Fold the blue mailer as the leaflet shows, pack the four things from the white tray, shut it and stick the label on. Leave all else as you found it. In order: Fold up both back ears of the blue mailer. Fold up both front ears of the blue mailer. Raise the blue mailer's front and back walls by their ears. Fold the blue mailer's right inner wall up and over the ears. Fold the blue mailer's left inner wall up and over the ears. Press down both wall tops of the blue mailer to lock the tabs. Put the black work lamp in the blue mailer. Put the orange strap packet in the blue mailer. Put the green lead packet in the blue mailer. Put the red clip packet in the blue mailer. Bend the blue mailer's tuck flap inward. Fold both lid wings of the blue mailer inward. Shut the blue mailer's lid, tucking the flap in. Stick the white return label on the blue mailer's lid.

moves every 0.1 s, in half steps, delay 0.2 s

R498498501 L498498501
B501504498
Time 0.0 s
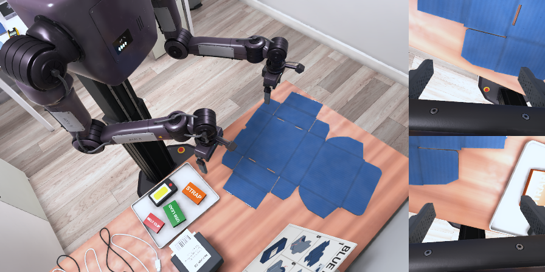C557 R479715366500600500454500411110e388667365 L540721440500600500454500411110e453667463

B504513494
B509526488
R504500505 B513538482
B516547478
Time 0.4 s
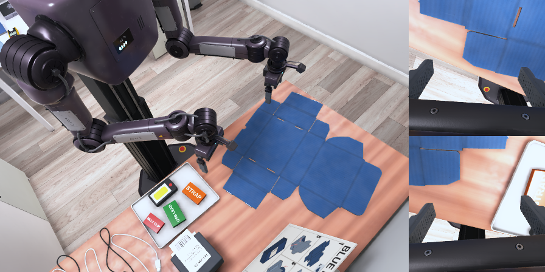C557 R481714367500600501452501412110e392667370 L544720440500600500452501412110e458667466

B517551476
B517550476
B516546478
B514540481
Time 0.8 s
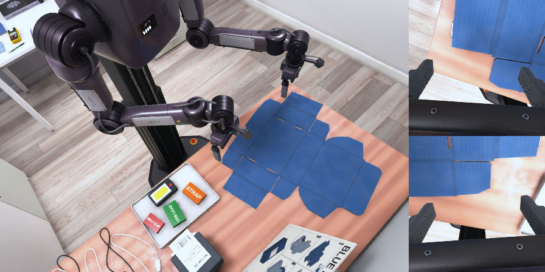C557 R496715379500600500446500416110e405667386 L564721448500600500446500416110e478667478

B510530485
B506518491
hold
hold
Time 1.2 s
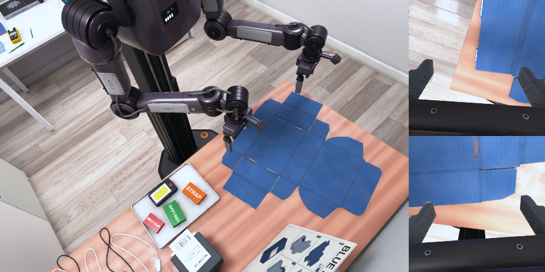C557 R504715385499600500442500419110e413667397 L575721450500600500442500418110e490667485

B500500500
L500498500
L511500501499500496500
L518498499499500490500
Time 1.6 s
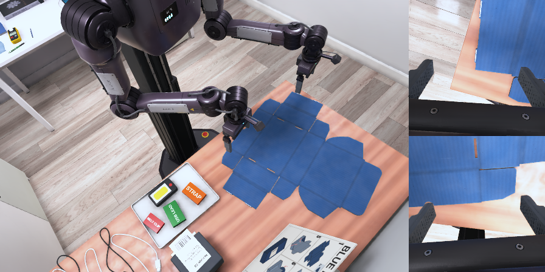C557 R503715384500600500442500419110e414667397 L574720449500600500442500419110e491667485

L522492491499502484500
L525484486498502478500
L529480479496502472500
L533476470495504468500
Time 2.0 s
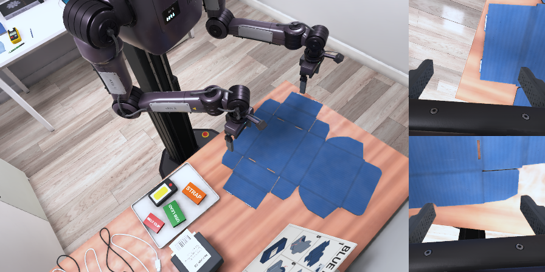C557 R504715385500600500442500419110e414667397 L580719448512599499442506419110e491667488

L536472458492508465500
L533468449487510462500e509496537
L523464437482512461500e509494545
L509458424476516461500e510492547
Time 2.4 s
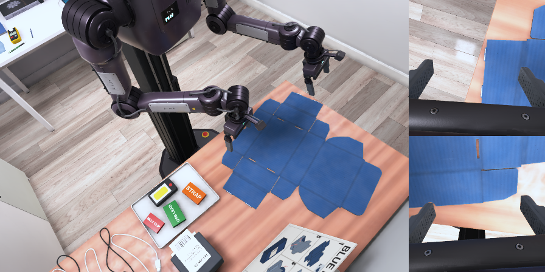C557 R504715384500600500442500419110e414667397 L588713439537593492441517421110e493666495

L497442405469520459500e516490547
L488418381459524460500e532486545
L465406366451528469500e545480545
L432408362446536478500e550474544
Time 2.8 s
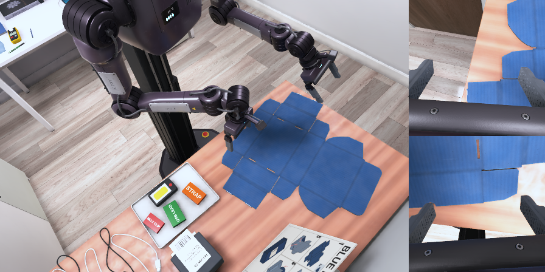C557 R504715385500600500442500419110e414667397 L589700418559573465435518426110e497664506

L415416367452538493500e564474525
L416424377464538506500e583472499
L423434393477536513500e593468483
L426450418488532516500e592460481
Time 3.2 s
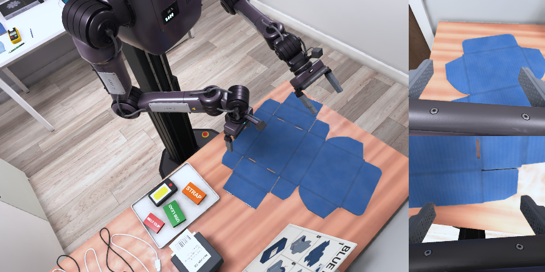C557 R504715385500600500442500419110e414667397 L573682389549550429418499443110e511658511

L429468444497528518500e589452482
L437484469506524519500e583446486
L448500492512520519500e578440488
L463510515516514520500e571436492
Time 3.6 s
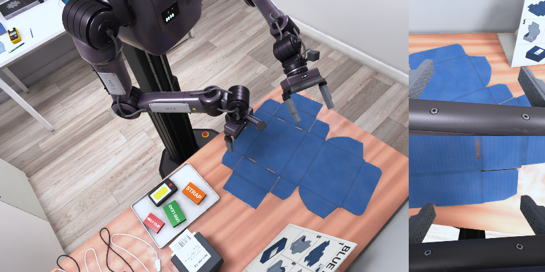C557 R504715384500600500442500419110e414667397 L557675375526552419409486461110e530648508

L479520533523506520500e563434496
L495524547527500519500e553434497
L507526558528494519500e546434499
L518526570530488516500e538434503
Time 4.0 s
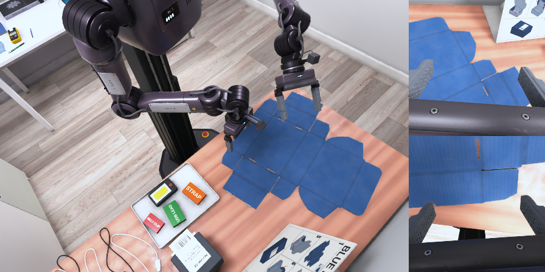C557 R504715385500600500442500419110e414667397 L552679381512567427410477464110e544634508

L527522578531484514500e532438503
L530518581529480512500e525442507
L534514580526476511500e517452509
L533508578526476509500e515454508
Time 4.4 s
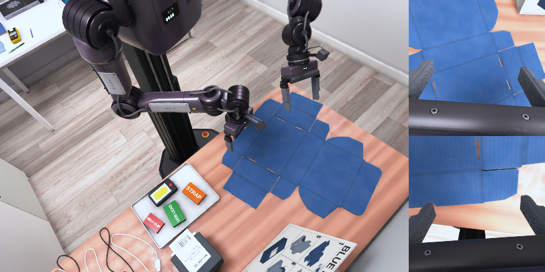C557 R504715385500600500442500419110e414667397 L558685398511583445418477448110e551620511

L532504574523476508500e512458505
L529502569518476505500e507464508
L524500560516478504500e505472509
L519496551514480504500e504478505
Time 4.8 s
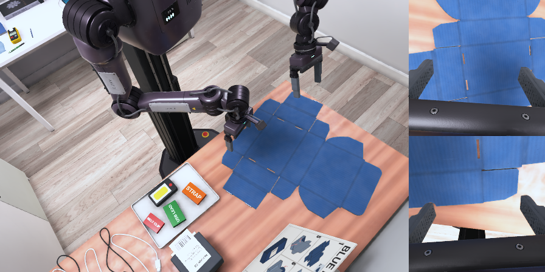C557 R504715385500600500442500419110e414667397 L565687415515592462431482430110e553611514

L514496542511484503500e503482503
L508498529509488502500e502488501
L505498517e501492498
L502498508502498499500e501498496
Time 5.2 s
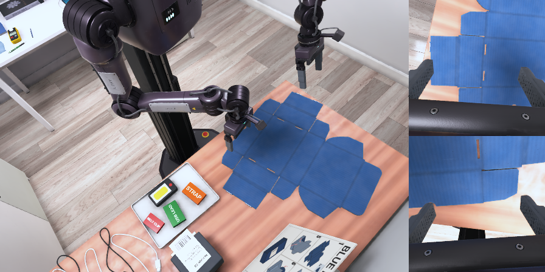C557 R504715385500600500442500419110e414667397 L569686424516595472441487421110e553607516

hold
hold
L496498499
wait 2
L494496500
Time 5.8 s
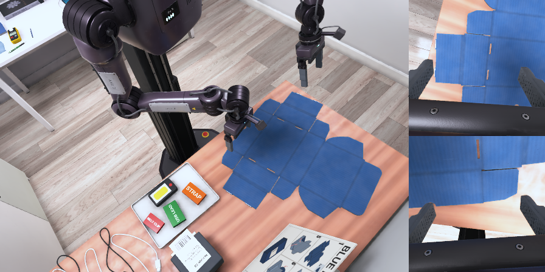C557 R504715385500600500442500419110e414667397 L570686425517595473441488420110e553606516

hold
hold
L496498499
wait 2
R501496498499500498500
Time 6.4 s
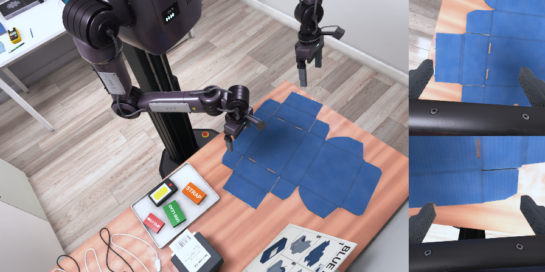C557 R504715385500600500442500419110e414667397 L569686425517595473441488420110e553606516

R513492494496500495500
R530484487490498488500
R547474482487498483500
R563464479482496476500
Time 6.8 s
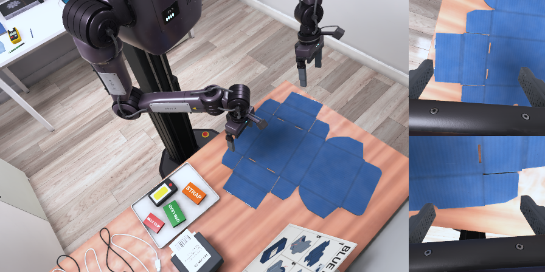C557 R507713383504600496443500418110e415667394 L569686425517595473441488420110e553606516

R575454478481494470500
R582446482482494466500
R586438489482492461500
R586432495484488459500e537480427
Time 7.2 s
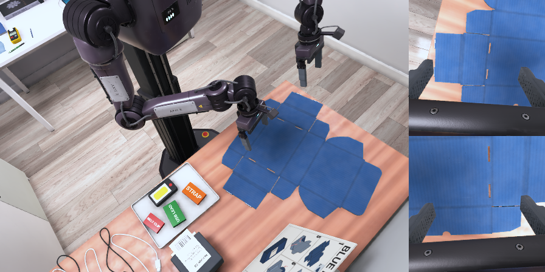C557 R524703379525595483445500416110e420666382 L569686425517595473441488420110e553606516

R580432503488486460500e540472417
R569436509493482462500e540462415
R556444513497480468500e536454416
R537456514503480474500e532446418
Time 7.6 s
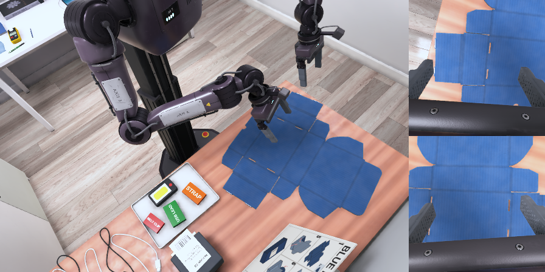C557 R542689380554581479455506411110e428660364 L569686425517595473441488420110e553606516

R518470511506480484500e526438419
R498484501508482493500e521432423
R480498487509488503500e516426427
R464508471510494512500e509424433
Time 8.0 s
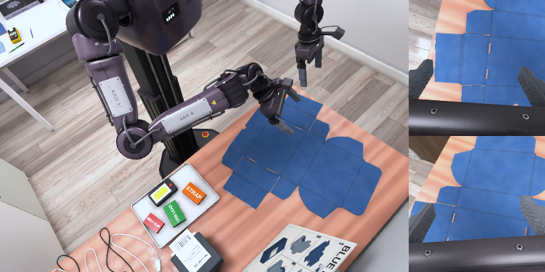C557 R548682382567574490470514406110e434646346 L569686425517595473441488420110e553606517

R452512458511498517500e503422441
R442516446511504522500e497424447
R435514436509512524500e493428456
R430510433510518526500e492434465
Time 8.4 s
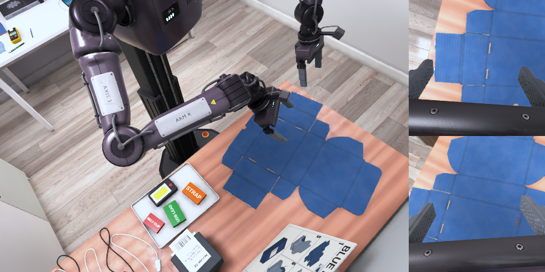C557 R539685373558582496469518406110e434629332 L569686425517595473441488420110e553606517

R431504435507520525500e490442472
R434502440505520524500e489450478
R441498449504520522500e491458484
R452496458505518517500e493466490
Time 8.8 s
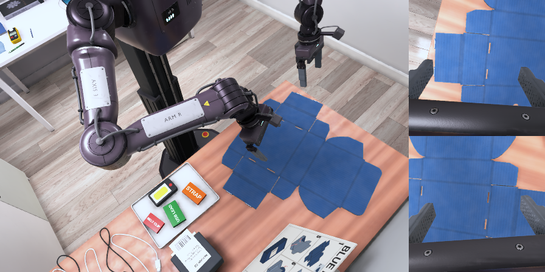C557 R524687358541591494453516413110e431616325 L569686425517595473441488420110e553606517

R461496468503514512500e491474492
R473498479500510508500e496486495
R487498491e504494499
hold
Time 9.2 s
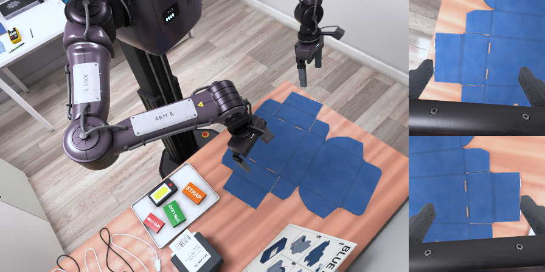C557 R516686351531595492442513419110e428610323 L569686425517595473441488420110e553606517

R498498501500500500500
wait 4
R497498503
hold
R496498501
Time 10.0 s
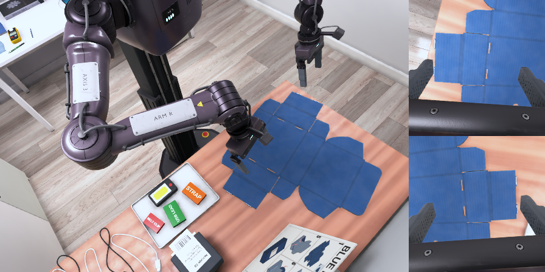C557 R515686350530595492442512420110e428610323 L569686425517595473441488420110e553606517

hold
hold
R498498501500500500460 L499498502500498500460
R498498501500500500460 L501500502500498500460
R499498502500500500460 L501500502500500500460
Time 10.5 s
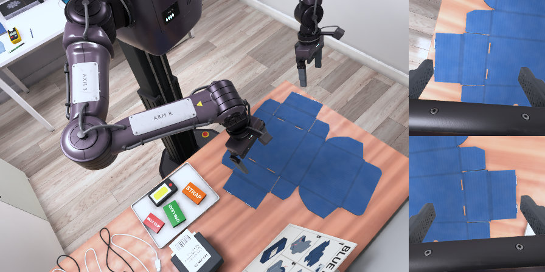C557 R515686350530595492442512420110e428610323 L569686425517595473442488420110e553606517

R499500502500500500460
R498500501500500500460 L498498501500500500460
R498498501500500500473 L496498501500500500460
L496498501500500500473
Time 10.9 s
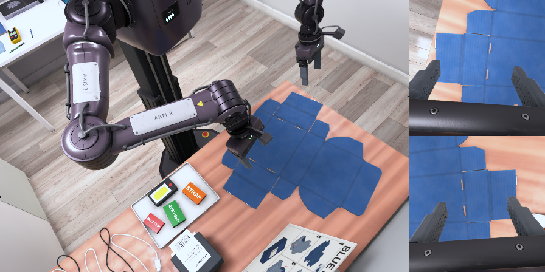C557 R515686351530595492442512420062e428610323 L570686425517595473442488420077e553606517

L498498501
R496500501
hold
hold
R498498501
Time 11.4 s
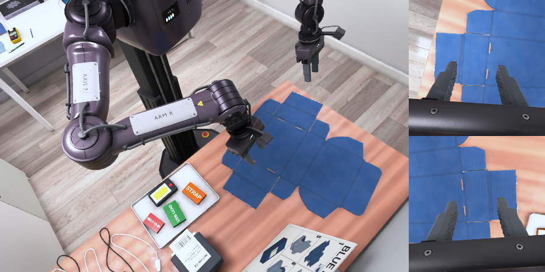C557 R515686351530595492442512420050e428610323 L570686425516595473442488420050e553606517

hold
hold
L499498502
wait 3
R498502501 L498504501
R498514501e502516501 L498514501e502516493
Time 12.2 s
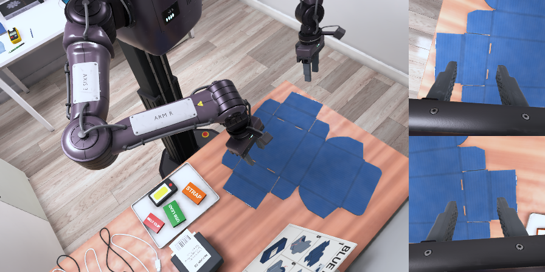C557 R515686350530595492442512420050e428610323 L570686425516595473442488420050e553606517

R496530501e502532501 L496530501e503530495
R496542501e502542501 L498542501e503542495
R498548501e502544501 L498546501e501546496
R498544501e502542501 L498542501e501542496
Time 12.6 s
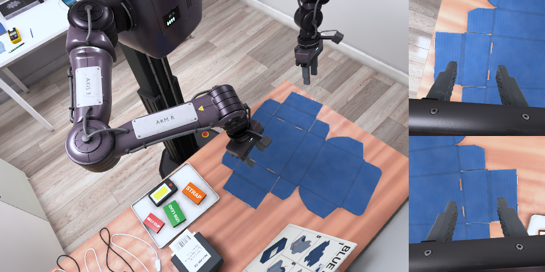C557 R515692351530595492442512420050e428616323 L570693425516595474442488420050e553612517

R498536501e502538501 L498536501e503538495
R498532501e502536499 L498532501e503536495
R496534501e504536499 L496534501e503538495
R496536501e504540499 L496536501e503542495
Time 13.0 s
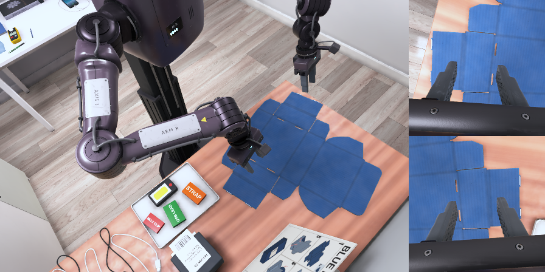C557 R515702350530595492442512420050e428624323 L570702425516595473442488420050e553620516

R498534501e504542501 L499536502e501544496
R500526500e504536501 L498526501e501538496
Re506518500 L498512501
hold
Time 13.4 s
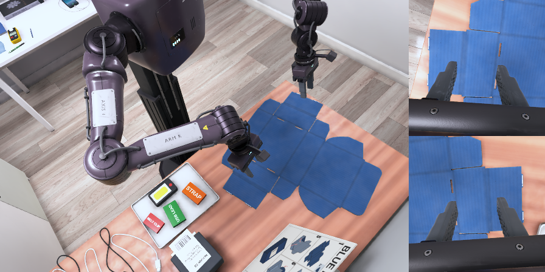C557 R515709350530595492442512420050e428633323 L570709425516595473442488420050e553629517

hold
hold
hold
R523528487 L519526480502500499500
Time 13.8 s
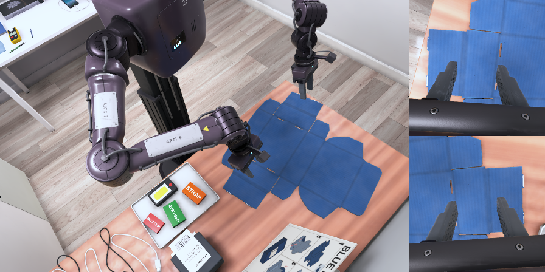C557 R515709350530595492442512420050e428633323 L570709425516595473442487420050e553630517

R550554473501500502500 L541552461504500499500
R561564467 L550562452504500501500
R561562467499500504500 L551560454
R556560469 L547558455502502499500e508522429
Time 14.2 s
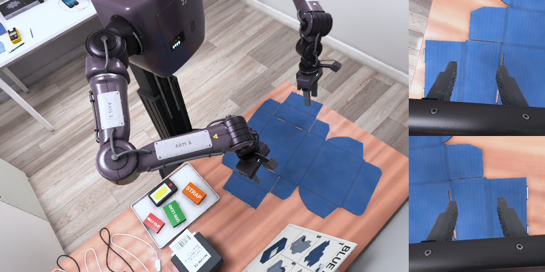C557 R524719346529595493441512420050e436637326 L577719418516596476442489419050e555635507

R551558475 L543558460502502499500e505520426
R537562483500500500500 L529558471502500499500
R521562492 L511562482
R508546498 L503546491
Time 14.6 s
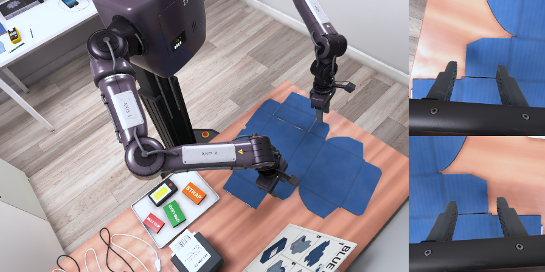C557 R536733340527596493441510420050e447642331 L587733409515596478441491420050e556640493

R500528500 L498528501
R498510501 L497510503
R497506503500500500500
hold
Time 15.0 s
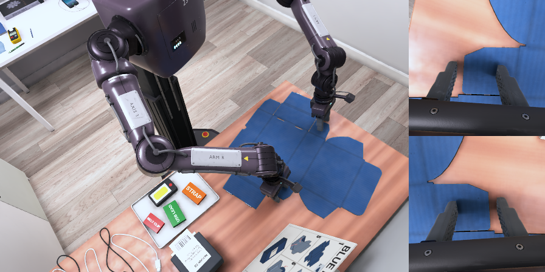C557 R537739339527596492441510420050e449645333 L588739408516596477441491420050e555643490

hold
R504504513 L490502493
R511502522 L483502484
R511502522 L483500484
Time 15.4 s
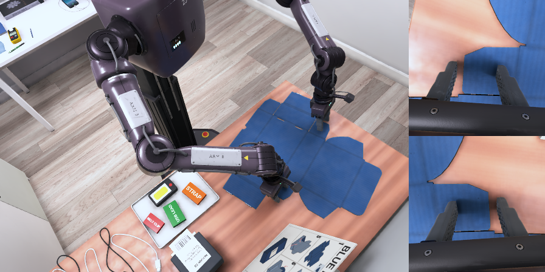C557 R537739339526596491441509420051e450645334 L588739408517596478441492419050e555643489

R506498513 L491496492
R503486510e508492500 L492484494
R506472513e507486496 L491470492
R509456518 L485456486
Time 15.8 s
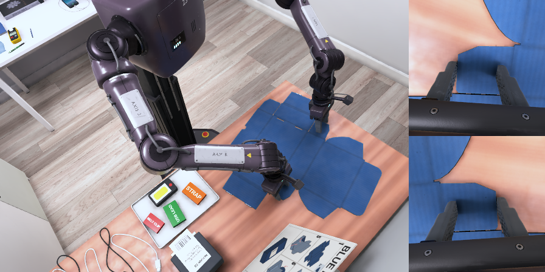C557 R539739341526596491441508420051e451645334 L586739406516596479442492419050e555643488

R512448528 L479448479
R520448534 L472448469e506480479
R521456536 L471456467
R506470515507500496500 L488470489493502506500
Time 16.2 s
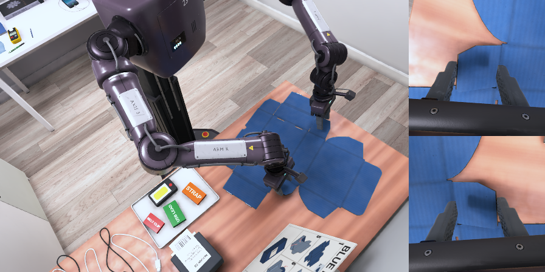C557 R541729344526596491441508420051e453641333 L584729404517596479442493419051e556639488

R487488485510500493500 L509488516490500507500
R474514468514500490500 L522514533486500508500
R472538469515500487500 L520538534484500511500
R477550480514500490500 L514550525486500510500
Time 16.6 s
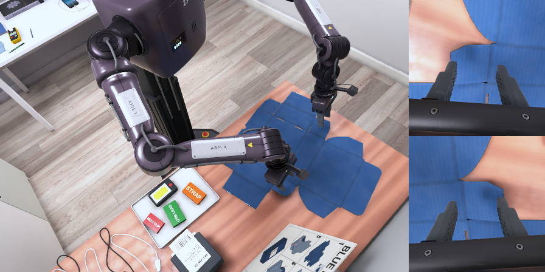C557 R540727342530595497441516421050e447641331 L586727405512595473442485420050e556638493

R489548491512500490500 L506548513488500508500
R506528507508500493500 L494526493492500507500
R514502519503500497500 L484502482495500504500
R520472532e526492505 L477472471500500500500
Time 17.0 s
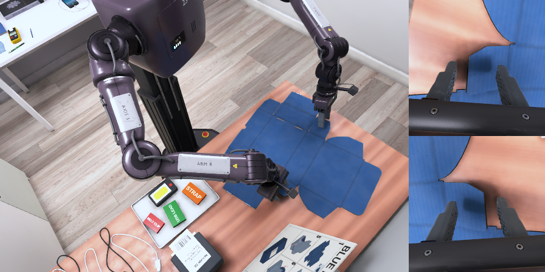C557 R538737340536593505443527423050e442646331 L587736408506593465443474422050e555643496

R521452536498500501500e532482503 L472452469
R528446544 L465446458
R534458551502500499476 L461460451498500501476
R542482557509500495500 L458482443491500505500e501502468
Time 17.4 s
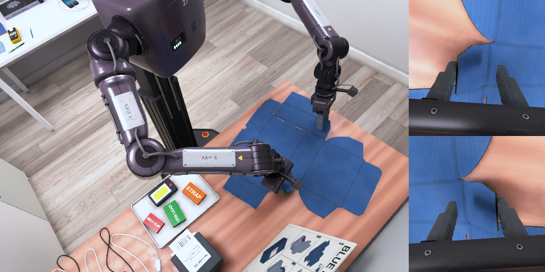C557 R543728347536593505443526422050e446643331 L582728401506593465443474422050e556641494

R545508562516500489500 L455506440484500511500
R538532558517500487500 L457534446483502513500
R528546546515500487500 L465548458484500511500
R517544528510500491500 L476546476490500507500
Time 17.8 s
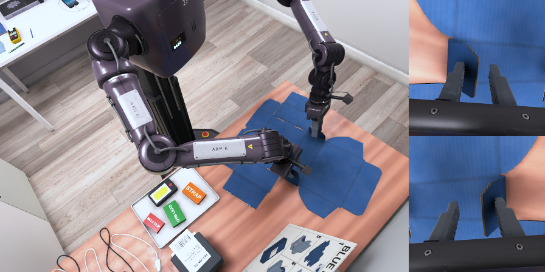C557 R552729359542590513445537425031e452647335 L573729388500590456445464425026e555644488

R506534513 L488532489
R499518504 L495516497
R496502501498500501500 L497502503501500498500
R486474489490500509500e515476494 L505474515512500492500
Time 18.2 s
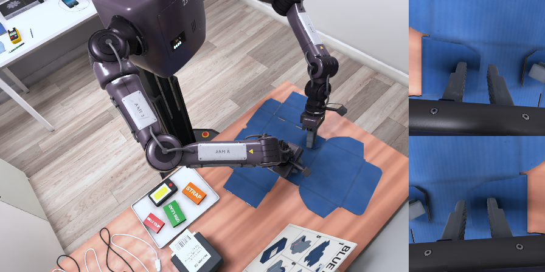C557 R555736363545587517446542427026e453652339 L571736384498588452446458427026e553649486

R472442477478500517524 L514444533525500484524
R452432470473500521500 L514432554527500479500
R430446475475500520500 L501444575525500480500
R414472492481500514500 L478472588519500486500e509474543
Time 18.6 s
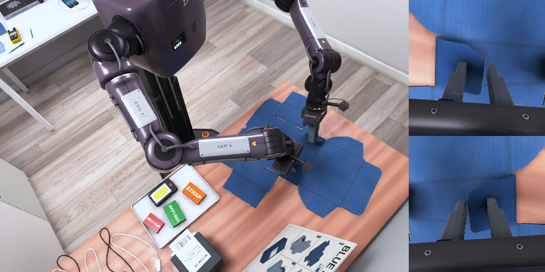C557 R547726358534594503442523422040e454645335 L573725393508594467442478421026e555643487

R401498512490500507500 L456500590510500493500e500488558
R397512524495500506500 L445514589505500496500e491500569
R400516529497500503500 L442518588503500497500e487498569
R401520531497500503500 L442518586503500497500
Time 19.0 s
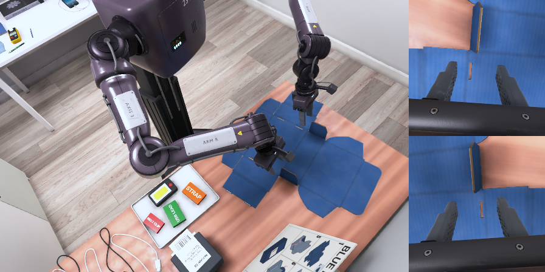C557 R526725361529596496441514420050e443643330 L563726413514596474441487420050e555639501

R400520529497500503500e446500487 L442518586504500499500
R402518529 L442518586504500499500
R404520528499500502500 L443520583
R418532526497500503500 L451536567502500499500
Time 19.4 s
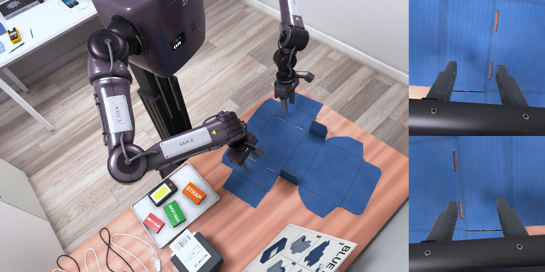C557 R505730368528596493441512420050e430644327 L551730431515596477441490420050e551638516

R438544522 L464548546501500498500
R466544512 L482544524
R490534503 L496532507
R500518500 L500516500
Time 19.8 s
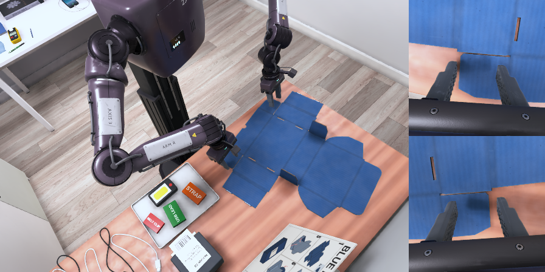C557 R494738371527596492441510420050e421647327 L544738440516596477441491420050e546639524

R498506501
hold
hold
R506504515 L491504492
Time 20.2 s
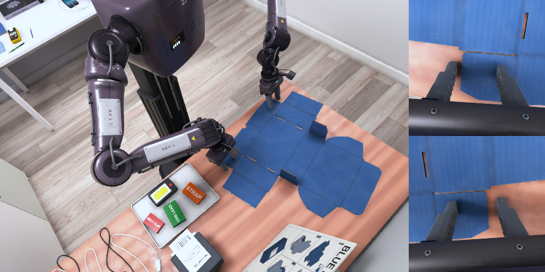C557 R494739371527596492441509420050e422647328 L544739440517596478441491420050e546639524

R512504528 L488502487
R512502528e523508506 L485500486
R506498515e510498499 L491496490
R505488509 L491486492
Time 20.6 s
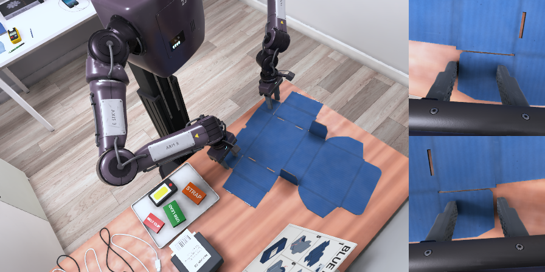C557 R495740374526596490441508420051e425649329 L543740439517596478441492419050e547640522

R506472513 L491470490e507486496
R509456518 L485456484
R516448525 L481450477497502503500
R522450533 L474452468
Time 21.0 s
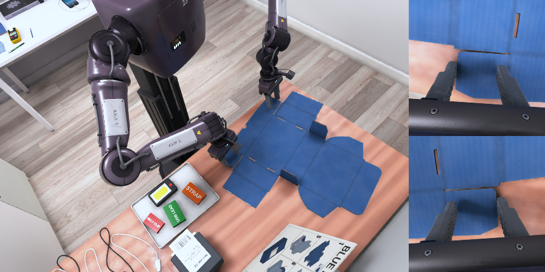C557 R496735375525596490441508420051e427648328 L543734438517596479441493419051e548638522

R525456534 L473456466
R508470514509500495500 L488470487493500506500
R488488487512500492500 L508488514488500510500
R473516471514500490500 L519514530486500510500
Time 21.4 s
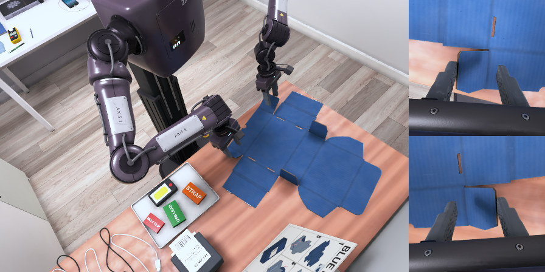C557 R499726379526596492441510420050e432647328 L540725434516596478441491420050e550637519

R471538471515500487500 L518538534484500511500
R479550479513500488500 L514550525486500508500
R492548488512500490500 L509548510488500508500
R507528502508500493500e490502503 L498528492492500507500
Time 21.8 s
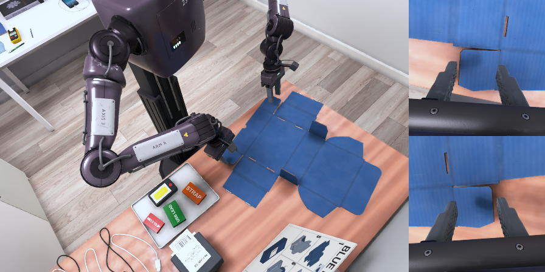C557 R494733373533594502442522422050e413644327 L544732441508594468442478421050e544633531

R516502518505500494500e511504501 L486502479495500504500
R521474529501500498500e529506500 L477474471
R521454536498500501500e546504499 L472454469501500498500
R530446545e555510503 L465448458
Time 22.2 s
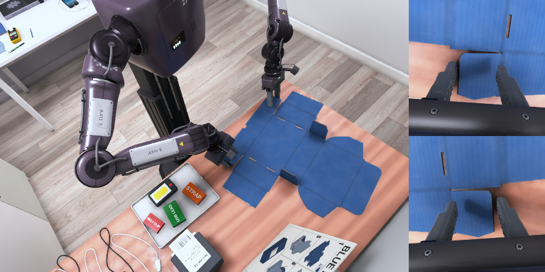C557 R496734375536593505442527423051e413645327 L542734437506593464443474422051e544635530

R536458552502500499475e560516507 L461458451498500501475
R541482555509500495500e547520511 L458482443492500507500
R545506560516500489500e527526515 L453508439484500511500
R537532556517500487500e509532516 L455532447483500513500
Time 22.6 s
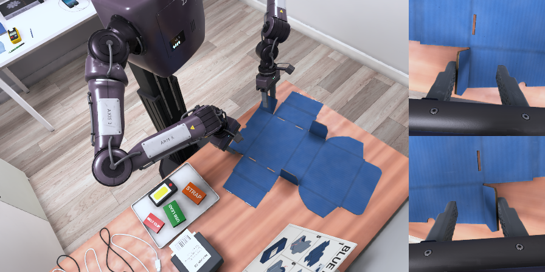C557 R504726386538592507443529423050e425648328 L535726427505592462443471423046e547637524

R530548545515500487500e501532516 L463548459485500513500
R516546527510500491500e500524513 L478546475490500507500
R506534513505500494500 L488534489
R501518504 L497516497498500501500
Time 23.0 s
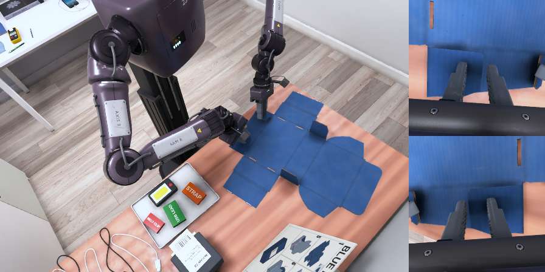C557 R511735396545588517446541427026e426654332 L527735418497588453446459426025e547645519

R499506502500500500508 L496504501500502500508
R496496499494500502500 L502488508512502497500
R492486494487502504500 L509470516524502491500
R490478488482504503500 L521462521530502487500e526486453
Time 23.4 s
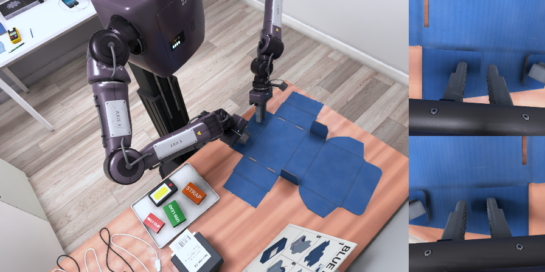C557 R511736396545588515446540426025e427655332 L527735418498590456445462426025e547645518

R488476487482502503500 L528466525531502487500e527484444
R488478487482502503500 L539474526532502488500
R488484487482504501500 L549484523532502488500
R488490489481502499500 L563490509529500493500
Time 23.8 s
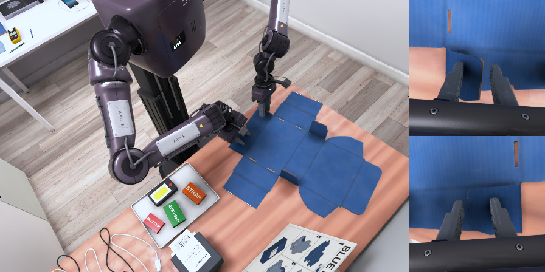C557 R509731393543590502443529423034e430655332 L533729423505597477441484421033e552643508

R486494487481502499500 L572494489527500498500e520480427
R485496486481502499500 L574498468520500505500e519474422
R487498485480502497500 L573502451514500511500e514472419
R486500487482502497500 L572504447510500514500e508474414
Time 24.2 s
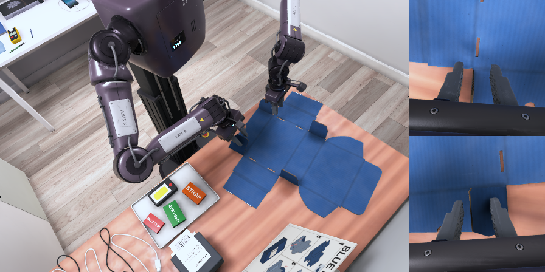C557 R507730390543589488442518421034e432656333 L549728420506600495441500419033e556639493

R486500487482502497500 L572504447510500512500e499484411
R485502486482502495500 L572504447510500512500e489492399
R485502486482502495500 L566506449510500512500e480484389
R488502487485502498500 L555504461507500508500e476480399
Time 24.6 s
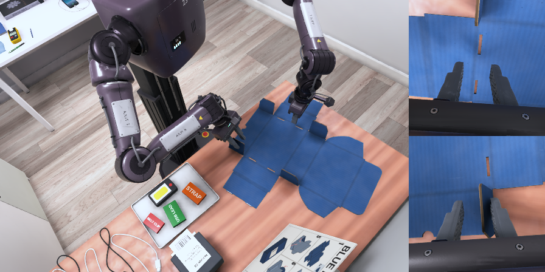C557 R504730387546585476441508420034e433656334 L565730408495600504440500420033e556635474

R491500492489502499500 L542500471506500505500e471484415
R493500496491500498500 L534500480503498503500e466494420
R493500496493500498500e516490497 L532502480504498505500e448506409
R494498495493502498500e506502500 L525500484
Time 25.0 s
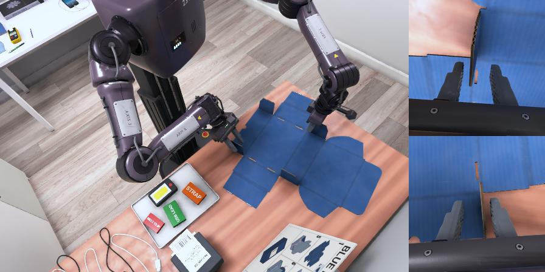C557 R502730384547582467441502420034e435655334 L575730400489599508441500420033e551631454

hold
R498500501500500500500
L496498507
R499498504500500500466 L498498507500500500466
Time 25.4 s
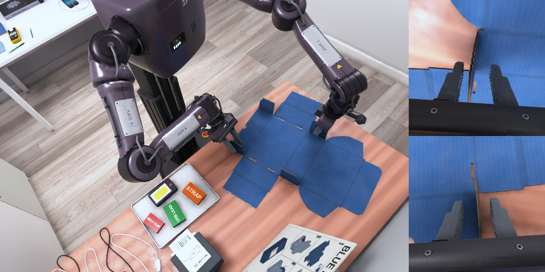C557 R502731383547581465440500420034e436655334 L579731398488599510441500420033e545632445

R498500501 L497498505
R499500496 L496498501
R501498496 L496498501
hold
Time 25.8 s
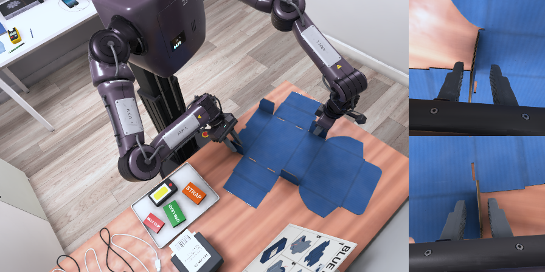C557 R502731383547581465440500420013e436655334 L579731398487599510441500420033e544633444

R502498501504498505500 L491502511499500496500
R507496502510498514500e464548525 L489498514492500488500
R508494498514500519500e468564541 L491494511487500483500
R508494498514502521500e495556541 L493494510485500484500
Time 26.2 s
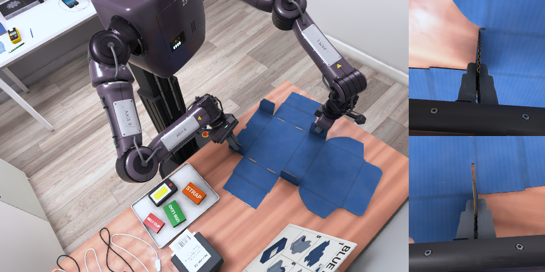C557 R503730382543584469441500419002e431660336 L578730398492599507441501419002e549631451

R507496496514502519500e520526525 L492496509487500485500
R508496498513500517500e553472489 L493496506487500485500
R508496493517500522500e572438468 L491496505486502481500
R510496491521502527500e564434471 L489496505483502478500
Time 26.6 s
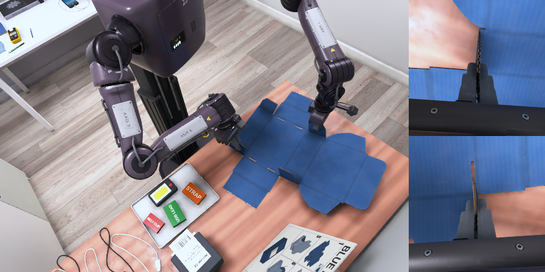C557 R504729382531593478441500419002e435664340 L577729399505600498441501419002e556629466

R510496491521502529500e553444480 L488496508482502476500e511508559
R510498491521502529500e547452488 L486498510481502477500
R510500491522502531500e544458495 L486498510481502477500
R510500491521502529500e547462503 L486500510482502476500
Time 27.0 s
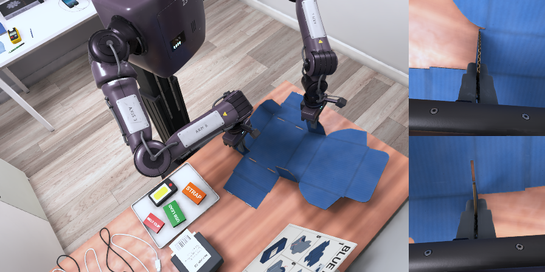C557 R507729380509599494441500419002e447651335 L575728401522596484441501419002e558630479

R510502491521502529500e550462508 L488500508482502476500
R510502491521500529500e555466515 L488502508482502476500
R510504493521500529500e559466522 L488502508482502476500
R510504493521502529538e565464531 L488502510482502476500
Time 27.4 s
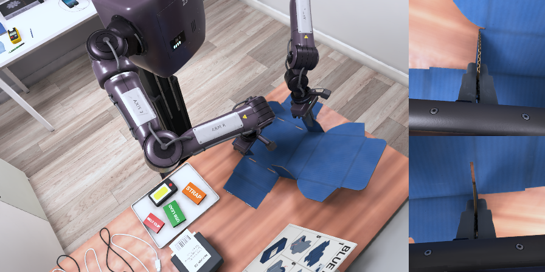C557 R509729377486599510441500419002e457643337 L572727402539587471441500419002e559631489

R508502493514502521500e552474528 L490502509489500483500
R503500497507500508500e523490516 L495502506495500491500
hold
hold
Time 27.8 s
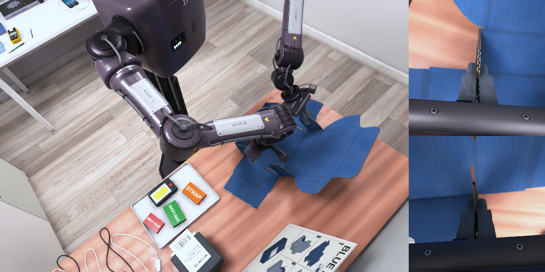C557 R512729376471593522441501419015e466637341 L571728404550579464441500419002e558632494

hold
hold
R519498486494500495500e517482508
R550498464490500486500e526456509
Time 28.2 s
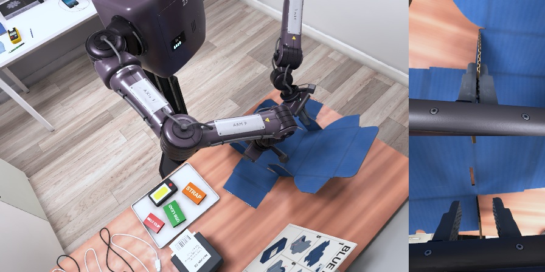C557 R511729376471593522441500419040e466637341 L571727404550579464441500419002e558632494

R569496451486500481500e531448514
R572494446486500479500e527460515
R571494444486500479500e526476517
R569494444486500481500
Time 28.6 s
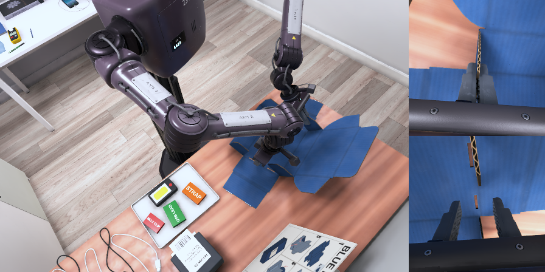C557 R525729366483598513441500419040e472628343 L571727404550579464441500419002e558632494

R551494460489500484500
R520498484
hold
R496500501500500500460
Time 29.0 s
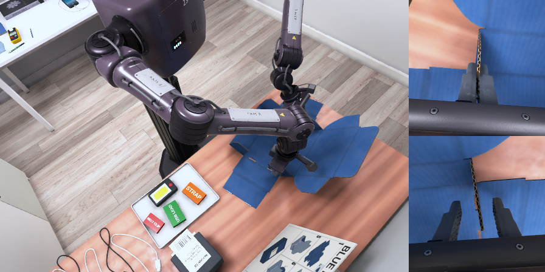C557 R536728358493600506441500419040e475626346 L571727404550579464441500419002e558632494

hold
hold
R496498501
hold
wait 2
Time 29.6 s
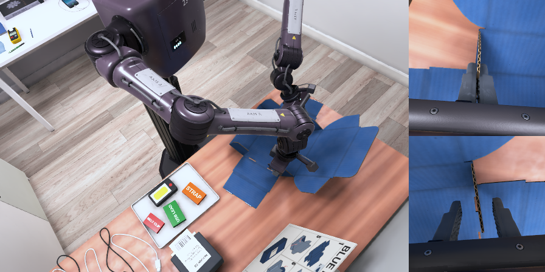C557 R536728358493600506441500419025e475626346 L571727404550579464441500419002e558632494

hold
L498502501500500500538
hold
hold
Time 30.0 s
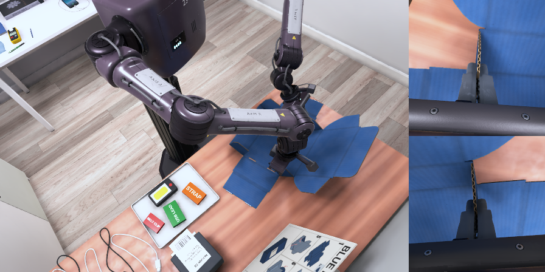C557 R536728358493600506441500419002e475626346 L571727404550579464441500419002e558632494

hold
hold
hold
hold
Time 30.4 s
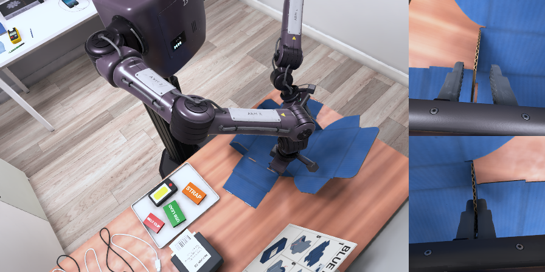C557 R536728358492600506441500419002e475626346 L571728404550579464441500419040e558632494

L479492514499500496500
L450486536496500495500
L431486549494500493500e497492532
L428492553493500492500e500488521
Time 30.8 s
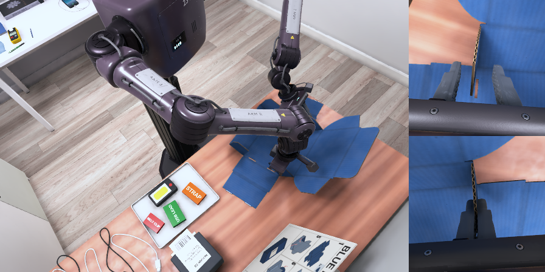C557 R536728358492600506441500419002e475626346 L566727407551577463441500419040e558632497

L427500551493502492500
L427510549495502491490e505492480
L441532540496500493500e505506453
L464558527e498534444
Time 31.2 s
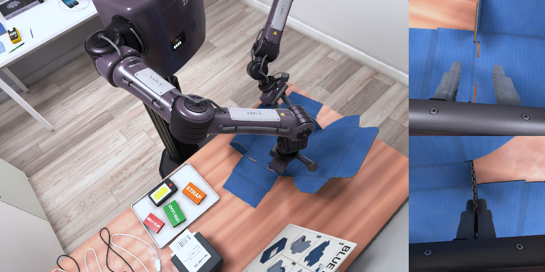C557 R536728358492600506441500419002e475626346 L550727419556572459440500420040e558629499

L488552508498500499500e491546478
L510520491e489536520
R498500501498498499500 L522496483e490522545
R496500501498496499500 L528488481e489520547
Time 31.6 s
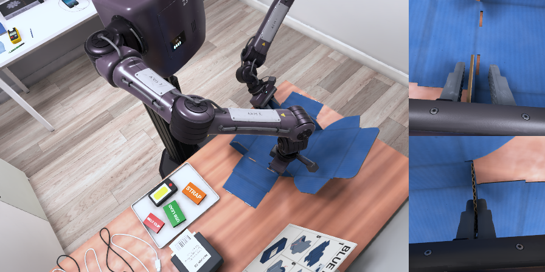C557 R536728358493600506441501420002e475626346 L547736421557571458441500420030e557636493

R494500502 L527490479e490516536
L528492481e494510521
L526494482
L525496480
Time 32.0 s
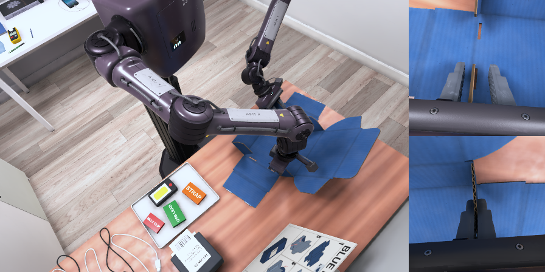C557 R536728358494600506441501420002e474626345 L552734417557571458441500420030e555638501

L525498480499498498500
L525502480
L527506479
L526510482
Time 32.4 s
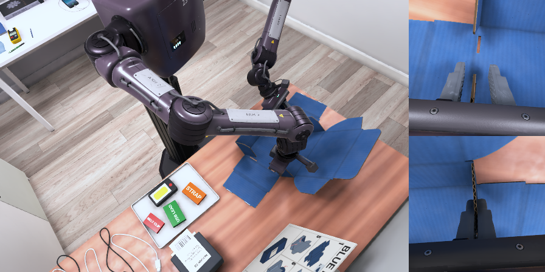C557 R536728358494600506440501420002e474626345 L558732413557571459441501419030e555639502

R491504505492496494500 L523512485
R486506508482498482500 L517514489
R484506511476498476500 L512514492
R484508511475498472500 L508514493
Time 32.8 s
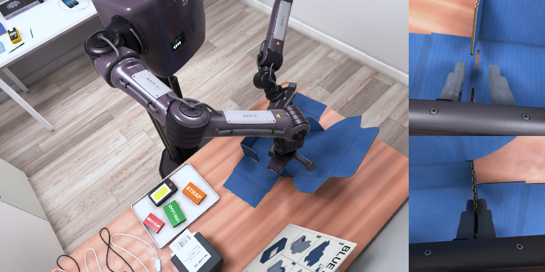C557 R535729358502600501440502420002e470626341 L563733410557571459441501419030e554641502

R484510509475498472500 L507512496
R486510508475500472500e481502487
R486512508475500472500e483514491
R488514508477500471500e475538493
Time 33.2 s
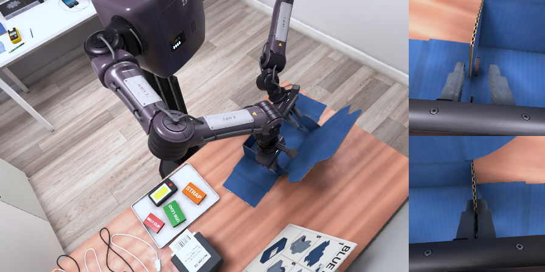C557 R533730361525595483440501420002e463626335 L564734408557572459441501419030e554642501

R490514507476500469500e466552491
R491516505477500471500e467552493
R492512502484500480500e476536497 L498508501
R494506500493500492500e487516500
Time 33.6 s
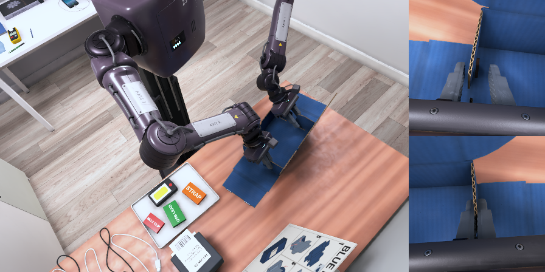C557 R530732362546582467441500420002e456636333 L564734408557572459441501419030e554641501

hold
hold
hold
L500510500
L502512499498500499470
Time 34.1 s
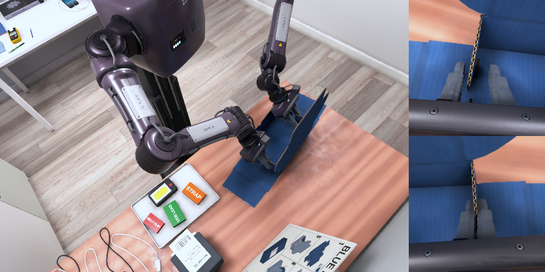C557 R530733363549579464441500419002e454637333 L564734408557571459441501419030e554641501

L502510499
hold
hold
L497508503
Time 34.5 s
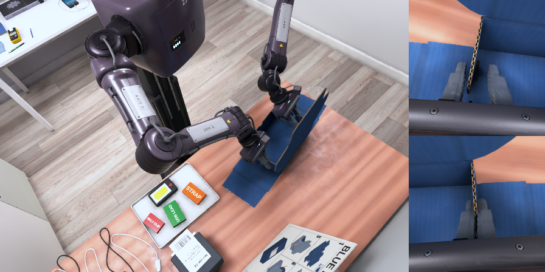C557 R530733363549579464441500419002e454637333 L565734408557572459441500419012e554642500

hold
R499502498500502500528
hold
hold
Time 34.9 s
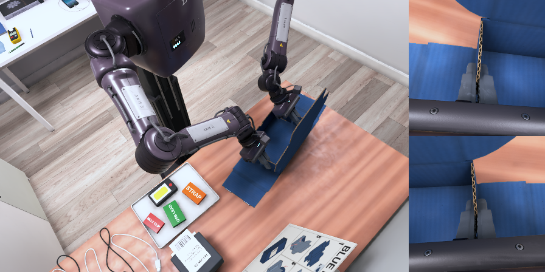C557 R530733363549580464441500420002e454638333 L565734408556572459441500419002e554642500

hold
hold
hold
R497494503502500501520
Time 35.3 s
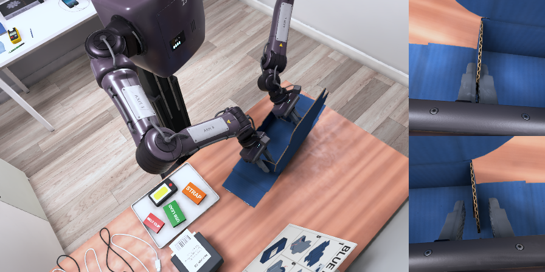C557 R530733362549580464440500420030e454638333 L565734408557571458441500419002e554641501

R480466516504500505500e481508493
R463438530507502508500e460530491
R460432526513504515500e466536498
R460440512519504522500e483514499
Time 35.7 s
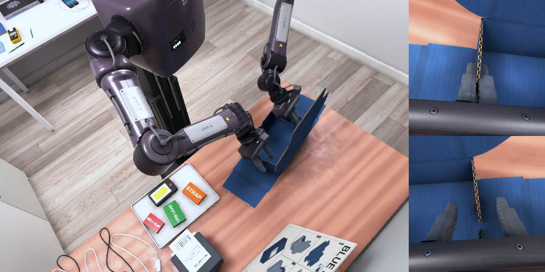C557 R526726366546582466440500420050e449641331 L565734408557571458441500419002e554641500

R453464476521504521500
R447492441522502519500
R445516427520500513500
R447532426517500508500
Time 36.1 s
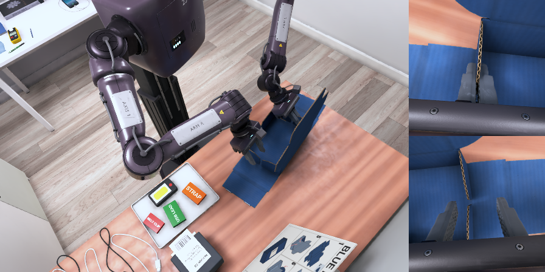C557 R516718361532592479438503422050e439640327 L565734408557571458441500419002e554642500

R451544431512500507500
R457552438510498505500
R467562453507498502500
R478568467504500501500e482508503
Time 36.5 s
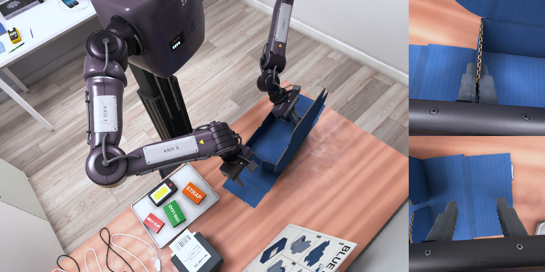C557 R505728346527596489438508422050e421638324 L565734407557571458441500419002e554642500

R489554484
R497534497
R499516502
hold
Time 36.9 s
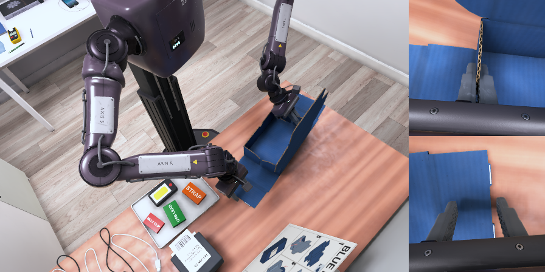C557 R502739341526596491438510422050e419641325 L565734407557571458441500419002e554641500

hold
R507504510
R512504519502498499500
R513502521
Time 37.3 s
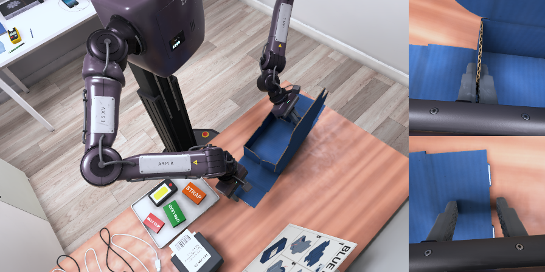C557 R502740341526596490438508422050e420641325 L565734408557570458441500419002e554641500

R511498516
R508488512
R507474510
R510458514
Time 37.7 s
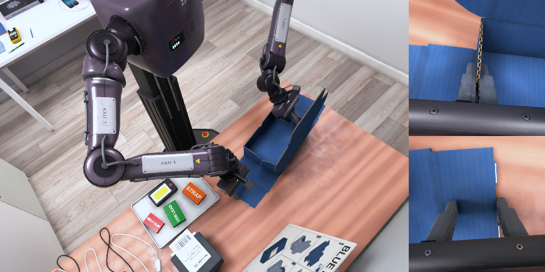C557 R503739343526596491439509421050e421641325 L565734407557570458441500419002e554641500

R514448519
R519448528
R525454534
R528460540
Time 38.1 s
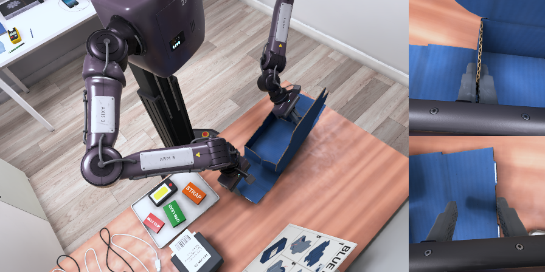C557 R505729345526596490439509422050e421639324 L566734408558570458441500419002e555641500

R528464538504498499460
R510470512508498493460e492484494
R486476479515500487460
R467494458522500483500
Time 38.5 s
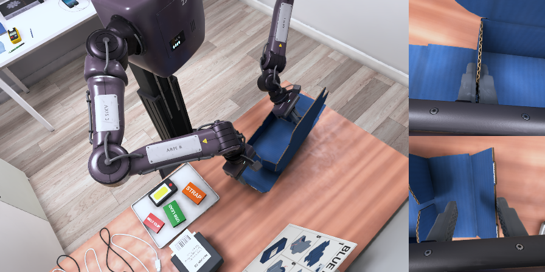C557 R509722350527596493439512421050e424637324 L566734408557570458441500419002e554641500

R458514450526500482460
R461528451525500480471
R467536460525500478500 L497510503
R474548468523500481500
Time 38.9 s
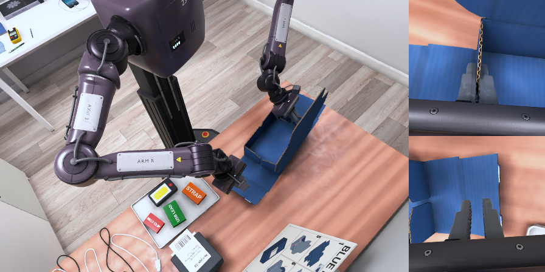C557 R501724340540591510442534426000e405633324 L565734408558570458441500419002e554641500

R480554475522500481500
R491552490517500487500
R504542507510500493500
R521518529
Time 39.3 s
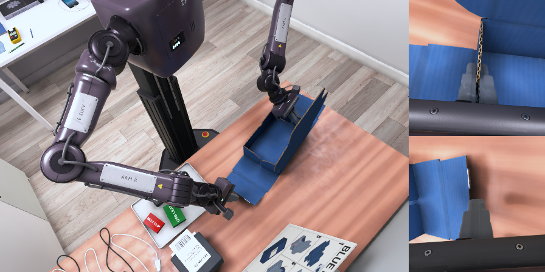C557 R497735334551582524448552433000e399635326 L565734407558570458441500419002e555641500

R532492545
R534470546
R531458543496500501540e515492494
R528454538493500504540
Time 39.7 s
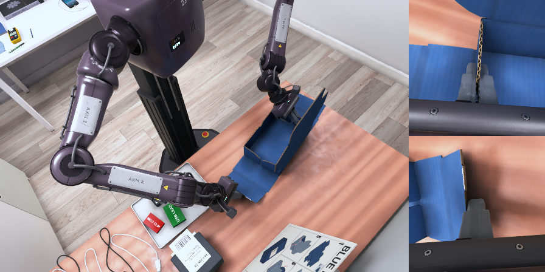C557 R503735341553581526449554434000e402638326 L565734408557570458441500419002e554641500

R525452534492500507540
R525454534486500510540
R528458538483500513540
R528466540482500516536
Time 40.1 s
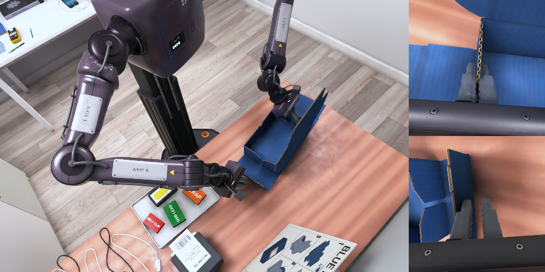C557 R508725348549585519446547430026e406636325 L565734408557570458441500419002e555641500

R531472541480500516500
R532478545480500516500
R534480546480500516500
R534484546478500517500e612502513
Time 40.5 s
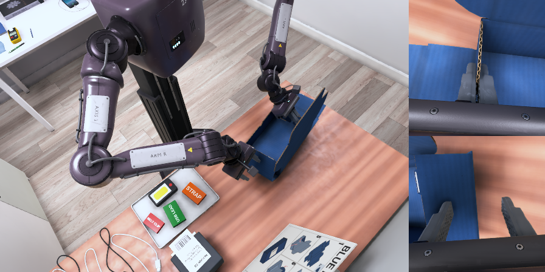C557 R515719357538592507441530425062e421638324 L565734408557570458441500419002e554641500

R534490544477500515500 L497510503502500499500
R530506539476500511500
R526522532474502505500
R520536519472502496500
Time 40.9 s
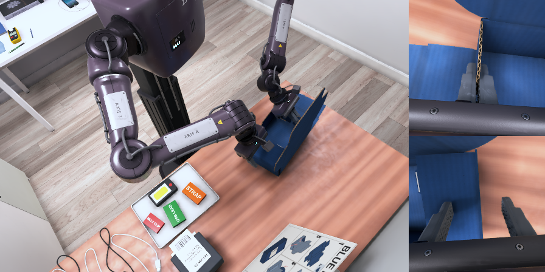C557 R522717367529595491439511421062e444639329 L565734408557570458441500419002e555641500

R514544504474500489500
R508546493479500485500
R504548484485500484500e490514501
R499546482490500486500e486506496
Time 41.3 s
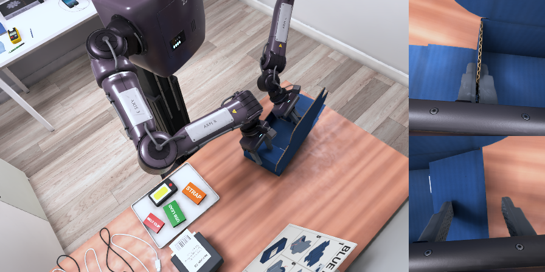C557 R526726369535590473439500421062e451644334 L565734408558570458441500419002e554641500

R497538482493500492500
R497524488
hold
hold
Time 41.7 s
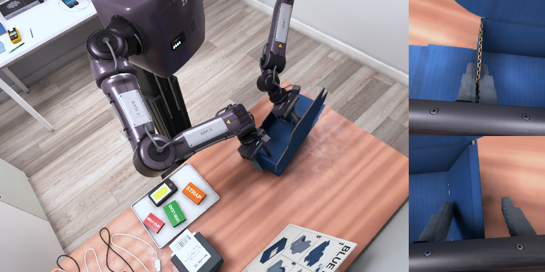C557 R526734366541586469439501421062e449645333 L565734408558570458441500419002e554642500

R498500499500500500460
R498500499500500500460
R498498499498500501460
hold
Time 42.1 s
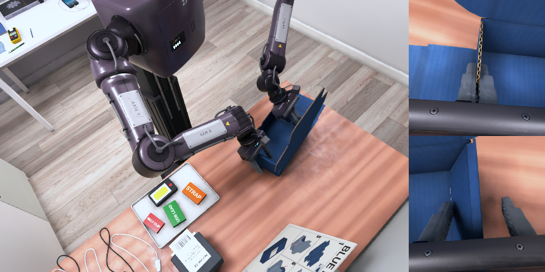C557 R526734365541586469439501421058e448645333 L565734408557570458441500419002e555642500

R500500500500502500460
R499500498500502500471
hold
hold
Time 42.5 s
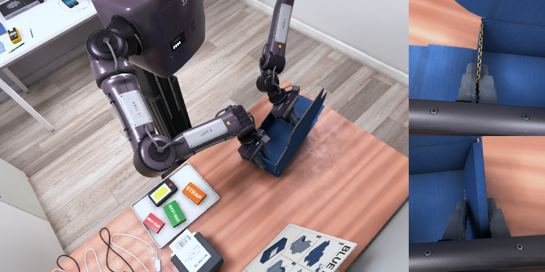C557 R526734366542586469439501421023e449646333 L564734407557570458441500419002e554642500

R498500501
R500500500501500502497
hold
hold
hold
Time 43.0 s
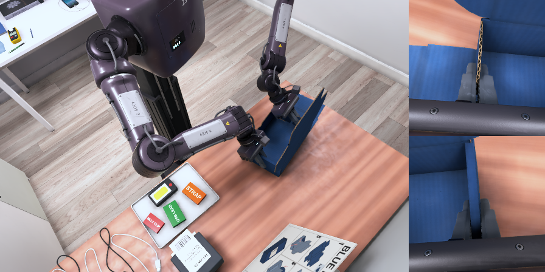C557 R526734365541585468439500421009e448645333 L565734408557571458441500419002e554642500

hold
L498500501500500500500
hold
R498500501
L498500501
L498498501
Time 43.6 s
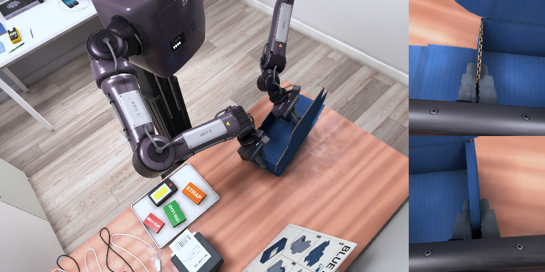C557 R526734365541585468439500421009e448645333 L565734408557571458441500419002e554642500

hold
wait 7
L498498501500500500528
hold
hold
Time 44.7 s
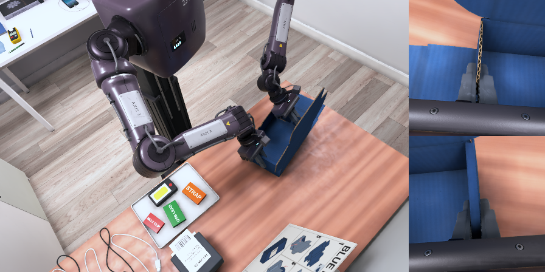C557 R526734365541586468439500421008e448645333 L565734408557571458440500420002e554641501

hold
hold
R498500501500500500500
L492492507502500499520
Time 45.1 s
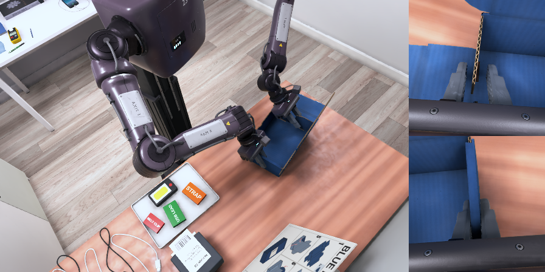C557 R526734365541586468439500421008e449645333 L565734408556571458440500420030e554641501

L475468522506500505500
L464452527508500512500
L471450521513502517500
L482456516516502520500
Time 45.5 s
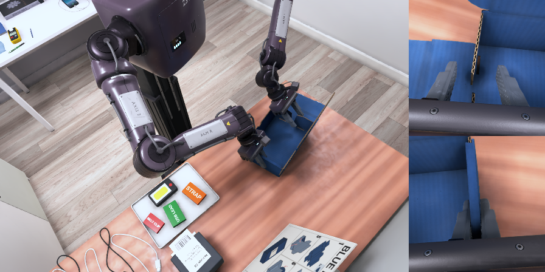C557 R526734365541586468439500421008e449645333 L561728411553575461440500420050e554640507

L492458517518502524500
L499460523519500528500
L519472544518500526500
R498500501 L543492562514500525500
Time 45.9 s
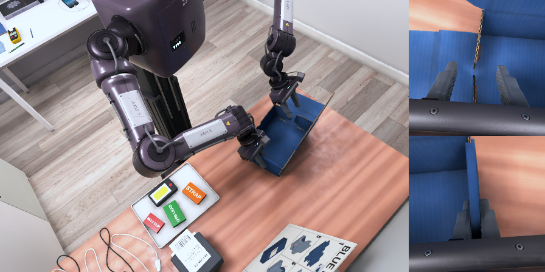C557 R526734365541586468439500421008e449645333 L558719415538588470439499421050e553640508

L556512569509500522500
L558528568504500520500
L554544563502500514500e489488533
L550552556501500510500
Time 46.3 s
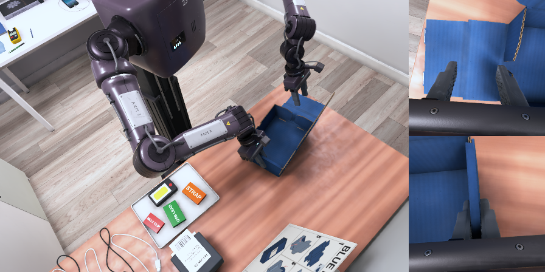C557 R526734365541586468439500421008e449645333 L570721430522595476439494421050e551635518

L540560544502500508500
L526566530502502506500
L513554515
L501534504
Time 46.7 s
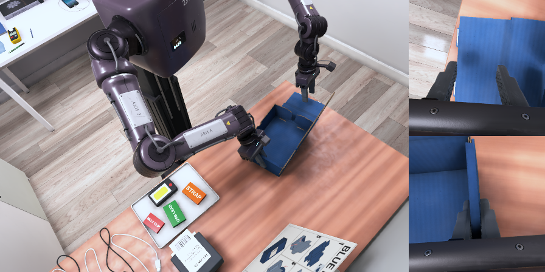C557 R526734365541586468439500421008e448646333 L579735440515596477439491421050e549636521

L496516501
hold
hold
hold
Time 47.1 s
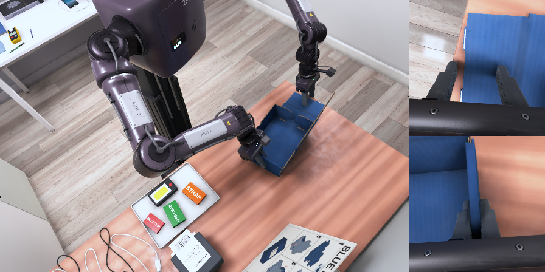C557 R526734365541586468439500421008e448646333 L580739440515596477439491421050e549638520

L489500491500498500500
L482500480
L482500482
L490496488
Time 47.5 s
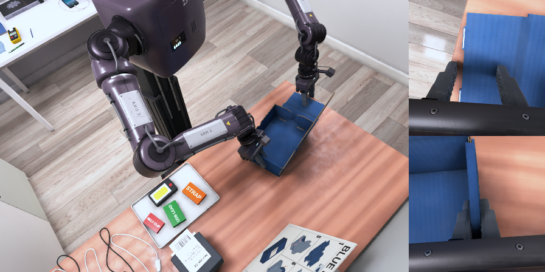C557 R526734366541586468439500421008e449646333 L579739439516596478440492421050e549639519

L491486492
L491472492
L488458487
L484448482
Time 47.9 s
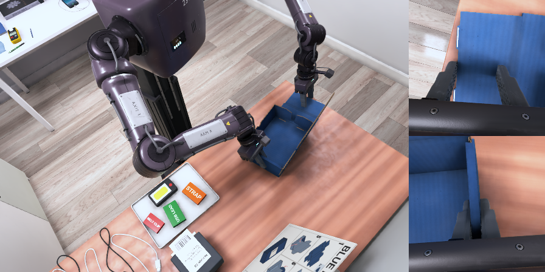C557 R526734365541586468439500421008e448645333 L578737438516596478440492421050e549638519

L479448473e510484491
L474454468
L470460461
L471466465497500503460
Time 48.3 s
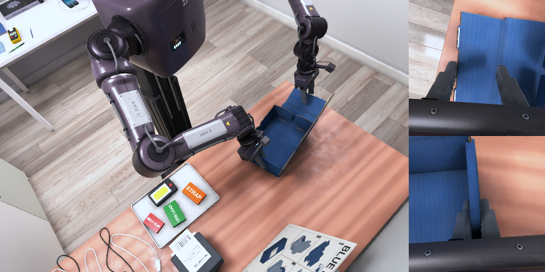C557 R526734365541586468439500421008e448645333 L575727434516596478440492421050e551635519

L487468491492500507460
L509474522485500513460
L528494544478500517500
L537512554474500518500
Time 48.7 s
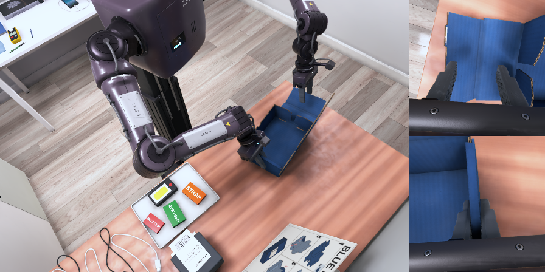C557 R526734365541586468439500421008e448646333 L573720433511596473440485421050e550633522

L536526550474500518460
L531536541474500518500
L524548532475500520500
L518554526476500518500
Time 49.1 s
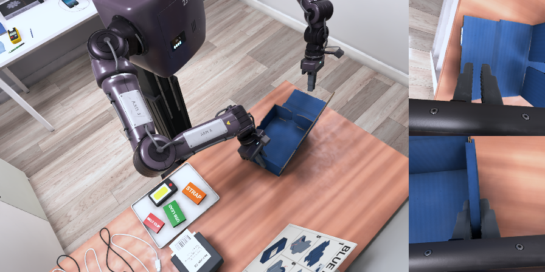C557 R526734366541586468439500421008e448646333 L581726444498589454444461427000e544631531

L505550511483500511500
L493540496492500507500
L476516474497500503500
L467492458
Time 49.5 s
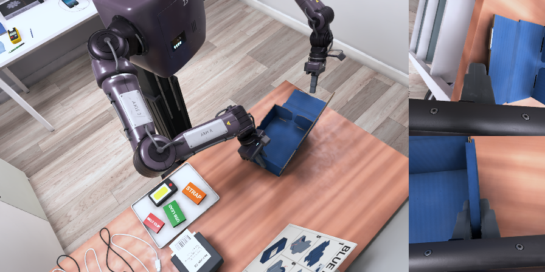C557 R526734366541586468439500421008e448646333 L583737446489582443449446433000e545636529

L464472454
L465458458503500497540e506486498
L471452465507500494540
L472452469510500493540
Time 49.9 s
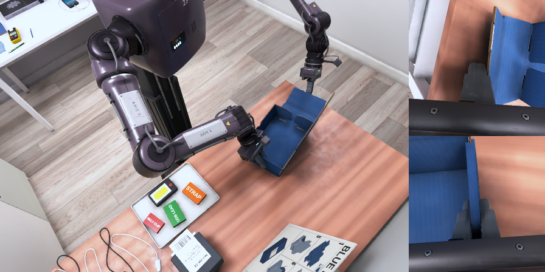C557 R526734365541586468439500421008e448645333 L576731437490582444448448432000e545635529

L474454468514500490540
L471458465515500487540
L470466463519500486536
L467472460521500486500
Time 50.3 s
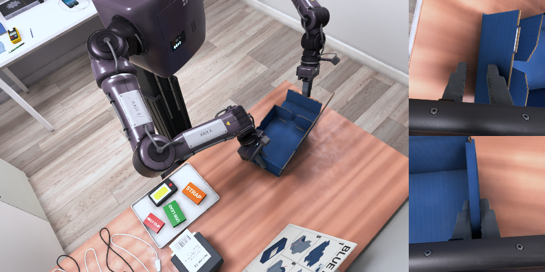C557 R526734365541586468439500421008e448646333 L571723431496587451445458428041e546633528

L464476456520500484500
L464480454522500483500
L464484454520500484500
L466490454518500482500
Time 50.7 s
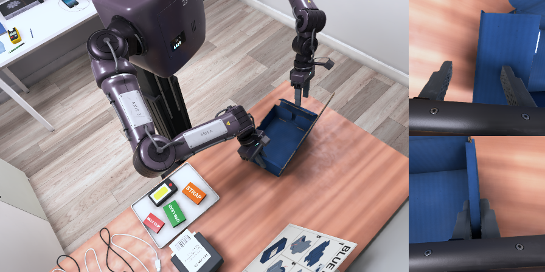C557 R526734365541586468439500421008e449646333 L564717422507594466441476423062e551635517

L469506459517500480500e521514415
L475522466512498476500e513516423
L486536475502498472500
L498544486495500470500
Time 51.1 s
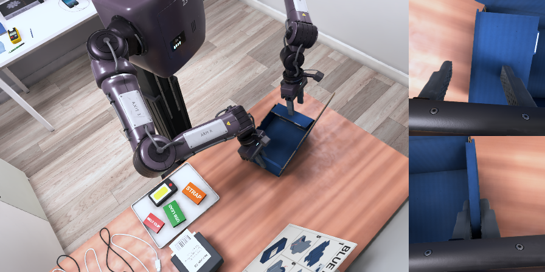C557 R526734365541585468438500421008e449646333 L558719412521595477440494421062e555638501

L507546494491500476500
L513546500489500483500
L516546506490500486500
L517542508493500492500
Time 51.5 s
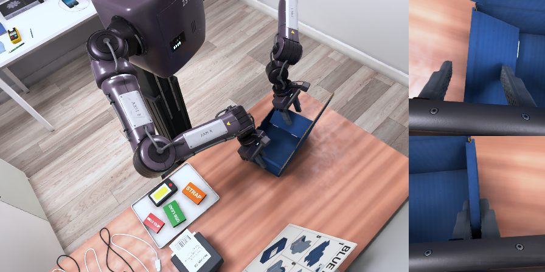C557 R526734365541586468438500421008e449646333 L559728410538588471439500420062e554643501

L510524505
L505508503499500498500
L501502502
R498500501500498500516 L499500502502500499462
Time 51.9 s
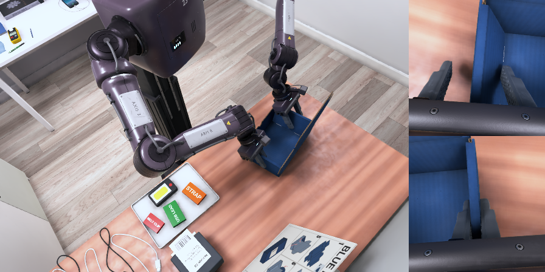C557 R526734365541586468438500421008e449646333 L561734411541586469439500420062e553645503

hold
hold
hold
R498500499500500500500
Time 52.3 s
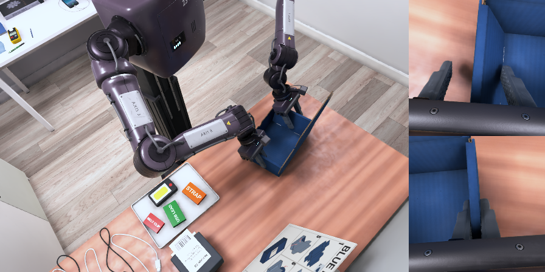C557 R526734366541586468439500421012e449646333 L561734411541586469439500421055e553645503

hold
hold
L499498502499500498497
hold
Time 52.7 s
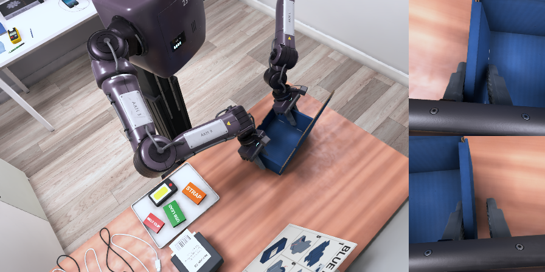C557 R526734365541586468439500421025e449646333 L561734411541586469439500421025e553645504

L498500501
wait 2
R498498501500500500476 L498498501500500500540
R496496501
L498496499
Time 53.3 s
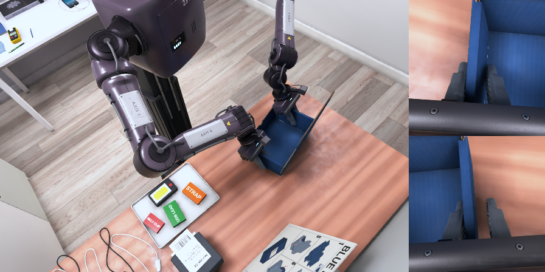C557 R526734365541586468439500421025e449646333 L561734411541586468439500421022e553644504

R496498499499500502500 L498498501503498497500
R497500497492498507510 L499498504510498493500
R496500493483498513512 L505500509517500487486
R488502487483500513500 L507500510515500487500
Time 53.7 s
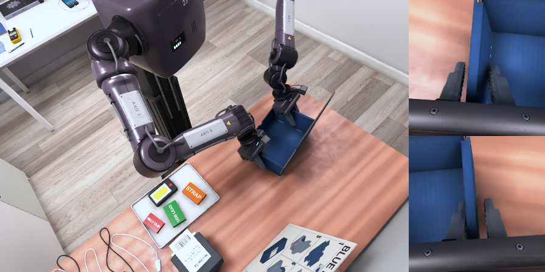C557 R526734365540586468439498421009e450646334 L561734411542586470440502420045e553645502

R486504481487500512500 L511500516510500493500
R487498483492500507500 L511496517
R485496486 L509496518
R485498486 L509498516
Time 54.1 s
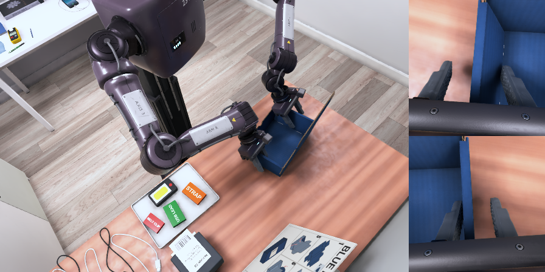C557 R525734363534585461440488421028e452648336 L563734413548585478440513421060e553646500

hold
L518502520
hold
hold
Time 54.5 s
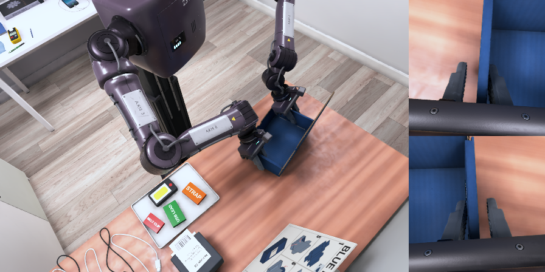C557 R525733364536585462441489420025e452647335 L562733413546585475439510422025e553646501

L517502522
hold
hold
hold
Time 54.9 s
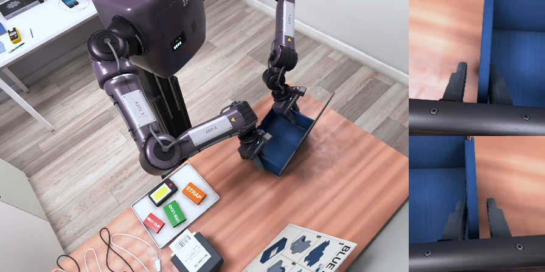C557 R525733364536585462441490420025e451647335 L562733413546585475439510422025e553646501

R488512481 L515510516
R491520484 L512518513
R492524486 L510524514
R488530487 L510524512
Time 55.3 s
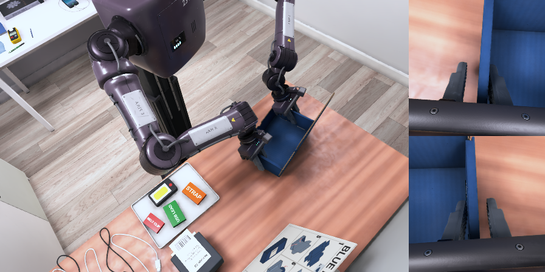C557 R525734364536585462440489420025e452648336 L562735413546585476439510421025e553646500

R487536485e508504506 L510526512e500504485
R487538485e508504506 L510534512
R489538484e506508507 L508538512
R489542484e504512507 L508542512
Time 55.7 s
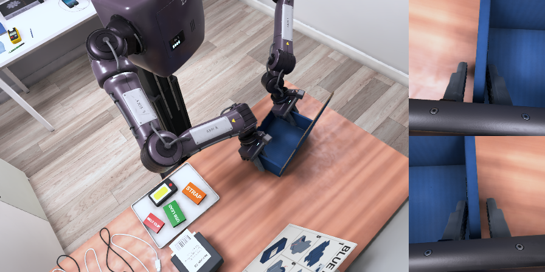C557 R525737364536585461440489421024e453648337 L562737413547585476439511421024e553646499

R489542484e502512506 L508542512
Re501510504
L509540510
hold
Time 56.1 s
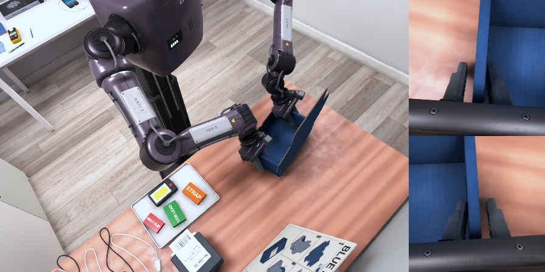C557 R525738364535586462440489421024e454648337 L562738413546586477439511421024e553647498

hold
hold
hold
R497516490495500497512 L505514503501500496512
R501494496499500496500 L499488496497500497500
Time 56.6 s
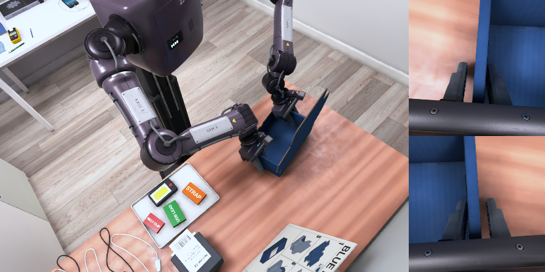C557 R525738364534586462440489421024e454649337 L562738413545586477439511421024e552648498

R502460501503502495500 L493452492492498500500e504484513
R498426509506502492540e489476483 L490416495492498507500e508472519
R486406508511500495540e480464475 L489396512493500512500e508462529
R473408493515500500540e468460470 L501396531496502514500e506452542
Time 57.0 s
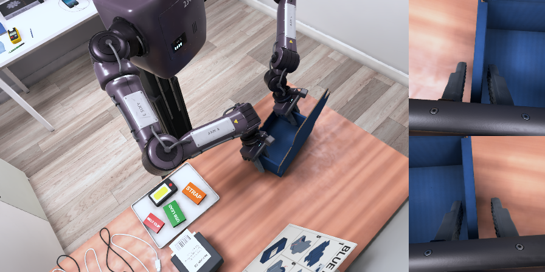C557 R526730364535587466439493421051e451647335 L562729411542587475440506420036e553645501

R459426466513500502540e446460464 L532416551495508512500
R444448446509502503528 L557438560492518507500
R423472445506504507500 L552446541482532503500
R407488452504504507500 L531444514471546500500
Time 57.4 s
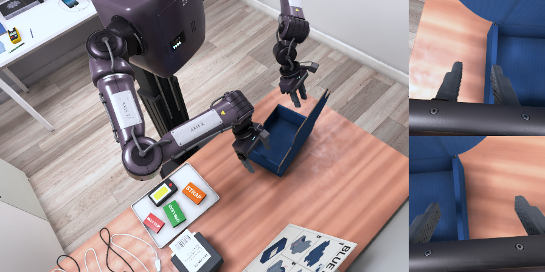C557 R515713356534591474439500421109e439638327 L569709423531589466432495427036e552633518

R392502467506504505500 L515444495465552496500
R384510482505506503500 L507444488465552494500
R382516489503508503500 L502448485465550494500
R383518493504508505500 L504450484463550496500
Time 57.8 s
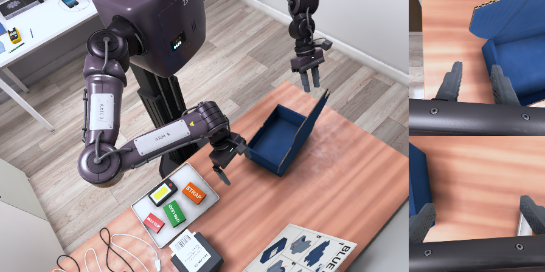C557 R495713351530592476436501423109e415634323 L573698422516577439411484456036e542625535

R384518495504506505500 L504450486463552496500
R386518496504506505500 L500450487465552496500
R384518497504508505500 L499450484465550496500
R382516495503508503500 L502450479463550496500
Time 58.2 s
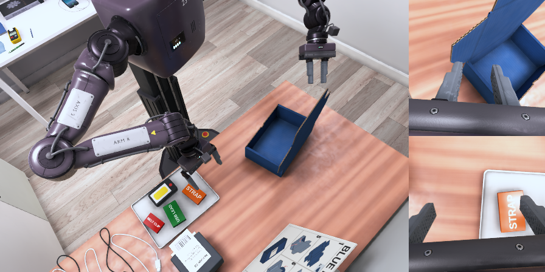C557 R469717349525594477432500426109e390626327 L574687419491558419402482498036e541624537

R382516495503506503500 L504454472465552496500
R384516495505506503500e418422570 L509458466465552496500e552516420
R384518495505506503500e437428571 L513462459465552496500
R392516494503506503500 L513464459468548497500
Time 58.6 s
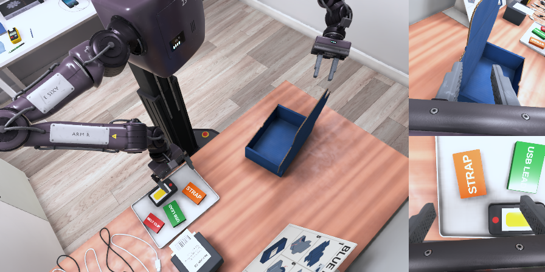C557 R443721348521596479428500430109e369609341 L576677413459536416409490540036e549628526

R432508497501504502500 L507476475480528497500
R477502499 L502490493493508498500
hold
hold
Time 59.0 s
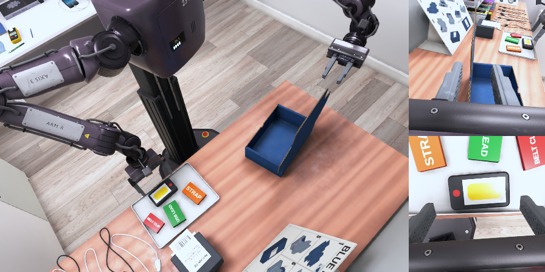C557 R428723347519596480426500432109e363599350 L578672407441525423421500561036e556626510

hold
hold
R502502499 L500502500
hold
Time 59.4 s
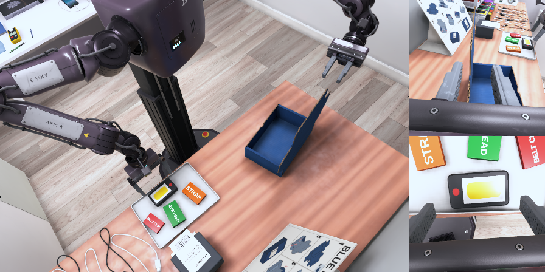C557 R428723347519596479426500433109e363599350 L578672407441524423420500561036e556627510

hold
R499500502
hold
hold
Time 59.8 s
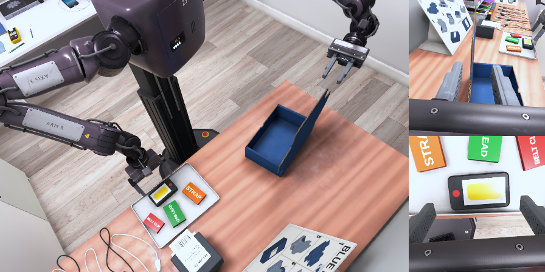C557 R429723347519596479426500433109e363600349 L578672407441525423420500560036e556627510

R503528491
R508556479
R508560483502502499500
R504550493
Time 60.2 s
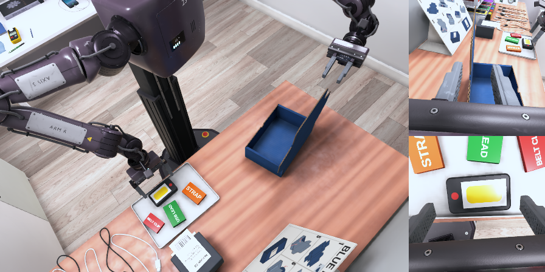C557 R430729345519596479426500433109e366605345 L578672408441524423420500560036e556627510

R499538498
R496528501
R497514503
hold
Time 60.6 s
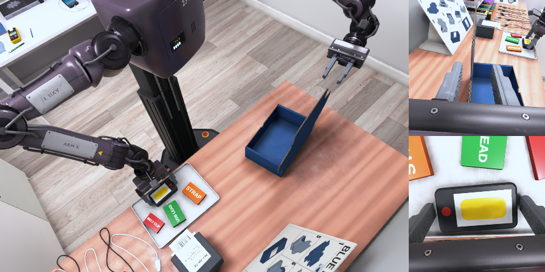C557 R430739344519596480426501433109e371611339 L578672407441525423420500560036e556627510

hold
R498500501500500500497
R498498501500500500496
R499498502
hold
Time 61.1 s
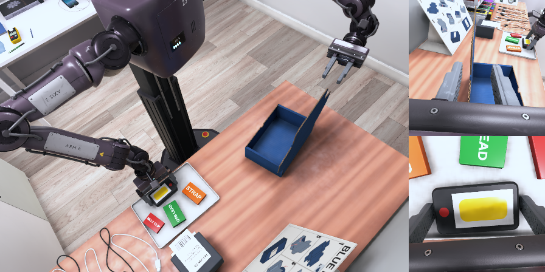C557 R430739344518596480426501433108e371612339 L578672407441525423420500560036e556627510

R499500502498500501497
hold
R499500502500500500497
hold
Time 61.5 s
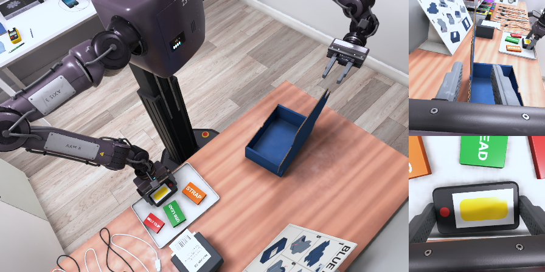C557 R430739344518596479426500433101e371612339 L578672407441525423420500560036e556627510

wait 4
R499498502
hold
R498498501
hold
hold
R501446502
R509398503
R542402508500496500500
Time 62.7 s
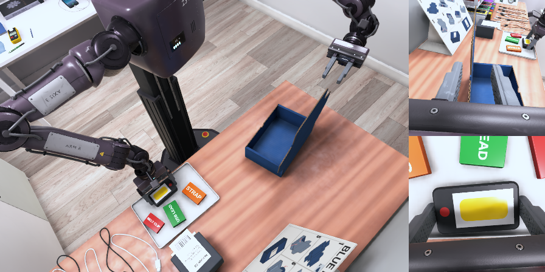C557 R430734344518596480426500433101e369609341 L578672407441525423420500560036e556627510

R579430512500494500500
R607458508500492500500
R619480509500492500500
R622488510500492500500
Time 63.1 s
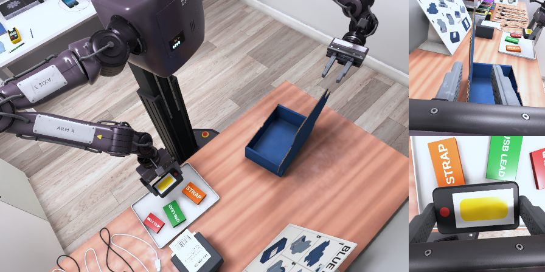C557 R446718346519596481428500430101e370610340 L578672408442524423420500560036e556627510

R619488513500492500500
R617486516500492500500e635562450
R618486517500492500500e639548463
R619486515498492501500e637538476
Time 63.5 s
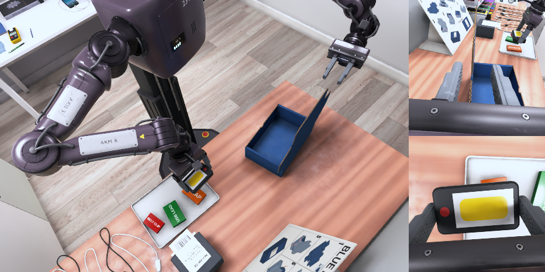C557 R473716348520596482433501426101e396628325 L578672407441525423420500560036e556627510

R617488516500492500500e629530493
R619490521500494500500e629514500
R615490529499494498500e630494510
R609492543499494498500e628478518
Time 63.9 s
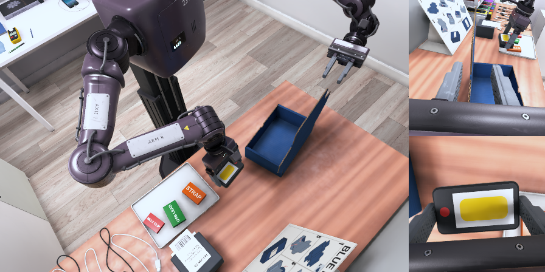C557 R500714351521596483437500422101e425634323 L578672407441525423420500560036e556627511

R603494559e629480533
R594496572500498500500e624482545
R588498580e617488557
R587498583
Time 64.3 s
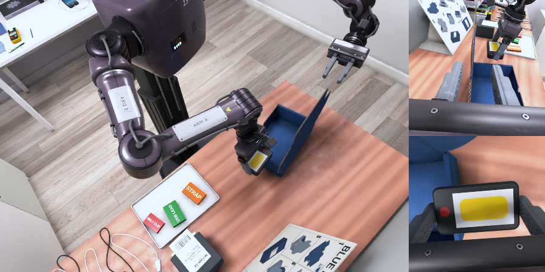C557 R523713363521596484439500421101e453629330 L578672407441524423420500560036e556627511

R586500585
R585502583
R579510579
R556542554
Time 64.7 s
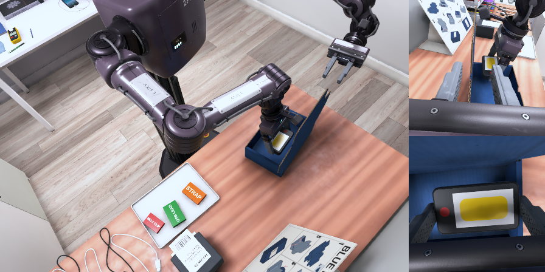C557 R543713382521596484439500421101e474630346 L578672408441524423420500560036e556627511

R530576524
R511594503
R501594496
R496570495
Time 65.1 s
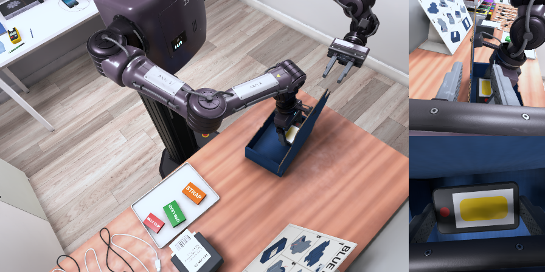C557 R553728390521596484439500421101e481638359 L579672408441524423420500560036e556627511

R495542497499500498507
R496518499
hold
hold
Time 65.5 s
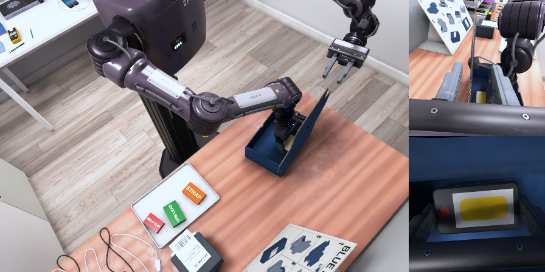C557 R553739390522596483439500421101e481643361 L578672407441524423420500560036e556627511

R496498499
hold
hold
hold
hold
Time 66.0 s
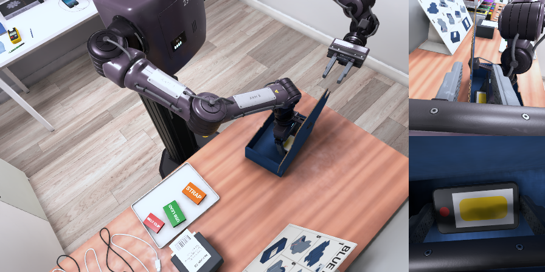C557 R553739389522596483439500421108e481643361 L578672407441524423420500560036e556627511

hold
R495498497
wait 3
R494446502
R490396501500500500497e503452474
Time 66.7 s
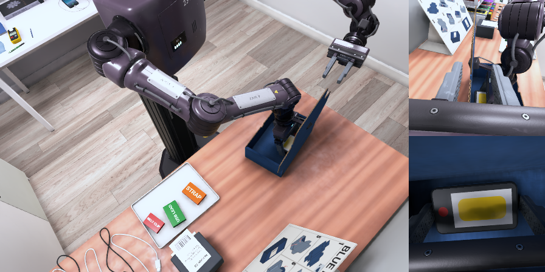C557 R552739389522596483439500421108e480643361 L578672407441524423420500560036e556627511

R478384490e495444462
R464400477501500502500e486456458
R442440450504500505497e462474440
R421476423504500505500e441476426
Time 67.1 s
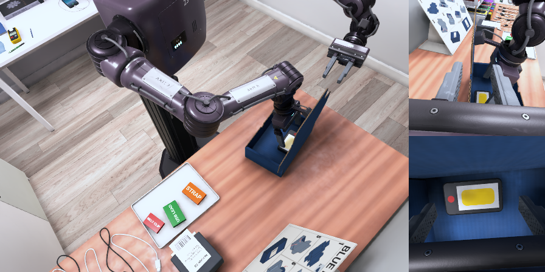C557 R549717387522596484439500420105e478633352 L578672408441524423420500560036e556627511

R411494411504500505497e427474423
R410494414504500507500e418476428
R409496416504500507497e413486438
R409496418504500505500e407488446
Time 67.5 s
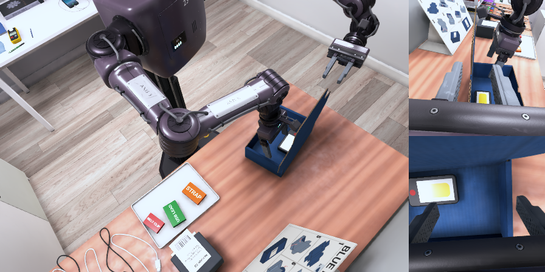C557 R531714369518597487439500420100e462628335 L578672407441524423420500560036e556627511

R404500428503502503497
R396504439
R388512458500502500497
R384516474498504499500
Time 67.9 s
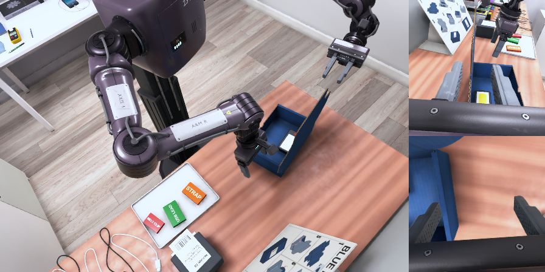C557 R510714353516598489439501421094e438626324 L578672407441524423420500560036e556627511

R383518484497504497497
R382520489496504495500
R382520489494504495497
R381520487495504497500
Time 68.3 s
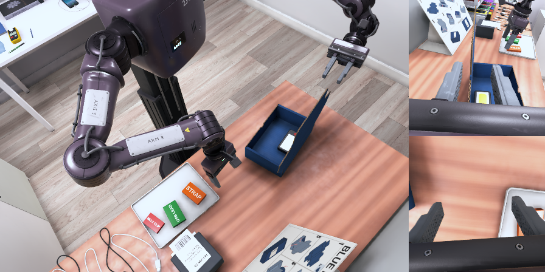C557 R484718349518597486437501423088e411626322 L578672407441524423420500560036e556627511

R381520487497504497497
R390518489496504495500
R431510493497502497497
hold
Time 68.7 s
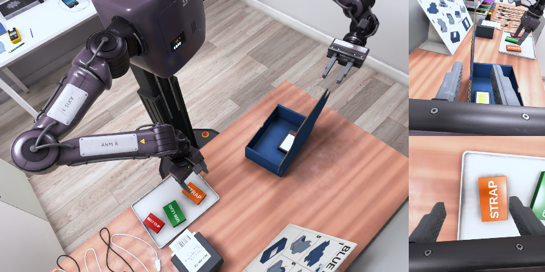C557 R459722346520596483434500425082e382620331 L578672407441525423420500561036e556627510

R500500500500500500497
hold
R500500500500500500497
hold
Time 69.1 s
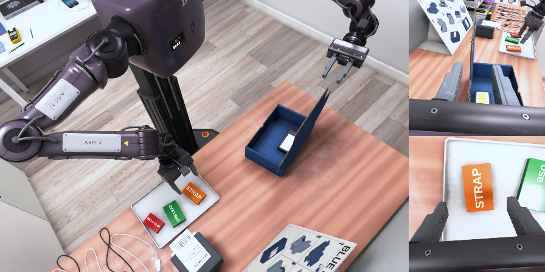C557 R457723345521596482434500425076e379619333 L579672407441524423420500560036e556627510

R497498503500500500497
hold
R500500500500500500497
hold
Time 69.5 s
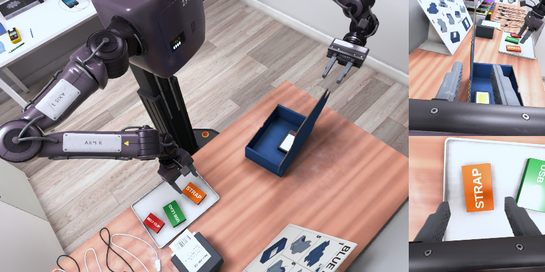C557 R456723346521596482434500425070e379619333 L578672407441525423420500560036e556627510

R500504500500500500497
R506526492500498500500
R513552481
R512558484
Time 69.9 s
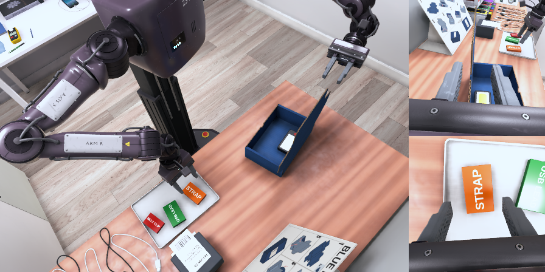C557 R457725345521596482435500424064e381620332 L578672407441524423420500560036e556627510

R506550492499498498500
R499538498
R496528501
R497516503
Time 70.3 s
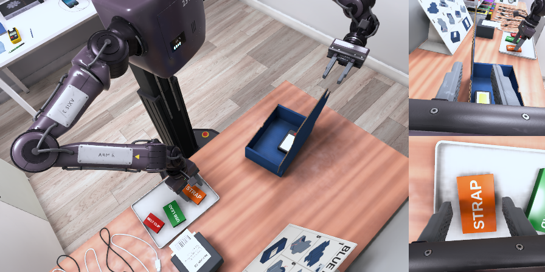C557 R459737342521596483436500424064e386624329 L578672407441525423420500560036e556627510

hold
hold
R500498500500500500497
R498498501500500500496
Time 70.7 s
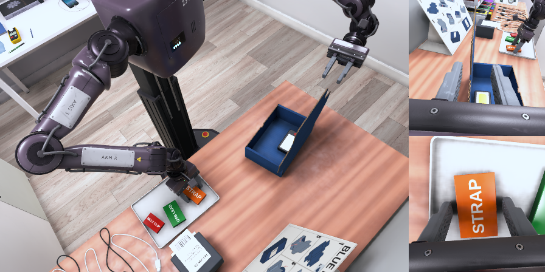C557 R459739342521596482436500424064e387625329 L578672407441525423420500560036e556627510

R498498501
hold
R498500501500500500497
hold
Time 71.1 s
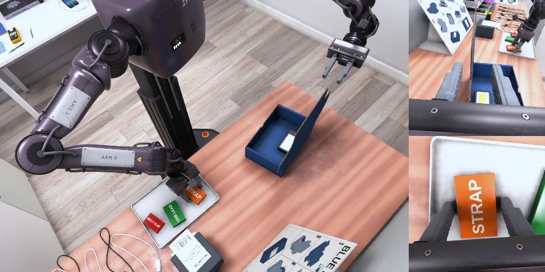C557 R459739342521596483436500424060e387625329 L578672407441525423420500560036e556627510

R498500501500500500497
hold
R499498502500500500497
hold
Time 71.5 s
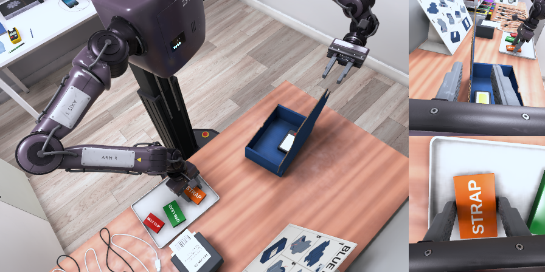C557 R459739342521596483436500424055e387625329 L578672407441525423420500560036e556627510

R498498501500500500497
hold
R498500501498500501497
hold
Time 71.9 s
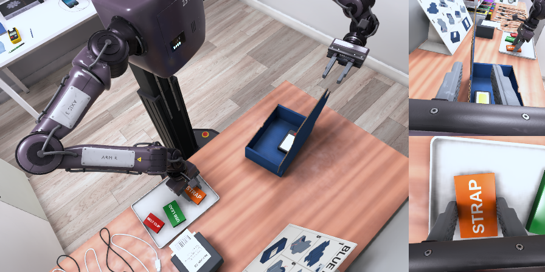C557 R459739342521596483436500424049e387625329 L578672407441525423420500560036e556627510

hold
hold
R502446501
R512396505
R547398511
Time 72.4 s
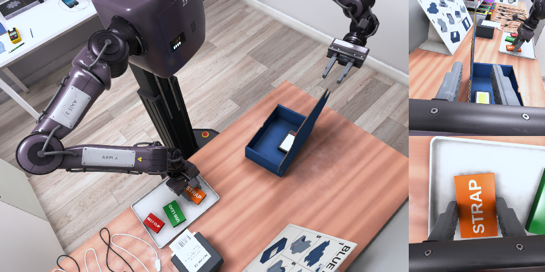C557 R460734342521596482436500423047e386624329 L578672407441525423420500560036e556627510

R584426517500498500500e580510462
R611454522500496500500
R623474520500496500500
R626480523500496500500
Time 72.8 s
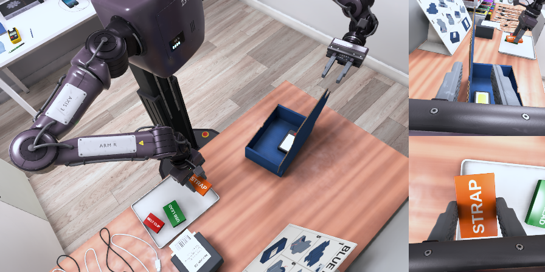C557 R472718345522596482437500423047e399624324 L578672408442525423420500560036e556627510

R621480529
R618482538500498500500e640508507
R613486550500496500500e635502519
R608490564e630506532
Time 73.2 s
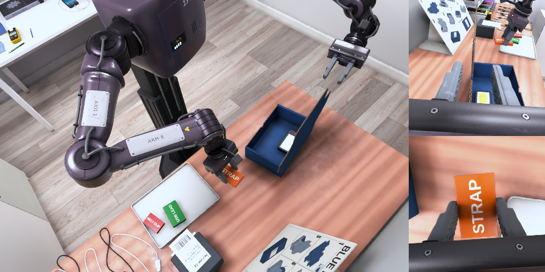C557 R500714350521596483438500421047e430628322 L578672407441525423420500560036e556627511

R599496575e624512547
R594498585e617512557
R589500590e610510568
R587500591e602506576
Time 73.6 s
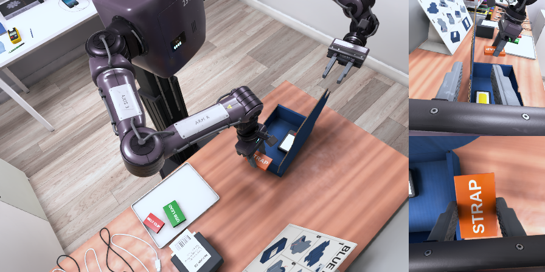C557 R524713365521596483439500421047e457630332 L578672407441524423420500560036e556627511

R584504588
R575520578
R562542563
R537572533
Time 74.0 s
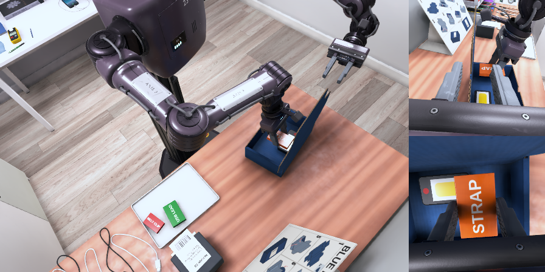C557 R544714385521596483439499421047e477632350 L578672408441524423420500560036e556627511

R512590507
R500574494e502530520
R496546495501500498508
R495520497
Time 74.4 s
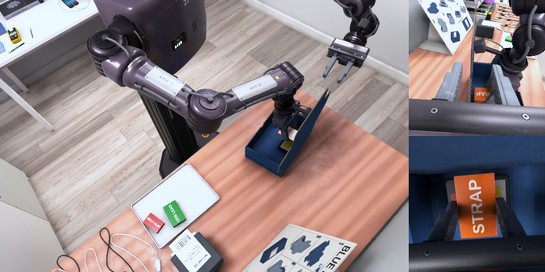C557 R551730391521596483439499421047e481639359 L579672408441524423420500560036e556627511

hold
hold
hold
hold
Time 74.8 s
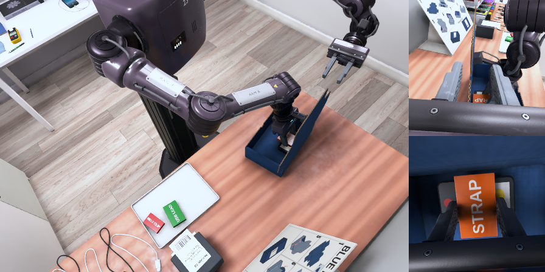C557 R551734391522596483439500421049e481640360 L578672408441524423420500560036e556627511

hold
hold
hold
hold
R495446504
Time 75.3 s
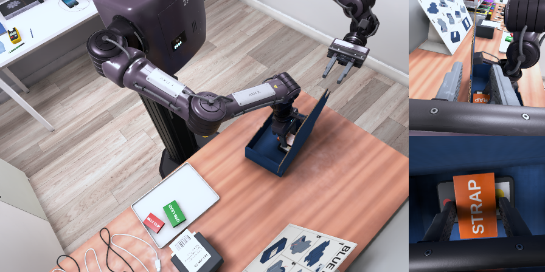C557 R551735391522596484439500421055e481640359 L578672407441524423420500560036e556627511

R487398500500500500510
R466402477501500502500
R444432450501500504500e465462437
R427462428504500505500
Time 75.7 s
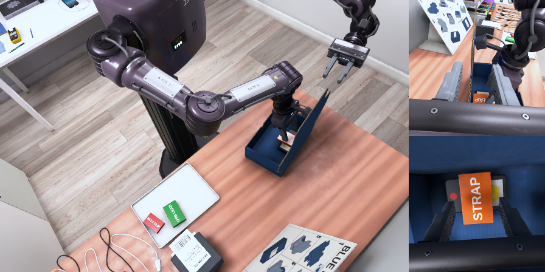C557 R548719389522596484439500420060e479634353 L579672408441524423420500560036e556627511

R416484412504500505500e429476423
R413494409504500505500e422470427
R413494411504500507500e416476435
R413494415504500507500e411486445
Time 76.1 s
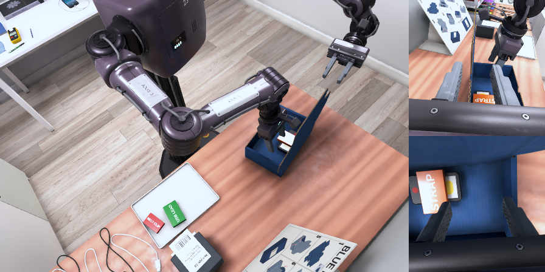C557 R529714369518597487440500420065e463628336 L578672407441524423420500560036e556627511

R409496418504502505500e402490452
R401502427502506501500e397494462
R393508440500510500500e393494469
R386510452498512499500
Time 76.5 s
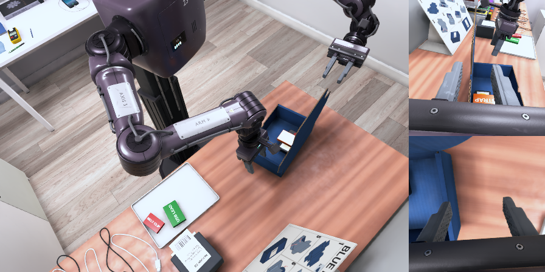C557 R512714353515598488438500422065e441625324 L578672408441524423420500560036e556627511

R384512459498516499500
R383516464498518499500
R384516465495516497500
R384516465495516497500
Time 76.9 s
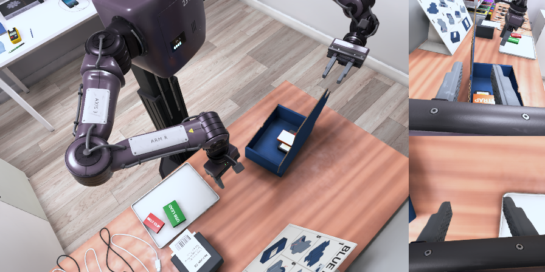C557 R486717343515598485429500429065e414624321 L578672407441524423420500560036e556627511

R383514464497516497500
R381514464497516497500
R382516466497518497500
R384516465495518497500
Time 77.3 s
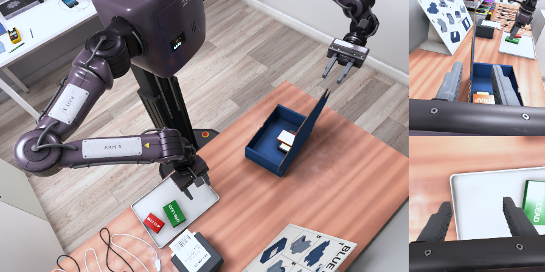C557 R461720335515597481421500438065e384620330 L578672407441525423420500560036e556627510

R392514467495516497500
R434506480
R477500494
hold
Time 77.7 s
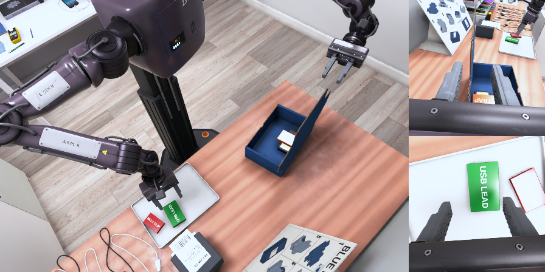C557 R439723329515596476415500447065e366612343 L578672407441525423420500560036e556627510

hold
hold
hold
R497500505
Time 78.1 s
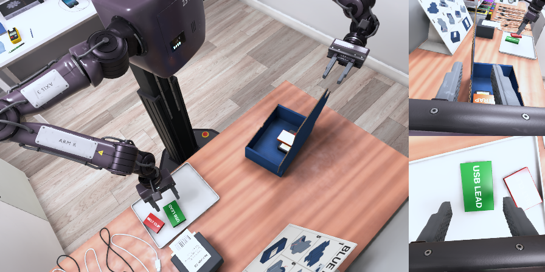C557 R440723328515596477415500447065e366612343 L578672407441525423420500560036e556627510

hold
hold
hold
hold
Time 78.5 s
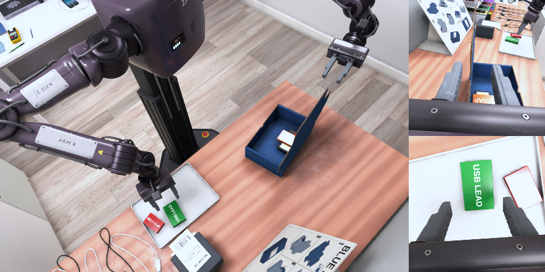C557 R439723329515596477415500447065e366612343 L578672407441525423420500560036e556627510

hold
R506524486
R515550473500502500500
R514558475
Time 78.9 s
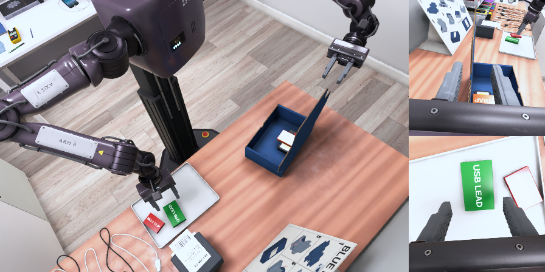C557 R440725328515596476415500447065e368613341 L578672407441524423420500560036e556627510

R506550486
R499540498
R499528502
R497514503
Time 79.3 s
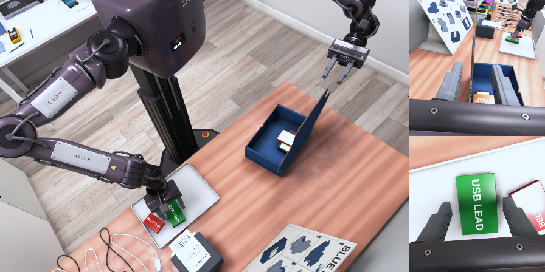C557 R442737324514596477415500448065e375618335 L578672407441525423420500560036e556627510

hold
hold
R501498502500500500497
R501498502500500500496
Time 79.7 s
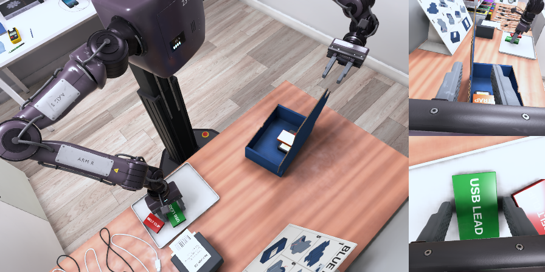C557 R442739324514596476415500448065e376618334 L578672407441525423420500560036e556627510

hold
hold
R498498501500500500497
hold
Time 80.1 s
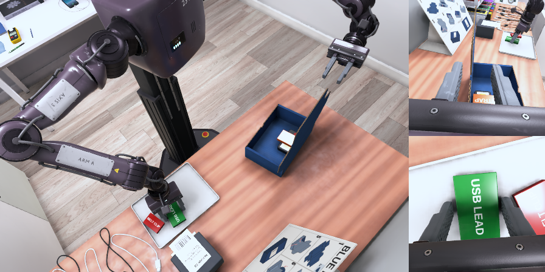C557 R442739324514596477415500448061e377619334 L578672407441525423420500560036e556627510

R498500501500500500497
R499500502
R499498502500500500497
R499498502
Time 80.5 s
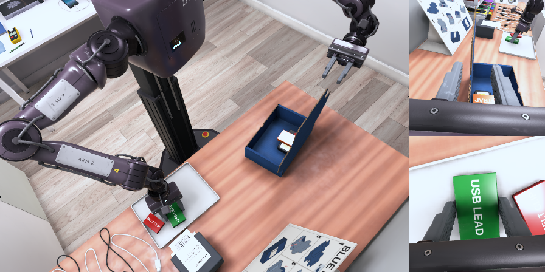C557 R442739324514596477415500448052e377619334 L578672407441525423420500560036e556627510

R499498502499500498497
hold
R498500501500500500500
hold
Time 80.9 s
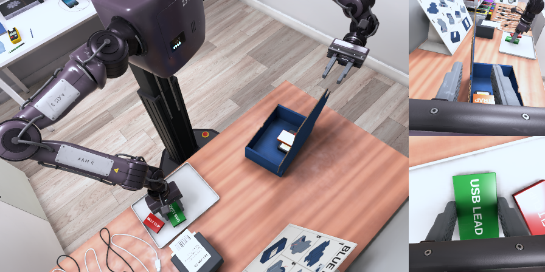C557 R442739324515596477415500448051e376618335 L578672407441525423420500560036e556627510

hold
R501448502
R508400506500498500500
R537402518500494500500
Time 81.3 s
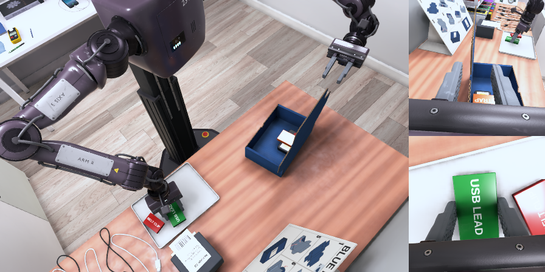C557 R443734324514596477415500448051e374617336 L578672407441525423420500560036e556627510

R572428531500488500500
R599456538498486501500
R610478541498484501500
R611488544500482500500e616528441
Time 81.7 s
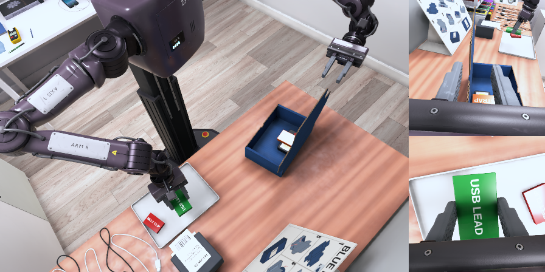C557 R456718330516596477419500442051e378618333 L578672408441525423420500560036e556627510

R610488547500484500500
R610484547500484500500
R608486549500482500500
R608486547500482500500
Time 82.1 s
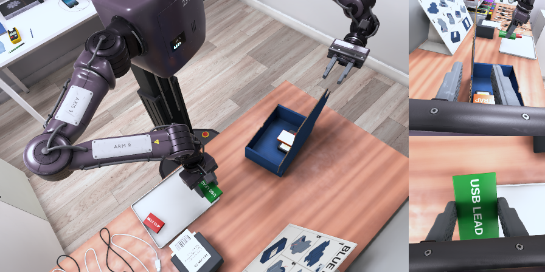C557 R482716339519596480427500432051e405624322 L578672407441525423420500560036e556626510

R606488548500484500500
R606490554500486500500e624506509
R602492562500488500500e623504522
R596494570499492498500e616510535
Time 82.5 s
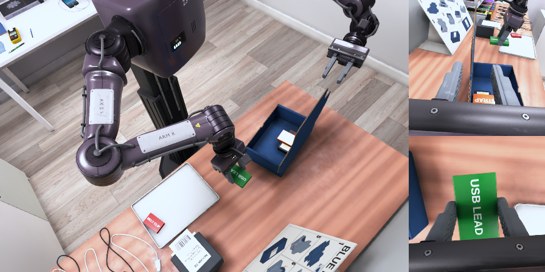C557 R506713350521596482436500423051e433627323 L578672407441525423420500560036e556627511

R588496578e611510544
R583498582e608508554
R583500584e605508565
R583500584
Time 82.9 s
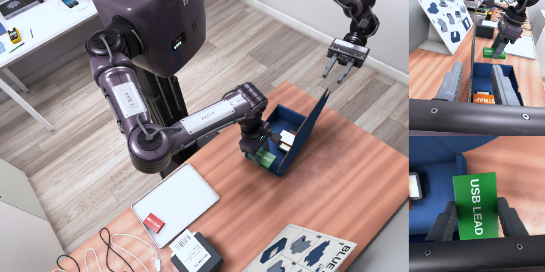C557 R526713367522596483439500421051e458628332 L578672407441524423420500560036e556626511

R581502583
R575514578
R566530568
R540558538
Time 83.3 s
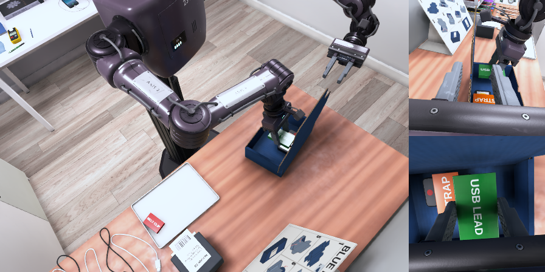C557 R545714385521596483439499421051e477631349 L579672408441524423420500560036e556627511

R517578508e512534534
R503566495e503524518
R496540495502498499507
R495518497
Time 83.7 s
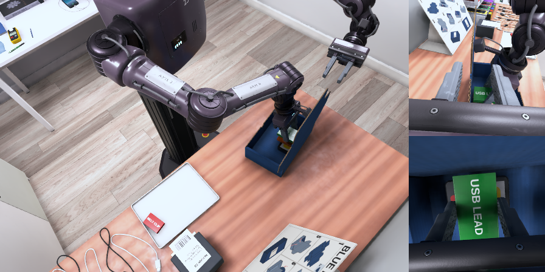C557 R552728391522596483439500421051e482637359 L578672407441524423420500560036e556627511

hold
hold
hold
hold
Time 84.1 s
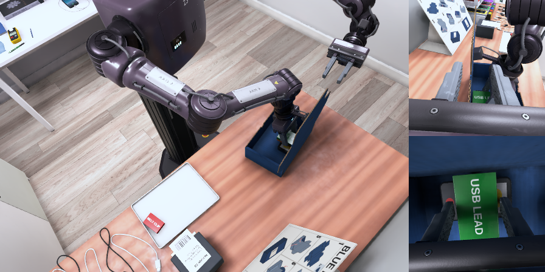C557 R551731390522596484439500421058e481638359 L578672408441524423420500560036e556627511

hold
hold
hold
R496498499
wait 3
R491444498
R479396494500500500526
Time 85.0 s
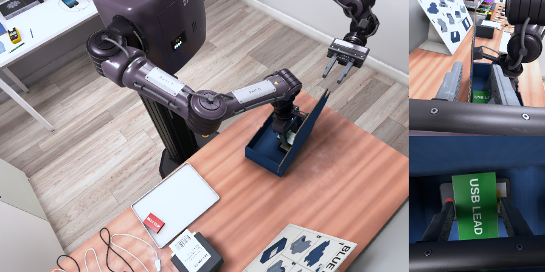C557 R551731390522596484439500421058e481638358 L578672407441524423420500560036e556627511

R451412462501500502500
R425456428503500503500e444474423
R413482409504500505500
R409492404504500507500
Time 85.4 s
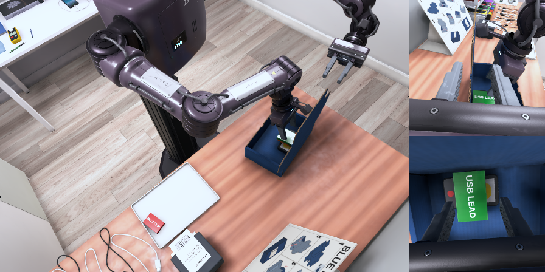C557 R544715385521596484440500420071e474631346 L579672408441524423420500560036e556627511

R407494404506500507500
R408494408504500507500
R406496413504492505500e395482448
R400500421503482503500
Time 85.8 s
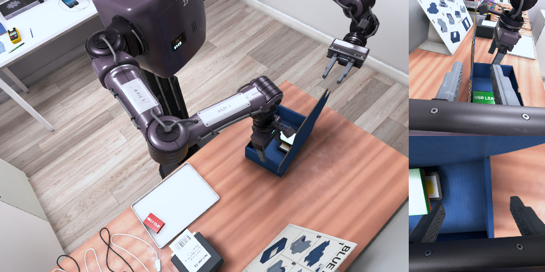C557 R525713364517598488440500420084e452629329 L578672407441524423420500560036e556627511

R394504431502468499500
R389508441501454498500
R384510447501448498500
R383512449499444498500
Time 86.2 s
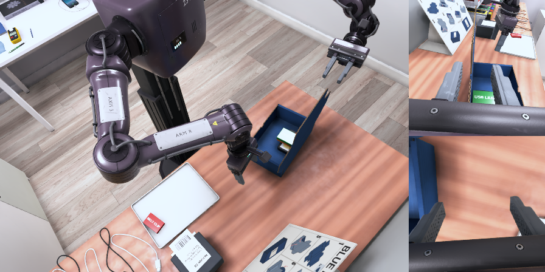C557 R500714346518598494460501408084e422625321 L578672407441524423420500560036e556627511

R383512449499442496500
R385512450501442496500
R383512451501442496500
R383512451501442496500
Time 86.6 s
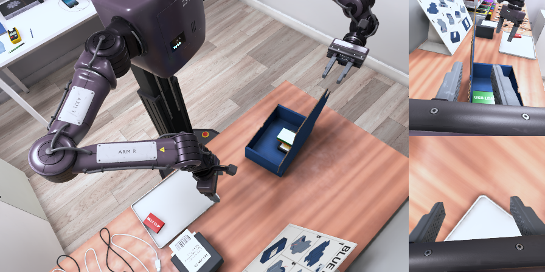C557 R477717336521598501497502400084e390621327 L578672407441525423420500560036e556627511

R383512451501442496500
R381512452499442496500
R383512451499442496500
R384510453499442496500e469494524
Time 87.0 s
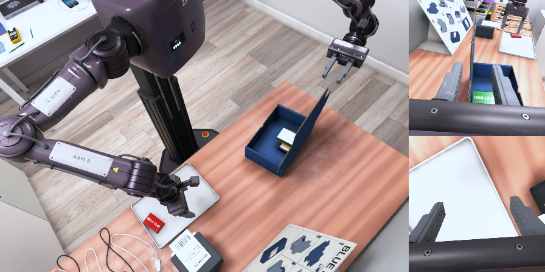C557 R452719324522597512540502408084e373615337 L578672407441525423420500560036e556627510

R382510453501442496500
R391510455501446496500
R432506474499466498500
R479502494
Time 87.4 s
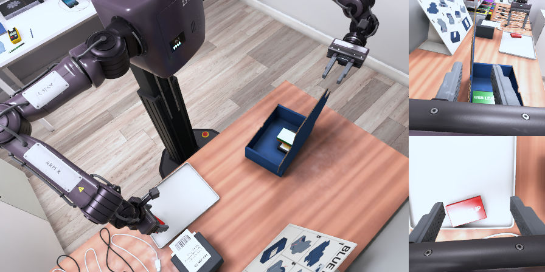C557 R423722312517596522578500438084e368614342 L578672407441525423420500560036e556627510

R501498502
hold
hold
hold
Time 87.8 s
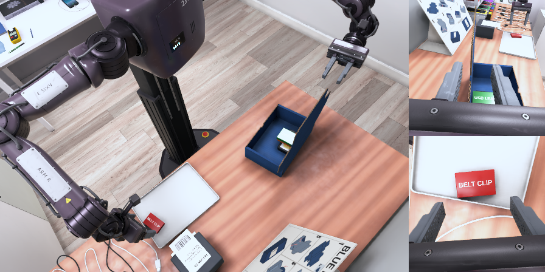C557 R421723311516596523581500442084e368613342 L578672407441525423420500560036e556627510

R501500502
R501500504
hold
hold
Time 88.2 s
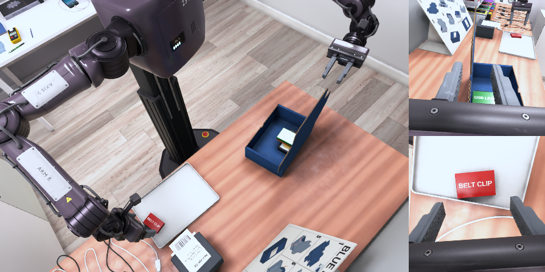C557 R421723311516596523581500442084e368613341 L578672407441525423420500560036e556627510

R501498502
hold
R505512509
R514538525
R515554529498502501500
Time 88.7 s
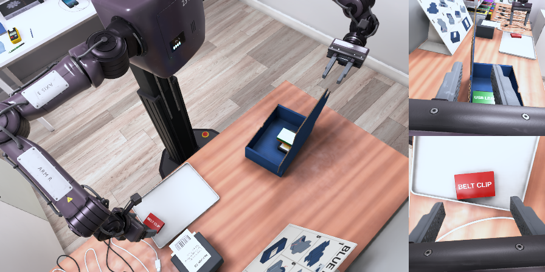C557 R421723311516596522581500442084e368614341 L578672407441525423420500560036e556627510

R510554520498502501500
R503546512
R501536504
R499522502
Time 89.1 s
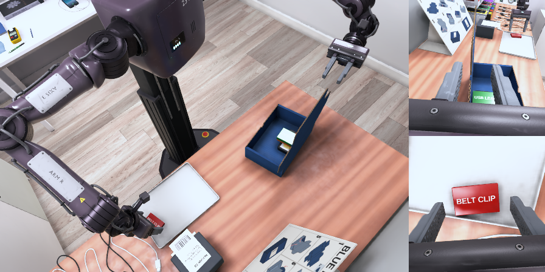C557 R424735316516596522581500441084e373616337 L578672407441525423420500560036e556627510

hold
hold
R499498502500500500497
R499498502500500500496
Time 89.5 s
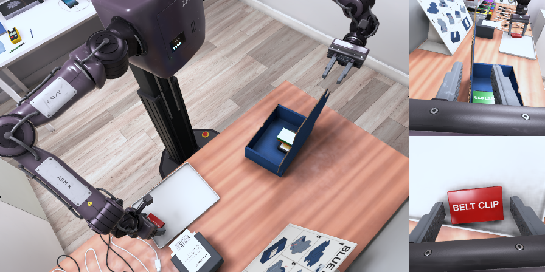C557 R424739316516596522581500441084e374617336 L578672407441525423420500560036e556627510

hold
hold
hold
R501498502500500500497
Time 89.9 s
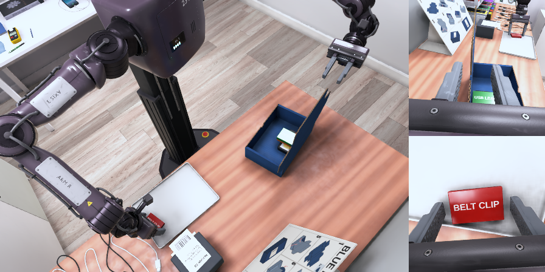C557 R424739316516596522581500441080e374617336 L578672407441525423420500560036e556627510

hold
R500500500500500500497
R498500501
R499498502500500500497
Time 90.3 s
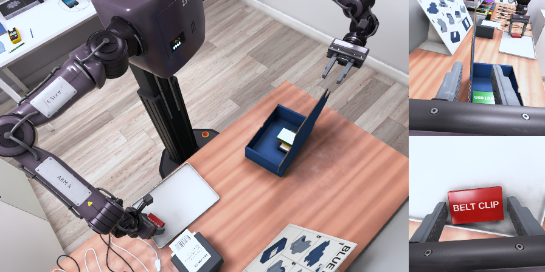C557 R424739316516596522581500441074e374617336 L578672407441525423420500560036e556627510

hold
R499498502500500500497
hold
R499498502500500500497
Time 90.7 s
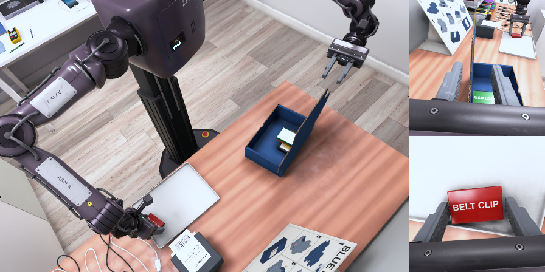C557 R424739316516596522581500441068e374617336 L578672407441525423420500560036e556627510

hold
hold
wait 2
R503446503
R510398507498506501500
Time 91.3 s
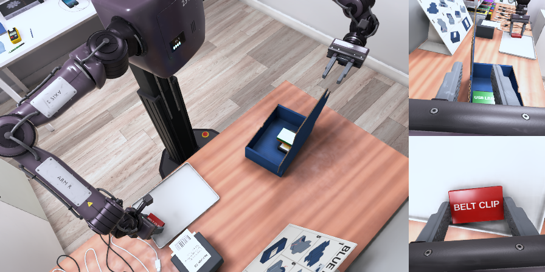C557 R424739316516596522581500441066e374617336 L578672407441525423420500560036e556627510

R541402519498522501500e465488531
R575430536500540500500e484504515
R600460543500550500500
R611482544500556500500
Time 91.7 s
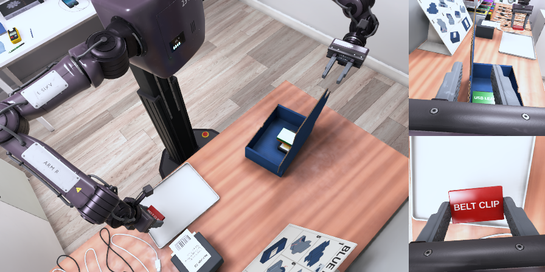C557 R433720320519596519570500428066e367614343 L578672407441525423420500560036e556627510

R615490545501558498500
R612490548499560498500
R610488549500560500500
R610488549500558500500
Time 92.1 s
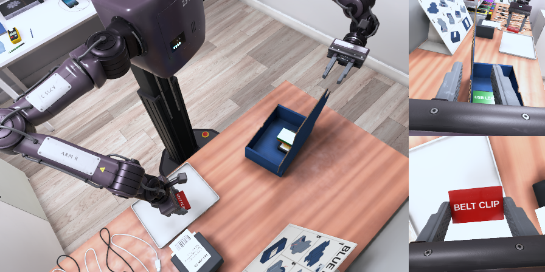C557 R458717330526596508533500406066e374617336 L578672407441525423420500560036e556627510

R610488547499558498500
R608490547501560498500e623518451
R610490547502560499500e643516456
R607490546500558500500
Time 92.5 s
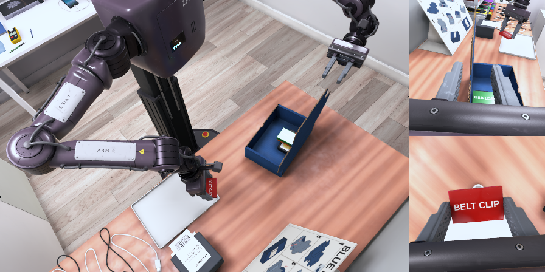C557 R483715340527596497488500401066e396622325 L578672407441525423420500560036e556627510

R605492552500554500500
R602490557500548500500
R599492567499538498500
R595496574499526498500e641512540
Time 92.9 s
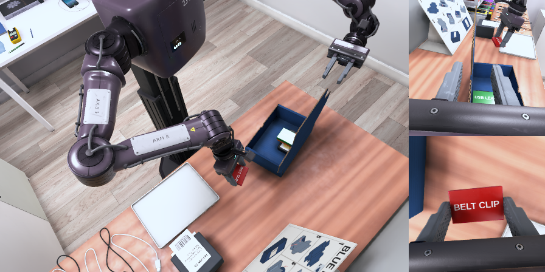C557 R507713351523596486450499413066e431626322 L578672407441525423420500560036e556627511

R588498580e628510552
R586500585500504500500e616510560
R582502586e606510569
R582500586e595506574
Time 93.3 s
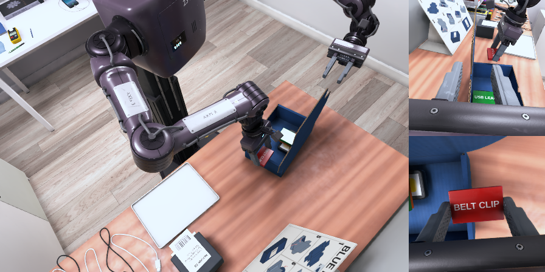C557 R527713369521596483440499420066e459629333 L578672408441524423420500560036e556627511

R582502588e587506583
R578508581e575508586
R558538556e550522571
R533568526e525534549
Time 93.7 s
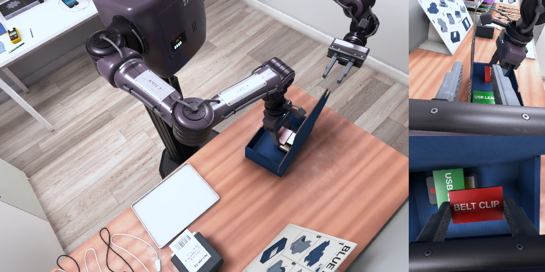C557 R548715389521596483440499420066e479630351 L578672408441524423420500560036e556627511

R512562505
R501540498501500498507
R495518497
R496504499
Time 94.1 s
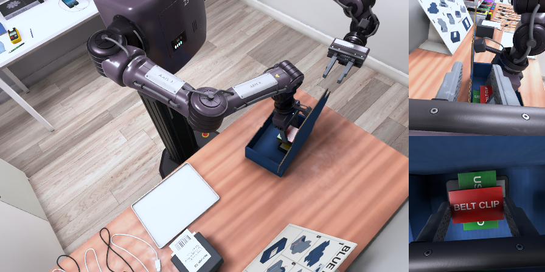C557 R551727391521596483439499420066e482636358 L578672407441524423420500560036e556627511

hold
hold
hold
hold
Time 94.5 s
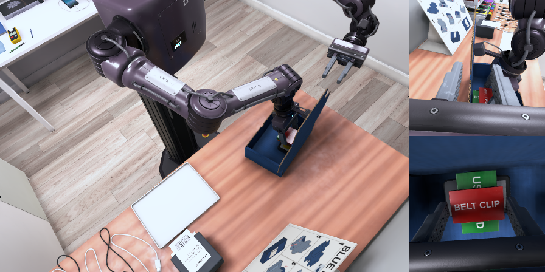C557 R551728391522596483439500420073e481637358 L578672408441524423420500560036e556627511

hold
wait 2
R493498498
hold
hold
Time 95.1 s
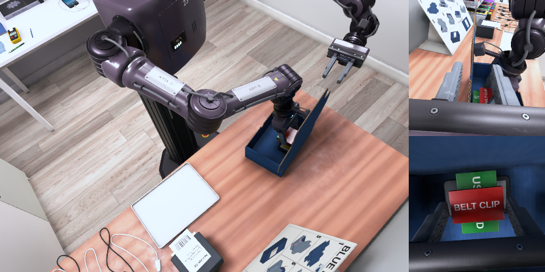C557 R551728391522596483440500420073e481637358 L578672407441524423420500560036e556627511

hold
R489450497500494500497
R481404491498486499500
R468406470496470499500e473446445
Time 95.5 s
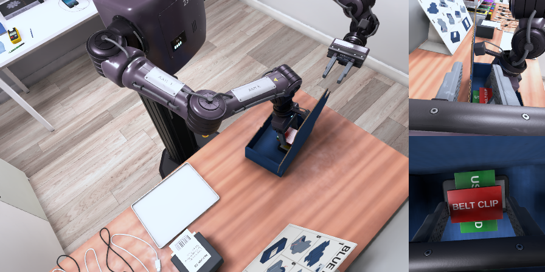C557 R550727391522596483440499420073e480635356 L578672407441524423420500560036e556627511

R456430448495454497500e449452427
R452442437495444497497e431458420
R452446437493442498500
R455448438493442498497
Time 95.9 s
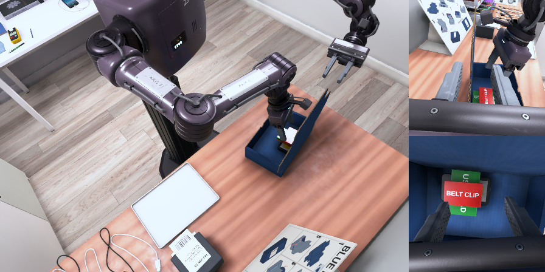C557 R543708383528595487464498407067e469624340 L578672408441524423420500560036e556627511

R453448441493444498500
R453448441493444498497
R457450440495442497500
R465456439497442497497
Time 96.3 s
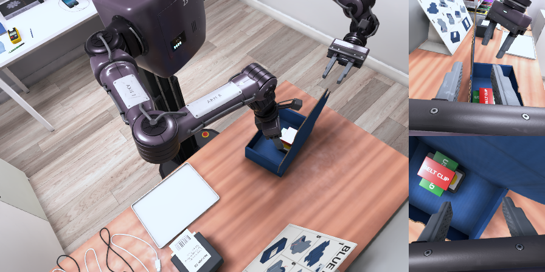C557 R534696369534594495507493401061e450617327 L578672407441524423420500560036e556626511

R478464438501444498500e437478483
R495474439506444500497
R509480437511442501500
R517484439513444502497
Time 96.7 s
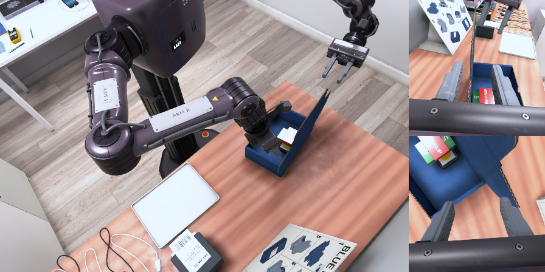C557 R528688355534593510549492413055e435613322 L578672407441525423420500560036e556627511

R517488445513448502500
R509492468508468500497
R500496492
R494498502500498500497
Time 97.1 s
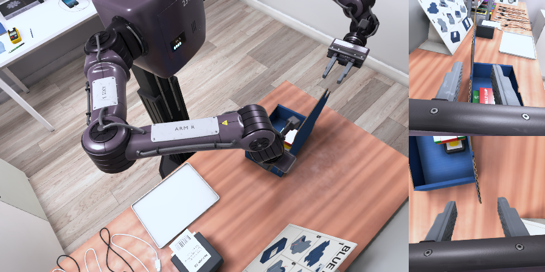C557 R532685342525592531578500438049e440611324 L578672407441524423420500560036e556627511

hold
R496500501500500500497
hold
R498500501500500500497
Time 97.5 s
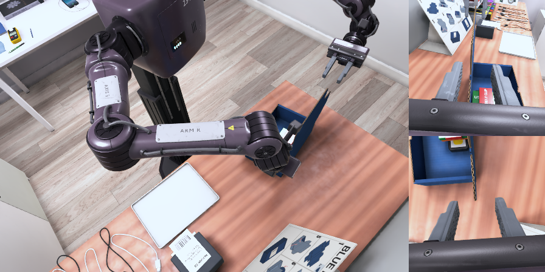C557 R532684342524591532580500440043e440611324 L578672408441524423420500560036e556627511

R498500501
R499500502500500500497
hold
R496498501500500500497
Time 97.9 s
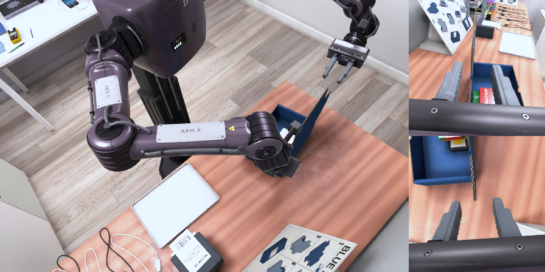C557 R532685342524591533580500440037e440611324 L578672407441524423420500560036e556627511

hold
R498500499499500498497
hold
R496498501500500500497
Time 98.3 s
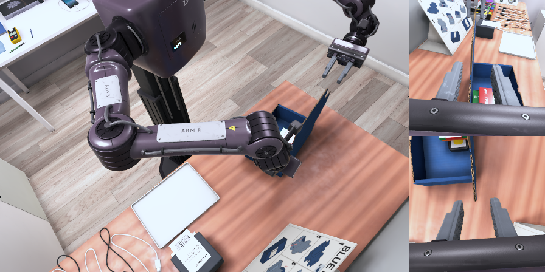C557 R532685342524591533580500440031e440611324 L578672407441524423420500560036e556627511

L493500490501500502500
L487506470
L480510460501500502500
L476508461
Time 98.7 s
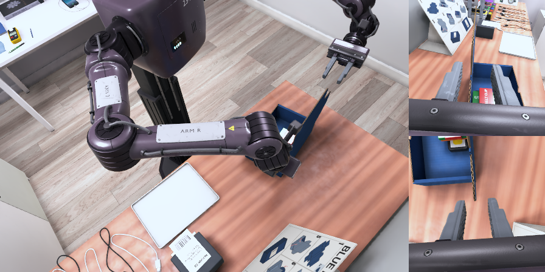C557 R532685342524591532580500440028e440611324 L578672406441524423420499560036e556628509

L473508466501500502500
R496498501500500500497 L472508469
R496498501500500500497 L479504477500500500464
L489500491
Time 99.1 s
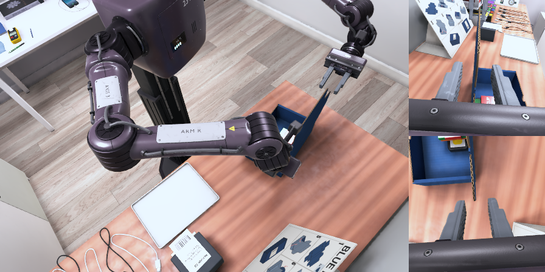C557 R532685342524591532580500440028e440611324 L573675397441524423421498561036e556631505

L496500499
R499500502500500500497
hold
hold
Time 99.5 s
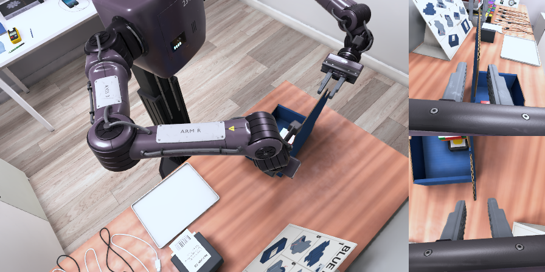C557 R532685342524591532580500440025e440611324 L571676395441524423421498561011e556632505

L493498506496500493500
L483498513486500481500
L476500518482500474500
L474500518479500473500
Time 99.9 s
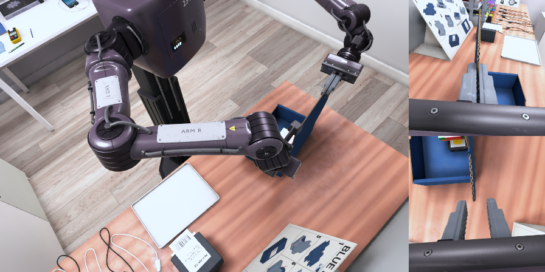C557 R532685342524591533580500440025e440611324 L571676395442524422420503561001e555632508

L478502517479500473500
L479502514479500471500
L483504511479500471500
L483504511478500469500
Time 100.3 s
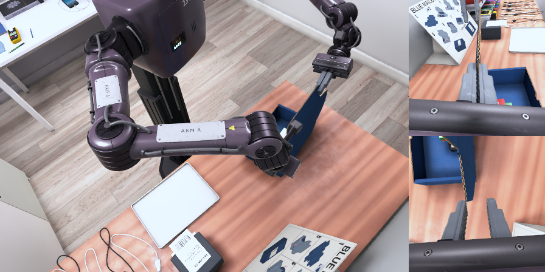C557 R532685343524591532580500440025e440611324 L566676399446522419424528558001e552633517

L484506511473500464500
L486508510466500456500
L488510510465498452500
L488512508464498450500e495500510
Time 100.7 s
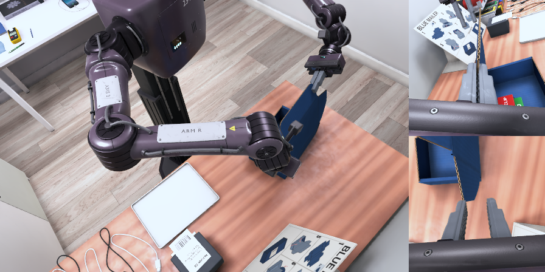C557 R532685342524591533580500440025e441611324 L563678401451519415434557550001e549633523

L490514507463500451500
L491516505463500451500
L490518503464500450500
L492516502464498450500
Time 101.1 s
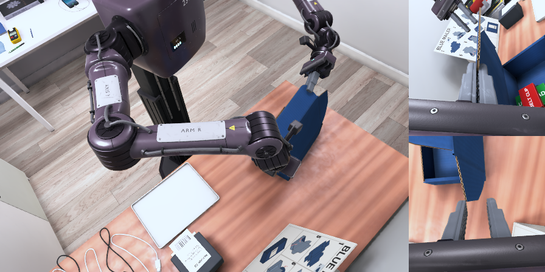C557 R532685342524591532580500440025e441611324 L561681403457511410461587529001e547635525

L495516504463498451500
L496518501462500449500
L498518499464500450500
L499518498464500450500
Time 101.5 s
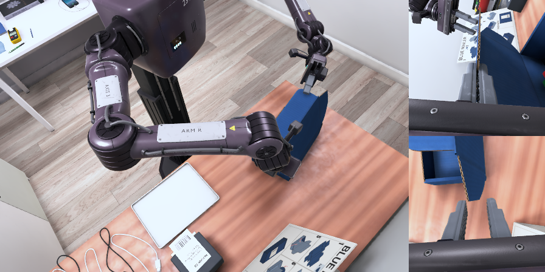C557 R532685342524591533580500440025e441611324 L560685404460500408496600502001e547639524

L499518498463500451500
L501516498463500451500
L505514494463500451500
L506514492463500451500
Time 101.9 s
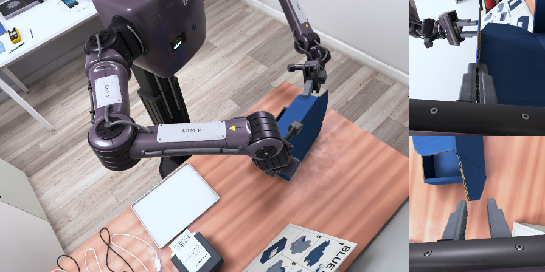C557 R532685342524591532580500440025e441611324 L560689403458489410532591474001e547646518

L503506495479500473500
L499492498510500512500
L498482501530500539500
L497480503536500546500
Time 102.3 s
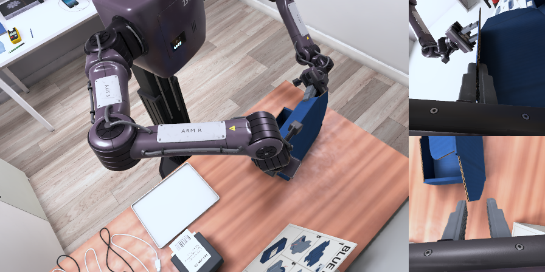C557 R532685342524591533580500440025e441611324 L562691402455483412552575459001e547650514

L498480501537500548500
L501480498537500548500
L503478497536500546500
L505480496536500546500
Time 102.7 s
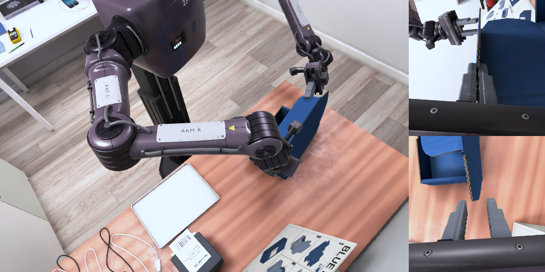C557 R532685343524591532580500440025e441611324 L562687402460493409521596483001e547643520

L505480494536500546500e509474502
L505480494536500546500
L503486497527500534527
L500492500513500515500
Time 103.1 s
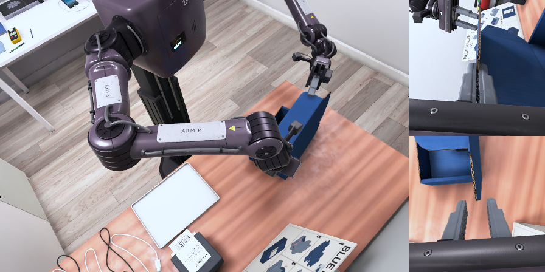C557 R532685342524591533580500440025e441611324 L564683401460504408485598511001e548637522

L498498501
hold
hold
hold
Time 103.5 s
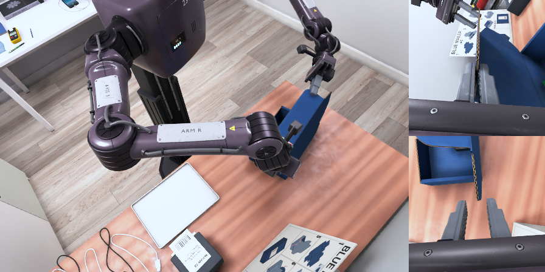C557 R532685342524591533580500440025e441611324 L564682400460508409473594520019e548636522

hold
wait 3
L496496501
hold
hold
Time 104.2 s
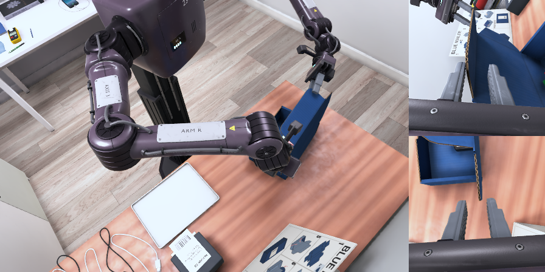C557 R532685342524591533580500440025e441611324 L564682400460508409474595520028e548636523

hold
L509496524
L520494548504500501497
L526498545519494507500
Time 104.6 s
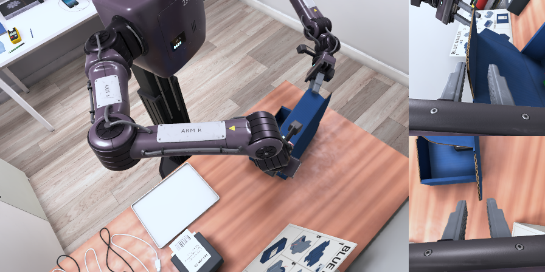C557 R532685342524591533580500440025e441611324 L565681402460508409474595520028e548636524

L526500526534486511500
L524502510544482514500
L521504502548480515500
L521506500550480514500
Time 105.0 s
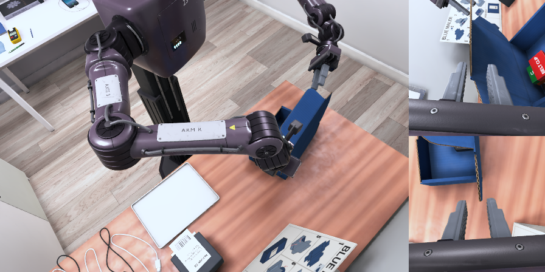C557 R532685343524591532580500440025e441611324 L571682409466525409464586537025e546629529

L521506502553478516500
L520504505551478516500
L519502507550480514500
L519502507550480514500
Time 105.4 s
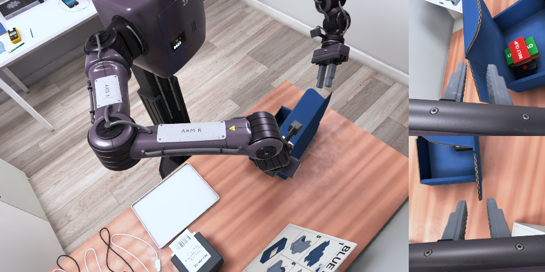C557 R532685342524591533580500440025e441611324 L577683409476555420446561558025e549625526

L519502507551480516500
L517502508551480516500e536470423
L517502508553480516500
L515500508553480516500
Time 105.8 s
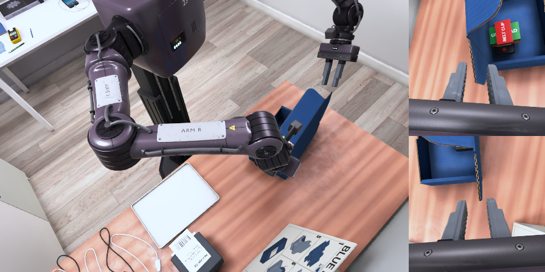C557 R532685342524591532580500440025e441611324 L581684411478579442431529566025e555620514

L511500509548482515500e521458396
L506498507529488508500e511468430
Le504490472
hold
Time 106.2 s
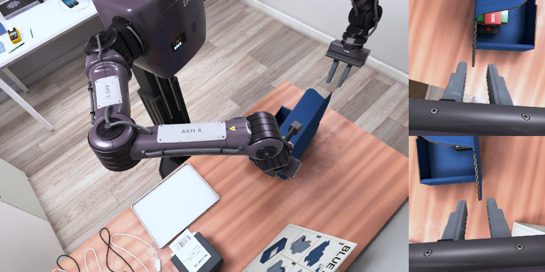C557 R532685342524591533580500440025e440611324 L585684412475591467421500561025e559612497

hold
hold
hold
L498500499
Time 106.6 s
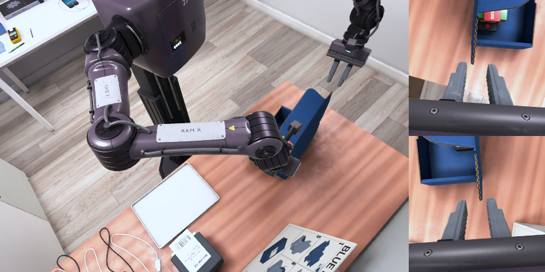C557 R532685343524591532580500440025e440610324 L585684413475591468421500561025e559612497

L498500499
hold
hold
hold
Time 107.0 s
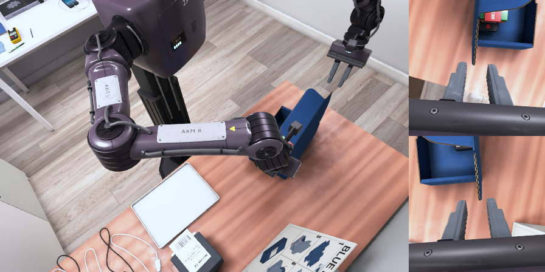C557 R532685342524591533580500440025e440611324 L585684412475591468421500561025e560612496

R507520508496502493500 L494524493496498495500
R517542516492502488500 L489548484493498492500
R516552520494500493500 L487554483
R513546517498500499497 L489546483498500499475
R507528510499500498496 L493528490
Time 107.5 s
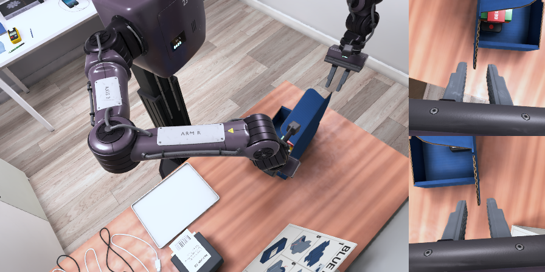C557 R534691345529591529579494439025e441615324 L584691410479591465420505560025e559616498

L495508497
hold
R496496501500500500497
hold
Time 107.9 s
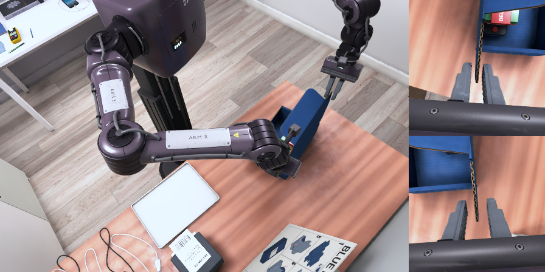C557 R536696346529591529579493440021e442616324 L583697408479591464420505560002e560618497

R498500501500500500497
hold
R496498501500500500497
hold
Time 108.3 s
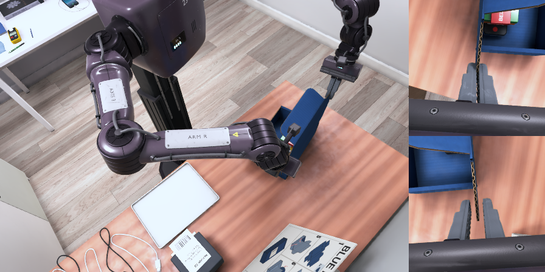C557 R536696346529591529579493440015e442616324 L583697408479591465420505560001e560618497

R496498501500500500497
hold
R498500501500500500497
hold
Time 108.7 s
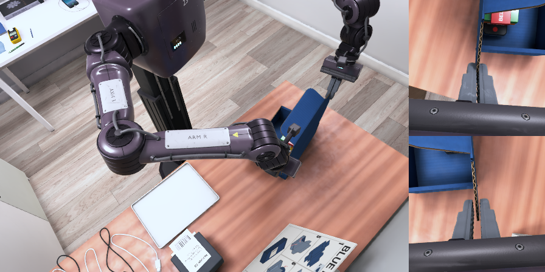C557 R536696346529591529579494440008e442616324 L583696408479591465420505560001e560618497

R499498502500504500500 L496498501499496498500
R495498506499520496500 L494498502498480499500
R494500508498536494500 L490500503496464499500
R495500510500544494500e475510493 L486500502493456498500
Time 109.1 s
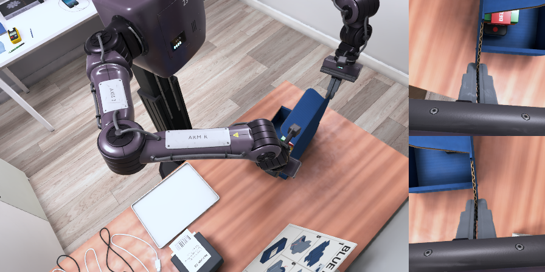C557 R536696346530591528577494437002e440617324 L583696408481591463418506557001e559619499

R495502512500546492500 L486500502493454498500e492508538
R497502511500546492500 L487500498494454500500
R501502510502546491500 L490500495494454500500
R503504510502546491500 L488504493494454500500
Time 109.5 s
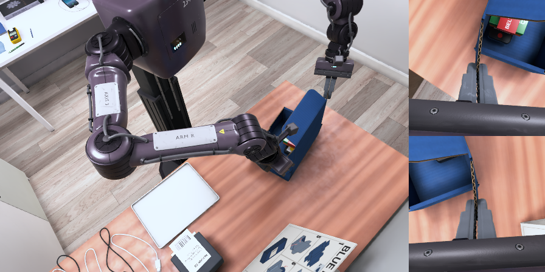C557 R535696348542590515552490415002e434619322 L581697409496589455404509527001e557621509

R503502512502546491500 L488502493492456500500
R504502513502544491500 L488502493492456500500
R506504515503544491500 L487502491492454500500
R508504514503546491500 L488502489492456500500
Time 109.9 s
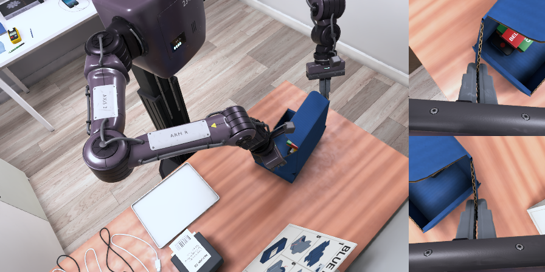C557 R536697350549587500519489402002e433622322 L579698407513587452401510492001e555624513

R508504512503546491500 L490502486492456502500
R510504512503544491500e539512512 L489502484490456503500
R512504511503544491500e546510516 L489504484490456501500
R514504513503544491500 L491502484490456501500
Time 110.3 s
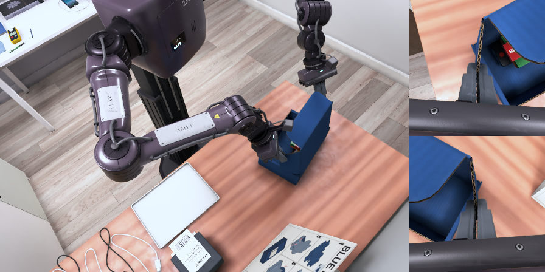C557 R538698353552584484484492402002e440626324 L577698405529584454410508458001e556627510

R514504513503544491500 L491502482490456503500
R515504510505544488500 L492502479488456503500
R514506511503540489500 L492502481487460500500e506512450
R501512510495524483500 L488510493485476492500
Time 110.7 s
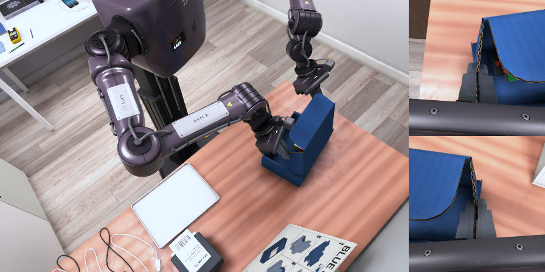C557 R541699355550581469451497413002e452630329 L575699401543581461430503429001e557631501

R487520514487508477500 L483516505482494480500
R479524514482500476500e476528497 L477520513481502477500
R480524516483498478500 L477520513483502478500e496492528
R483522513484500480500 L481518508484500482500e505478503
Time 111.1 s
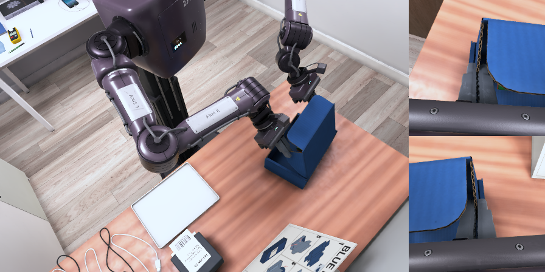C557 R541702358556571456438501422002e452635331 L573702400557571458441500419001e556633504

R488522510486500481500 L485518505485502484500e508476485
R490522507487498483500e531462507 L485518505487502483500e512476461
R488522508487498483500e540464515 L485518506487502485500
R486522508487498483500e549470525 L487518506487502485500e507492419
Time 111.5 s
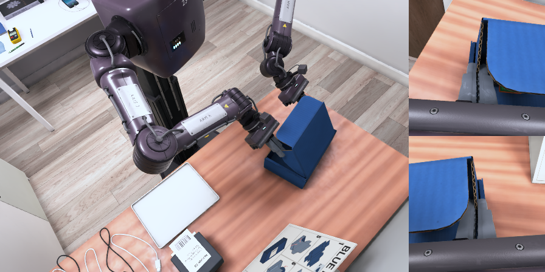C557 R539706360566555449438501422002e455630331 L570707402567556451441499419001e558628500

R487518506488498487500 L487514506490502486500e501512433
R492510502494500493500 L491506505494500493500e498520471
R496504501498500499500
L494498502
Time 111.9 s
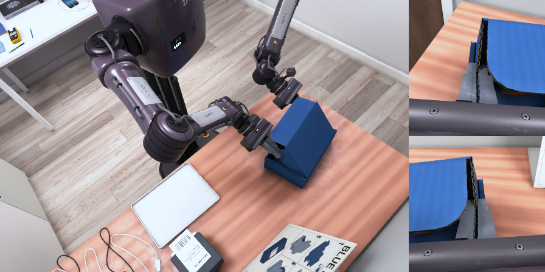C557 R536710361572542445438501421002e464626336 L568710404573542446441499419001e559627485

hold
R498502499500500500522
hold
hold
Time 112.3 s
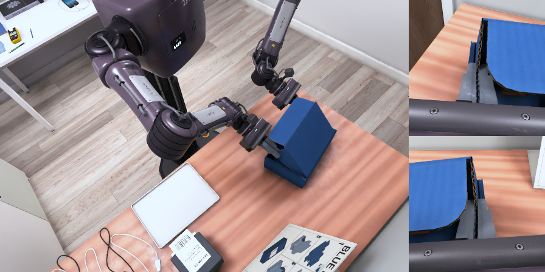C557 R536710362572542444438501421002e464626336 L568710404573542446441499419001e559628485

hold
hold
hold
hold
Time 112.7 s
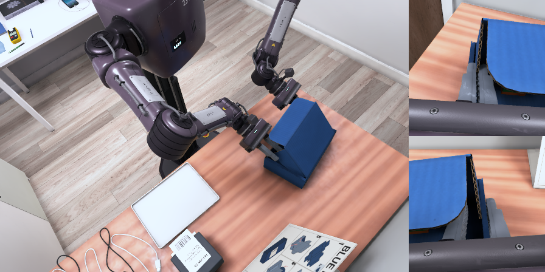C557 R536711362572542444438501421024e464626336 L568710404573543446441499419001e559628486

Re494500495
hold
Re490504493
hold
Re491508497
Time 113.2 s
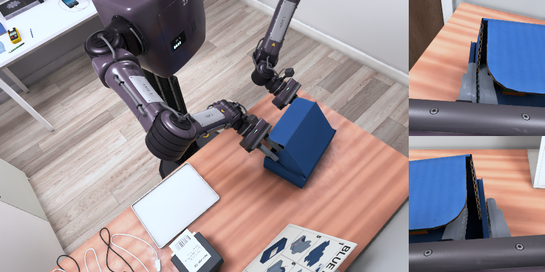C557 R536711362572542444438501421024e463627335 L568710404573543446441499419001e559628486

hold
Re493514498
Re492520500
Re494522500
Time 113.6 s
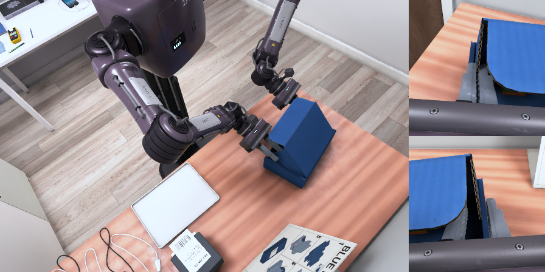C557 R536710362572542444438501421024e461628334 L568710404573543446441499419001e559628486

Re494520502
Re497526503
Re493528504
Re488532503
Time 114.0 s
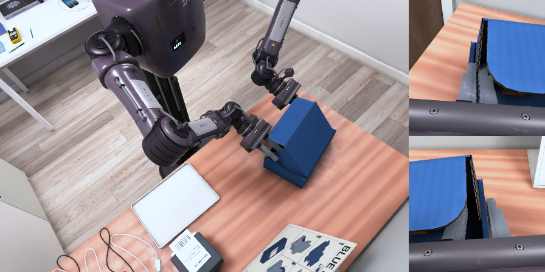C557 R536711361572542444438501421024e460633335 L568710404573543446441499419001e559628486

Re487536504
Re485540505
Re481544506
Re474548505
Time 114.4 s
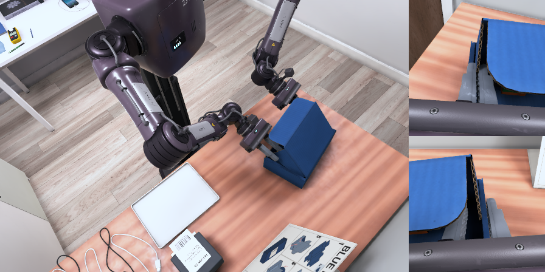C557 R536711361572542444438501421024e458640336 L568710404573543446441499419001e559628486

Re469552507
Re463556509
Re455558511
Re452558514
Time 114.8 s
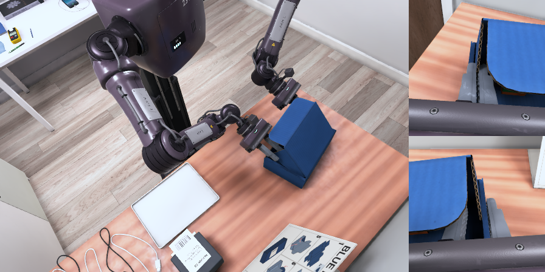C557 R536711361572542445438501421024e452650337 L568710404573543446441499419001e559628486

R494496502e453554516
R485490513e472540517
R472482527e457556531
R465480529500498500500e421580550
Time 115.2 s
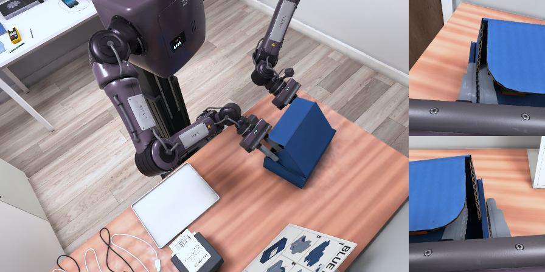C557 R536710362572542444438501421024e444661341 L568710404573543446441499419001e559628486

R450488494496488507500e380542510
R439492455491472513500e363462445
R447486449491464517500
R470474469493464519500
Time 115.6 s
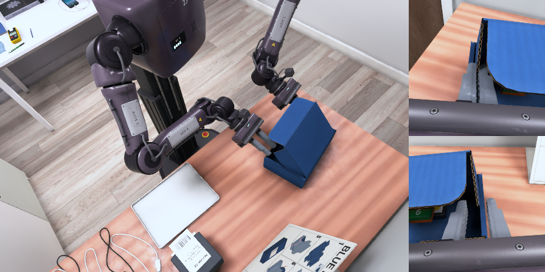C557 R527707363574544449444497417024e420667341 L568710404573543446441499419001e559628486

R492462486495466518500
R498458494495468518500
R499456496493468519500
R499454496493468519500
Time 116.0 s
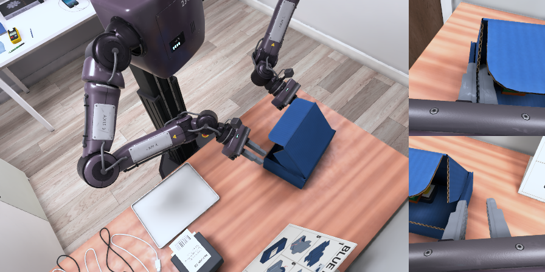C557 R522701355578552466468486406024e404649330 L568710404573543446441499419001e559628486

R498454494493468519526
R503450495492462521500e511450480
R510444499491454526500e533456478
R524456518490452530500e569478478
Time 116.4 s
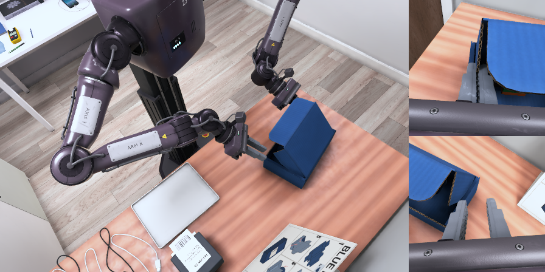C557 R522691355577561482495478403024e401636326 L568710404573543446441499419001e559628486

R540474544488450531500e608502485
R559488566488448531500e643508496
R569498580488448531500e660496507
R574506589489454526500e661484523
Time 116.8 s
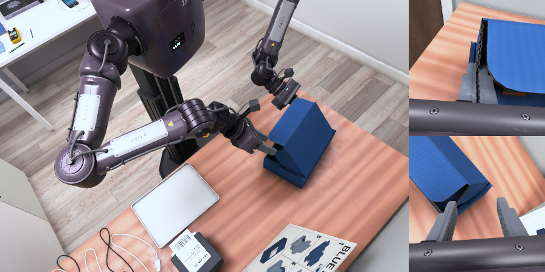C557 R529683360565576503536473411050e422635323 L568710404573543446441499419001e559628486

R573512593490464522500e652484541
R573516593492470517500e640488557
R573520591494474514500e621490564
R564526577500480515500
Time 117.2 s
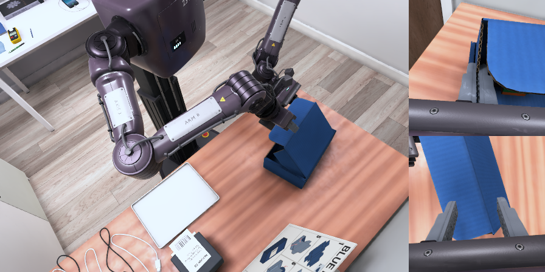C557 R546685379546587516567477430050e455631331 L568710404573543446441499419001e559628485

R549530554505486517500
R529534527512492519500
R510532505514498521500 L496498499500500500523
R499520498512500513500
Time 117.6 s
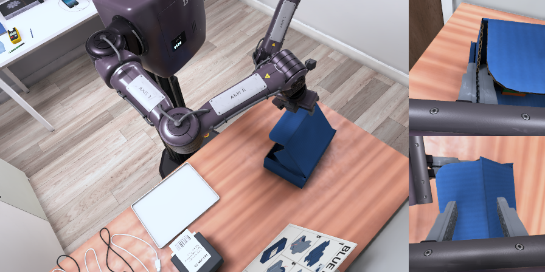C557 R559691394532592523579488440050e473630345 L568710404573543446441499419001e559628485

R498508499
hold
hold
hold
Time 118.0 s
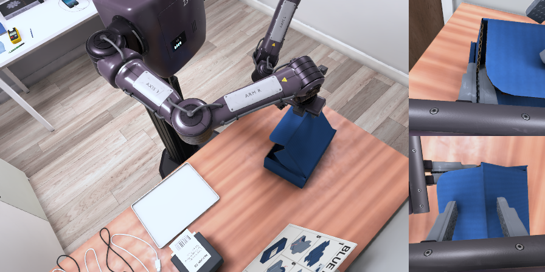C557 R560695394524593529580498440050e475631347 L568710404573543446441499419004e559628485

L494498502
L479490513e498512509
L458476529e496526514
L474480545506512498500e496508566
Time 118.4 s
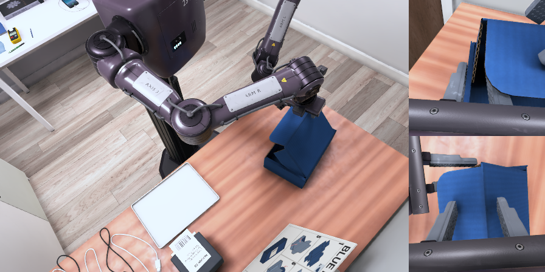C557 R560695394524593529580498440050e475631347 L568710404573543446441499419024e559628486

L506494555515530500500e493468631
L521504550520542503476e477450661
L515512529524550503500e462458640
L509512508526554505500e463474601
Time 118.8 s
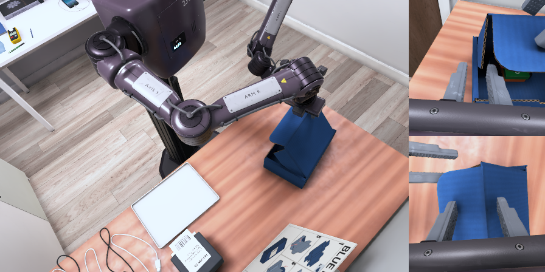C557 R560695394524593529580498440050e475631347 L565707414564547439430504429024e557624509

L507512494528554504500e471482565
L505512490528552504500e482496532
L505512490528552504500e496498507
L504512493528554504500e508496485
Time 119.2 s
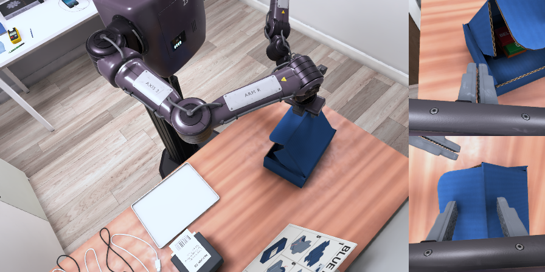C557 R560695394524593529580498440050e475631347 L568710415536561430408513464000e550621525

L506508492528554504500e520490463
L504510493528552504500
L504510493528552504500
L505508494528554504500
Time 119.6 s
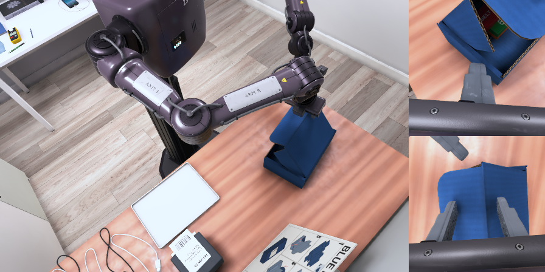C557 R560695394524593529580498440050e475631347 L570713413506576436401513506000e553618519

L505510494528554502500
L504512493524548503500
L499516488520536503500
L491520484513524500500
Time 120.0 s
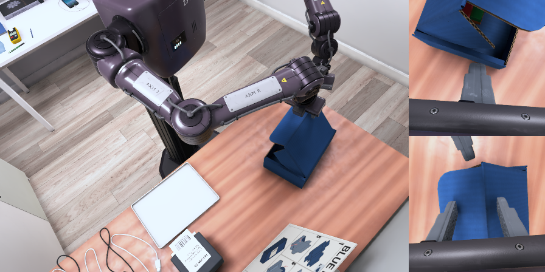C557 R560695394524593529580498440050e475631347 L572715412481588456412505547000e559614500

L485524484506512500500
L484526488
L490526493
L495522497
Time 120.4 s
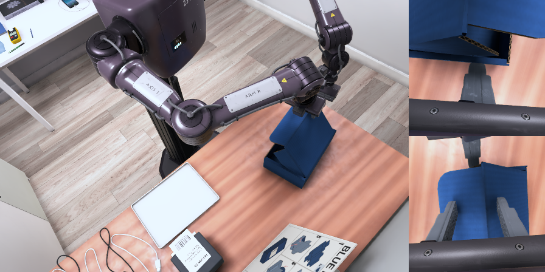C557 R560695394524593529580498440050e475631347 L570720408474590466420499561000e560616490

hold
R498500499 L497514503
hold
hold
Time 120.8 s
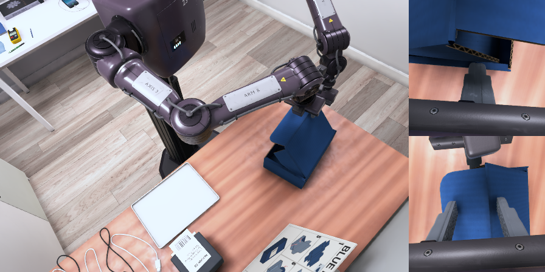C557 R560695394524593529580498440050e475631347 L570722407474590465420500560000e560617489

R503516495493500492500
R506530492487500485500
R506538492
R507542490
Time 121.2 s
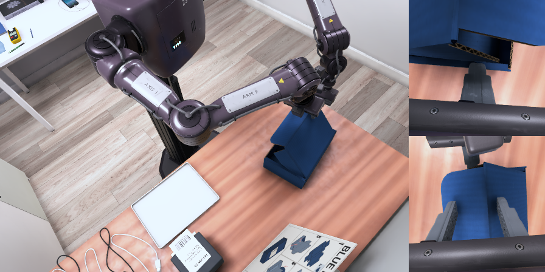C557 R561698394529592525580491440050e473633346 L570722407474590465420500560000e560617489

R506544492497500497500
R503542495494500493500
R496540499489500484497
R492538502483502478509
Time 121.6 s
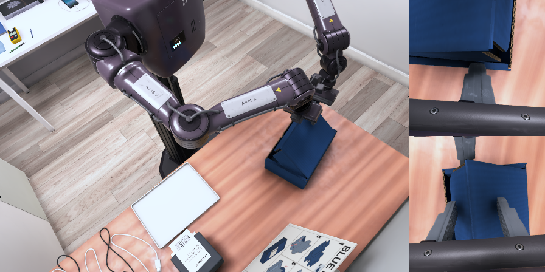C557 R562706393532592522579487441051e472637346 L570722407474590465420500560000e560617489

R489532505480502475500
R487526506483500478507
R482524509494500493500
R481520512507500508500
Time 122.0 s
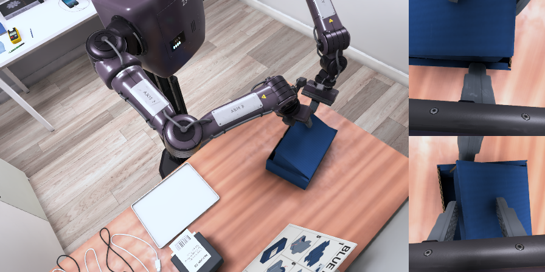C557 R560713394548587511575466443057e466642343 L570722407474590465420501560000e560617489

R483520511514500519500e514500513
R488516510520500525500
R492512507521500529500
R493512504521500529500
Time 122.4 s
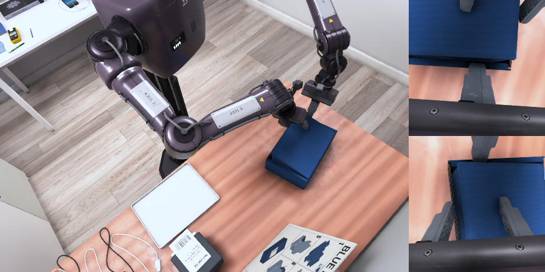C557 R557717396535592520578483440057e468643345 L570722407474590465420500560000e560617489

R496514501521500527500
R498516501519500523500
R498516501513500515500
R498514501506500507500
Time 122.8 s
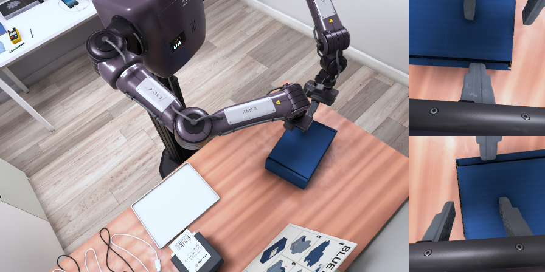C557 R556720397518593533580506440057e474642351 L570722407474590465420500560000e560617489

R498510499
hold
hold
R493470490498500499500 L497492503
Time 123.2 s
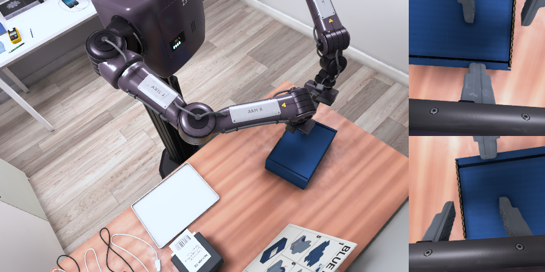C557 R556721397516592535579509440057e476642353 L570722407474590465420501560000e560617489

R484432475493502496500 L499470502506498498500
R467428443484504488500 L501452498
R445450412477506480500 L497448497503498497500
R437460398472508475500e408478421 L503456491507494496500
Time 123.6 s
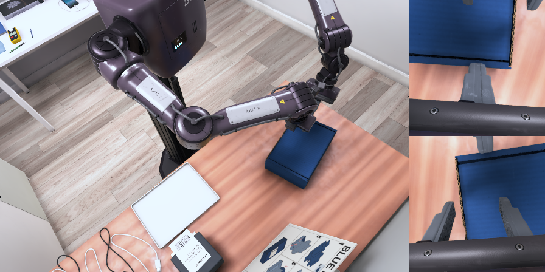C557 R553711390520594529579502438057e470639344 L571717407475591467420500560000e560614491

R438462397472506475500 L514466483511492495500
R439468399472506477500 L522472481510490493500
R434476403472506477497 L523474481510490493500
R424482412472506477496 L524476482512490492500
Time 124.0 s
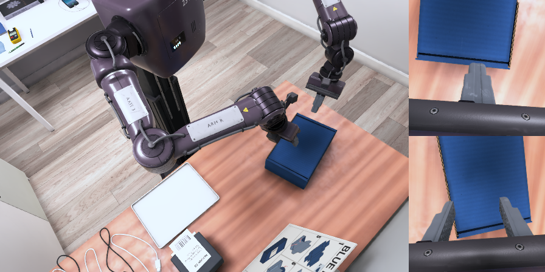C557 R540703367539592507573474437057e447635328 L574709404481594471416499555000e560609487

R414490419475506478500 L520476484512490492500
R405498426477506480500 L518476484512490492500
R401506433478506481497 L518476484510490493500
R398512438480506483500 L512486490507494496500
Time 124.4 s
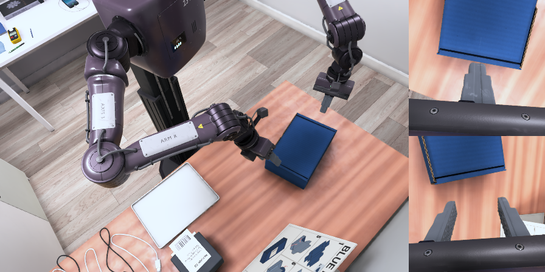C557 R522700349554583488564450441053e417632322 L579704400488597479412499548000e559606479

R400514442480506483497
R400514444480504483500 L499500504
R401512446480504483497
R400512442478506481500
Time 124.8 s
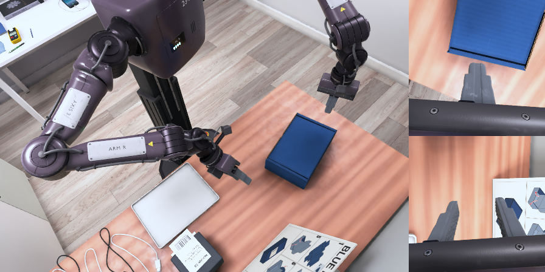C557 R499704335563573474554435447047e387624329 L581702398490598482411499546000e558605475

R399512440478506481497
R399510440478504481500
R400508442478504481497e475476520
R400510442480506481500
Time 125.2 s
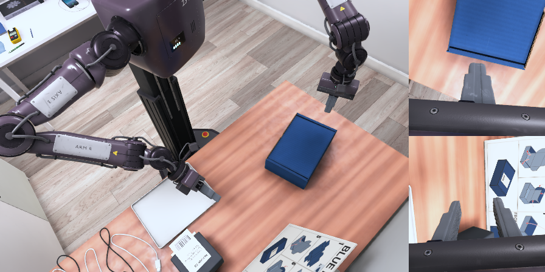C557 R477707322570560461543421456041e373613337 L581702398490598482411499546000e558605475

R400508442480506481500
R396510445478506481500
R406508450480504483500
R445504470488502489500
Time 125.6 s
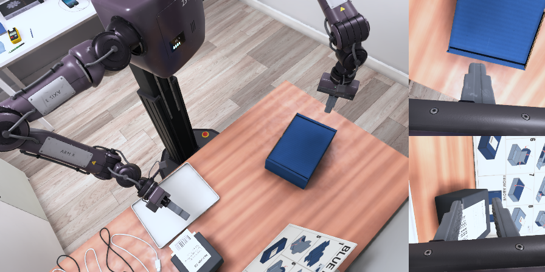C557 R454709309576543450530410468038e371612338 L581702398490598482411499546000e558605475

R483500491
hold
hold
hold
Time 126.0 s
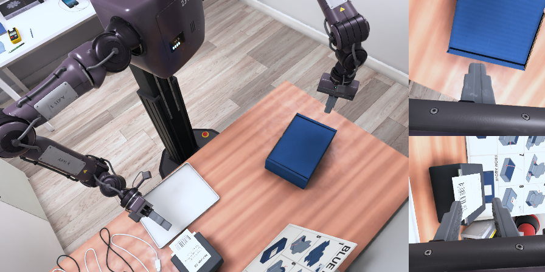C557 R446710305577536448525407473038e373614337 L581702398490598482411499546000e558605475

hold
R501498502 L499498504
hold
hold
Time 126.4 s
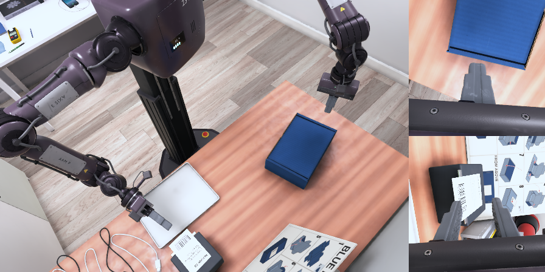C557 R446710305577536448525407473038e373614337 L581702398490598482411499546000e558605475

hold
R503522497 L499498504
R508546491
R513546486
R515532481
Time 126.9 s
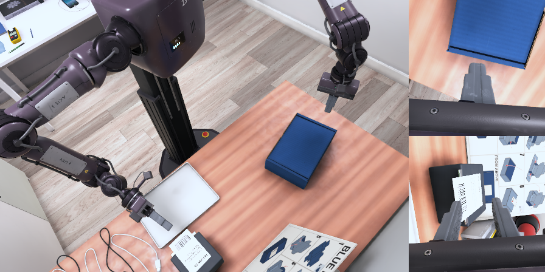C557 R447714304577536448525407473038e375619335 L581702399490598482411499546000e558605475

R519516478499502502500
R523504479
R515500487500500500500
hold
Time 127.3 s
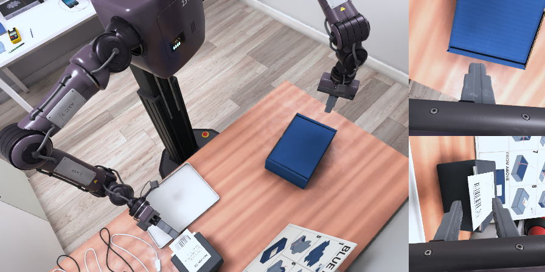C557 R451720299577536447526407473038e378624333 L581702399490598482411499546000e558605475

hold
R499496502500500500462
hold
hold
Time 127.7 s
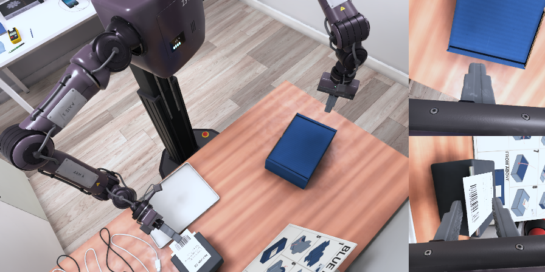C557 R452720298577537447525407473038e379624333 L581702399490598482411499546000e558605475

hold
hold
hold
hold
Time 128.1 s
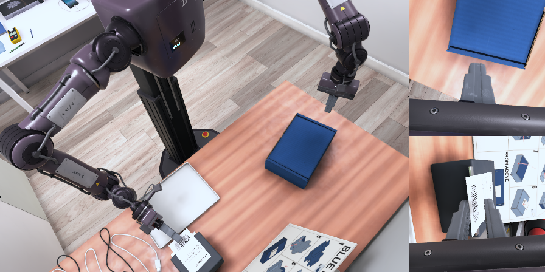C557 R453720298577537447525407473003e379623333 L581702399490598482411499546000e558605475

hold
hold
hold
R494476508
R490448515
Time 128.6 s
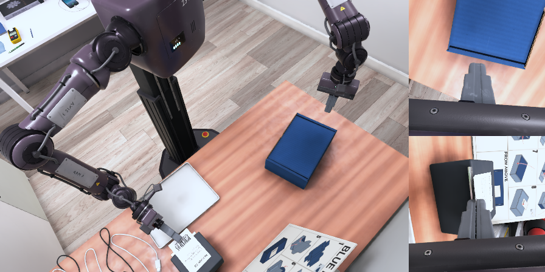C557 R453720298577536447525407473000e379624333 L581702399490598482411499546000e558605475

R490424524
R501414531
R538434545500496500500
R580464558500494500500
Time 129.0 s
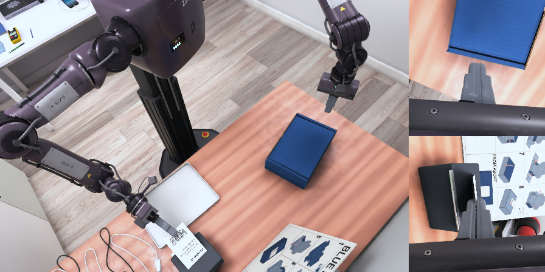C557 R451706302577537447526407473000e371611339 L581702399490598482411499546000e558605475

R600484562499492498500
R604492563499492498500
R603494566500492500500
R599494567500492500500
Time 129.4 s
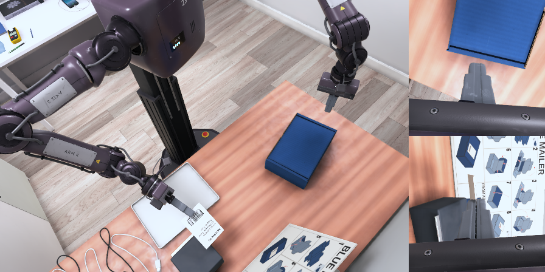C557 R471701315579536451527407474000e374615336 L581702399490598482411499546000e558605475

R599494567500492500500
R601494568500492500500e560562472
R601494566498492501500e573562472
R601494566498492501500
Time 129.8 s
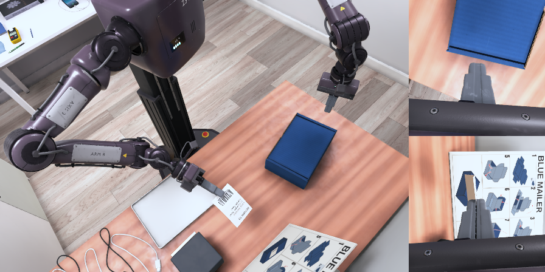C557 R494700329582537456528407475000e385628330 L581702399490598482411499546000e558605475

R599496567500492500500
R599496567500494500500
R593496568500494500500
R588498572e593550506
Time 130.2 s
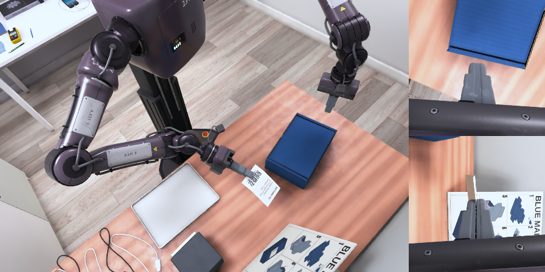C557 R517699343584537461530407478000e403642327 L581702399490598482411499546000e558605476

R578502573500496500500e594548516
R571504573e588548524
R566508574e587548533
R562508578e587544539
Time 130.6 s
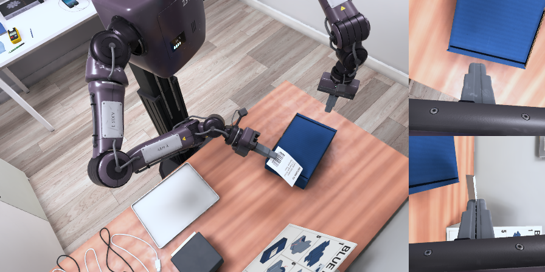C557 R537700361585537463531407479000e423654331 L581702399490598482411499546000e558605476

R561508578e584540546
R556506571e575532549
R534504544
R509500516
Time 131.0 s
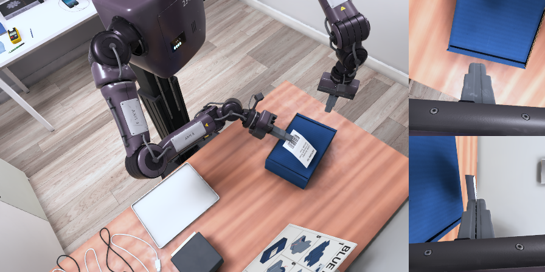C557 R549702376585537463531407479000e442662341 L581702399490598482411499546000e558605476

hold
hold
hold
hold
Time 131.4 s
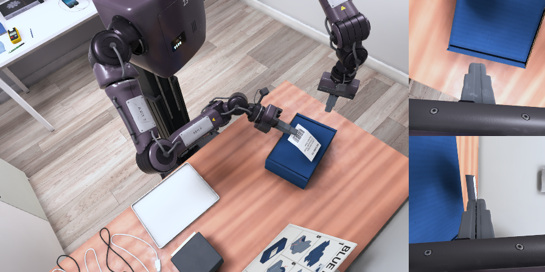C557 R551702377585537463531407479000e444663342 L581702399490598482411499546000e558605476

R496498501
R494498500
hold
hold
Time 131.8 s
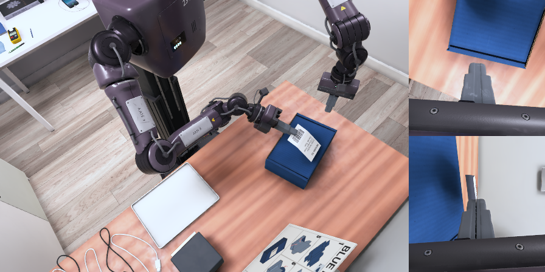C557 R550702377585537463531407479000e443663342 L581702399490598482411499546000e558605476

hold
hold
R498516501 L491504482499498498500
R498532501 L482510461
R494536502 L478514452
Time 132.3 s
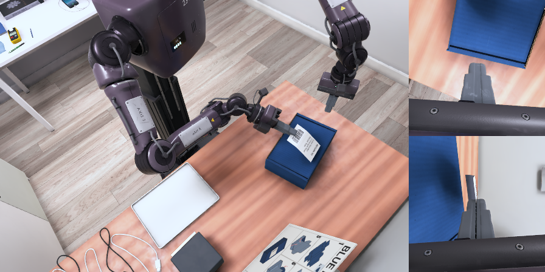C557 R550702377585537463531407479000e443664343 L581702399490598482411499545000e558605474

R492532502 L478512452500498500500
R489530505 L478512454
R488528508 L481510456
R488526510 L481510456
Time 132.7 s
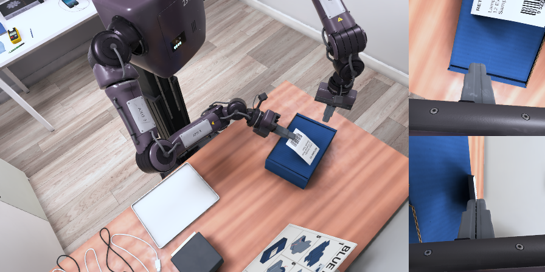C557 R550710377585537463531407479000e443666345 L577706388490598482410500544000e556609465

R490526507 L481512456498498499500
R492526507 L481512456
R493524504e504504505 L479514456
R495514504 L468526447
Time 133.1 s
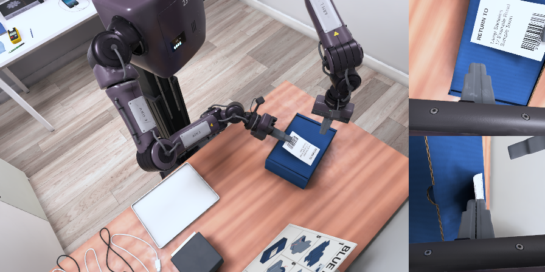C557 R548717379585537463531407479000e442669347 L573709378491598481410500543000e553612456

L458540443
L464540456
L479534477
L492528494
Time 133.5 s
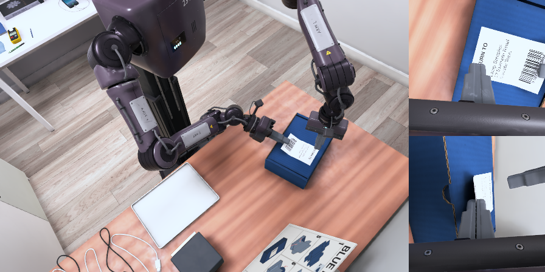C557 R547720379585537463531407479000e443669348 L566716366491598481410500544000e547619444

L499524502
L499514504
hold
hold
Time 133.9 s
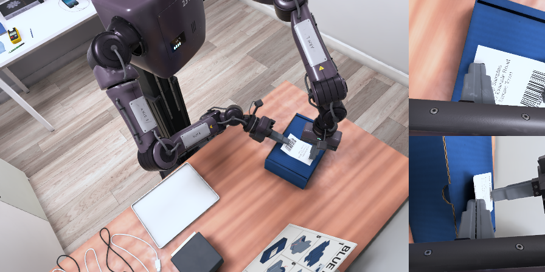C557 R547719379585537463531407479000e443669348 L565721364491598481410500543000e545623442

R499496502500500500514
R499494502
R499492502
R499492502
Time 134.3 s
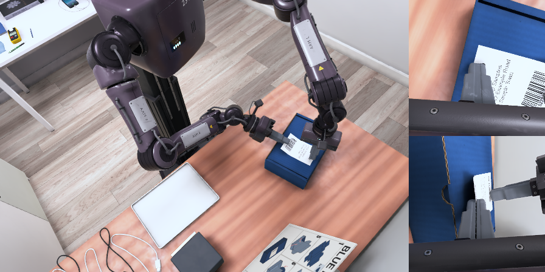C557 R547719379585537463530407478000e443669348 L565721364491598480410501543000e545623442

hold
R498498501
R488498508
R477496515
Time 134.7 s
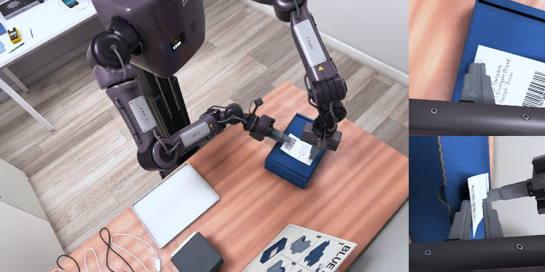C557 R547718380585537463531407478014e443669347 L565721364491598480410501543000e545623442

R474494518
R472496519
R468504518
R467512516
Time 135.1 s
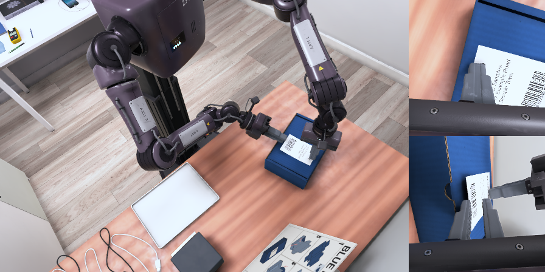C557 R542717382585537463531407479014e442670348 L565721364491598480410501543000e545623442

R478528509
R492540502e501508510
R500540500
R506528498 L495506506
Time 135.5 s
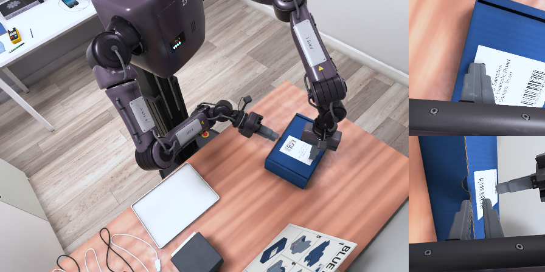C557 R537722385585537463531407478014e440672350 L565721364491598480410501543000e545623442

R502516499 L482506516e509494510
R499512498 L464508527
R502504499 L459508531
L454508534
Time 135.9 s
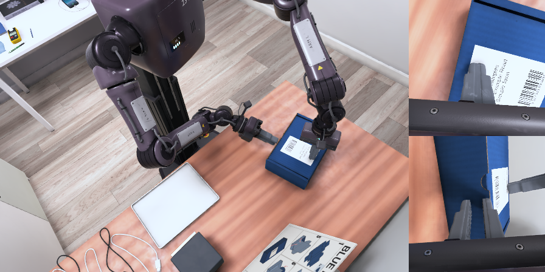C557 R537727384586536463530407479014e440673352 L563721365492598480410502543000e547621445

L452508535503500503500
L454508534
L454508534
L456508534
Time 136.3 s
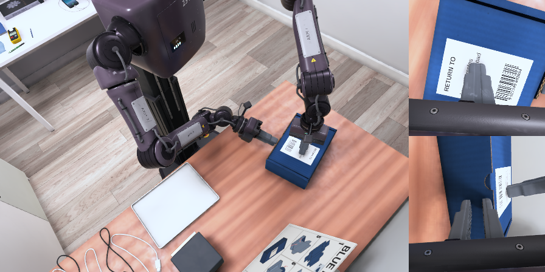C557 R537727384585536463530407479014e440673352 L555722371493598480410502543000e551619452

L454508534
L455508532
L469508522
hold
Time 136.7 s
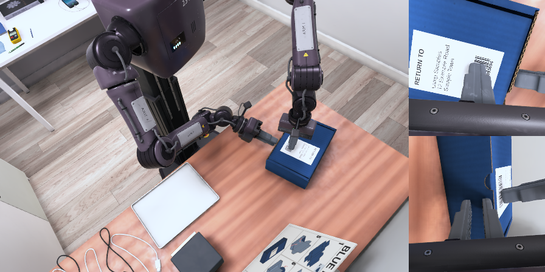C557 R537727384585537463530407479014e440673352 L547722377493598480410502543000e554619458

hold
hold
R480478495500500500540 L502472514502500501540e504480507
R457458488500500500540e489492484 L514440527501500502540e512458526
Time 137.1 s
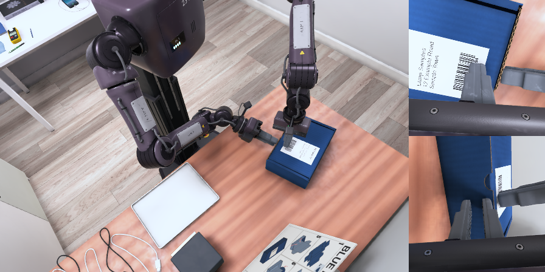C557 R537727384585537463531407479014e440673352 L545722378492598480410502543000e554619458

R447454476500498500540e449480463 L535436542501500502540
R451456462500498500540e436474458 L546458564501500502540
R457460452500500500540e445464456 L553468572500500500540
R462464449500500500533e453456453 L554470572500500500540
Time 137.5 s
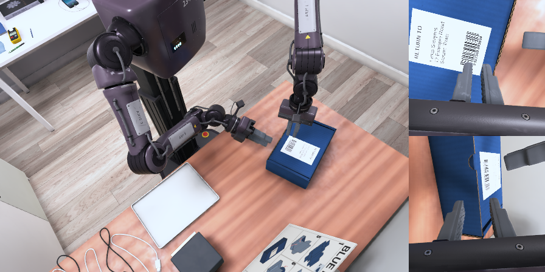C557 R528718378585537463531407478047e431669344 L552711387491598481410500543026e558611468

R463466444e451450454 L556472569500500500539
R460466443e448446457 L554472570
R460464441499500498500 L554470570
R464466448 L550472564
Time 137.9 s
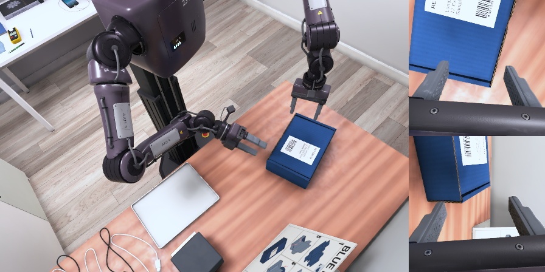C557 R518709364585537464531407478080e419659334 L566704404491598480410501543080e559606484

R476478469 L529484542
L508494514
hold
hold
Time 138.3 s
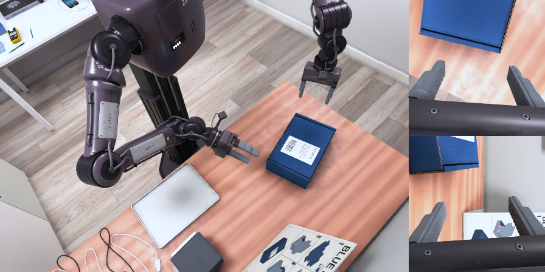C557 R514706359586536464530407479080e411651330 L571701412491598481410501543080e559605492

R498500501
hold
hold
R497500503
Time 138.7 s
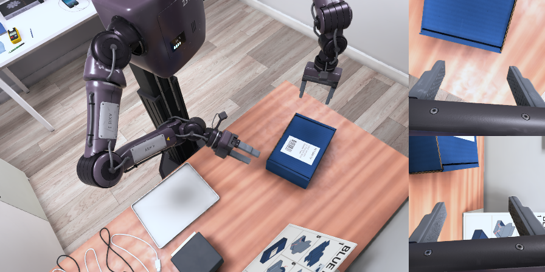C557 R514706358586536463530407479080e411651330 L572701411491598481410500543080e559604492

L498498501
hold
hold
hold
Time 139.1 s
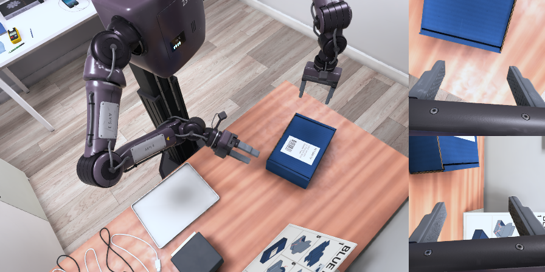C557 R514706358586536463530407479080e411651330 L572701411491598481410500543080e559604492

hold
hold
hold
hold
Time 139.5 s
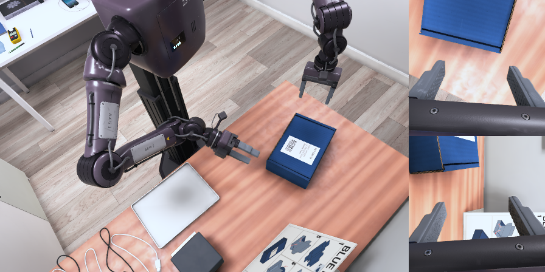C557 R514706358586536463530407479080e411651330 L571701411491598481410500543080e559604492

hold
hold
hold
hold
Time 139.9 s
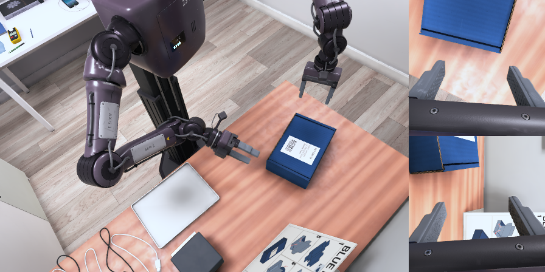C557 R514706358586536463530407479080e411651330 L571701411491598481410500543080e559604492

done
